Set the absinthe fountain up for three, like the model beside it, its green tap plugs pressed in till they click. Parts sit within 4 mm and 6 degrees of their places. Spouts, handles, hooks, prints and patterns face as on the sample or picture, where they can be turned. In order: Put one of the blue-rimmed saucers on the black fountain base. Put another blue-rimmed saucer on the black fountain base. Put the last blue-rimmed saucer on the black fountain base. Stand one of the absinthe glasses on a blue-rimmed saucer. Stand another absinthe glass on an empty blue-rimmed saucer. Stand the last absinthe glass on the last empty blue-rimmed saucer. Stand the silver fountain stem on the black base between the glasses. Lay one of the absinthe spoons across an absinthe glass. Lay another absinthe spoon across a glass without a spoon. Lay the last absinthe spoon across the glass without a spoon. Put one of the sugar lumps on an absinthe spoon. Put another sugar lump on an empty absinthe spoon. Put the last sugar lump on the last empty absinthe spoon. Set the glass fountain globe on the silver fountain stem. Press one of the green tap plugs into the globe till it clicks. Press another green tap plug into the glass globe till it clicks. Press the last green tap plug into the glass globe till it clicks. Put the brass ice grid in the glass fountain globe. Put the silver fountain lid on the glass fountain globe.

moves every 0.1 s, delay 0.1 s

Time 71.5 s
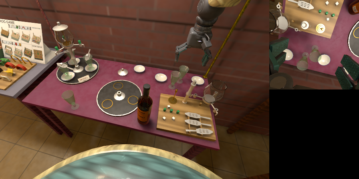C549 R571592378500600500403500525112e578460284 E514549

hold
B495500504
B482500514
B468499524
R497497497 B459499531
B460499529
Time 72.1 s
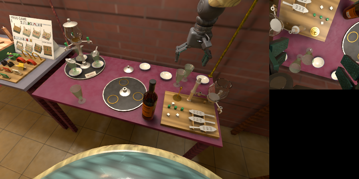C549 R571592378500600500403500525112e579460284 E514549

B470499522
B486500511
R502502502
hold
hold
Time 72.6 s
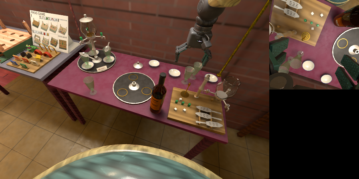C549 R571592378500600500403500525112e578460283 E514549

hold
hold
hold
hold
hold
R501493505500500500490
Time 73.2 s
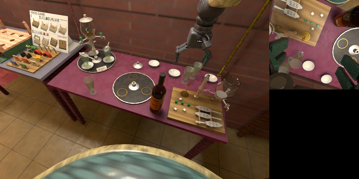C549 R571592378500600500403500525112e579460284 E514549

R503488513
R506493527
R508504540
R509517547
R508525546
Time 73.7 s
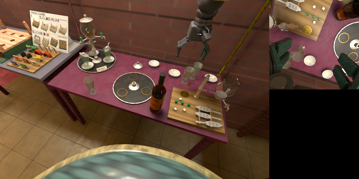C549 R574591392500600500403500525102e580467295 E514549

R506530544
R504533543501501500500
R504535542501503500500
R504536541501505500500
R503538539501505499500
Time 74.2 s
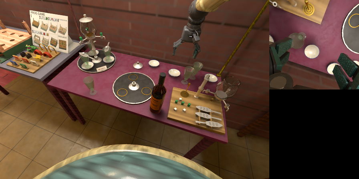C549 R578608416500600499404500528102e580487318 E514549

R503540538501505499500
R503541535501505500500e501543532
R504543529501505500500
R503546517502505500500
R501546506502504500500
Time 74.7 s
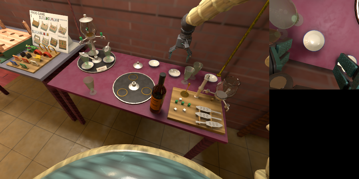C549 R580631434500600499407500537102e579509335 E514549

R501537500501503500500
R501527499501502500500
R500514499
R499504499
hold
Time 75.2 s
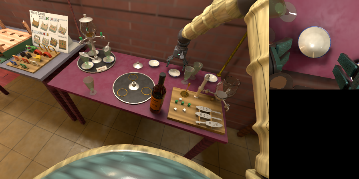C549 R580646435500600500409500541102e579516338 E514549

hold
R501506499
R502513498
R502517497499501499500
R502517498
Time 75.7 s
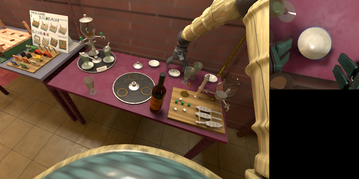C549 R581650434500600500409500541102e579519340 E514549

R500516499500500500500
R500513499
R500507500
hold
hold
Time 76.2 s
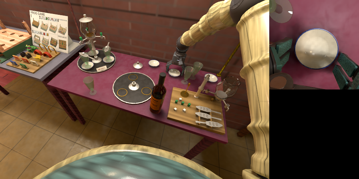C549 R581656434500600500409500541102e579522341 E514549

hold
R500500500500500500480
hold
hold
hold
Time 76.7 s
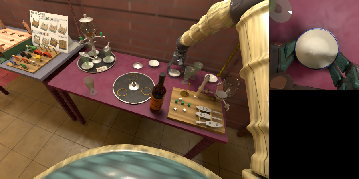C549 R581656434500600500409500541084e579522341 E514549

hold
hold
R498490499
R493482499
R478477496500501500500
R462478493500502500500
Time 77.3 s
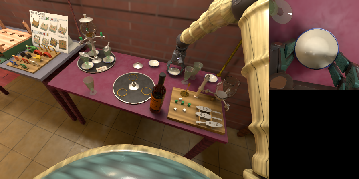C549 R576650433500600500409500542084e576517340 E514549

R453481488500503500500
R450485483500504500500e470478491
R451487480500504500500e470479490
R452489478500504500500e469480489
R451490476499504500500
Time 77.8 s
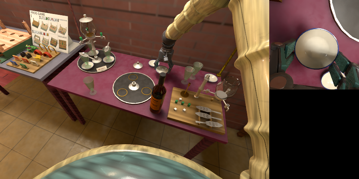C549 R550642424501600501412500548084e559505334 E514549

R451491474499503500500
R453492473500503500500e480483488
R453492472500504501500e491485489
R454493472499504501500e497488491
R453495472499504500500e495491492
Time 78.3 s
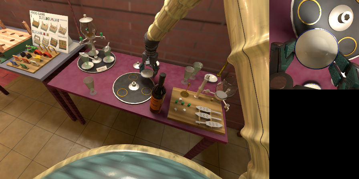C549 R523638409501600500416500554084e547496327 E514549

R453496472499504500500e495493494
R453498471500504501500e496495496
R454502471500504501500e494498498
R455507472499503501500e494504502
R458516476499503500500e498513509
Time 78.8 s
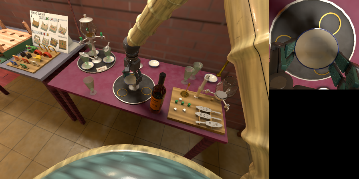C549 R497638394501600500420500561084e543494325 E514549

R465525480500503500500e501521516
R478527488500502501500e504522517
R490523495e507520515
R498513499e506513509
Re503504503
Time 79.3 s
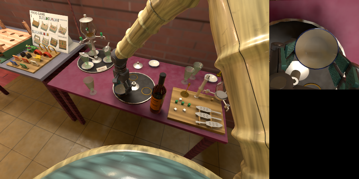C549 R486650388501600500422500563084e544504332 E514549

R500499500
hold
R500501500
R501505500499500501500
R502509499498500501500
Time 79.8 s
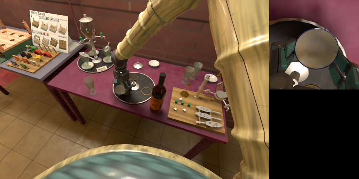C549 R487651388500600500422500563084e545505333 E514549

R502510500
R501508500
R500504499
hold
hold
R500502500500500500517
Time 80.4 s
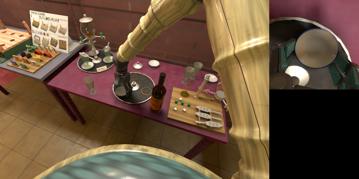C549 R487655388499600498422500563084e545507335 E514549

hold
hold
hold
hold
hold
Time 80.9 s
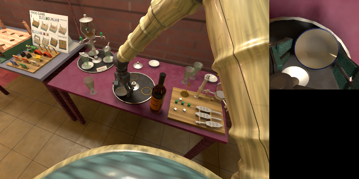C549 R487655388499600498422500563101e545507335 E514549

R500499500500500500481
hold
hold
hold
hold
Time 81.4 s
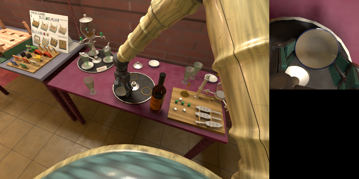C549 R487655388499600498422500563084e545507335 E514549

hold
R501498500
R501497501
R501497501
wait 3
R501502500501500498500e496501500
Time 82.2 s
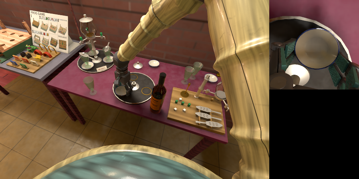C549 R487654388499600498422500563084e546507334 E514549

R501504501503500496500e491501499
hold
R500500500501500499500
hold
hold
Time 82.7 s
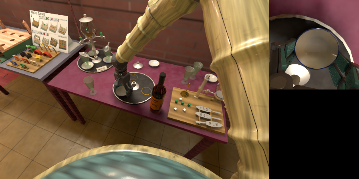C549 R488655389503600501422502563084e543506334 E514549

R500500500500500500517
hold
hold
hold
hold
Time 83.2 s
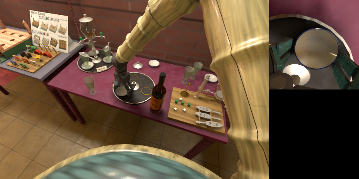C549 R488655389503600501422502563101e543506334 E514549

hold
R500490499e510497500
R501480501e521495500
R508475511500499500500e525495500
R517477522500498500500e526498500
R524483532499497501500e529505504
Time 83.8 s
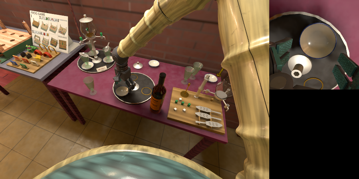C549 R492645393503600502421502562101e553505334 E514549

R531489539499497501500e530512508
R534493543500498500500e529516510
R534495544500498500500e526519510
R533496543500497500500
R533497543501497500500
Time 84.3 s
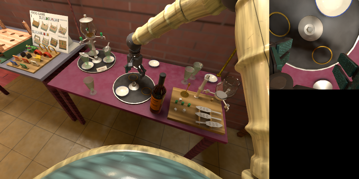C549 R510641416502600500418502558101e568514339 E514549

R533497543501497501500
R534497543500497501500
R534497544500497500500
R534497544501498500500
R533497543501498500500
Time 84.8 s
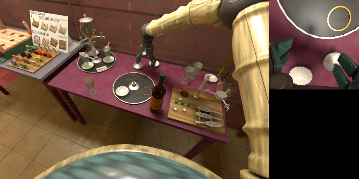C549 R529640440501600500415501553101e575528344 E514549

R533498543501497500500e504534511
R531503542501497500500e501540512
R529508538501498500500
R519513527501498500500
R509516514
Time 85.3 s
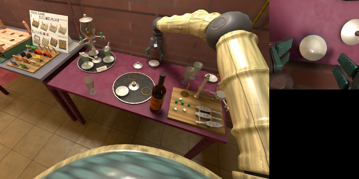C549 R546642461500600499413500549101e575548350 E514549

R502511505
R500503502
hold
hold
hold
hold
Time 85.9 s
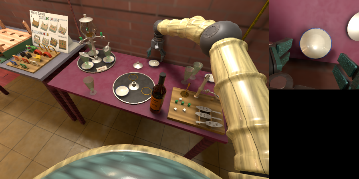C549 R547645462500600500413500549101e574552351 E514549

hold
R499499499
hold
hold
hold
R500507500
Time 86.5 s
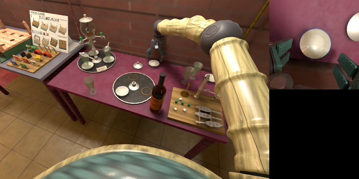C549 R546645462500600500413500549101e574551351 E514549

R500513500
R500517500
R500517500
R500515500
R500512500
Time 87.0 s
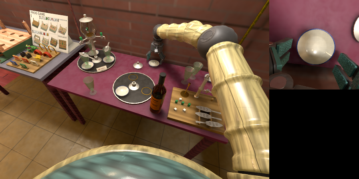C549 R547653462500600500413500549101e573556352 E514549

hold
R499502499
hold
R500499500
hold
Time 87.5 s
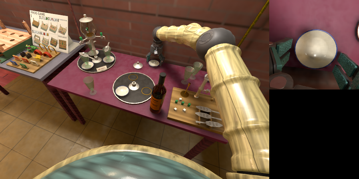C549 R547655462500600500413500549101e573557352 E514549

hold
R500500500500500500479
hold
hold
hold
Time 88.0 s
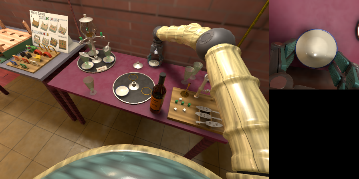C549 R547655462500600500413500549084e573557352 E514549

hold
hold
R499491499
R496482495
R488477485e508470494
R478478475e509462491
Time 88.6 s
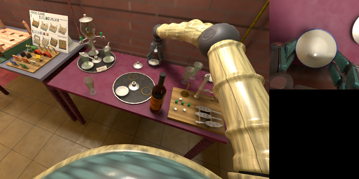C549 R544649459500600501413500549084e575550350 E514549

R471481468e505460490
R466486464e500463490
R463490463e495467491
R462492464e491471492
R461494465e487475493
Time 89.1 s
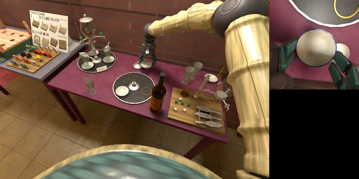C549 R525642440501600501413500549084e574529345 E514549

R461498466e484480494
R462506469e482487496
R464513473e481494499
R474517482e485502502
R485517490e491506503
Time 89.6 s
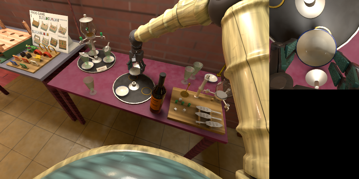C549 R506646425501600501413500549084e564523343 E514549

R495510496e497506503
hold
R500499500
hold
hold
hold
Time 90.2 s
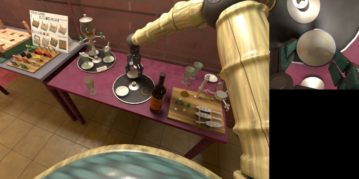C549 R505649424500600500413500549084e563524344 E514549

R500504500
R500507499501500500500
R500508499
R500506499
hold
R500501500
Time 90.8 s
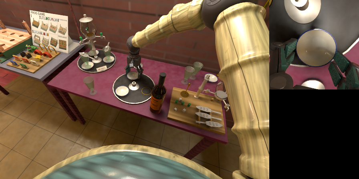C549 R505652424500600501413500549084e563526345 E514549

hold
hold
R500501500501500500516
hold
R500501500500500500500
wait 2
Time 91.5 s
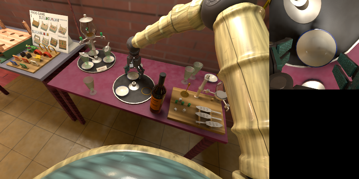C549 R505653424500600501413500549100e563526344 E514549

hold
R500490500
R502479500
R510469499500498500500e513482492
R521464498500496500500e523478489
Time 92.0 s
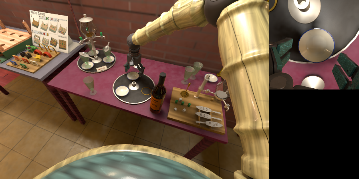C549 R507645424500600502412500548100e565521342 E514549

R535467497500490500500e534480488
R544473495500485500500e542484487
R549480494499483500500e545489487
R550483493499483500500e545492486
R550486492499482500500e545494484
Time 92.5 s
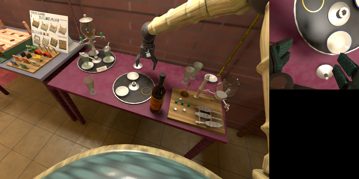C549 R530631421500600502403500523100e588512334 E514549

R550487490499482500500e545495483
R550487488500483499500e545495481
R550488486500483499500
R549489483499483500500
R549489483499483500500e542497475
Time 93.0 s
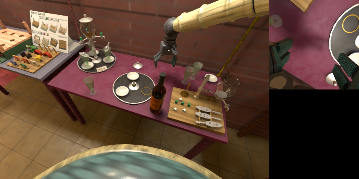C549 R558624413500600501401500489100e613509323 E514549

R549489483500483499500e542499474
R549490484500483499500e539501474
R551493486499483499500e537505475
R552496490499483500500e535509477
R552499496499482500500e532512480
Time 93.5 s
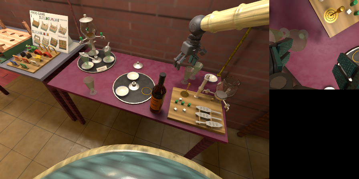C549 R586619405500600501410500456100e635511308 E514549

R552501501500482499500e528515485
R551505507500483499500e524518489
R551508511500483499500e520521494
R550512513500483499500e517523497
R548515515500484499500
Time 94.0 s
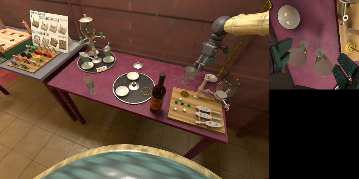C549 R615623409500600500430500429100e648522302 E514549

R546519517500490499500
R542524517
R536532515e504527510
R528536513501500500500
R516533509
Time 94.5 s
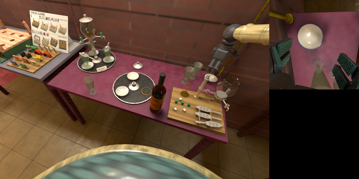C549 R637638417500600499437499422100e651536306 E514549

R506524504
R500512501
hold
hold
hold
R499510500500499500500
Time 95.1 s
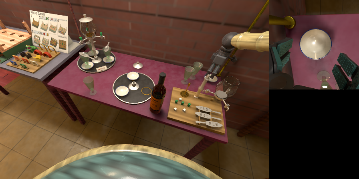C549 R639645418500600500437500422100e651539308 E514549

R499520499500498500500
R499524499500498500500e501514505
R499519500e501513504
R499511500
hold
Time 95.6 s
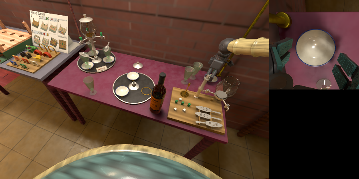C549 R638655418500600500439500421100e651545310 E514549

hold
hold
R500500500500500500480
hold
hold
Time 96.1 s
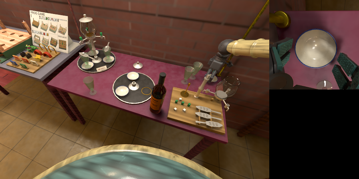C549 R639655418500600500439500421088e651545310 E514549

hold
hold
hold
R499491498
R496481496
R490469489
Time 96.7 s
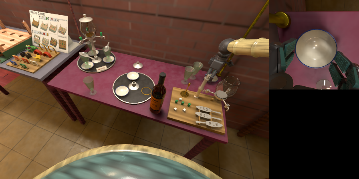C549 R638651417500600500439500421086e651542309 E514549

R484462482e507473481
R479458478e507471479
R476458476e505471479
R471460476e502472481
R467462477e499473484
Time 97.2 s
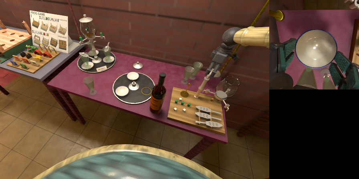C549 R626630405501600501439501421086e654526298 E514549

R462467479e496475488
R458472482e493478493
R453479486e488481501
R449487489e484484508
R447495493e481488513
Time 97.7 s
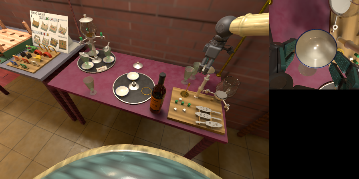C549 R602617397500600501439501421086e649514296 E514549

R446501495e478491518
R446506496e477494521
R447510497e476496522
R448513497e474498523
R448515497e473499524
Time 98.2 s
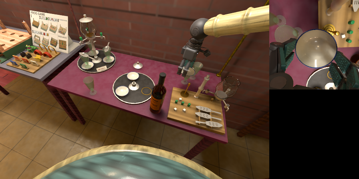C549 R573621395500600500439500421086e635510307 E514549

R449516496e472500524
R450518496e471502524
R451520495e469504524
R451520495e468505524
R452521495e467506524
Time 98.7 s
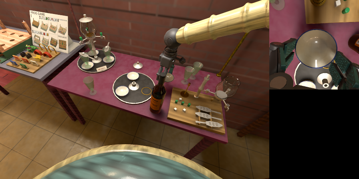C549 R545631393500600500439500421086e618512321 E514549

R454524494e466508523
R457527495e468511522
R461529495e469514522
R473526496
R486521498
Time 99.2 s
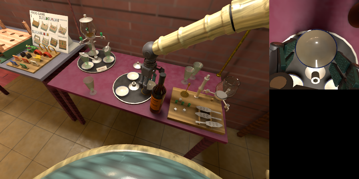C549 R523646390500600500439500421086e601518333 E514549

R495511499
hold
R500499500
hold
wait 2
R500504500
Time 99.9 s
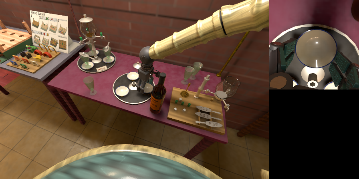C549 R522649390500600501439500421086e599519334 E514549

R500509500
R500511500
R500508499
R500504499
hold
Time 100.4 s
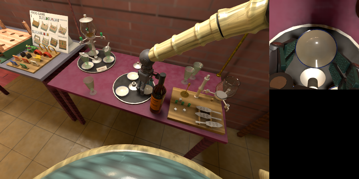C549 R522654390500600500439500421086e598521336 E514549

hold
R500500500500500500514
hold
hold
hold
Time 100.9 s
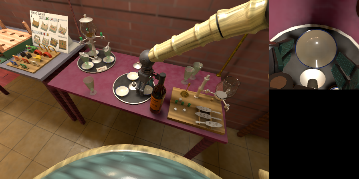C549 R522654390500600501439500421100e598521336 E514549

hold
hold
R500490500e504498497
R502480501500499500500e508493493
R511471503500497500500e516488488
R521467506500496500500e523488485
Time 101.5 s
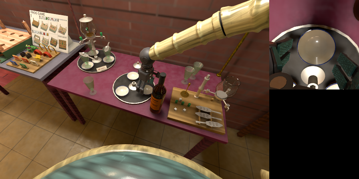C549 R523648390500600501440500420100e602518333 E514549

R533469510500494500500
R542474513499494500500
R546478514499494500500
R546479514500493500500e532501482
R546480514500493499500e531503483
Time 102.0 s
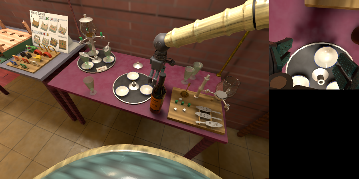C549 R544633397500600500449500414100e619515322 E514549

R547480514500494499500e528502483
R546480515500494500500e526502483
R546480514500494500500e524503484
R547481514500494499500e522503484
R546483514500494499500e519504486
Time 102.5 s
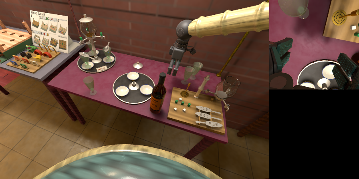C549 R570621404499600500460500408100e634517313 E514549

R543488513500494499500e516505489
R538494512500495499500e513506492
R525505508500496500500
R512512504
R504509501501499499500
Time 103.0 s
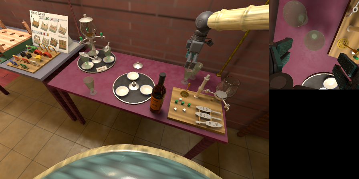C549 R589619410499600500470499405100e640521310 E514549

R500502500
hold
hold
R500507501500500500477
R500513500
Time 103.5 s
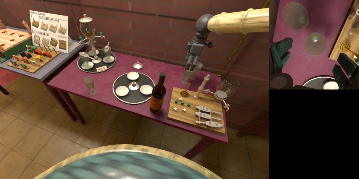C549 R590621410500600501470501405100e640521310 E514549

R499516500
R499516500
R499515500e501510505
R500513500
R500507500
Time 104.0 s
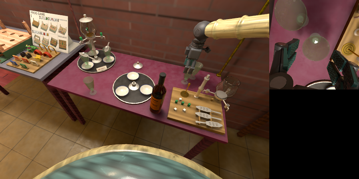C549 R590629410500600500470500405077e641525312 E514549

hold
hold
hold
R500500500500500500477
hold
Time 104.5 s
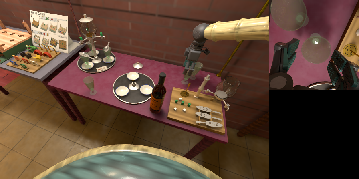C549 R590630410500600500470501405077e641526312 E514549

hold
hold
hold
hold
R498491500
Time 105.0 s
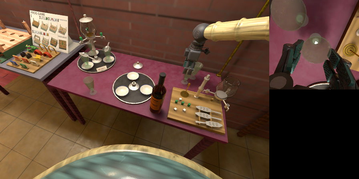C549 R590630410500600500470501405059e641526312 E514549

R495482500
R481477502
R466478504e482489510
R455484506499500499500e475491516
R450490506e471493519
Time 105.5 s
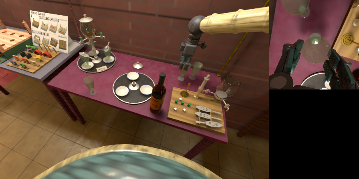C549 R577621412501600500470500405059e633520315 E514549

R448494506e470495519
R448495506e469496519
R449495506e468497519
R448495506e467497518
R448495506e466498517
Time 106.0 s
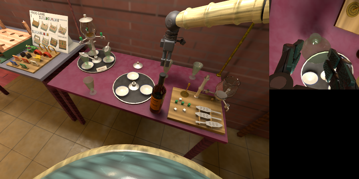C549 R548618416501600500470500405059e615518326 E514549

R448495507e465500517
R448495506e464500516
R448496506e463500515
R448497506e462503515
R448498506e461504514
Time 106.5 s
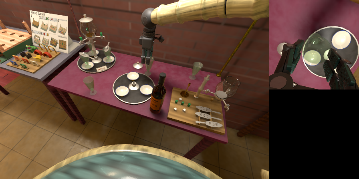C549 R519616420501600500470500405059e594519336 E514549

R451503506e462506513
R456507505e465509512
R470512503
R485514502
R495509501
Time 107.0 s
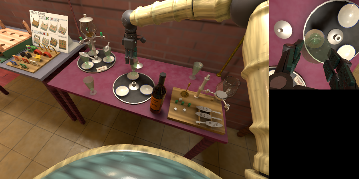C549 R499621422501600500470500405059e578523342 E514549

R499503500
hold
hold
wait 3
R501499500
hold
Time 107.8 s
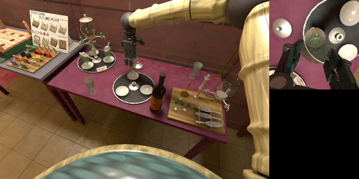C549 R499622422501600500470500405059e578524342 E514549

hold
hold
R500506499
R500513499
R500514499501500500500
R500510500
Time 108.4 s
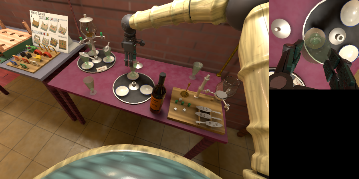C549 R499626422501600500470500405059e578525343 E514549

R500505499
hold
hold
R500501500500500500518
hold
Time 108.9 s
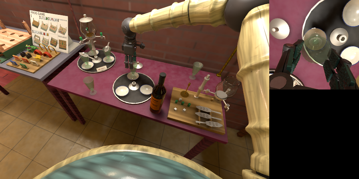C549 R499628422500600501470501405059e578526343 E514549

hold
hold
hold
hold
R500490500
R499480499e504494497
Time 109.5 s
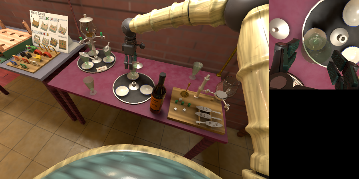C549 R499628422501600501470501405077e578525342 E514549

R495474497e501491496
R488474494
R474479486
R461486479
R455493476499500500500e474492500
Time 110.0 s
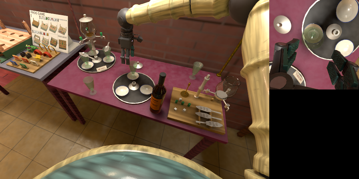C549 R491615418500600501470501405077e572518340 E514549

R454497475e473496501
R453499475e471496500
R453499474e469496499
R452499474e468496498
R453500474e467498498
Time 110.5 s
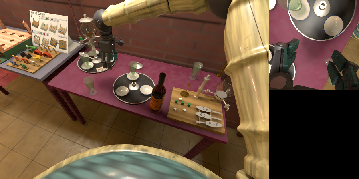C549 R465614404501600500470501405077e556515340 E514549

R454500475e467499497
R454500475e466500497
R455504476e466503497
R460510479e469506498
R474516486e479509501
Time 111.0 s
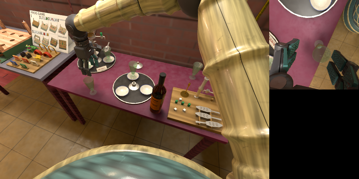C549 R439615391501600500470501405077e537516338 E514549

R487517493e492514506
R496511497e500512506
hold
hold
hold
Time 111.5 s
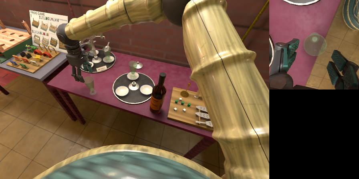C549 R434621388500600500470500405077e535520340 E514549

R500507501
R500513501
R500516501
R500515501
R500515500
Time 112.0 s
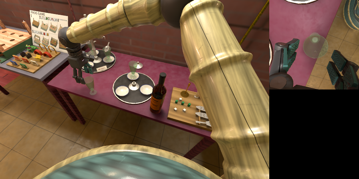C549 R434626388500600500470500405077e534523341 E514549

R500513500
R500507499
Re502503502
hold
hold
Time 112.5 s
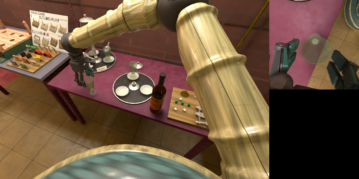C549 R434631388500600500470500405077e534525342 E514549

R500500500500500500478
hold
hold
hold
hold
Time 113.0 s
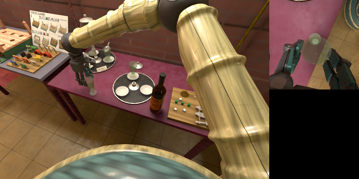C549 R434631388500600500470500405058e534525342 E514549

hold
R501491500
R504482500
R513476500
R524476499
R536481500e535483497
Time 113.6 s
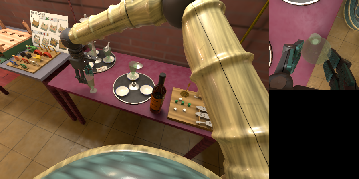C549 R438623388500600501470501405058e540518340 E514549

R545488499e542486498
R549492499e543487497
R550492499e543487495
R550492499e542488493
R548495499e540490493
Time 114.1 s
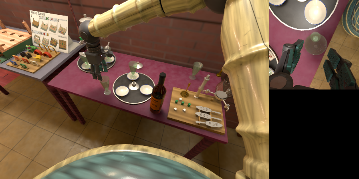C549 R463617387500600501470501405055e564510337 E514549

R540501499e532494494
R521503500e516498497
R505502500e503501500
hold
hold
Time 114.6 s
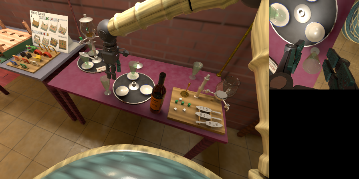C549 R477617387500600500470500405055e573509336 E514549

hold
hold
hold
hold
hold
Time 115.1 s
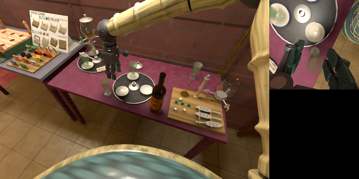C549 R476617387500600500470500405055e573509336 E514549

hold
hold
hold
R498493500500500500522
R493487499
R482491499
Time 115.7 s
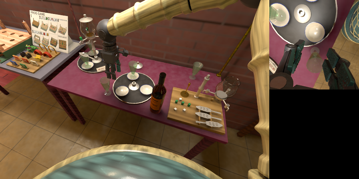C549 R476615387500600500470500405065e572508335 E514549

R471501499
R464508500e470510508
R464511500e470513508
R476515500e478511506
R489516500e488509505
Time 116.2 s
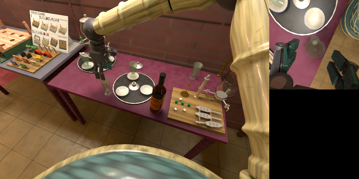C549 R460617387500600500470500405077e557512338 E514549

R497510500e496505503
Re500502501
R499500499
hold
R500500500
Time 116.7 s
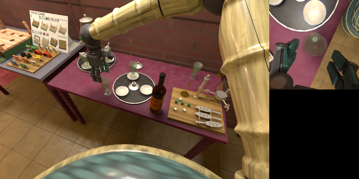C549 R458621387500600500470500405077e556514339 E514549

hold
R501503500
R500509500501499500500
R500514500
R500516500
R500516500
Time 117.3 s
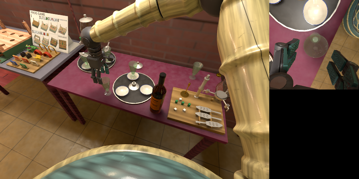C549 R458626387500600501471501404077e555516340 E514549

R500514500
R500510500e500508504
Re501506503
hold
hold
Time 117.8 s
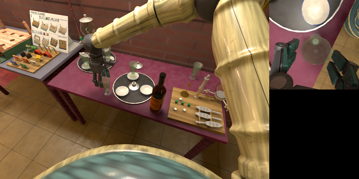C549 R458631387500600501471501404077e555518341 E514549

hold
hold
R500500500500500500476
hold
hold
hold
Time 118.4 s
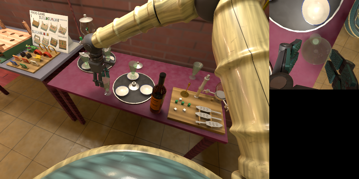C549 R458631387500600501471501404057e555518341 E514549

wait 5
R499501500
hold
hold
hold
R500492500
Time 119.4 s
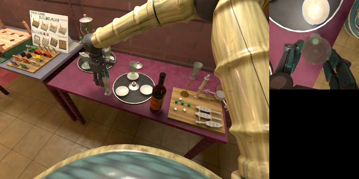C549 R458631387500600501471501404057e554518341 E514549

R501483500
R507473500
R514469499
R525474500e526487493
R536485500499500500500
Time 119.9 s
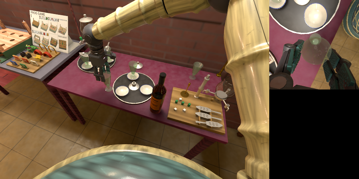C549 R464618387500600502471502404058e562511338 E514549

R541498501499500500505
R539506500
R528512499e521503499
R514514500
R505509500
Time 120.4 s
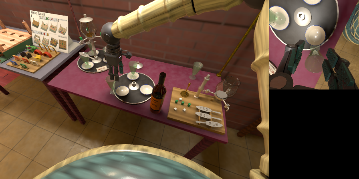C549 R481621387500600501471501404054e576510336 E514549

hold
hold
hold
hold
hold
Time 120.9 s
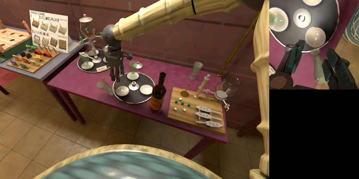C549 R481622387500600501471501404054e576510336 E514549

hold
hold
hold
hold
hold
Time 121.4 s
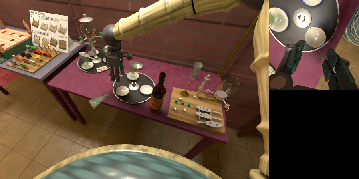C549 R481622387500600501471501404054e576510336 E514549

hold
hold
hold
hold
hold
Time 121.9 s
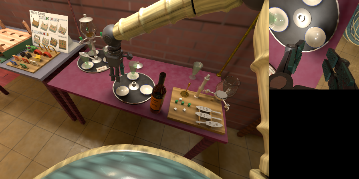C549 R481622387500600501471501404054e576510336 E514549

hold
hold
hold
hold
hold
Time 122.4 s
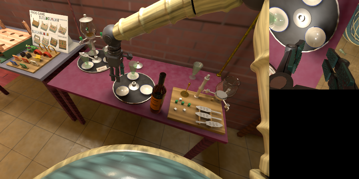C549 R481622387500600501471501404054e576510336 E514549

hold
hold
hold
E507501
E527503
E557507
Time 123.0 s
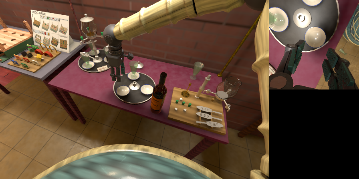C549 R487622387500600501467501405054e579510333 E516549

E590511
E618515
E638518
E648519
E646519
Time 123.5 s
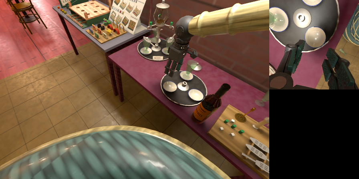C553 R581620369501600500418501443054e624509271 E552554

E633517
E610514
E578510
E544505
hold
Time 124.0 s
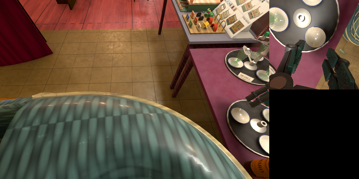C558 R641619308501600500400501495054e625508202 E585558

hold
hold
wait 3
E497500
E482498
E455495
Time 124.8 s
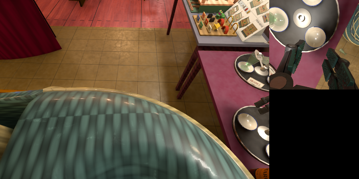C558 R642619306501600500400501497054e624508200 E585558

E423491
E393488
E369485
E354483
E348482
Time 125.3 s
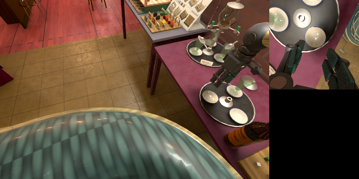C554 R591620363501600500414501449054e626509262 E556555

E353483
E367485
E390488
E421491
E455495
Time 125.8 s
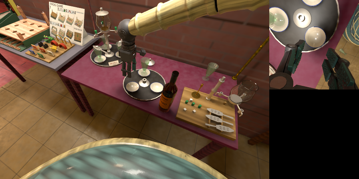C549 R481622387500600501471501404054e576510336 E514550

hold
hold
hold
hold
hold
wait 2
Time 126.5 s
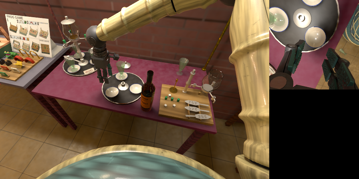C549 R465622383500600501481501402054e564510343 E508549

B500500504
B500500511
B500500518
B500500524
R499500500 B500500530
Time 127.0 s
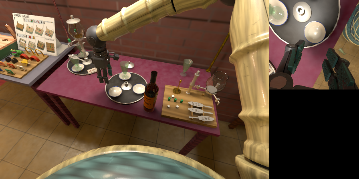C549 R465622383500600501481501402054e564510343 E508549

B500500537
B500500543
R499500499 B500500549
B500500555
B500500560
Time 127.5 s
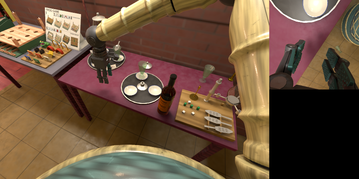C549 R464622383500600501481501402054e564510343 E508549

R499500500 B500500564
B500500568
B499500572
B499500575
B500500578
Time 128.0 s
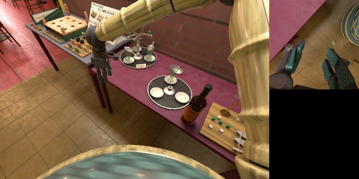C549 R464622383500600501481501402054e564510343 E508549

B500500579
B500500581
B500500582
R499500499 B500500582
B500500582
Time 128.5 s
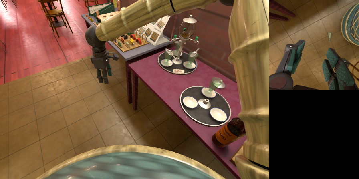C549 R464622383500600501481501402054e564510343 E508549

B499500582
B499500580
B500500578
B500500576
B500500573
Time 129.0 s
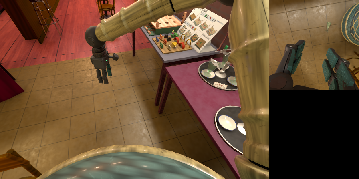C549 R464622383500600500481501402054e563510343 E508549

R500499500 B500500569
B500500565
R501500500 B500500561
B500500556
B500500550
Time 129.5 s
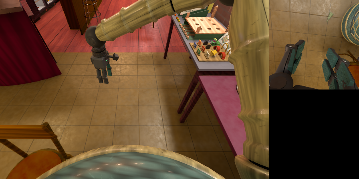C549 R464622383500600501481501402054e564510343 E508549

B500500544
B500500538
R501500500 B499500533
B499500526
B500500519
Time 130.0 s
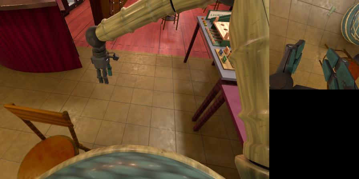C549 R465622383500600501481501402054e564510343 E508549

B500500512
R501500500 B500500506
R501499500
hold
hold
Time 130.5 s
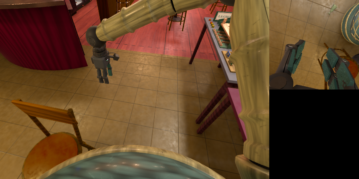C549 R465622383500600501481501402054e564510343 E508549

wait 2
R500501500
R501505501500500501500
R501511501499500502500
R502518502498501503500e502509505
R503525503497501504500e502512506
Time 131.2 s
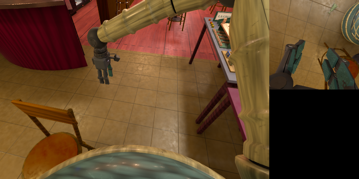C549 R465625384498600500481499402054e565513345 E508549

R504532503497501505500e503516508
R505538503497502505500e505521510
R507543503497503506500e505524511
R508549502497503507500e507526511
R510554501497503508500e508529511
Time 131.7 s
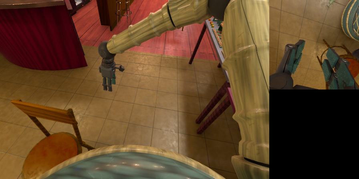C549 R468646386488599494478491403054e567525350 E508549

R512559500497504509500e508532511
R514563498498505509500e508535511
R517566495498505508500e509536510
R519569492498505508500e507540510
R522571490499506508500e510541508
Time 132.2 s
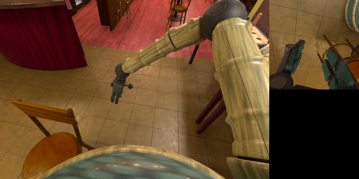C549 R476681384472595490472482406054e572545356 E508549

R525572487500507507500e509544507
R528573483501507507500e509543505
R531572480502507506500e506544504
R534571477502508505500e506545502
R536569474503508504500
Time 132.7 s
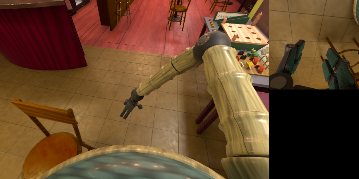C549 R491722375458591495463478410054e577572358 E508549

R538567470504507503500
R540562468504506502500
R542559466504506500500e505543495
R543555465505506499500e503540494
R542550464505505499500e502538493
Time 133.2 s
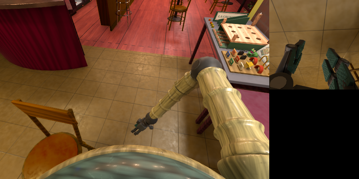C549 R513757357454589506453482414054e582596356 E508549

R541544464505504499500e502536492
R540539464505504498500
R538534466505503497500
R535529467504502497500
R532525469504502497500e501526491
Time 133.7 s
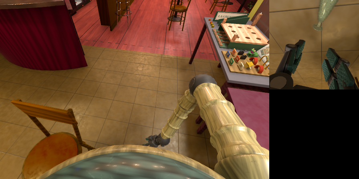C549 R535779338458589517447491416054e585614351 E508549

R529521473504502497500e500523492
R526517476503501498500e500519493
R522513480503501498500
R516509484
R512506488501500498500
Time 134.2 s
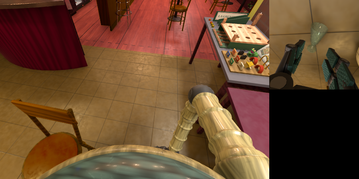C549 R549789324461589524445498417054e586625346 E508549

R508504493501500499500
hold
hold
hold
hold
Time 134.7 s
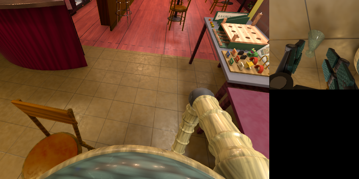C549 R552790321462589525444500417054e587626346 E508549

R499508501500500499530
R497517502
R495522502500499500500
R495522504501499500500
R495522503
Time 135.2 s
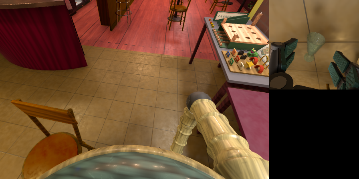C549 R550799323462589525445500416084e584633343 E508549

R495520503
R495518504
R495517503
R495517503
R495517503
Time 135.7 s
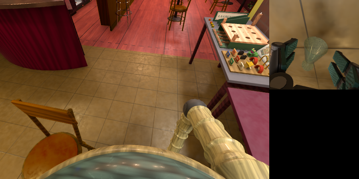C549 R547810324462589525445500416084e581642338 E508549

R495515503
R496513502
R498508502
hold
hold
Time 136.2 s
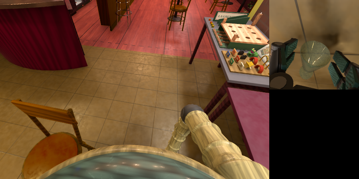C549 R545816326463589525445501416084e580647335 E508549

hold
R500500500500500500467
hold
hold
hold
hold
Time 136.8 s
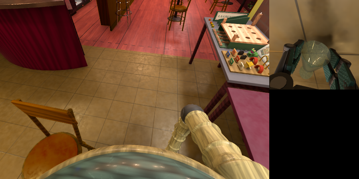C549 R545816326462589525445501416057e580647335 E508549

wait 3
R500489500
R500478500
R499468503499500498500
R498461505497500496500
R496457511495500493500
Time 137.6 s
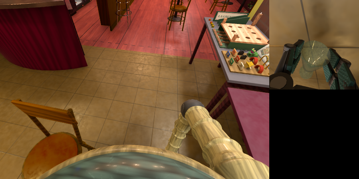C549 R545805326465590524445501416057e576634343 E508549

R495457513493500490500
R496463512493500490500
R497473509495500493500
R498486505
R499495502499500499500
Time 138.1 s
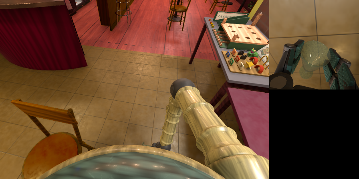C549 R544786332478596515445501417057e561614354 E508549

hold
R499500501
R499499501
R501493505497500499500
R504485510494500497500
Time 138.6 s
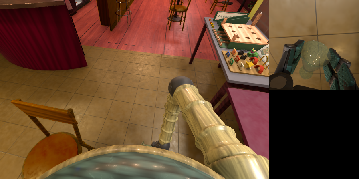C549 R543785332479597514445500417057e560612354 E508549

R503473516490499497500
R500463519486499497500
R496456518485499497500
R491452515485498497500
R488451513486498498500
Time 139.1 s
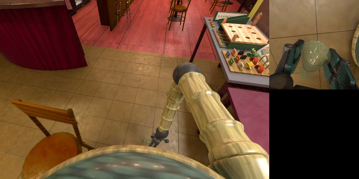C549 R543767341486599491446485417057e564589359 E508549

R486451511488498500500
R484451508489496501500
R483451506489495500500
R482450503489494500500
R483450500490493501500
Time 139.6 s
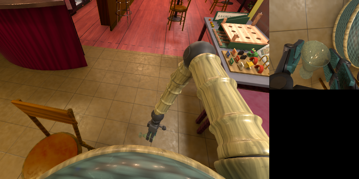C549 R535740346489595469451468419057e568567359 E508549

R484451499492491501500
R484451499492490501500
R484450498493489500500
R485450498494488500500
R485451498496486500500
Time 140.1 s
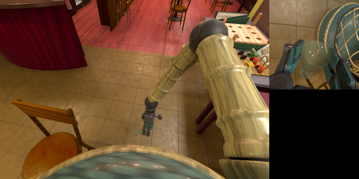C549 R526713345495589455467456416057e565546357 E508549

R485453500498484500500
R488459501500483500500
R490465503502483499500
R493472505503483499500
R495476507504483499500
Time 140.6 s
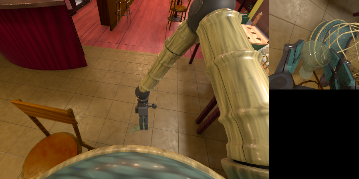C549 R519691346511589456493457410057e554527351 E508549

R497478508505483499500
R496480509506483499500
R495481511507483499500
R495482512507483498500e486481489
R495482512507483498500e500486493
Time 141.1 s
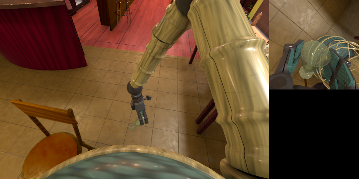C549 R517679351525593473523467409057e542514344 E508549

R496483514508483499500e498484491
R494482515508484499500e497485491
R492481515509484498500e502488493
R492481516509484498500e507490495
R491481516509484498500e507491495
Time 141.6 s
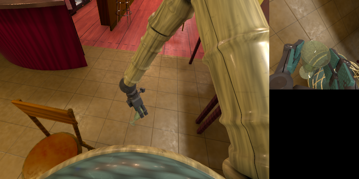C549 R514670360534594497550479416057e543507340 E508549

R490479516509484498500e502489493
R489478516510484497500e501488493
R488478516510484497500e500489493
R487478516510485498500e503491494
R485477515510485498500e497488491
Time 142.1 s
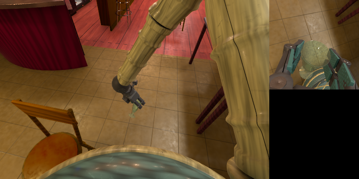C549 R508658369535590525573490433057e544501336 E508549

R484477515511485498500e489485488
R483477513511484498500e499491493
R482477512510485498500e504493495
R481477513510485498500e495490491
R479476511511485498500e490488489
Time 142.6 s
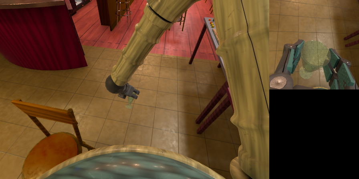C549 R498645377527581551589498455057e541495331 E508549

R477476508511485498500e503495496
R478476508511486499500e508498499
R478477507510486499500e500494495
R475476504511486499500e492490491
R474476502511486499500e490490490
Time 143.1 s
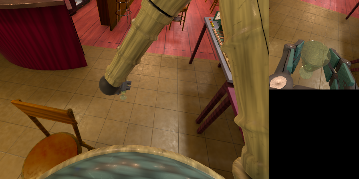C549 R486632381512568573598501482057e541491328 E508549

R476477502510486499500e491490489
R476478500510486499500e493491490
R477479498509487499500e494493492
R482483498507490500500e496495494
R488489498505493500500e497497497
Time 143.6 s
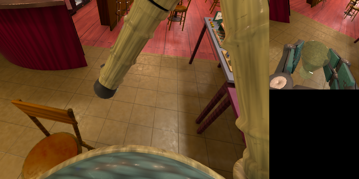C549 R473620382493553585600500508057e537486323 E508549

R494495498e498500499
R498499499501499500500
R500500500
hold
hold
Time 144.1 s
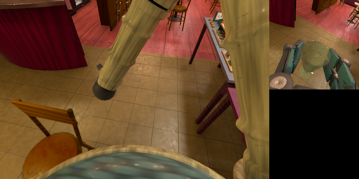C549 R470618381489550586599500512057e536486323 E508549

B500500497
B500500490
B500500483
B500500476
R501499500 B500500469
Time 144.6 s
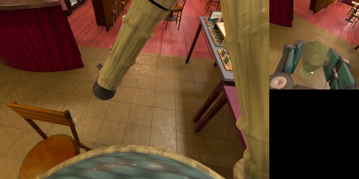C549 R470618381490550586599500512057e537486323 E508549

B500500462
B500500456
B500500451
B500500445
R501500499 B500500440
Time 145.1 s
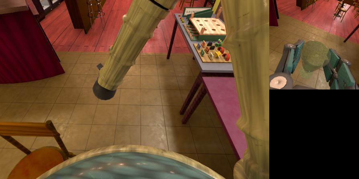C549 R470618381490550586599500512057e537486323 E508549

B500500435
B500500431
R500499500 B500500427
R500499500500501500500 B500500424
B500500422
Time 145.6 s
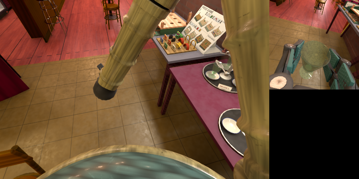C549 R471618381490550586599500512057e537486323 E508549

B500500420
B500500419
B500500418
B500500417
B500500418
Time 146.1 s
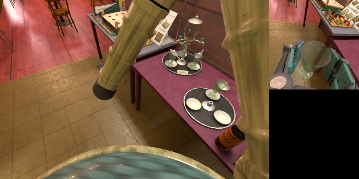C549 R471618381490550586599500511057e537486323 E508549

B500500419
B500500421
B500500423
B500500427
B500500430
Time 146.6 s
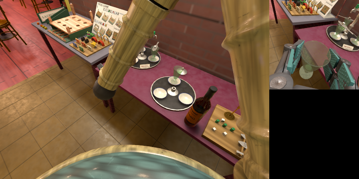C549 R471618381490550586599500511057e537486323 E508549

B500500434
B500500438
B500500443
B500500448
B500500454
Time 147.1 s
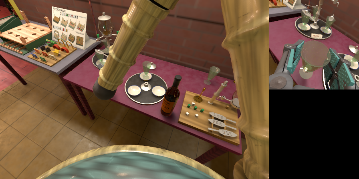C549 R471618381490550586599500511057e537486323 E508549

B500500461
B500500467
R499500500 B500500473
B500500480
R499499499 B500500488
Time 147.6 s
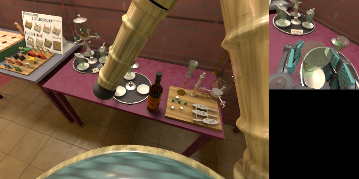C549 R470618381490550586599500511057e536486323 E508549

R498499499 B500500495
hold
hold
R501499500500499500500
hold
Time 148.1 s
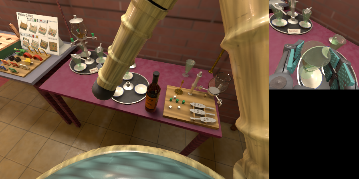C549 R470618381490550586599500512057e536486323 E508549

R500500500
hold
hold
hold
R510505502
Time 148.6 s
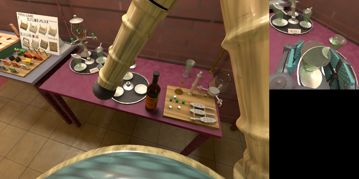C549 R470618381489550586599500512057e536486323 E508549

R518511504500500499500
R516517503e506513513
R509520501e508520519
R503514500e507517515
hold
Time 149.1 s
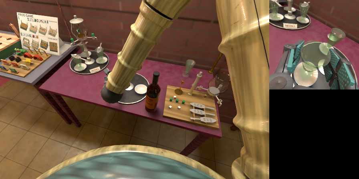C549 R476627382490550586599499512057e541493330 E508549

hold
hold
R501506501
R501511501
R501511500
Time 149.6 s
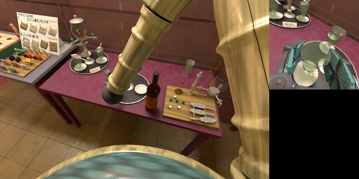C549 R477629383490550586599499512057e540495331 E508549

R500509500
R500505499
hold
hold
hold
R500501500500500500526
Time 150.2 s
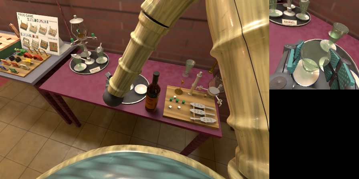C549 R477632383490550586599499512057e539497333 E508549

hold
hold
hold
hold
hold
R500490500
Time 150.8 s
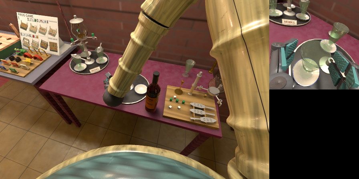C549 R477632383490550586599499512083e539497333 E508549

R500480500
R500474500e510481487
R501473501499501500500e512480485
R509475504497505500500e513478482
R518477506494509500500e514477481
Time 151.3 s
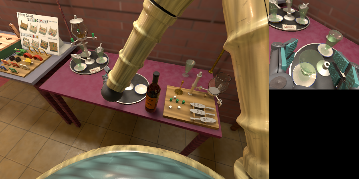C549 R478620383491551586599499511083e544486325 E508549

R530483511491513499500e519480484
R538490514490515500500
R542495516490515501500
R543497516490515501500e524493494
R543498516490516502500e526497497
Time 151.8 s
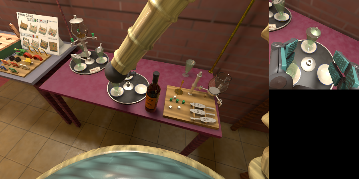C549 R497613390512565575599500485083e556479319 E508549

R542500515490516502500e527499499
R542500515490515503500e528501500
R542500515490515503500e530503502
R543500516491515504500e532506503
R542500516491516505500e534509504
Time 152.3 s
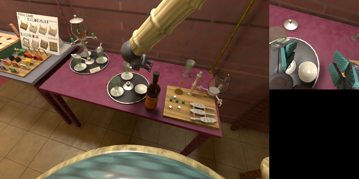C549 R521613398527579556590500457083e573480319 E508549

R542500515491516505500e536512504
R541500515492515505500e537513504
R541499516492515506500e537514503
R542500516492515506500e537516503
R542500515493515507500e536517502
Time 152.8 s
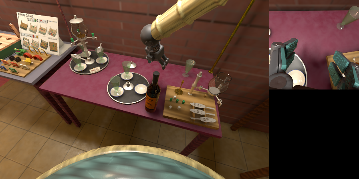C549 R544613407530589533574500432083e594488321 E508549

R542500515494515507500e535518501
R542499516494515507500e534519501
R541500516494515508500e533520500
R540500516495515509500e531520500
R541500516496515509500e530520499
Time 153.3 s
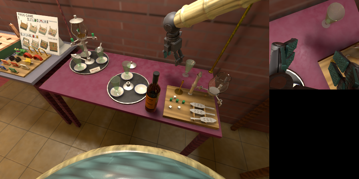C549 R568614415523596513551500414083e613498321 E508549

R541501516496516509500e528521499
R540504516497515509500e527523500
R540507516497515509500e525523500
R537510514498514509500e523524501
R526514510499511507500
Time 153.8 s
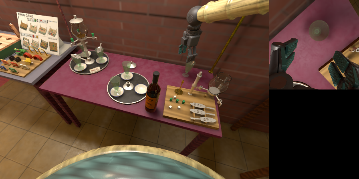C549 R590616424507600502523500403083e628511321 E508549

R515515506499508505500
R506509503500505502500
hold
hold
hold
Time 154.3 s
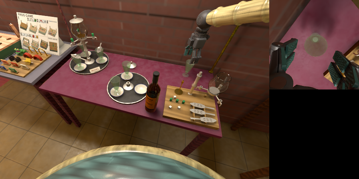C549 R597621426501600500513500401083e631516321 E508549

R499500500
R499504500500500500494
R499511500
R499516500
R499518500
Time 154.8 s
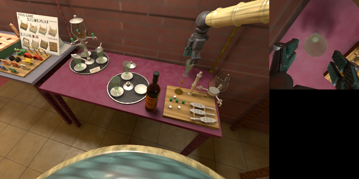C549 R596624426501600501513500401077e630517323 E508549

R500517499
R500516499
R500511500
R500505500
hold
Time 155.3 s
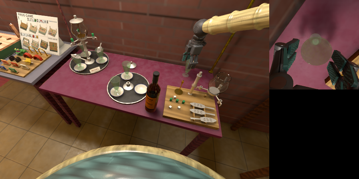C549 R596632426501600500513500401077e630520325 E508549

hold
R500500499500500500474
hold
hold
hold
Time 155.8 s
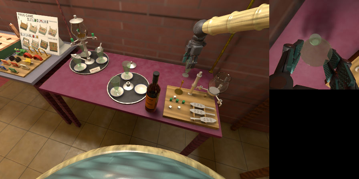C549 R596633426501600500513500401059e630520324 E508549

R499499500
hold
R499499500500500500504
hold
hold
R500499500
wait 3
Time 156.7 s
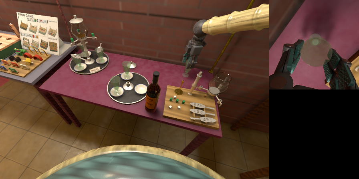C549 R596632426501600500513500401059e630520325 E508549

hold
hold
R500498500
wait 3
R498490499e503498497
R494481497
R482477492
R468477486
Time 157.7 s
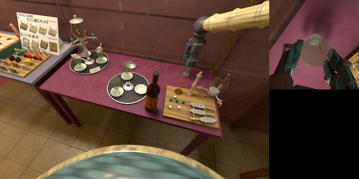C549 R593627424500600500513500401059e630517323 E508549

R459482482
R454489479e486483498
R452494478
R453495478
R452494477
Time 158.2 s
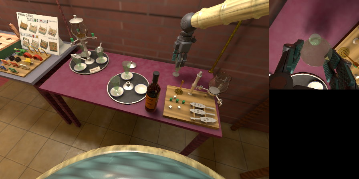C549 R568621413501600501513501401059e621506322 E508549

R452494477e480486503
R452495478
R452496479
R452495478
R452495477e475489504
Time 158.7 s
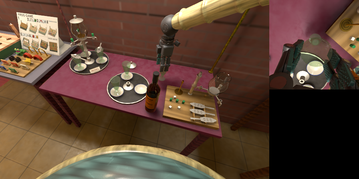C549 R541619401501600501513501401059e607498323 E508549

R452496478
R453498479
R454502479
R459506481
R473512487e481503508
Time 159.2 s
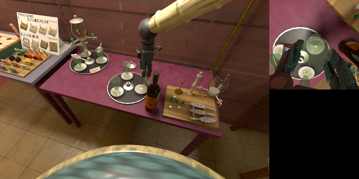C549 R516619390501600501513501401059e591493326 E508549

R486515493
R495510497
hold
hold
hold
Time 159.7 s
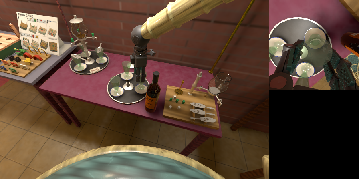C549 R512623388500600501513500401059e588494329 E508549

hold
hold
R500506500
R500513500
R500515500
R500511500
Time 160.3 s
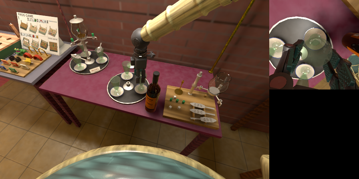C549 R512628388500600500513500401059e586496330 E508549

R500505500
hold
hold
R500500499500500500519
hold
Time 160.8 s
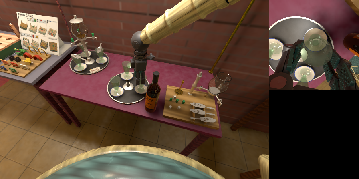C549 R512630388500600501513501401062e586497331 E508549

hold
hold
hold
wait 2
R500490500
R501481500
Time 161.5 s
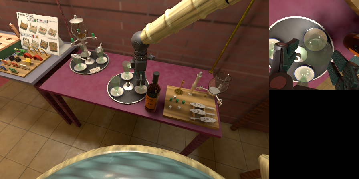C549 R512628388500600500513500401078e586496330 E508549

R503474500
R507471499
R520470498e525489482
R535471496e536490478
R545475495e540491475
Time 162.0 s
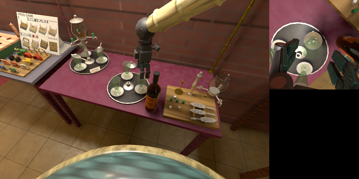C549 R521613387500600501513501401078e597489321 E508549

R548478494e540493474
R548481495e540495473
R550483495e538497473
R551485495e538499473
R551485494e537501472
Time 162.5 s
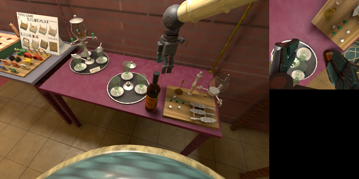C549 R549602384500600501513501401078e620487306 E508549

R551486494
R551487494
R551489493
R551491492e533508471
R549496492e531511473
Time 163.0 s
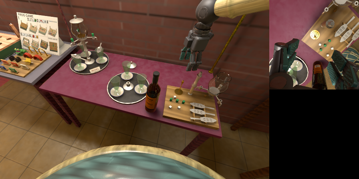C549 R577596380500600501513501401078e639490289 E508549

R545502493e526511477
R531509495
R517513497
R506510499
hold
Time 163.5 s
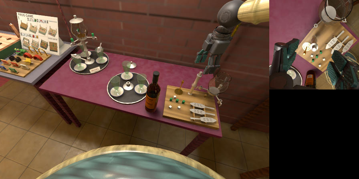C549 R592600377500600500513500401078e648494282 E508549

hold
hold
R499509501500500500462
R499519501
R499523500
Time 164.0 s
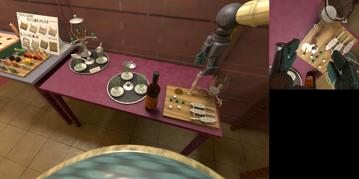C549 R592604377500600500513500401057e647495284 E508549

R499521500
R499519500e501507508
R500517500e502507507
R500511500e501504504
Re500501501
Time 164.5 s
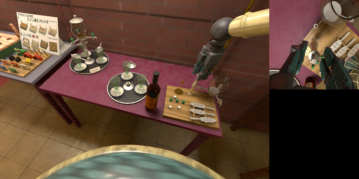C549 R592614377500600500513500401040e647498288 E508549

R499499499
hold
R500500500500501500477
hold
hold
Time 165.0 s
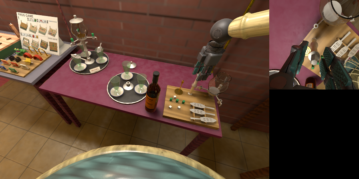C549 R592614377500600500512500401022e647498288 E508549

hold
hold
hold
R500490500
R499480500
R498472501
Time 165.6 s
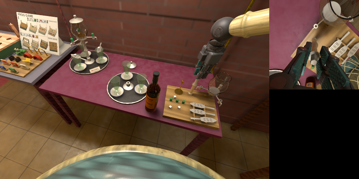C549 R592610377500600500512500401022e647497286 E508549

R496469505
R488472516500503500500e489492506
R479478527500506500500e479492520
R468487534500508500500e469492531
R460493535500510499500e463493536
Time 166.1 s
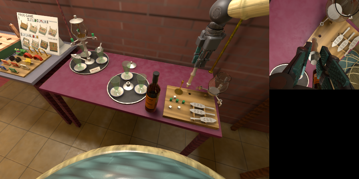C549 R583597388500600500505500400022e638492293 E508549

R456496530501511499500
R453496526501511500500
R450496521501510501500
R448497518501510500500
R447497514500511500500e459495523
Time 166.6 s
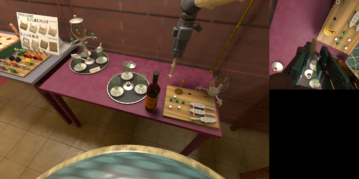C549 R557596402500600500484500401022e615488310 E508549

R447496511500511500500e461497520
R447496508501511500500e459495517
R446497505501511500500
R445497502500510500500
R446497499500510501500
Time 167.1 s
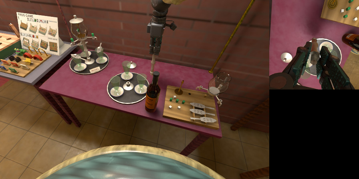C549 R527594407501600500464500407022e591485320 E508549

R447498494500511501500
R448499489501510500500e462494503
R450502484501506500500
R456507481500503500500
R471512484
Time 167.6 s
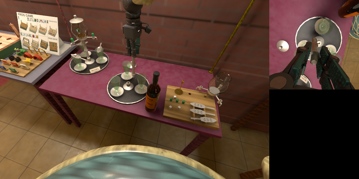C549 R499596400501600501451501413022e570482321 E508549

R484514490
R494509495
hold
hold
hold
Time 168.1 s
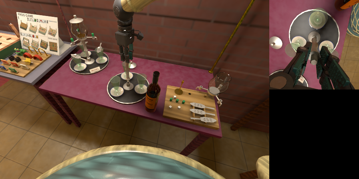C549 R495600398500600501451501413022e567483322 E508549

R500504500
R500508500
R500508500
R500507500
R500507500
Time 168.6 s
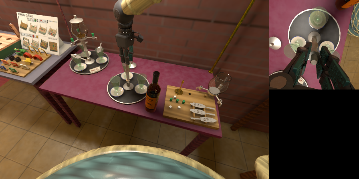C549 R495604398500600501451501413022e566484324 E508549

R500506500
R501503500
R501500499
hold
hold
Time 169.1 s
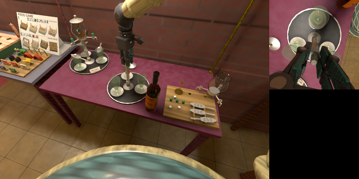C549 R495606398500600501451501413022e566484324 E508549

R499505500
R500510500
R500508500
hold
hold
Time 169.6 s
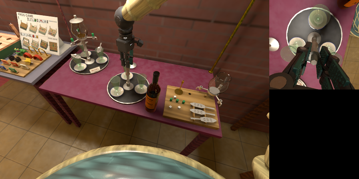C549 R495609398500600501451501413022e565486325 E508549

R500500500500500500517
hold
hold
hold
hold
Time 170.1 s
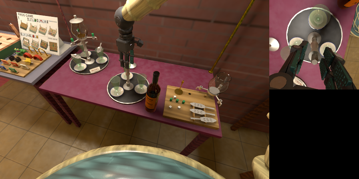C549 R495609398500600501451501413039e565486325 E508549

hold
R500491500
R500481500
R500473499e508492492
R501472499
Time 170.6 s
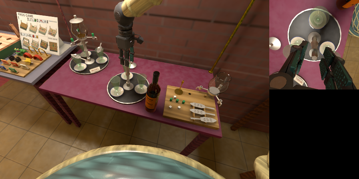C549 R495601398500600501451501413039e567483323 E508549

R508477497500499501500
R517484492501499502500
R532493486501498502500
R543503482501498503500
R547509481501498503500
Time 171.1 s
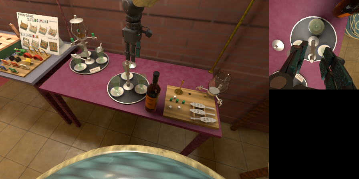C549 R508595392497600503453501412039e581478315 E508549

R548513480501497503500e548499483
R547514480502497503500e549502483
R548515480502498503500
R547514480501498503500
R547515479501497503500
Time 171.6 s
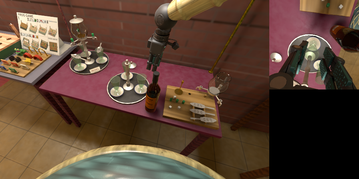C549 R534603381490599506457501410039e607478304 E508549

R548515480501497503500
R547515480501498503500e547512477
R546515480501498503500
R547515480501497503500
R547515480501497503500
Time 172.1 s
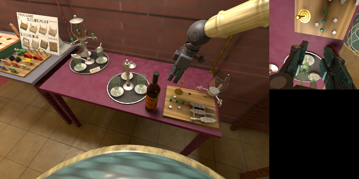C549 R561612369483598508462501407039e633485290 E508549

R547515480501497503500e544521468
R547515480501498502500e544524466
R547515480501498502500e543526464
R546516480501497503500
R546518481501497503500
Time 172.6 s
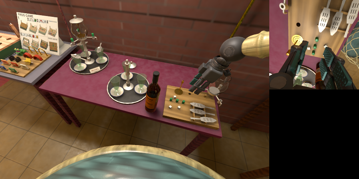C549 R587621358476597509467501406039e658499269 E508549

R544521482501498503500
R539523483500498502500
R526523488500498501500e520526482
R514520495500499501500e512518493
R506511498e504507500
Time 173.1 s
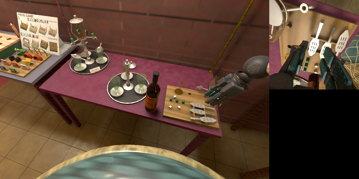C549 R604633350470595509470500404039e672515256 E508549

hold
R499499500
hold
hold
hold
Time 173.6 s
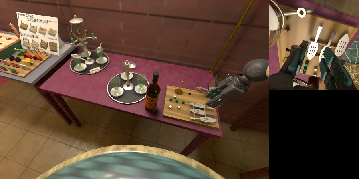C549 R605634350471595509470500404039e672515256 E508549

R499507501501499500481
R499515501
R500519501500500500500
R500520500
R499518500
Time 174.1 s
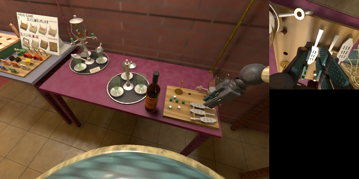C549 R605642350470595509471501404020e672517261 E508549

R499514500
R499508500
hold
hold
hold
R500499500500500500486
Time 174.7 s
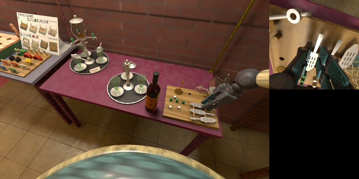C549 R604646350470595510471501404020e671518263 E508549

Re502503498
hold
hold
hold
hold
R498490500
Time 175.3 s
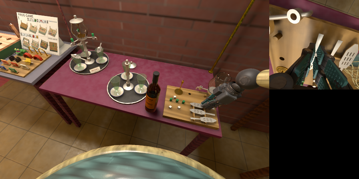C549 R605646350470595510471501404007e672518263 E508549

R494480501
R481474505
R468472509500502500500e484478513
R460474512499504500500e477474522
R456476513499505500500e472471527
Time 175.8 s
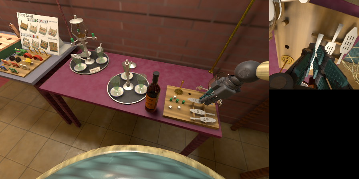C549 R595634353471595510469501405007e665508267 E508549

R454478515500506500500e469471529
R454478516501507500500e467472527
R456477516500507501500e466474524
R457476517500507501500e466475522
R458474518500506501500
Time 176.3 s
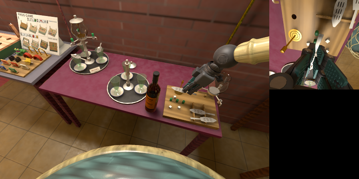C549 R570621362473595513458500409007e645492282 E508549

R458473518500506501500
R459473518500507500500
R459473518501507500500
R459472518501506501500e467483511
R459473516500506501500e468486511
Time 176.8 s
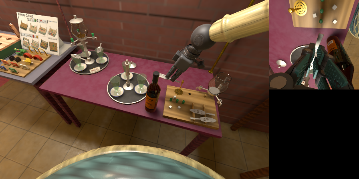C549 R547606372475595517446501416007e625480291 E508549

R457475515500507501500e464484511
R454477514500507500500e460484511
R453480511500506500500
R452485508501506501500
R450491504501506501500
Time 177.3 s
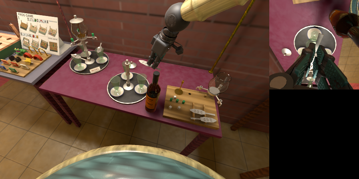C549 R522594380477595520436500423007e601471297 E508549

R448498500500507500500
R449507497500507500500
R452515494500506501500
R457523491501506501500e445497509
R462531491501507500500e443500509
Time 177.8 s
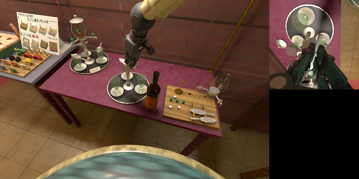C549 R495597379479595523427500432007e570466302 E508549

R471539492500506500500e444505510
R481543494500505501500e449509510
R491535496500504501500e464509509
R497524498e480508508
R500513499e491505505
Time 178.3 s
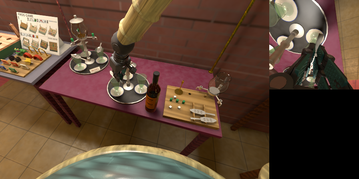C549 R483617376481595524421500439007e547470307 E508549

Re498502502
R500499500
hold
R500501500
R500506500501500500500
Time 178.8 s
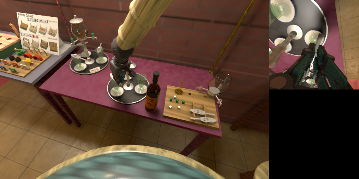C549 R483619376481595525421500439007e546470308 E508549

R500511500
R500508500
R500503500500501500500
hold
hold
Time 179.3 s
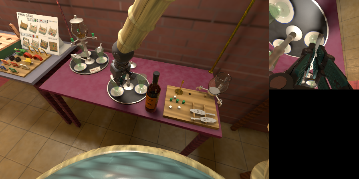C549 R483622376481595525420500440007e542471308 E508549

hold
hold
hold
R500501500
hold
hold
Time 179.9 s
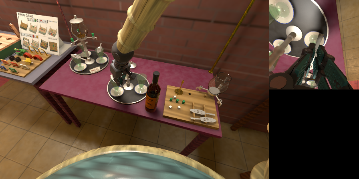C549 R483622376481595525420500440007e542471308 E508549

hold
R500500500500500500513
hold
hold
R500500500
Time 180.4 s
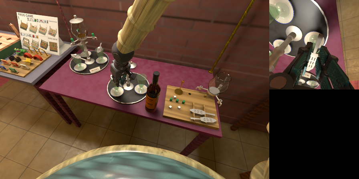C549 R483622376481595525420500440020e542471308 E508549

hold
hold
R500490499
R502481497500499499500
R509476486498497498500
R517476474496494497500
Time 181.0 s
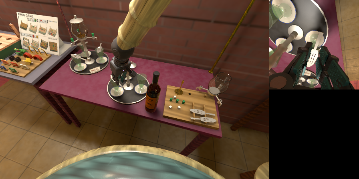C549 R484616373482595524421501438020e548468305 E508549

R525479466495492496500e545487485
R530484460494490495500
R533489458494489494500
R534492458494489494500
R537494459494490494500
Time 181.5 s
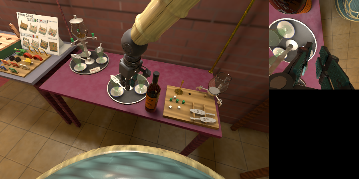C549 R500607352488598512434501425020e571462295 E508549

R540495462494490493500
R543497466494489492500e540499485
R546498470494489492500e540502486
R550501477494489493500
R552505482495489492500
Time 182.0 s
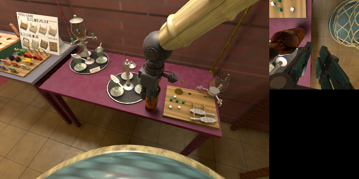C549 R525606334499600501451501413020e592461285 E508549

R553509487496490492500
R553511492496490491500
R554513496496489491500e519506498
R553516499497489491500e517507501
R552518500497490491500e511506503
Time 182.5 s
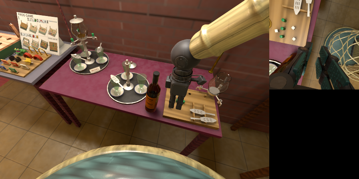C549 R554612330514599496469500405020e605464282 E508549

R551519501498490491500e505504505
R551521501498489491500e501504508
R550524502499489491500e498505512
R547527503500492492500e499508515
R541528503500495495500
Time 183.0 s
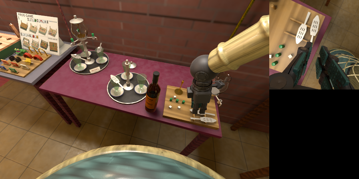C549 R581625331528596497487500401020e609468286 E508549

R529526502
R517521502500499498500
R507512501
hold
hold
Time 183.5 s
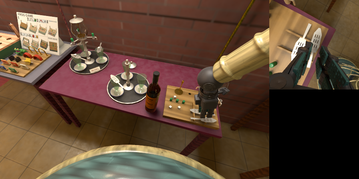C549 R590634332531595497490500401020e609472293 E508549

R500507499
R499515500
R499520501e496512521
R500521500
R500518499
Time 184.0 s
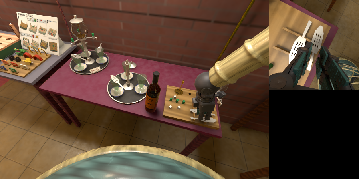C549 R590642332531595497490500401020e606476302 E508549

R499514500
R499507500
R500502500
hold
hold
hold
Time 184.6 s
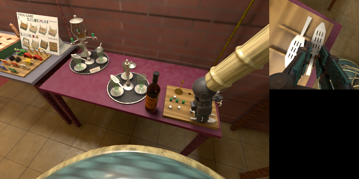C549 R590646332531595497490500401020e605479306 E508549

hold
R500500500500501500486
hold
R500500500500500500500
hold
hold
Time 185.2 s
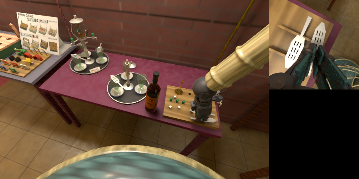C549 R590646332531595497489500401007e605479306 E508549

hold
R498490502
R495479506
R487472517e504489483
R480470529e502493488
R474473536e496496497
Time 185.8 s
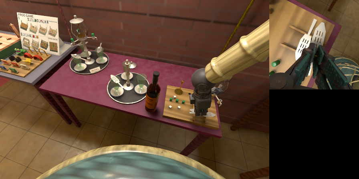C549 R585635339531595497489500401007e605474299 E508549

R470476539e491500505
R469479540500499500500e488502511
R468482540e486504514
R467484540500498500500e484506516
R465485540500497500500e483507517
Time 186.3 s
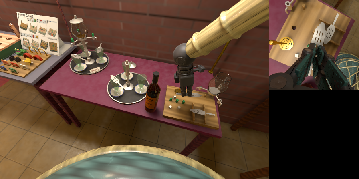C549 R568623361531595497491500400007e599475305 E508549

R464487539501496501500
R464489539501496501500
R463490538500497500500
R461491538500497500500e476512522
R460492537501496500500e477513521
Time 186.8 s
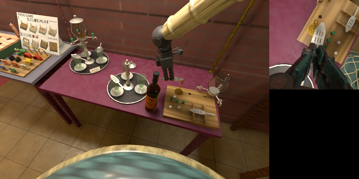C549 R547617383531595498497499400007e586481316 E508549

R460492536501496500500
R459494534501497500500
R458494534501497500500
R457495532500496500500e472517520
R455496530500496501500e472519519
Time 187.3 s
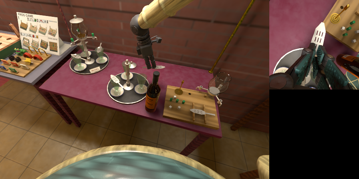C549 R524613402532595501504499400007e570489328 E508549

R453497528501497501500e468518517
R452498525501497500500e465518515
R450499522501496500500e464519514
R450501518501496500500e463520512
R450505514501497500500e463521511
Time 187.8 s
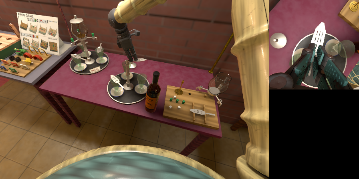C549 R497612416531595503510500401007e551500337 E508549

R454511510501497500500
R468516506
R484518502
R495511501
R499503500
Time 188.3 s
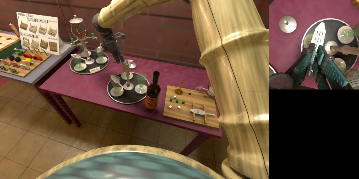C549 R482619419531595504513500401007e538509341 E508549

hold
hold
R501504500
R500508499
R500508499
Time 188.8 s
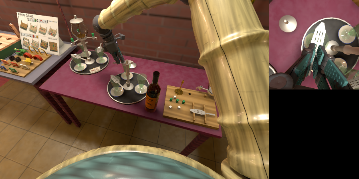C549 R482621419531595504513500401007e538510341 E508549

R500506500
R500503500
R500501500
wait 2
R500500500500500500513
hold
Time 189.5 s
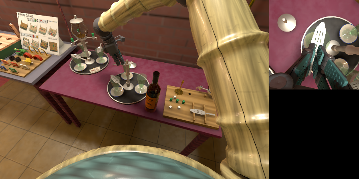C549 R482623419531595504513500401007e538510341 E508549

hold
R500500500
hold
hold
R500491500
R503482500
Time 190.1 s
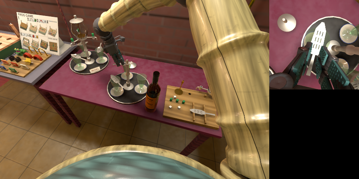C549 R482623419531595504513500401020e538510341 E508549

R514478498
R527480496e525483494
R540485494e534482493
R548492491e538481491
R550497487499501502500e541481490
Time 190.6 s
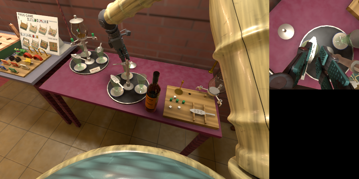C549 R496613417531595505513501401020e552500336 E508549

R549500483499502503500e544483489
R547502479499503505500e548485487
R545504475499505506500e550487485
R543505473499505507500
R541506470499505508500
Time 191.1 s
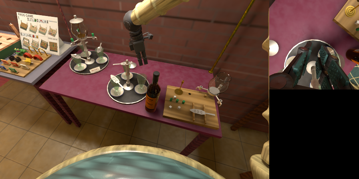C549 R522614405523597502507501400020e579491328 E508549

R540506468499505507500
R539506467499505507500e550494478
R538506466499504507500e552497476
R539507466499504507500
R538506465500505508500
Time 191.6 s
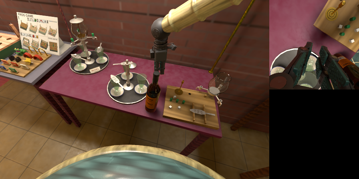C549 R544618387508600500499501400020e606487315 E508549

R537505466500505507500
R538505466500504507500e550504467
R538505467500504507500e553508464
R540505467500505507500
R540505468500505507500
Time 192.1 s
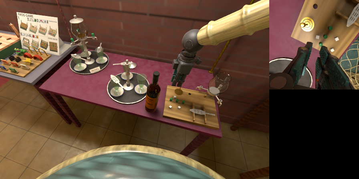C549 R565621368494600502490501401020e634490294 E508549

R540505469500505507500
R541505469500505507500
R541507469501504507500e549526447
R540509470501504507500e547531445
R539513472501504506500e541533447
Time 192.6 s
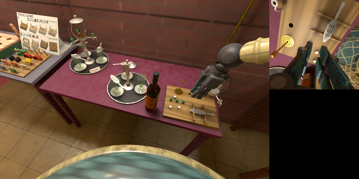C549 R588625350479598505481501402020e662502265 E508549

R536516475501504506500
R524518482500503504500
R513517491500502502500
R505510498
R501503499500501500500
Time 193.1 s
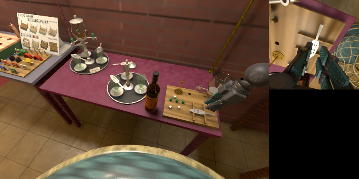C549 R601634340470595508475500403020e673515250 E508549

R500499500
hold
hold
hold
R499499500
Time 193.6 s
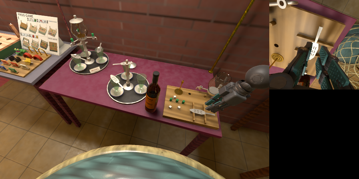C549 R601634340470595508475500403020e673515250 E508549

hold
hold
R499507500
R499514500
R499519501e501506512
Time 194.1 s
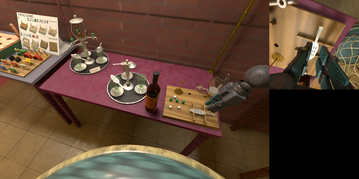C549 R601636340470595508475500403020e673515252 E508549

R499520501e501508513
R499519500
R500515499
R500507499
hold
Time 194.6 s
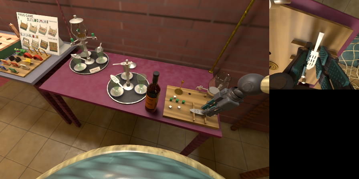C549 R601646340470595508475500403020e673518257 E508549

R499499500
hold
R499500500500499500486
hold
hold
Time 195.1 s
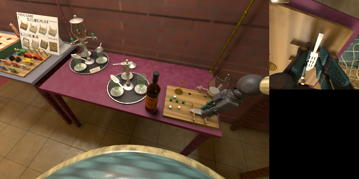C549 R601646340470595508476500403008e673518257 E508549

hold
hold
hold
R499490501500499500500
R497480504500496500500
R490471512500490500500
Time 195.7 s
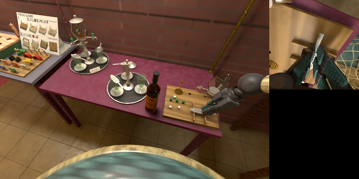C549 R600641341470595507478501402007e673517256 E508549

R483467521500486500500
R478467528500484500500e489493526
R474469530500482500500e486493533
R473472532500482500500e482492537
R471475533500483500500e480493539
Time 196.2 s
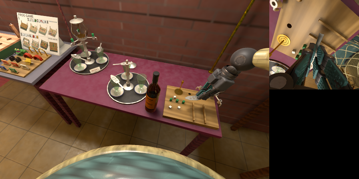C549 R589624356470595497510500400007e666512271 E508549

R469477533500483501500
R468479533500483501500
R466482532500482500500
R463485531500482500500
R461488530501483501500
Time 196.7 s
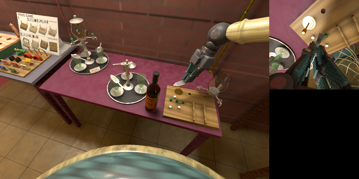C549 R570613374473595486542499409007e651508294 E508549

R460490529501483501500
R458493527500483500500
R456496525500483500500e465506540
R455498522501483501500e466509537
R455499519501483501500e464508535
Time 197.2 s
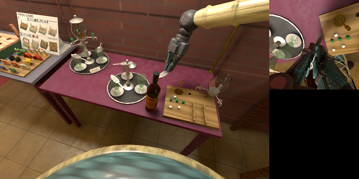C549 R547610389478595478570500429007e632510317 E508549

R453500517501483500500e461508534
R452504515500483500500
R455511512500483501500
R462516510501485501500
R476519506501489500500
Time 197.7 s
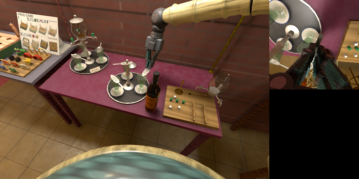C549 R523614397486595472589500455007e610516334 E508549

R488518502501492500500
R496511500
R500503500500499501500
hold
hold
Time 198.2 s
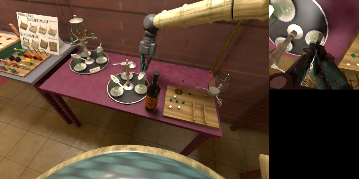C549 R520619398488595472592500462007e607519338 E508549

hold
hold
hold
R500500499
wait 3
R500504500
R500507500
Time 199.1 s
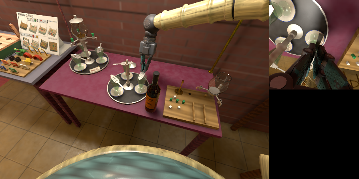C549 R520620398488595472592500462007e607519338 E508549

R500508500
R500507500
hold
hold
hold
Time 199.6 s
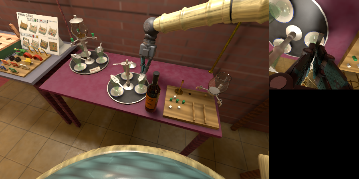C549 R520622398488595472592500462007e607521338 E508549

R500500499500500500513
hold
R500500500
hold
hold
hold
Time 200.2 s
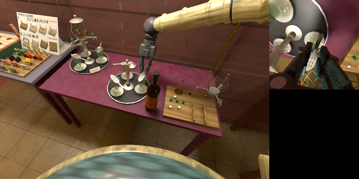C549 R520623398488595472592500462020e607521338 E508549

R500491500500501500505
R501482499501504500500
R504477496502510499500
R508477493502515499500e514481483
R513480490502517499500e518481480
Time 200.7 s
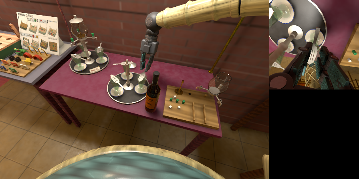C549 R522614396485596476586501449022e611514333 E508549

R518485487502518498500e519479477
R519488485502518498500
R520490484501518498500
R521493484501518498500
R521496484502518498500
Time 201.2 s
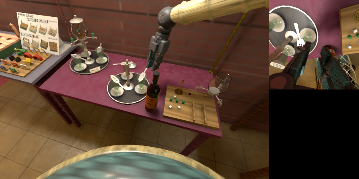C549 R532608388481597485563501423025e621502319 E508549

R521498483501518497500
R521499483501517497500
R520502483501517497500
R520504482501518497500
R519507482500518497500e505485481
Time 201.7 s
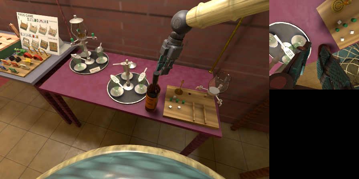C549 R544608378482598495533501406025e625492306 E508549

R518508482500517497500e502486483
R518510483500517497500e498484483
R517511482500518497500e494483485
R517512482500518496500e491483487
R516512482500518496500e488483488
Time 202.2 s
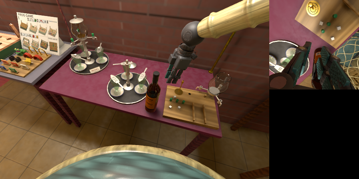C549 R554614368487599500499500400025e624484297 E508549

R515513482500517497500e485483490
R515514482499517497500e482483493
R515515482499518497500e480485496
R514515482499518497500e478486498
R513515483499518497500e476487500
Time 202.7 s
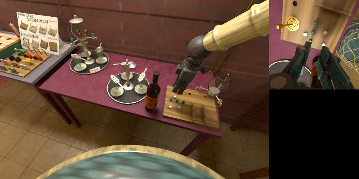C549 R562622358492600503465500406025e615475293 E508549

R513517484499518497500
R512519484498517497500
R511519485498517497500
R510521487498517497500
R508521490498517497500
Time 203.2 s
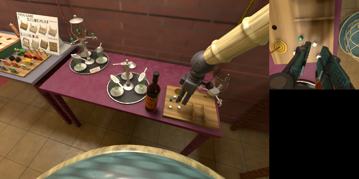C549 R569633350498600502436500423025e600471298 E508549

R505519493499514498500
R502514496499510499500
R501507498
R500502500
R499500500500500500500
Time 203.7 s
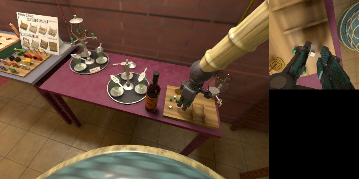C549 R570639348500600500425500434025e592472304 E508549

hold
hold
hold
R500506500
R500513500500501500500
R499517500
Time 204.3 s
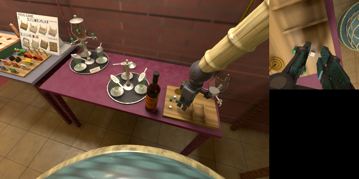C549 R570641348500600500424500434025e591474307 E508549

R500516500
R500514500
R500512500
R499507500
hold
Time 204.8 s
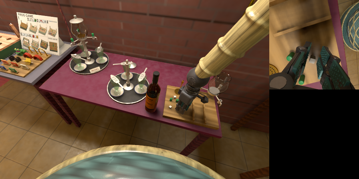C549 R570649348500600500424500435025e587478313 E508549

hold
R500500500500500500484
R500500500
hold
hold
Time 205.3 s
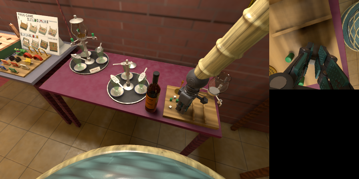C549 R570650348500600500424500435012e587478313 E508549

hold
hold
R499489501
R498478504
R492467513
R486461523500501500500e515487476
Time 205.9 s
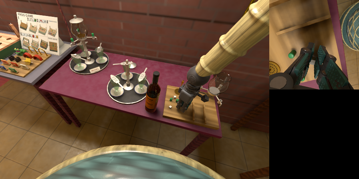C549 R569643349500600500424500435012e591473307 E508549

R481460529e511490482
R478463531e506494489
R475465533500501500500e500496494
R472466532e495498498
R468467530e489497501
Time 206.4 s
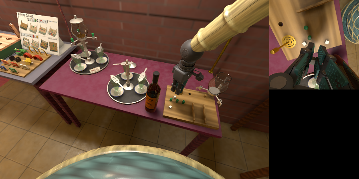C549 R558622366500600500423500436012e592469300 E508549

R464469527e485497503
R459473522500501500500e480497504
R455476516
R451480510
R448485506501501501500
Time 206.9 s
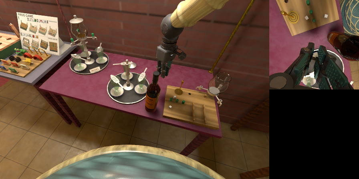C549 R536606378501600500422500437012e579468302 E508549

R446491503
R446495501
R446499501500501500500
R446503501e465507511
R446507501
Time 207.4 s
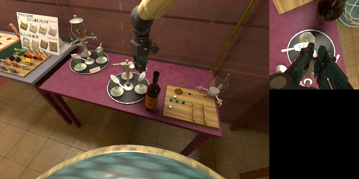C549 R506603380501600500421501439012e558469307 E508549

R448513501
R452521501
R460527501500501501500
R475528501
R489523501
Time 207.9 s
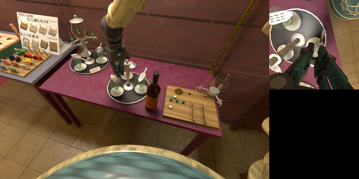C549 R480613381501600500421501439012e539477314 E508549

R497513500
R500504500
hold
hold
R501504500
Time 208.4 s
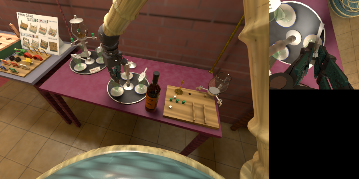C549 R479618381500600500420500439012e538478316 E508549

R501509500
R500510499
R500507500
R500503500
R500501500
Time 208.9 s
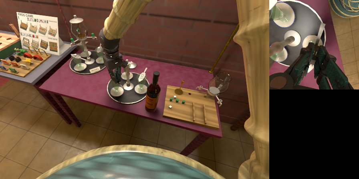C549 R479622381500600500421500439012e537480318 E508549

hold
hold
R500500500500500500513
hold
hold
hold
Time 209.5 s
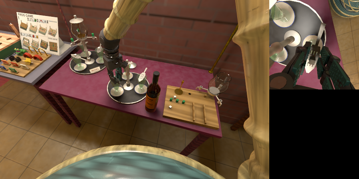C549 R479622381500600500421500439025e537480317 E508549

hold
hold
R500490500
R501480498
R507474490
R514475479
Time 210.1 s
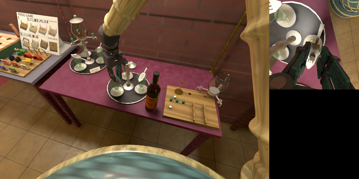C549 R480615379500600500421500439025e539476313 E508549

R521477469500499500500
R527481461e527475471
R532485457499499500500e529476470
R534489457499498500500e527478469
R534492457e526480469
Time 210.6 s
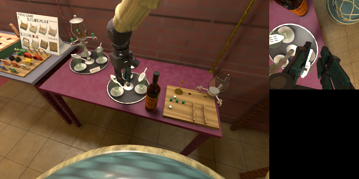C549 R495605358500600501422500437025e553462296 E508549

R535495457499499499500e526483470
R537499459499499499500
R540503462
R542507466499498499500
R544512471
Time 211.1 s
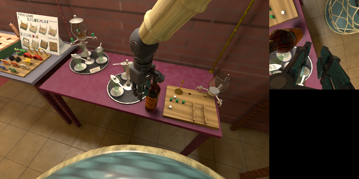C549 R516605336500600500424500436025e567454281 E508549

R547518481500499500500
R548523492500499500500
R546526505499498499500
R543528516
R540530524500499499500e515517531
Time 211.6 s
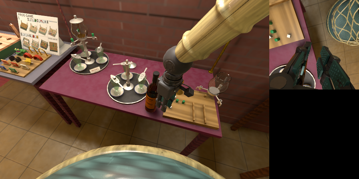C549 R541618334500600500425499433025e579457285 E508549

R537530529e514520534
R532533530e508522537
R526535529
R517531520
R508524511
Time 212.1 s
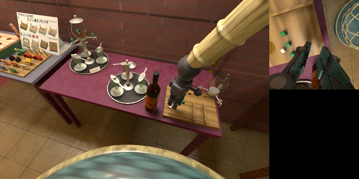C549 R557636347500600499426499433025e585470303 E508549

R502513504
R500504501
hold
hold
R500507501
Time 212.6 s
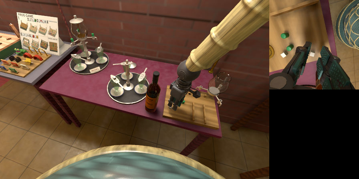C549 R558639348500600500426500433025e582472307 E508549

R500513501
R499516501500501500500
R499516500
R499515500
R500512500
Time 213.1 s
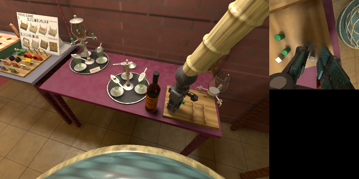C549 R558648349500600500425500434025e578477314 E508549

R500507500
R500502500
hold
hold
R500500500500500500484
hold
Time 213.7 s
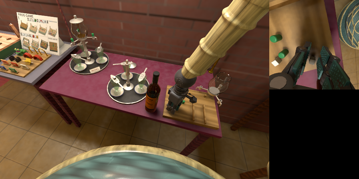C549 R558650349500600500425500434025e576478316 E508549

hold
hold
hold
hold
R500490501
R501480504500499500500
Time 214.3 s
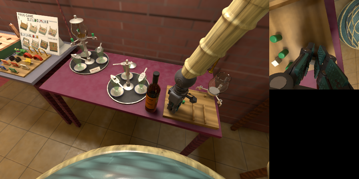C549 R558648349500600500425500434012e577477314 E508549

R502470512500497500500
R501465523500493500500
R497464532500490500500
R492467536500488500500
R483470536500487500500
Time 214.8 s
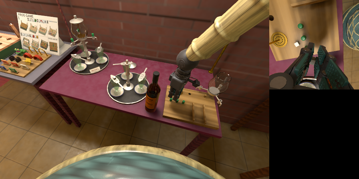C549 R557630362500600500435500424012e592473305 E508549

R473473533500486500500e509507504
R466477529500486500500e500507509
R461480526500487500500e492506512
R457483523500488500500
R456486521500490500500
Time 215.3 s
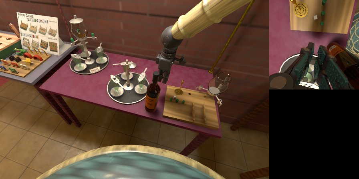C549 R538617378501600500457500410012e590476310 E508549

R456492520501494501500
R458498518
R470505514
R483511508500500500500
R493508504
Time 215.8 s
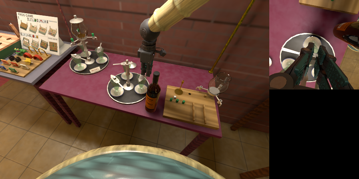C549 R520617387501600500462500408012e578480318 E508549

hold
hold
hold
R500505500
R500509500
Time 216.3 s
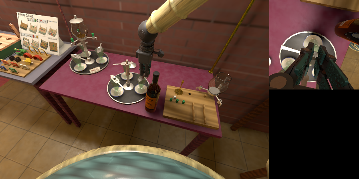C549 R519619387500600500462501408012e577481319 E508549

R500510499
R500508499
R500504500
hold
hold
hold
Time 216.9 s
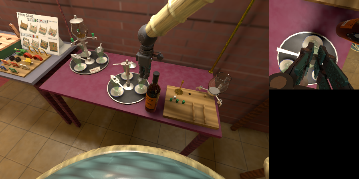C549 R519622387500600500462501408012e576482321 E508549

R500500500500500500513
hold
hold
hold
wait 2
R500491500e504497496
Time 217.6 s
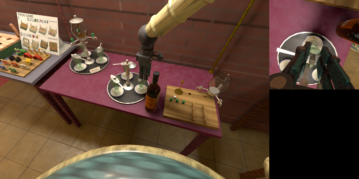C549 R519622387500600500462500408025e576482321 E508549

R501481499500502500500e507493491
R507474497501508501500e511487484
R514474496501514503500e514483478
R522480494502517503500e516483476
R529488491502518503500e518485477
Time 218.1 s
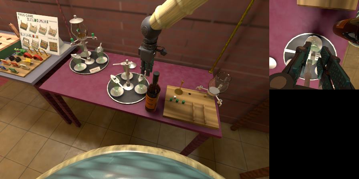C549 R524611386498600502448501414025e583475311 E508549

R532496490502517503500e516487479
R534502490502517503500
R532508491503518503500
R531512491503518502500
R530515491503518502500
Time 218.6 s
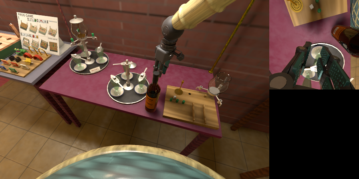C549 R542612381493599509423500437025e589469302 E508549

R528518492503518502500
R527520492503517502500
R526522493504517501500
R524524493504518501500
R522525493504518500500
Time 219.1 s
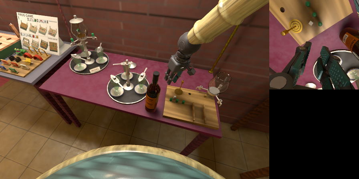C549 R557623376494598518406500466025e584468302 E508549

R520527494504517500500
R516527496504516500500
R510524497503514500500
R505517499502510500500
R502509499501505499500
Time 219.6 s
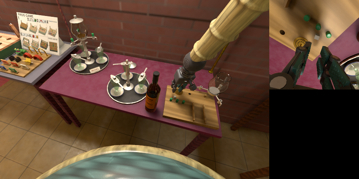C549 R566637373499597525400500496025e570472310 E508549

hold
hold
hold
R499506500
R499513500500499500500
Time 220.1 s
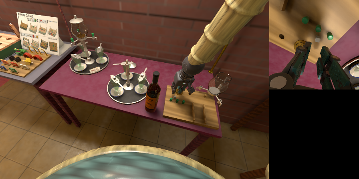C549 R566638373500597526400501498025e567473312 E508549

R499516500
R500516499
R500515500
R500513500
R500507500
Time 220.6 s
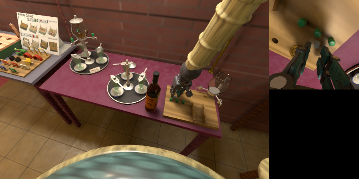C549 R566647373500597526400501498025e565479318 E508549

hold
hold
hold
R500500500500500500485
hold
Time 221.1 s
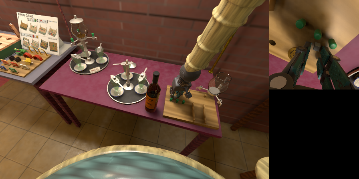C549 R566648373500597526400501498025e565479319 E508549

hold
hold
hold
R499500500500500500497
hold
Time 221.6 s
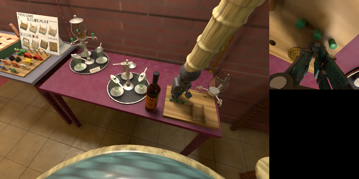C549 R566648373500597526400501498012e565479319 E508549

hold
hold
R498491501
R494481503
R484473510500499500500
R473469517
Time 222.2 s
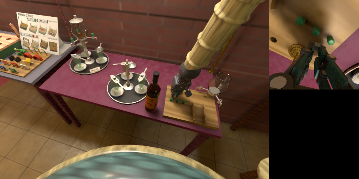C549 R564643375500597526400501497012e564475314 E508549

R466468522500499500500
R462469524500498500500
R461470526500498501500
R461473528500498501500
R462475530500497500500e492500499
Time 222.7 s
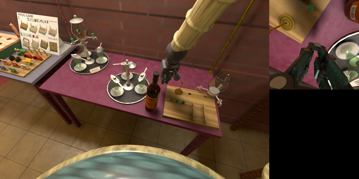C549 R544626388499597526400500495012e557470308 E508549

R462476531e492503503
R461479532500498501500e489505507
R460483533501498501500e486508510
R458486532501498500500
R456489531500498500500
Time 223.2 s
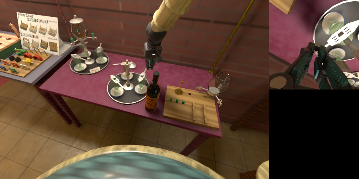C549 R523614406498597526400501491012e549473312 E508549

R454491529500498501500
R453494527501498501500
R455500525501498500500
R458507522
R471514515
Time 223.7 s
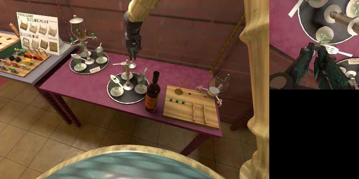C549 R498611421498597525401501487012e535483320 E508549

R486517507e495514512
R496510502e504507508
Re503502503
hold
hold
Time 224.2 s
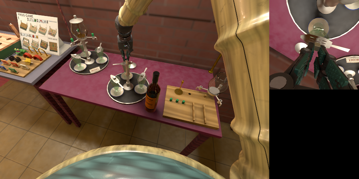C549 R492617424497597526401501487012e534487324 E508549

R500505500
R500509500
R500510500
R500508500
hold
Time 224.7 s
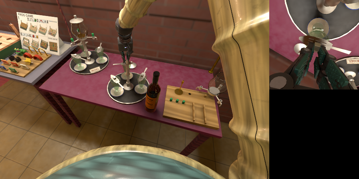C549 R492620424497597526401501487012e533489325 E508549

hold
R500501500500500500513
hold
R500500500
hold
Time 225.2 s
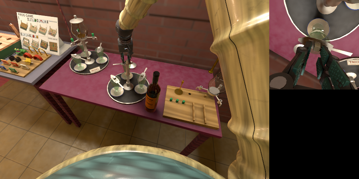C549 R492621424497597526401501487025e533489325 E508549

hold
hold
R500491500500500500540
R501481499500500500540
R508475496499499500540
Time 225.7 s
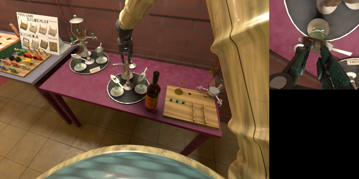C549 R492618424497597526401501487033e534487324 E508549

R518476493498497500540
R533480489498495500521
R544485485497494499500
R549488483497494499500
R550492482497494499500
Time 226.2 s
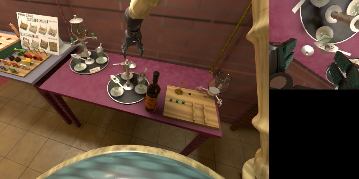C549 R508607418496597522402501479087e552478318 E508549

R551494482497494499500
R551495482497494499500e549493489
R550496482496494499500e549495489
R551496482496493499500
R550495482497493499500
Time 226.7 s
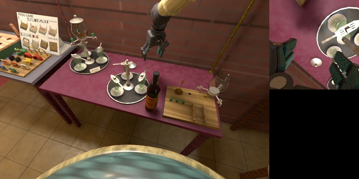C549 R536604408495599516405500467087e579474310 E508549

R550495482497494499500
R551496482497494498500
R551496483497494498500
R550495482497494498500
R550495483497494498500
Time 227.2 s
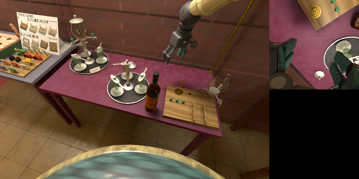C549 R564602398495599511410500456087e601472300 E508549

R550495482497494498500e537503479
R550496482497494498500e537504478
R551496483498494498500e534504477
R551495483498494498500e531505477
R550496482497494498500e529506478
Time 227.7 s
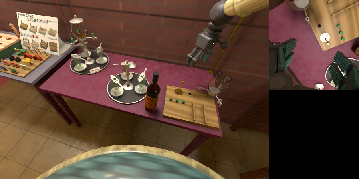C549 R592600387497600506416500445087e621475287 E508549

R550498482497494498500e528506479
R549503483497494497500e526508481
R545507484498495497500e522509484
R532511489498496498500e515508492
R518513494498497498500
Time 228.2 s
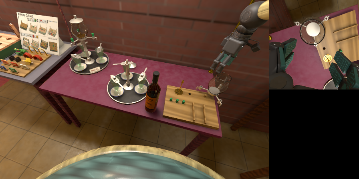C549 R618601378499600501423500436087e635479277 E508549

R507509498
R501503500
hold
hold
hold
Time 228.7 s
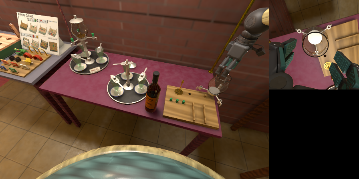C549 R621605377501600500424500435087e635480278 E508549

hold
R500505500
R500512500
R500516500
R499517500
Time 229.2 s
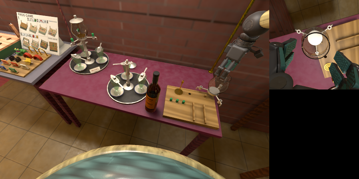C549 R621609377501600500424500435087e635481280 E508549

R499515500
R499512500
R499507500
hold
R500499500
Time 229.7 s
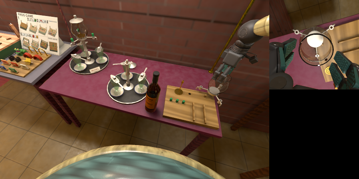C549 R621615377501600500424500435087e635483283 E508549

hold
R500499500500500500476
hold
R499500500
hold
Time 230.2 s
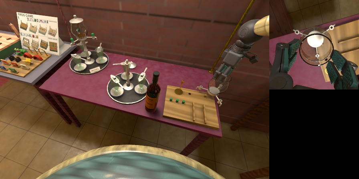C549 R621614377501600500424501435071e635483283 E508549

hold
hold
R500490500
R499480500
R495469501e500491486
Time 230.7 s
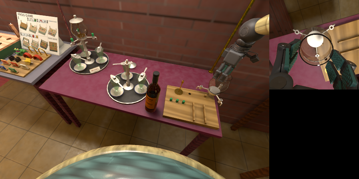C549 R621611377500600500424500435071e635482281 E508549

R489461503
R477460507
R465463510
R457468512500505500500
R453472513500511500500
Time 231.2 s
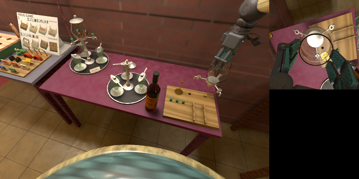C549 R607592381500600500422500437071e626474279 E508549

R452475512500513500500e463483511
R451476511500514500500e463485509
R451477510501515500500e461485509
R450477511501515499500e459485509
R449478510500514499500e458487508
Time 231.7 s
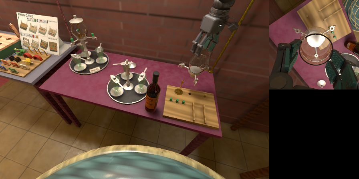C549 R580579388500600500408500461071e604465285 E508549

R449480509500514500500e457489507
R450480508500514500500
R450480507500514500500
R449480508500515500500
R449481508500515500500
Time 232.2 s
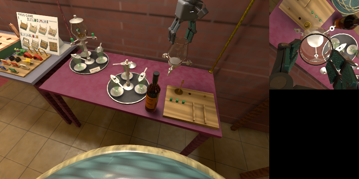C549 R552569393500600500401500488071e580459288 E508549

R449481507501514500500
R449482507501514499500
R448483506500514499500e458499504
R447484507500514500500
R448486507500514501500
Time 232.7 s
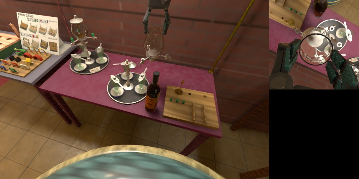C549 R523560397501600500401501516071e556458290 E508549

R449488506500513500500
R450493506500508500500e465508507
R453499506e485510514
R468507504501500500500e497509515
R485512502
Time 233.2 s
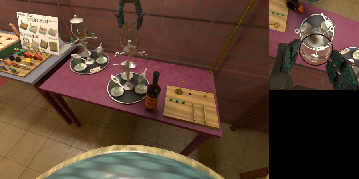C549 R498559400501600500404501529071e542463295 E508549

R495508500
hold
hold
hold
R499502500499497500500
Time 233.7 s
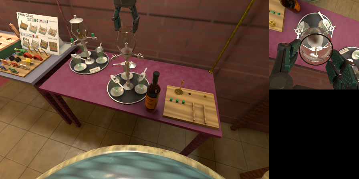C549 R496561401501600501404500529071e541463296 E508549

R498505500499495500500
R499507500
R501506500500499500500
R501505499
R500505500
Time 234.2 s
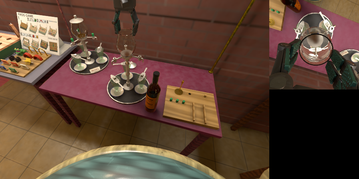C549 R496565401501600500403501524071e542465298 E508549

R500503500
hold
R500498499
hold
R500499500
R500504500
R500508499
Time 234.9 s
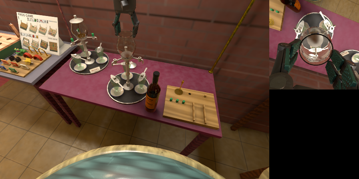C549 R496567401501600500403501524071e542465299 E508549

R500506499
hold
hold
R499501500500500500517
hold
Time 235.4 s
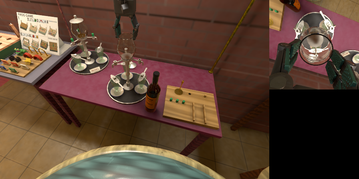C549 R496569401501600500403501524071e541465300 E508549

hold
hold
hold
hold
R500490500
R502480499
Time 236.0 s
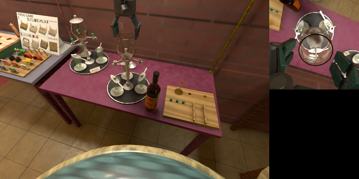C549 R496569401501600500403501524088e541465299 E508549

R510477496500499500500
R521480492500496500500
R535488488500491500500
R546497483500486500500
R549507479500483500500
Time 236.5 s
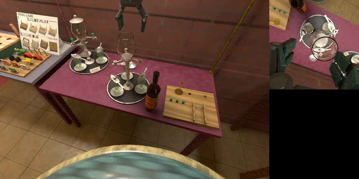C549 R508560396501600501401501514088e554459292 E508549

R548514478500483500500e548494488
R544519478499483500500e546498491
R542524478499483499500e542500492
R540529478500483499500
R538531478500483500500
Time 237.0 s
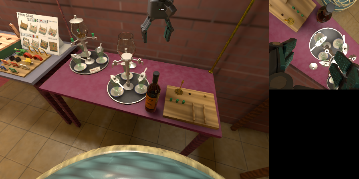C549 R533570384500600501402500481088e579458286 E508549

R536534478500483500500
R535536479500484499500
R533537480499484499500
R532538481499483500500
R532540483500483500500e534515505
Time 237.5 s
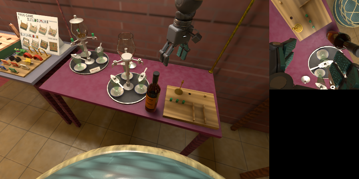C549 R552590372500600500413500450088e599463286 E508549

R532541483500483500500
R530541484500483499500
R529542485500483499500
R527543486500483500500
R527545488500484500500e523521514
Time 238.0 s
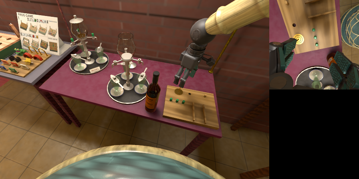C549 R569614363500600500435500424088e614473290 E508549

R524546490500484500500e519522518
R519545491500484499500e513522521
R512537494501488499500
R505526497501492500500
R501513499500496500500
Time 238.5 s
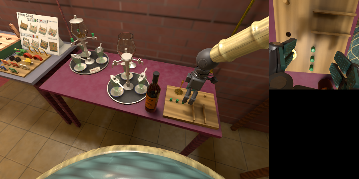C549 R579637358500600500458500409088e621484300 E508549

hold
hold
hold
R500506500500500500460
R500513500500500500460
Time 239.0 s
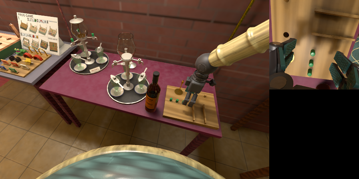C549 R580639359500600500460500408088e620485302 E508549

R499516500500500500460
R499515500500500500460
R500514500500500500478
R500513500
R500508500
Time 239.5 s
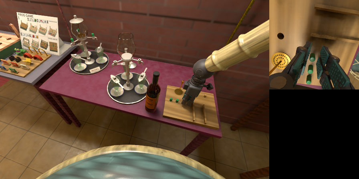C549 R580648358500600500460500408024e617488309 E508549

hold
hold
R500499499500500500484
hold
hold
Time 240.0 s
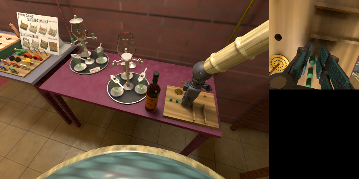C549 R580649358500600500460500408013e617488309 E508549

hold
hold
R499500500500500500504
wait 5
R500491500
R500481501e507492485
R496471501e509489480
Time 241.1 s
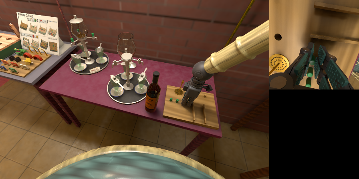C549 R580646358500600500460500408013e618486306 E508549

R492466503e507487479
R483463508e500487483
R473463513500499499500e493488490
R467464515
R464467516
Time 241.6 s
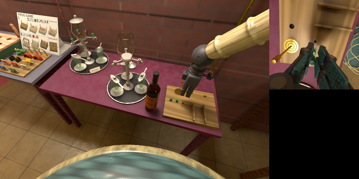C549 R570627363501600501461501408013e616479298 E508549

R464468517500500501500
R464469516
R464469516
R463469516e484495504
R463469517
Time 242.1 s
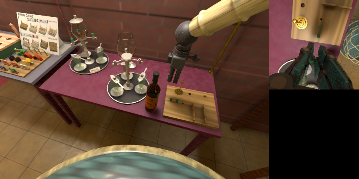C549 R550609372501600500461501408013e606474299 E508549

R464469517
R464469517
R464469517500499500500
R463470517
R463471517
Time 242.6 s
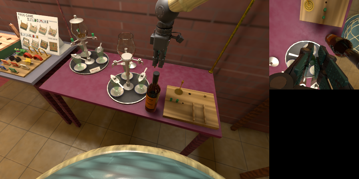C549 R530592382501600500461501408013e593471303 E508549

R466478515e481501509
R471487513
R481499509
R490507505
R496507502
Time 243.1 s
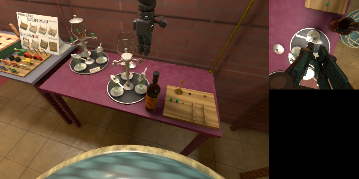C549 R515584389501600500461500408013e584472307 E508549

hold
hold
hold
R500504499
R501507499500500501500
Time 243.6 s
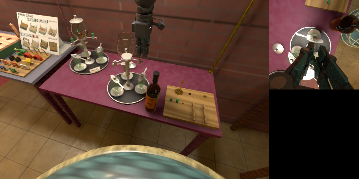C549 R515586389501600500461501408013e584473308 E508549

R500508500
R500508500
R500509500
R500508500
hold
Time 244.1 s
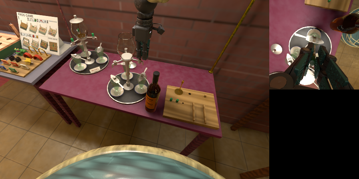C549 R515591389500600500461500408013e584474310 E508549

R500501500
hold
hold
R500505500
R500510499
R500511500
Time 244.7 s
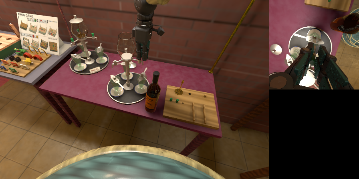C549 R515593389500600500461500408013e583475311 E508549

R499511500
hold
R498511501
hold
hold
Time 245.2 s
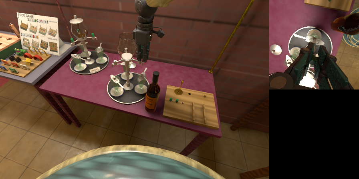C549 R515593389499600501461501408013e584475311 E508549

R498504501
R498498500
R498495500
R499493500
hold
hold
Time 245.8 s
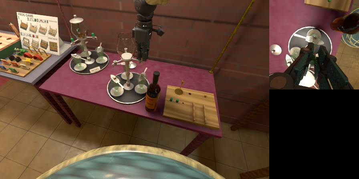C549 R515591389500600500461500408013e583474310 E508549

hold
R500500500
R500502500
R500503499
hold
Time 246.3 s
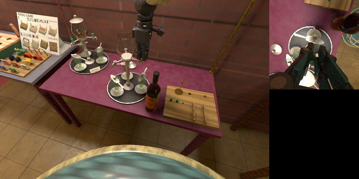C549 R515592389499600501461500408013e583474310 E508549

R500500500
hold
R500500500500500500511
hold
hold
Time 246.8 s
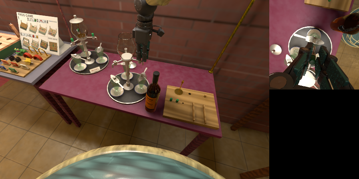C549 R515592389499600500461500408024e583474310 E508549

hold
hold
hold
R500491500
R500482500
R503478498500501500500e506494491
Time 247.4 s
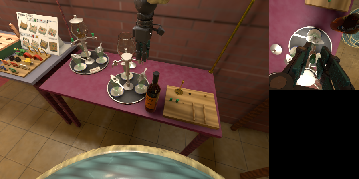C549 R515589389499600501461500408024e584473308 E508549

R508482495500502499500e509495490
R517497491500503500500e513496490
R526512486499504500500e516497490
R533523484500505500500e518498491
R535530482500506500500e518500492
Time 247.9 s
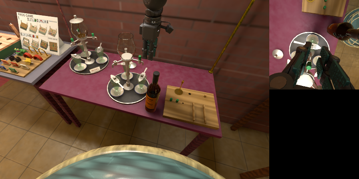C549 R526590383500600501455500411024e592471303 E508549

R536533481500506500500e518501493
R536533481500506499500e516502494
R536533482500506499500e514502496
R536533482500506500500
R536533481500506500500
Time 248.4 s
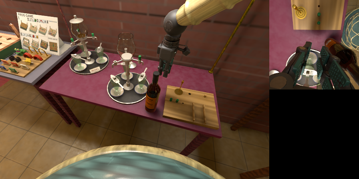C549 R546609373500600501445500416024e601472300 E508549

R536533481500506499500
R535534482500506499500
R534535483500505499500
R531536484500506500500e507509508
R526536486500506500500e504511512
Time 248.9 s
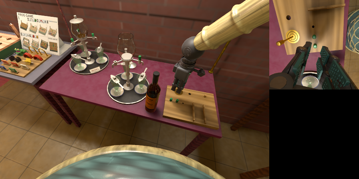C549 R565628363500600501436500423024e606476301 E508549

R517531491500504499500
R508523495500503499500
R503512498
hold
R500500500
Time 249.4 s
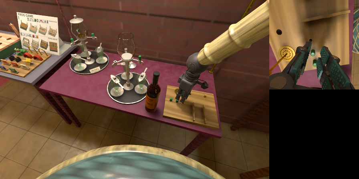C549 R570639360500600501432500426024e604479307 E508549

hold
hold
hold
R500506500
R499512500
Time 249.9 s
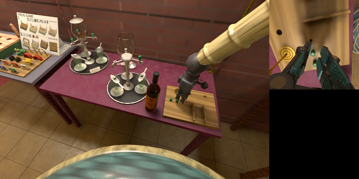C549 R570640360500600501432501426024e603479308 E508549

R499516500
R500516500
R500514500
R499512500
R499507500
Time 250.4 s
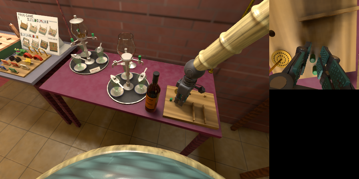C549 R570648360500600500433500426024e599483314 E508549

hold
hold
R500500499500500500484
hold
R500500500
hold
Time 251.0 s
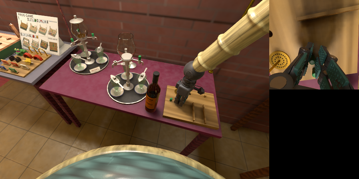C549 R570649360500600501433500426013e599484315 E508549

hold
hold
R500491500
R499481499
R497474496
R493471492e509485476
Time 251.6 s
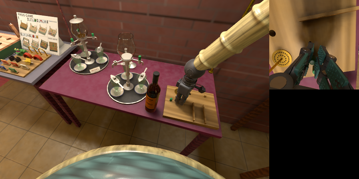C549 R570644359500600501432501426013e601480309 E508549

R484469483499501500500
R476469474499504500500
R470470470500510500500
R467472470500515500500
R466474470499518500500
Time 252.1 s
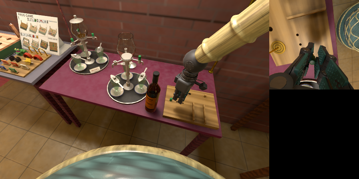C549 R558627348500600501425501434013e591465294 E508549

R466475471499518501500
R464474472499518501500
R462474475499518500500e474481471
R459474480499518500500
R457474487500518501500
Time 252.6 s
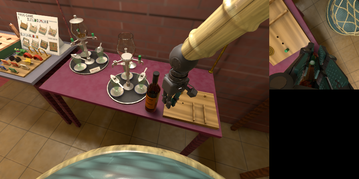C549 R538612333501600501407501463013e573453277 E508549

R457474498500518501500
R457474510499518501500
R459476522499519501500
R463479531500519501500
R465481536500518501500
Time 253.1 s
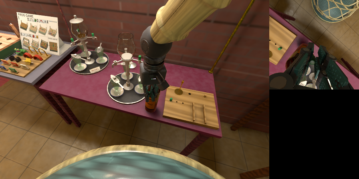C549 R516598337501600500400501498013e556450271 E508549

R468483538500517501500e475506513
R469483540501518501500e474507513
R470484540501518501500e479508517
R470484539501518500500e487510522
R470484539500517500500e493512525
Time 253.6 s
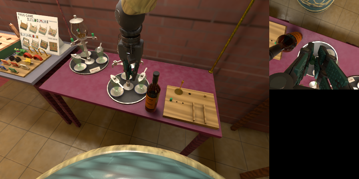C549 R499589359501600500405501532013e544455281 E508549

R469485538500517500500e494514527
R468487537501518501500e498516531
R469492536501517501500e494517531
R473498532501515500500e490518529
R481507521501510500500e495515524
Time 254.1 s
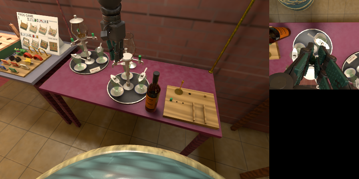C549 R482582380501600500421501561013e540464297 E508549

R490512510501506501500e497510515
R497509504501503501500e497505507
R500503501500501500500
hold
R500500499
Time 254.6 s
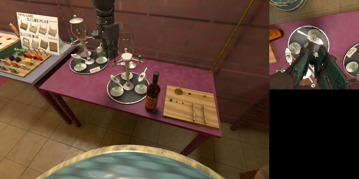C549 R478586384500600500426500568013e539467301 E508549

hold
hold
R500503500
R500507500
R500509500
R500508500
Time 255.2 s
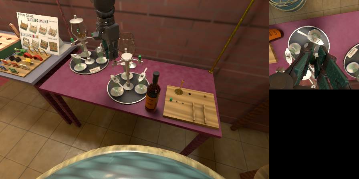C549 R478588384501600500426500568013e538467302 E508549

R500508500
R500507500
R500505500
hold
hold
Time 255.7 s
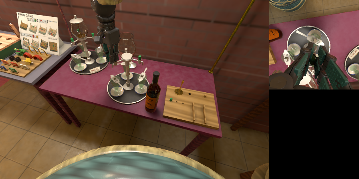C549 R478591384501600500426500568013e538468303 E508549

hold
R500505500
R500509499
R500511500
R501512500
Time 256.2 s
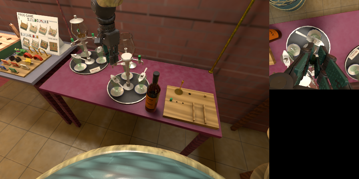C549 R478593384500600501426500568013e537469304 E508549

R501512501
hold
hold
R502505501
R502499501
R502497501
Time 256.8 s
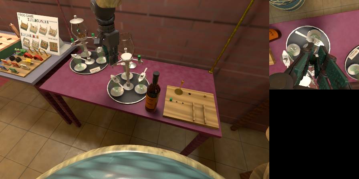C549 R478593384501600501426500568013e537469303 E508549

R501495500
R500496500
hold
hold
R500506500
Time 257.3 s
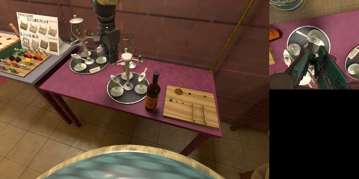C549 R478591384500600500426500568013e537468303 E508549

R500513499e500505506
R500515500e500505507
R501517500
R502517501
hold
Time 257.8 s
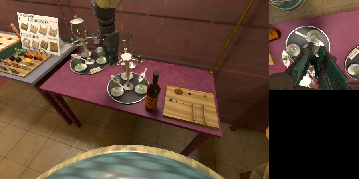C549 R477594384501600502426499568013e536469305 E508549

hold
R502514501499500500504
R502512501
R502504501
R502496501
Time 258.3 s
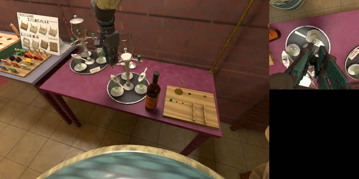C549 R477594384501600501426500568013e537469304 E508549

R502493501
R501492500
R499495500
hold
R500500500
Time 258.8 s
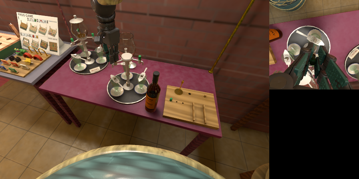C549 R478591384501600500426500568013e537468303 E508549

hold
R500501500
R500507500
R500514500
R500516500
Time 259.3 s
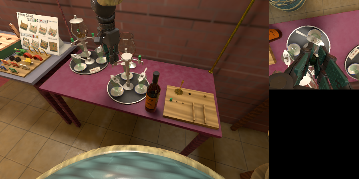C549 R478593384501600500426500568013e537469304 E508549

R501516500
R502517501
R502516501
hold
hold
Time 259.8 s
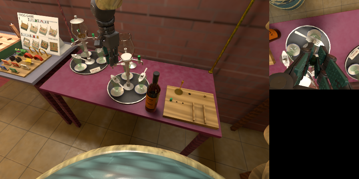C549 R477594384501600502426499568013e535469304 E508549

R502505501
R502496502e510500503
R502492502e509499502
R501491500e504498499
Re501498498
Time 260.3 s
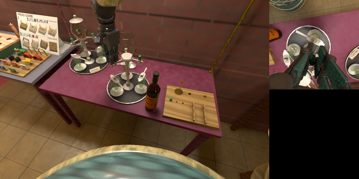C549 R478591384500600500426500568013e538468303 E508549

hold
hold
hold
R500494499
R500489500
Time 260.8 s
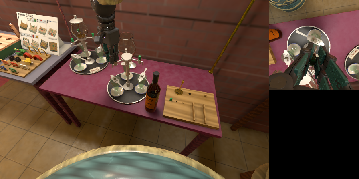C549 R478590384501600500426500568013e538468303 E508549

R500487500
R500489500
R499493500
hold
R500500500
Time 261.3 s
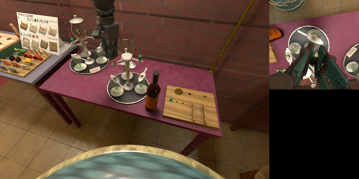C549 R478586384501600501426500568013e539467301 E508549

hold
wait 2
R500505500
R500509500
R500510500
R500508500
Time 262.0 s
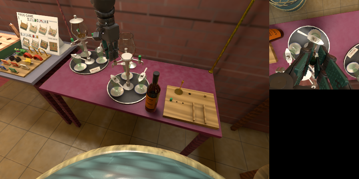C549 R478588384501600500426500568013e538467302 E508549

R500508499
R500508499
R500505500
hold
hold
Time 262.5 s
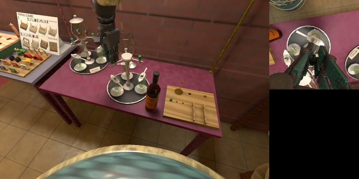C549 R478592384501600500426500568013e537468303 E508549

R500505500
R500510500
R500511500
R501510500
R501510500
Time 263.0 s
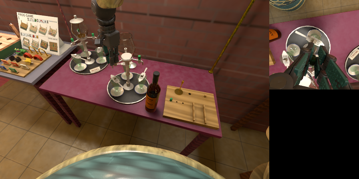C549 R478594384500600501426500568013e536469304 E508549

hold
R502510501
hold
R502510501499500500490
R501512501499500499500e501506508
R499514501499500498500e501508511
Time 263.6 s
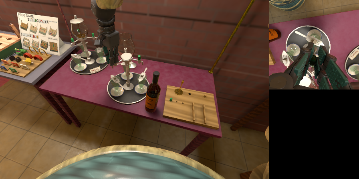C549 R477594384501600502426500568013e536469304 E508549

R499517501499500498500e501509513
R500520501499500498500e501510513
R502520501
hold
hold
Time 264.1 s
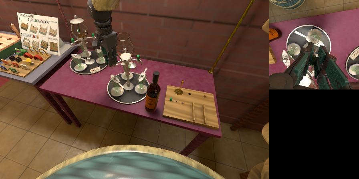C549 R476595384504600503426501568013e536470306 E508549

R505508502498500502500
R507498502498500504500
R507493502
R503492500
R498495499
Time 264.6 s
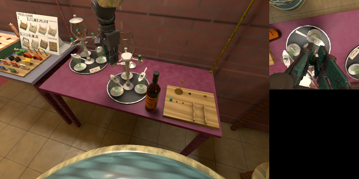C549 R478592384500600501426500568013e541469305 E508549

R499497500
hold
hold
hold
R500504500
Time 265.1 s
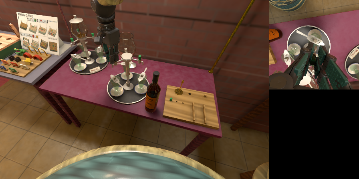C549 R478591384501600501426500568013e541469305 E508549

R500507500
R500505500
hold
hold
R500495500
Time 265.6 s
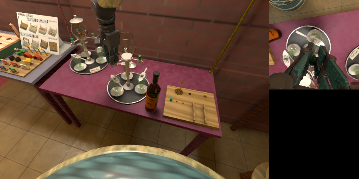C549 R478593384501600501426500568013e541470306 E508549

R500489500
R500484500
R500483500
R500488500e506498499
R500494500e505500502
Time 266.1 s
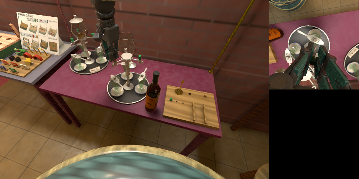C549 R478586384501600501426500568013e543467303 E508549

R500499500499500500500e501500501
hold
hold
hold
R500504500
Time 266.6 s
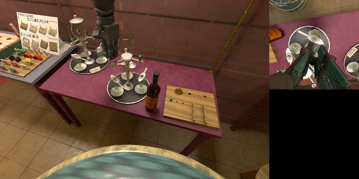C549 R478586384501600500426501568013e543468303 E508549

R500509500
R500510500
R500509500
R500508500
R500508500
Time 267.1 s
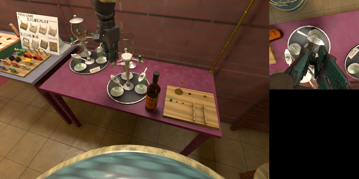C549 R478590384501600500426501568013e542469305 E508549

hold
R500501500
hold
hold
R499504499
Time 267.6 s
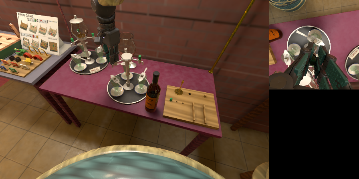C549 R478592384501600500426501568013e541469306 E508549

R499508499501500499500
R499508499
R499506499501500499500
R500505499
hold
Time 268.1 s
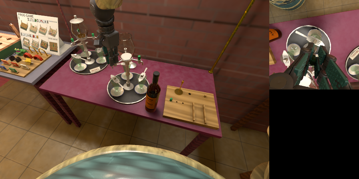C549 R477594384502600502426500568013e539470305 E508549

hold
hold
R502501501499500501500
R503498502
R502497502499500501500
R500497501
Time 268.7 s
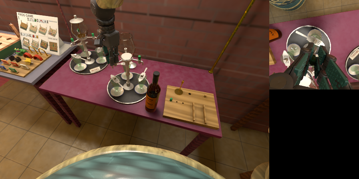C549 R478593384501600501426500568013e540470305 E508549

R500498500
hold
hold
hold
R499503499501500498500
R498506499502500497500
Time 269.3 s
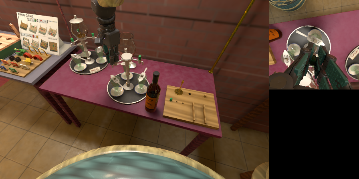C549 R478593384501600501426500568013e540469305 E508549

R497508498502500497500e490501498
R499510499502500498500
R501512500
R501514500500500499500
R501515501
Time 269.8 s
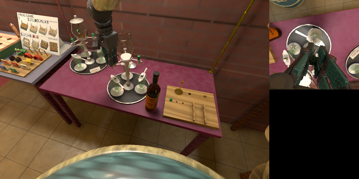C549 R477594384505600505426500568013e535469304 E508549

R502514501
hold
hold
R503516501499500499500e501506509
R503518501e503508512
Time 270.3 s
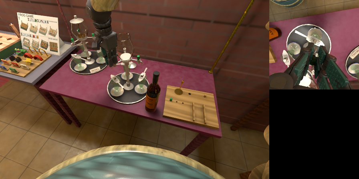C549 R476595384505600505426500567013e535469304 E508549

R503520502499500499500e504509513
R503521502e505509514
Re504508512
hold
R504519502
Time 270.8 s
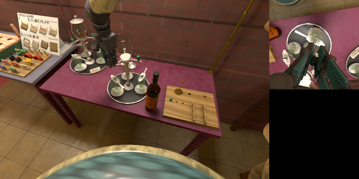C549 R476596384507600506426501567013e537470306 E508549

hold
R504518502
R504513502
R505508502497500501500
R505503503497500502500
R504499503497500502500
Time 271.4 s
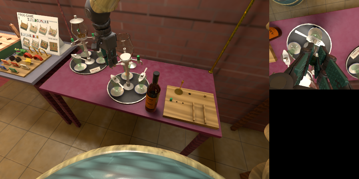C549 R477595383506600505426501567013e539470306 E508549

R504497502497501503500
R503496502497501503500
R502497501498500502500
R501498501
hold
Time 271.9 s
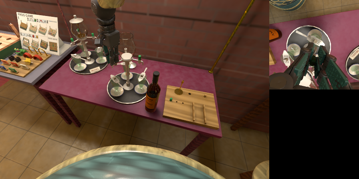C549 R478593384501600501426500568013e545471308 E508549

hold
hold
R500498500500500500500
R500497500
R500498500500500500500
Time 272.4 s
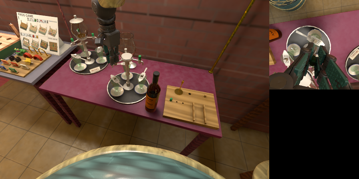C549 R478593384500600500426500568013e545471308 E508549

hold
hold
R499501499
R499502499
hold
hold
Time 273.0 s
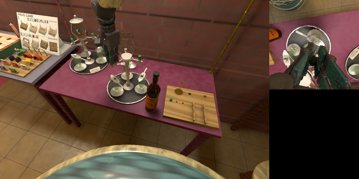C549 R478593384501600501426500568013e544471308 E508549

hold
hold
hold
R500501499
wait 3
R499501500500500500511
hold
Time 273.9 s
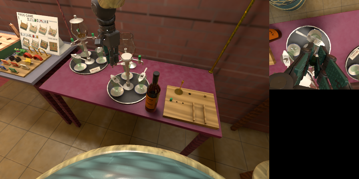C549 R478594384501600501426500568013e544471308 E508549

R500500500
hold
hold
hold
R500491500e505499499
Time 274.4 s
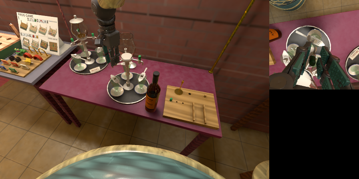C549 R478594384501600501426500568024e544471308 E508549

R501480499500499500500
R504472493500495500500
R509469486500490500500
R519472476499485500500
R529476469499482500500e544485479
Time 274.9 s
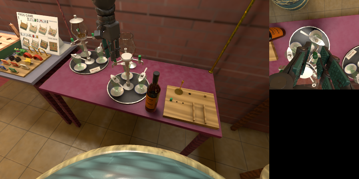C549 R481581380501600501419500559024e555465301 E508549

R539483471500482500500e551489481
R545488479500481500500e554494484
R550493490499481500500e555501491
R553497500499481500500e554507496
R553501506499482499500e552511500
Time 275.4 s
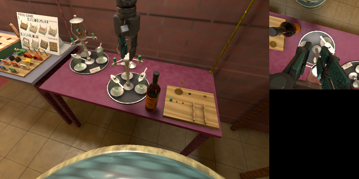C549 R504574368500600501404500527024e584463293 E508549

R553504507499482499500e550514500
R552507505500481500500e550516498
R552509502500481500500e549517495
R552513498500481499500e547518493
R549518494500481499500e545519492
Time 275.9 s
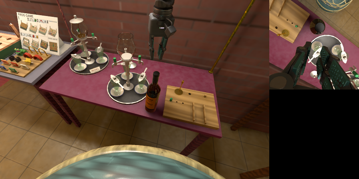C549 R534577370500600501400500491024e612472290 E508549

R544526491500482499500e541521494
R538533491500482499500e537522497
R531540492500481499500e530523503
R524545492500481499500e524523508
R518548493500482500500e519524513
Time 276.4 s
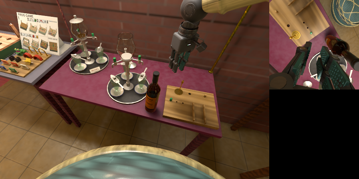C549 R555595366500600501410500456024e632485290 E508549

R514550495500482500500e514524517
R510552496500481500500e509525520
R507552497500481500500e506525522
R505551498500482500500e503525524
R502548499500483500500e501524524
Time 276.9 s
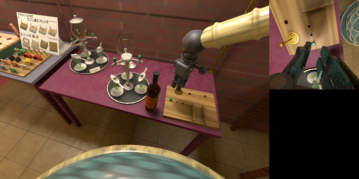C549 R562624363500600500432500427024e637499302 E508549

R501538499501487500500e499520519
R501526499501491500500e499514513
R500513499500495500500e499507508
Re499502503
hold
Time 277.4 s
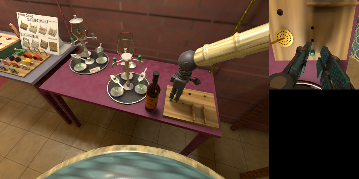C549 R562639363500600500447500415024e637505308 E508549

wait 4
R499499500
hold
hold
hold
R500506500
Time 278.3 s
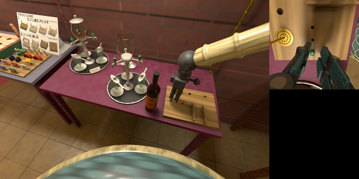C549 R562639363500600500447500415024e637505308 E508549

R500513500
R500516500e497508509
R500516500e497509509
R500515500e497507508
R500513500e497506507
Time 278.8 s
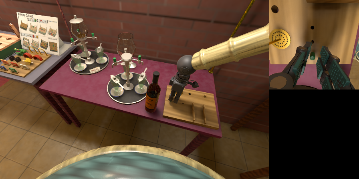C549 R562646363500600500447500415024e635509313 E508549

R500507500e499503504
Re500501501
hold
hold
R500500500500500500484
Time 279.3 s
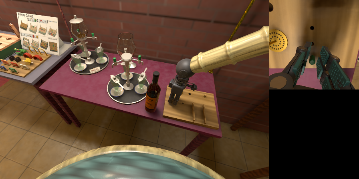C549 R562649363500600500447500415024e635510314 E508549

hold
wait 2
R499499500
hold
R500500500501500499504
R500500500
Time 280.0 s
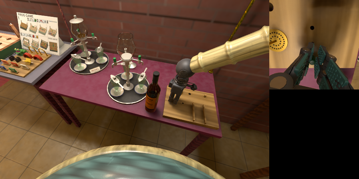C549 R562649363500600500447500415013e634509314 E508549

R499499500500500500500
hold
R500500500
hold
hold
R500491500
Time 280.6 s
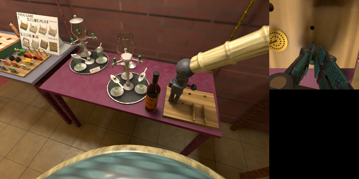C549 R562649363500600500447501415013e634509314 E508549

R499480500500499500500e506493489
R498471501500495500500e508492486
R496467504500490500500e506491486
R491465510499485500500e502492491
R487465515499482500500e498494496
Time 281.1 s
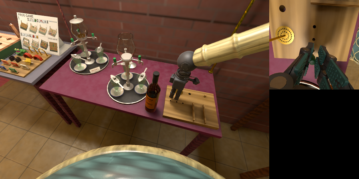C549 R561635364500600501456501410014e637504307 E508549

R483467518500481500500e496496501
R482469519500482500500e493497504
R481470521500482500500e491498507
R480471523500481500500e490499509
R480472523500481500500e489500510
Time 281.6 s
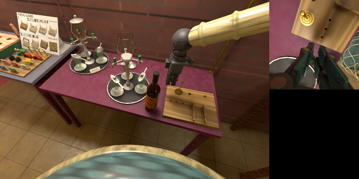C549 R551617375500600500491500400013e633503310 E508549

R480473524500482500500
R479474524501482500500
R479474525501481501500
R479474525500481501500
R479475525500482500500e484504515
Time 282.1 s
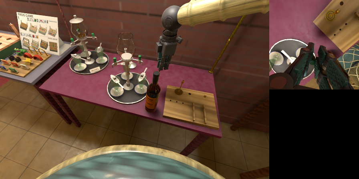C549 R540602389500600500527500404013e625503317 E508549

R478476525500482500500e482504516
R478476525501482500500e481504516
R477476525501481500500
R476477525500481500500
R474479525500482500500
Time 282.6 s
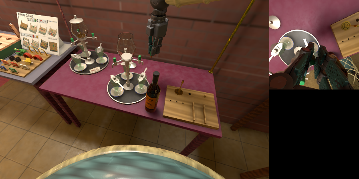C549 R528589403500600500559500419013e613505326 E508549

R473481524501482500500
R470482522501481500500e473507517
R468485520501481500500e471509518
R465491518501482500500e469508517
R462495514501482500500e468508517
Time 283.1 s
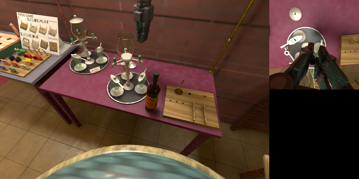C549 R512579416501600500584499446013e597508335 E508549

R461504509500482500500
R463511505500482501500
R473517501501485501500
R485517499501489500500
R495511499500494500500
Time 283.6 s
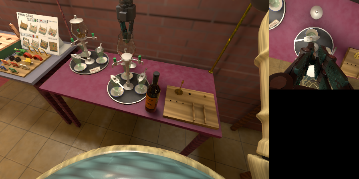C549 R494584419501600501597499475013e585514342 E508549

R499504500
hold
hold
R500503500
R500507500
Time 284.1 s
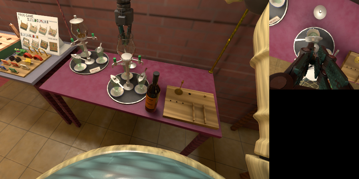C549 R493586419501600500598499478013e585515343 E508549

R500509500e501507503
R500508500
R500508500
R500507500
R500505500
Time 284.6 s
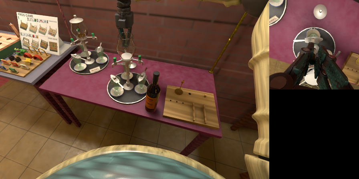C549 R493590419501600500598499478013e585517344 E508549

hold
hold
hold
R499504501498500500490
R499508502496500499500
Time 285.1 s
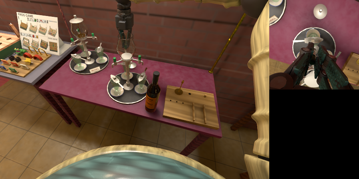C549 R493592420501600499597499478013e585518345 E508549

R499510502496500499500
R499510502
R500513501499500500500
R500515500
R500515499499499499500
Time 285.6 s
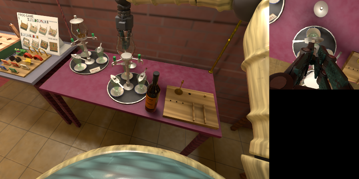C549 R493594421500600495597498477013e582521347 E508549

R501515499
R501515499500500499500
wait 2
R500517499
R500519499
R500521499499499499500
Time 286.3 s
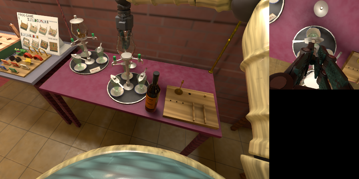C549 R493594422501600494597498478013e582521347 E508549

R501522499
hold
hold
hold
R500514497e503505502
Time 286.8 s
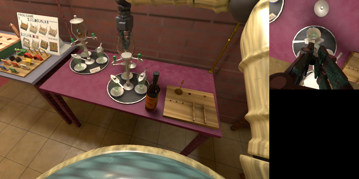C549 R493595422500600493598498478013e581522347 E508549

R501508496501500499500
R501504496502500499500
R500500496503500499500
R500497496504500500500
R501495496504500501500
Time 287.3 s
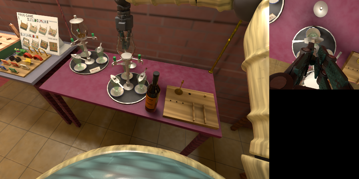C549 R493594420501600497597498478013e584520345 E508549

R501495497504500501500
R500495498
hold
hold
hold
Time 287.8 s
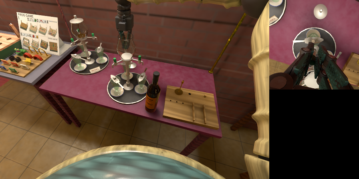C549 R493592419500600501597500478013e585518344 E508549

hold
R500501500
R500502500
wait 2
R500501500
hold
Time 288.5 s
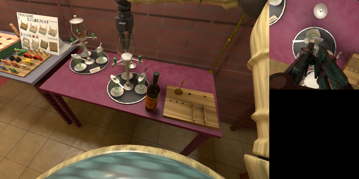C549 R493593419500600500597500478013e585518344 E508549

hold
hold
hold
R500501500
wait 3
R500501500500500499511
hold
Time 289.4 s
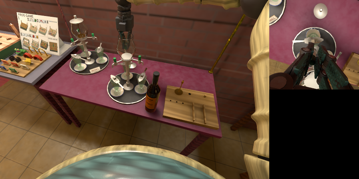C549 R493593419500600500597500478013e585518344 E508549

hold
hold
hold
hold
R500491500
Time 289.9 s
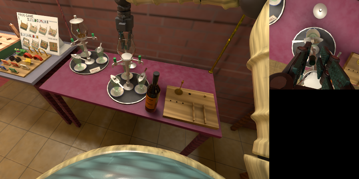C549 R493593419501600500597499478024e585518344 E508549

R501481500e502496497
R505476499e505493495
R513479499501500500500
R528485499504502499500
R542494497508504498500e537486481
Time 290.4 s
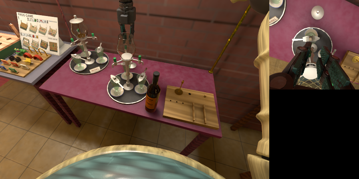C549 R500583419502600503597499476024e590513340 E508549

R549502493511505498500e544486477
R550508490512505497500e544487475
R548512485511505496500e541487474
R545516480511506496500e538488473
R543518477511506496500e534488472
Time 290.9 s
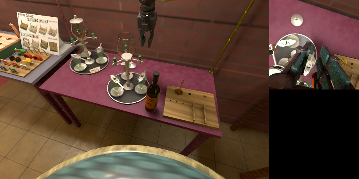C549 R527588412509597524594500467024e614505326 E508549

R542519474511505495500e531489472
R540518473511505495500e528491474
R540518472511506495500e526492475
R541518473511506495500e524494476
R542518474510506495500e523497477
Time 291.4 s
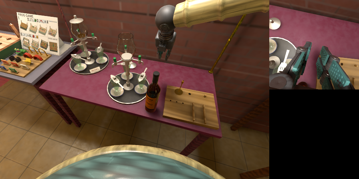C549 R549599397520588544590500457024e630501311 E508549

R543517475510506494500e522500479
R542518476510506493500e521503482
R541520478510506493500e519507487
R537523481509505494500e517510492
R525523488506504496500e511510499
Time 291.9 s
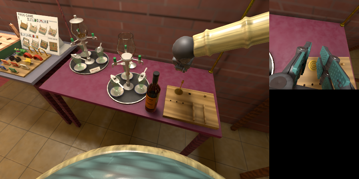C549 R572610384534575557585501448024e642504302 E508549

R513520494503502497500e503510505
R505512498
hold
hold
hold
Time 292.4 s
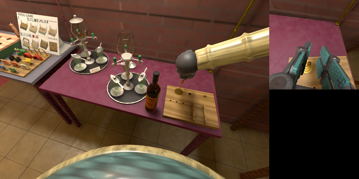C549 R576615382537573558585500447024e643506303 E508549

hold
hold
R499499500
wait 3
R500506500
R500512500
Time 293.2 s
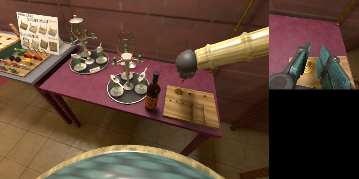C549 R575615382537573558585500447024e642507303 E508549

R500516500
R499516500e499510510
R499515500e500510509
R500513500e500508507
R500507500
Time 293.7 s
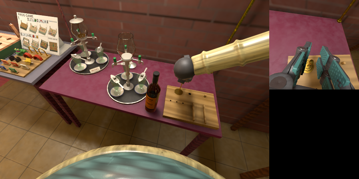C549 R575624382537573558585500447024e642511308 E508549

hold
hold
R500500500500500500485
hold
hold
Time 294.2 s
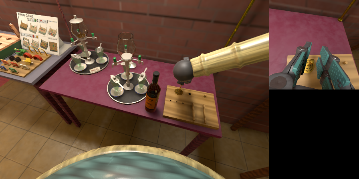C549 R575625383537573558585500447010e642512309 E508549

hold
hold
R500499500500500500497
R500499500500500500506
hold
R499500500
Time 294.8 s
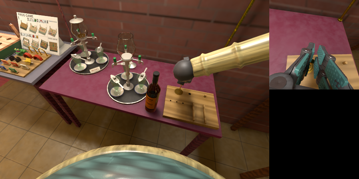C549 R575625383537573558585500447010e642512308 E508549

hold
hold
hold
R498489500
R495477501
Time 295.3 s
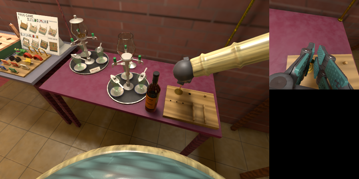C549 R575623383537573558585500447010e641510308 E508549

R486465502e493480491
R477457504e487477493
R472453507e481474495
R469453508e478474497
R468455507e477475498
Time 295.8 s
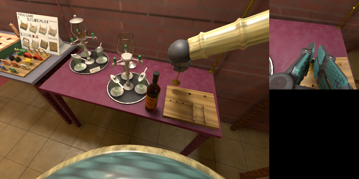C549 R563600385537573558585500447010e633497304 E508549

R468455507e476476498
R468455507e476478497
R468455507e477480497
R469455507e477481497
R469455506e477481496
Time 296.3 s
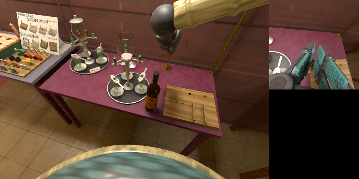C549 R546575389537573558584500446010e620485303 E508549

R469454506e476482496
R469454506e476483497
R468455506e475484498
R468456506e474486498
R465457506e471487500
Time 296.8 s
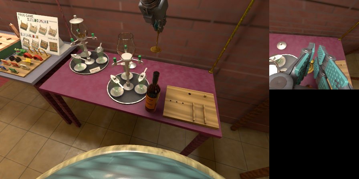C549 R528550393537573558584500446010e607476301 E508549

R463459507e468487502
R459465507e464489505
R455472507e460492507
R453482508e458495510
R455493508e460499513
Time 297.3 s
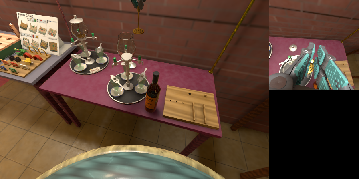C549 R505532397537573558584499446010e586471305 E508549

R467506505
R483513503
R495509501
hold
R500500499
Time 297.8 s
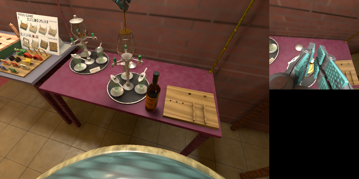C549 R495536399537572558584500446010e577472308 E508549

hold
R500500500
hold
R500505500
R500513500
R500523500e500507508
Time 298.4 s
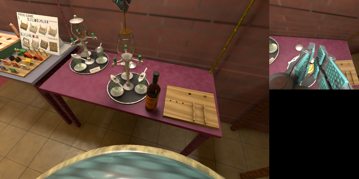C549 R495538399537572558584500446010e577472309 E508549

R499532500e500509511
R500537500e498509512
R500537500e497509512
R500536499e497510512
R500534500e496510511
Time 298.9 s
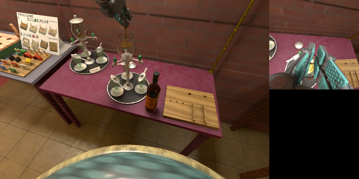C549 R495556399537572558584500446010e576477315 E508549

R500529500e496508510
R499520499e497506508
R499512499
hold
hold
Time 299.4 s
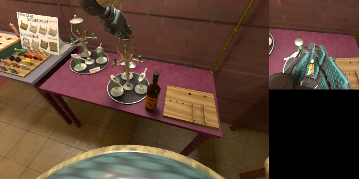C549 R495568399537572558584500447010e574480319 E508549

hold
R501501500500500500510
R501501500500500500507
hold
hold
hold
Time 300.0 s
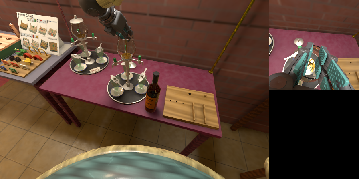C549 R495568399537572558585500447017e574480319 E508549

hold
hold
R500491500
R500481500
R500475501e504495493
R501476505e505497495
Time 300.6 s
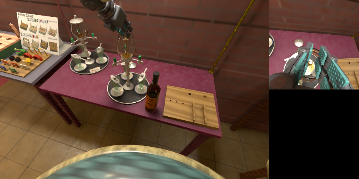C549 R495561399537572558584500446017e575478317 E508549

R505484518499502501500e503502502
R509494529497504502500e501510511
R510509538494508504500e497520521
R509521542492512506500e492528529
R504531539491513507500e489533532
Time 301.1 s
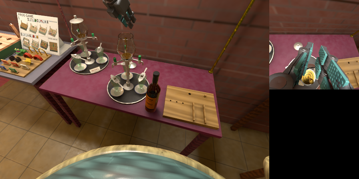C549 R500561415539579547577500436017e575486325 E508549

R500538534492513508500e487536532
R497542530493513508500e487537530
R495544527493513508500e488538528
R494546524494513509500e490539526
R495546523494513510500e493541524
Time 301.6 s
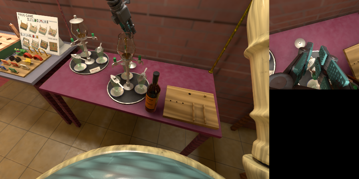C549 R499585432534591524558500419017e568507341 E508549

R497546522494513510500e494541522
R497547522495513510500e495542521
R497547522496513510500e496542519
R497547522496513511500e497542516
R497547521497513511500e497543515
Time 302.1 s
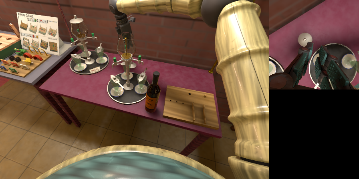C549 R497611444519598507536500407017e564531353 E508549

R498547521497513511500e499543512
R498546519498513511500e501541510
R499544516499512511500e504537508
R499535510500508507500e502528506
R500524505500503503500
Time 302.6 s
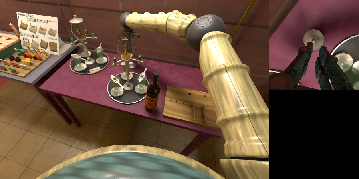C549 R496636454502600500514500401017e563553358 E508549

R499511502
hold
R500499500
hold
R500501500501500500515
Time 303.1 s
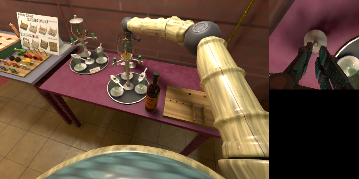C549 R496639454501600500514500401017e563555358 E508549

R500506500
R500511499
R500515500
R500516500
R500515500
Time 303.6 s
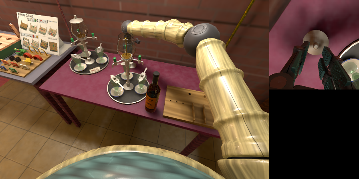C549 R496645454501600501514501401032e563558359 E508549

R500513500
R500508500
R500502499
hold
hold
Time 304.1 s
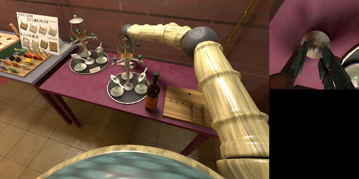C549 R496649454501600501514501401032e563559359 E508549

R500500500499500500477
hold
hold
hold
hold
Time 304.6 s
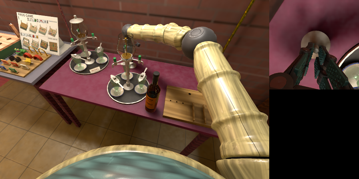C549 R496649454501600500514500401014e562560359 E508549

hold
R499489499
R499477498e506488497
R499461495e509479496
R499452491e509470495
R498446489e509465493
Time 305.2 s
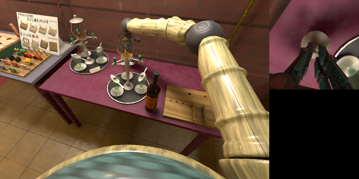C549 R496634452501600500514500401014e566551357 E508549

R497446487500500500500e509466492
R497447486e509467491
R497447485e507468491
R496446484e506469490
R496447484e506470489
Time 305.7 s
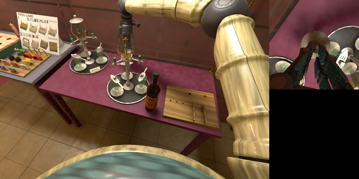C549 R494605444500600501514501401014e571532352 E508549

R497447483e506470488
R498447482e505470487
R497448480e505471487
R497449480e504472486
R497450478e505472485
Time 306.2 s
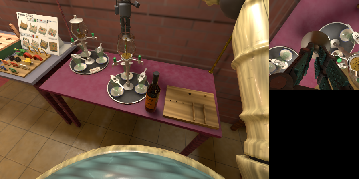C549 R492577434500600501514501401014e574516345 E508549

R498450475e506473485
R498452472
R498456468
R498462462e514474481
R499470457e519477481
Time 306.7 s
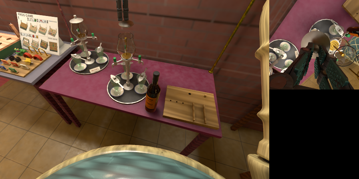C549 R491553417500600501514501401014e579501335 E508549

R501487454e522482482
R501503456e523488485
R501513468
R500516482
R500511493
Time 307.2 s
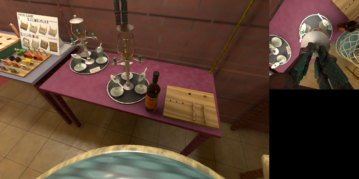C549 R491554398500600501514501401014e589495329 E508549

R500503498
hold
hold
R499505500
R500510499500500499500
R500511499
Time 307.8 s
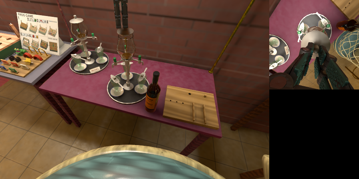C549 R491557397500600500514500401014e590496329 E508549

R500508500
R500504500
hold
hold
R499500499500500500518
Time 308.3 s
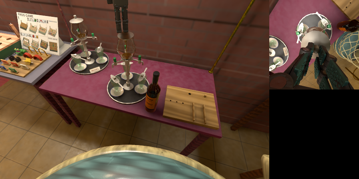C549 R491560397501600500514500401014e590496329 E508549

hold
hold
R500500500
hold
hold
R500491500500500500540e500500500
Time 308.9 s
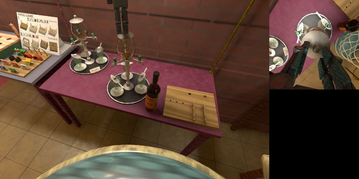C549 R491560397501600500514500401032e590496330 E508549

R501480499500500500540e499496497
R504472495500500500540e502491492
R508469489500500500540e507488488
R518474479500500500540e520487482
R529482469e533488477
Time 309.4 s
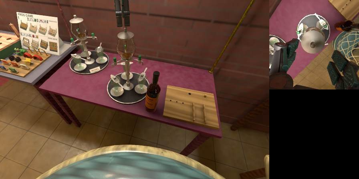C549 R494548394501600500514500401095e594491324 E508549

R534486462e540490474
R534489461e540492473
R530495465e536496476
R525502472
R516511483
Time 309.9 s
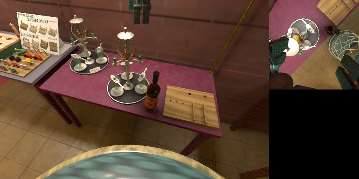C549 R511543374501600501514501401112e614488310 E508549

R507517492
R501513497
hold
hold
hold
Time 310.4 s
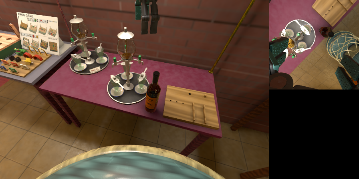C549 R514548371501600500514500401112e617489309 E508549

hold
hold
hold
hold
hold
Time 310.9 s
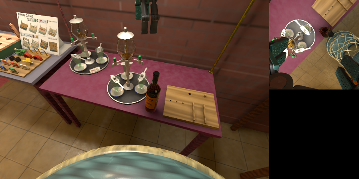C549 R514548371501600500514500401112e617489310 E508549

hold
hold
hold
hold
hold
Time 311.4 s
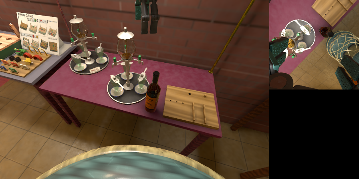C549 R514548371501600500514500401112e617489309 E508549

done
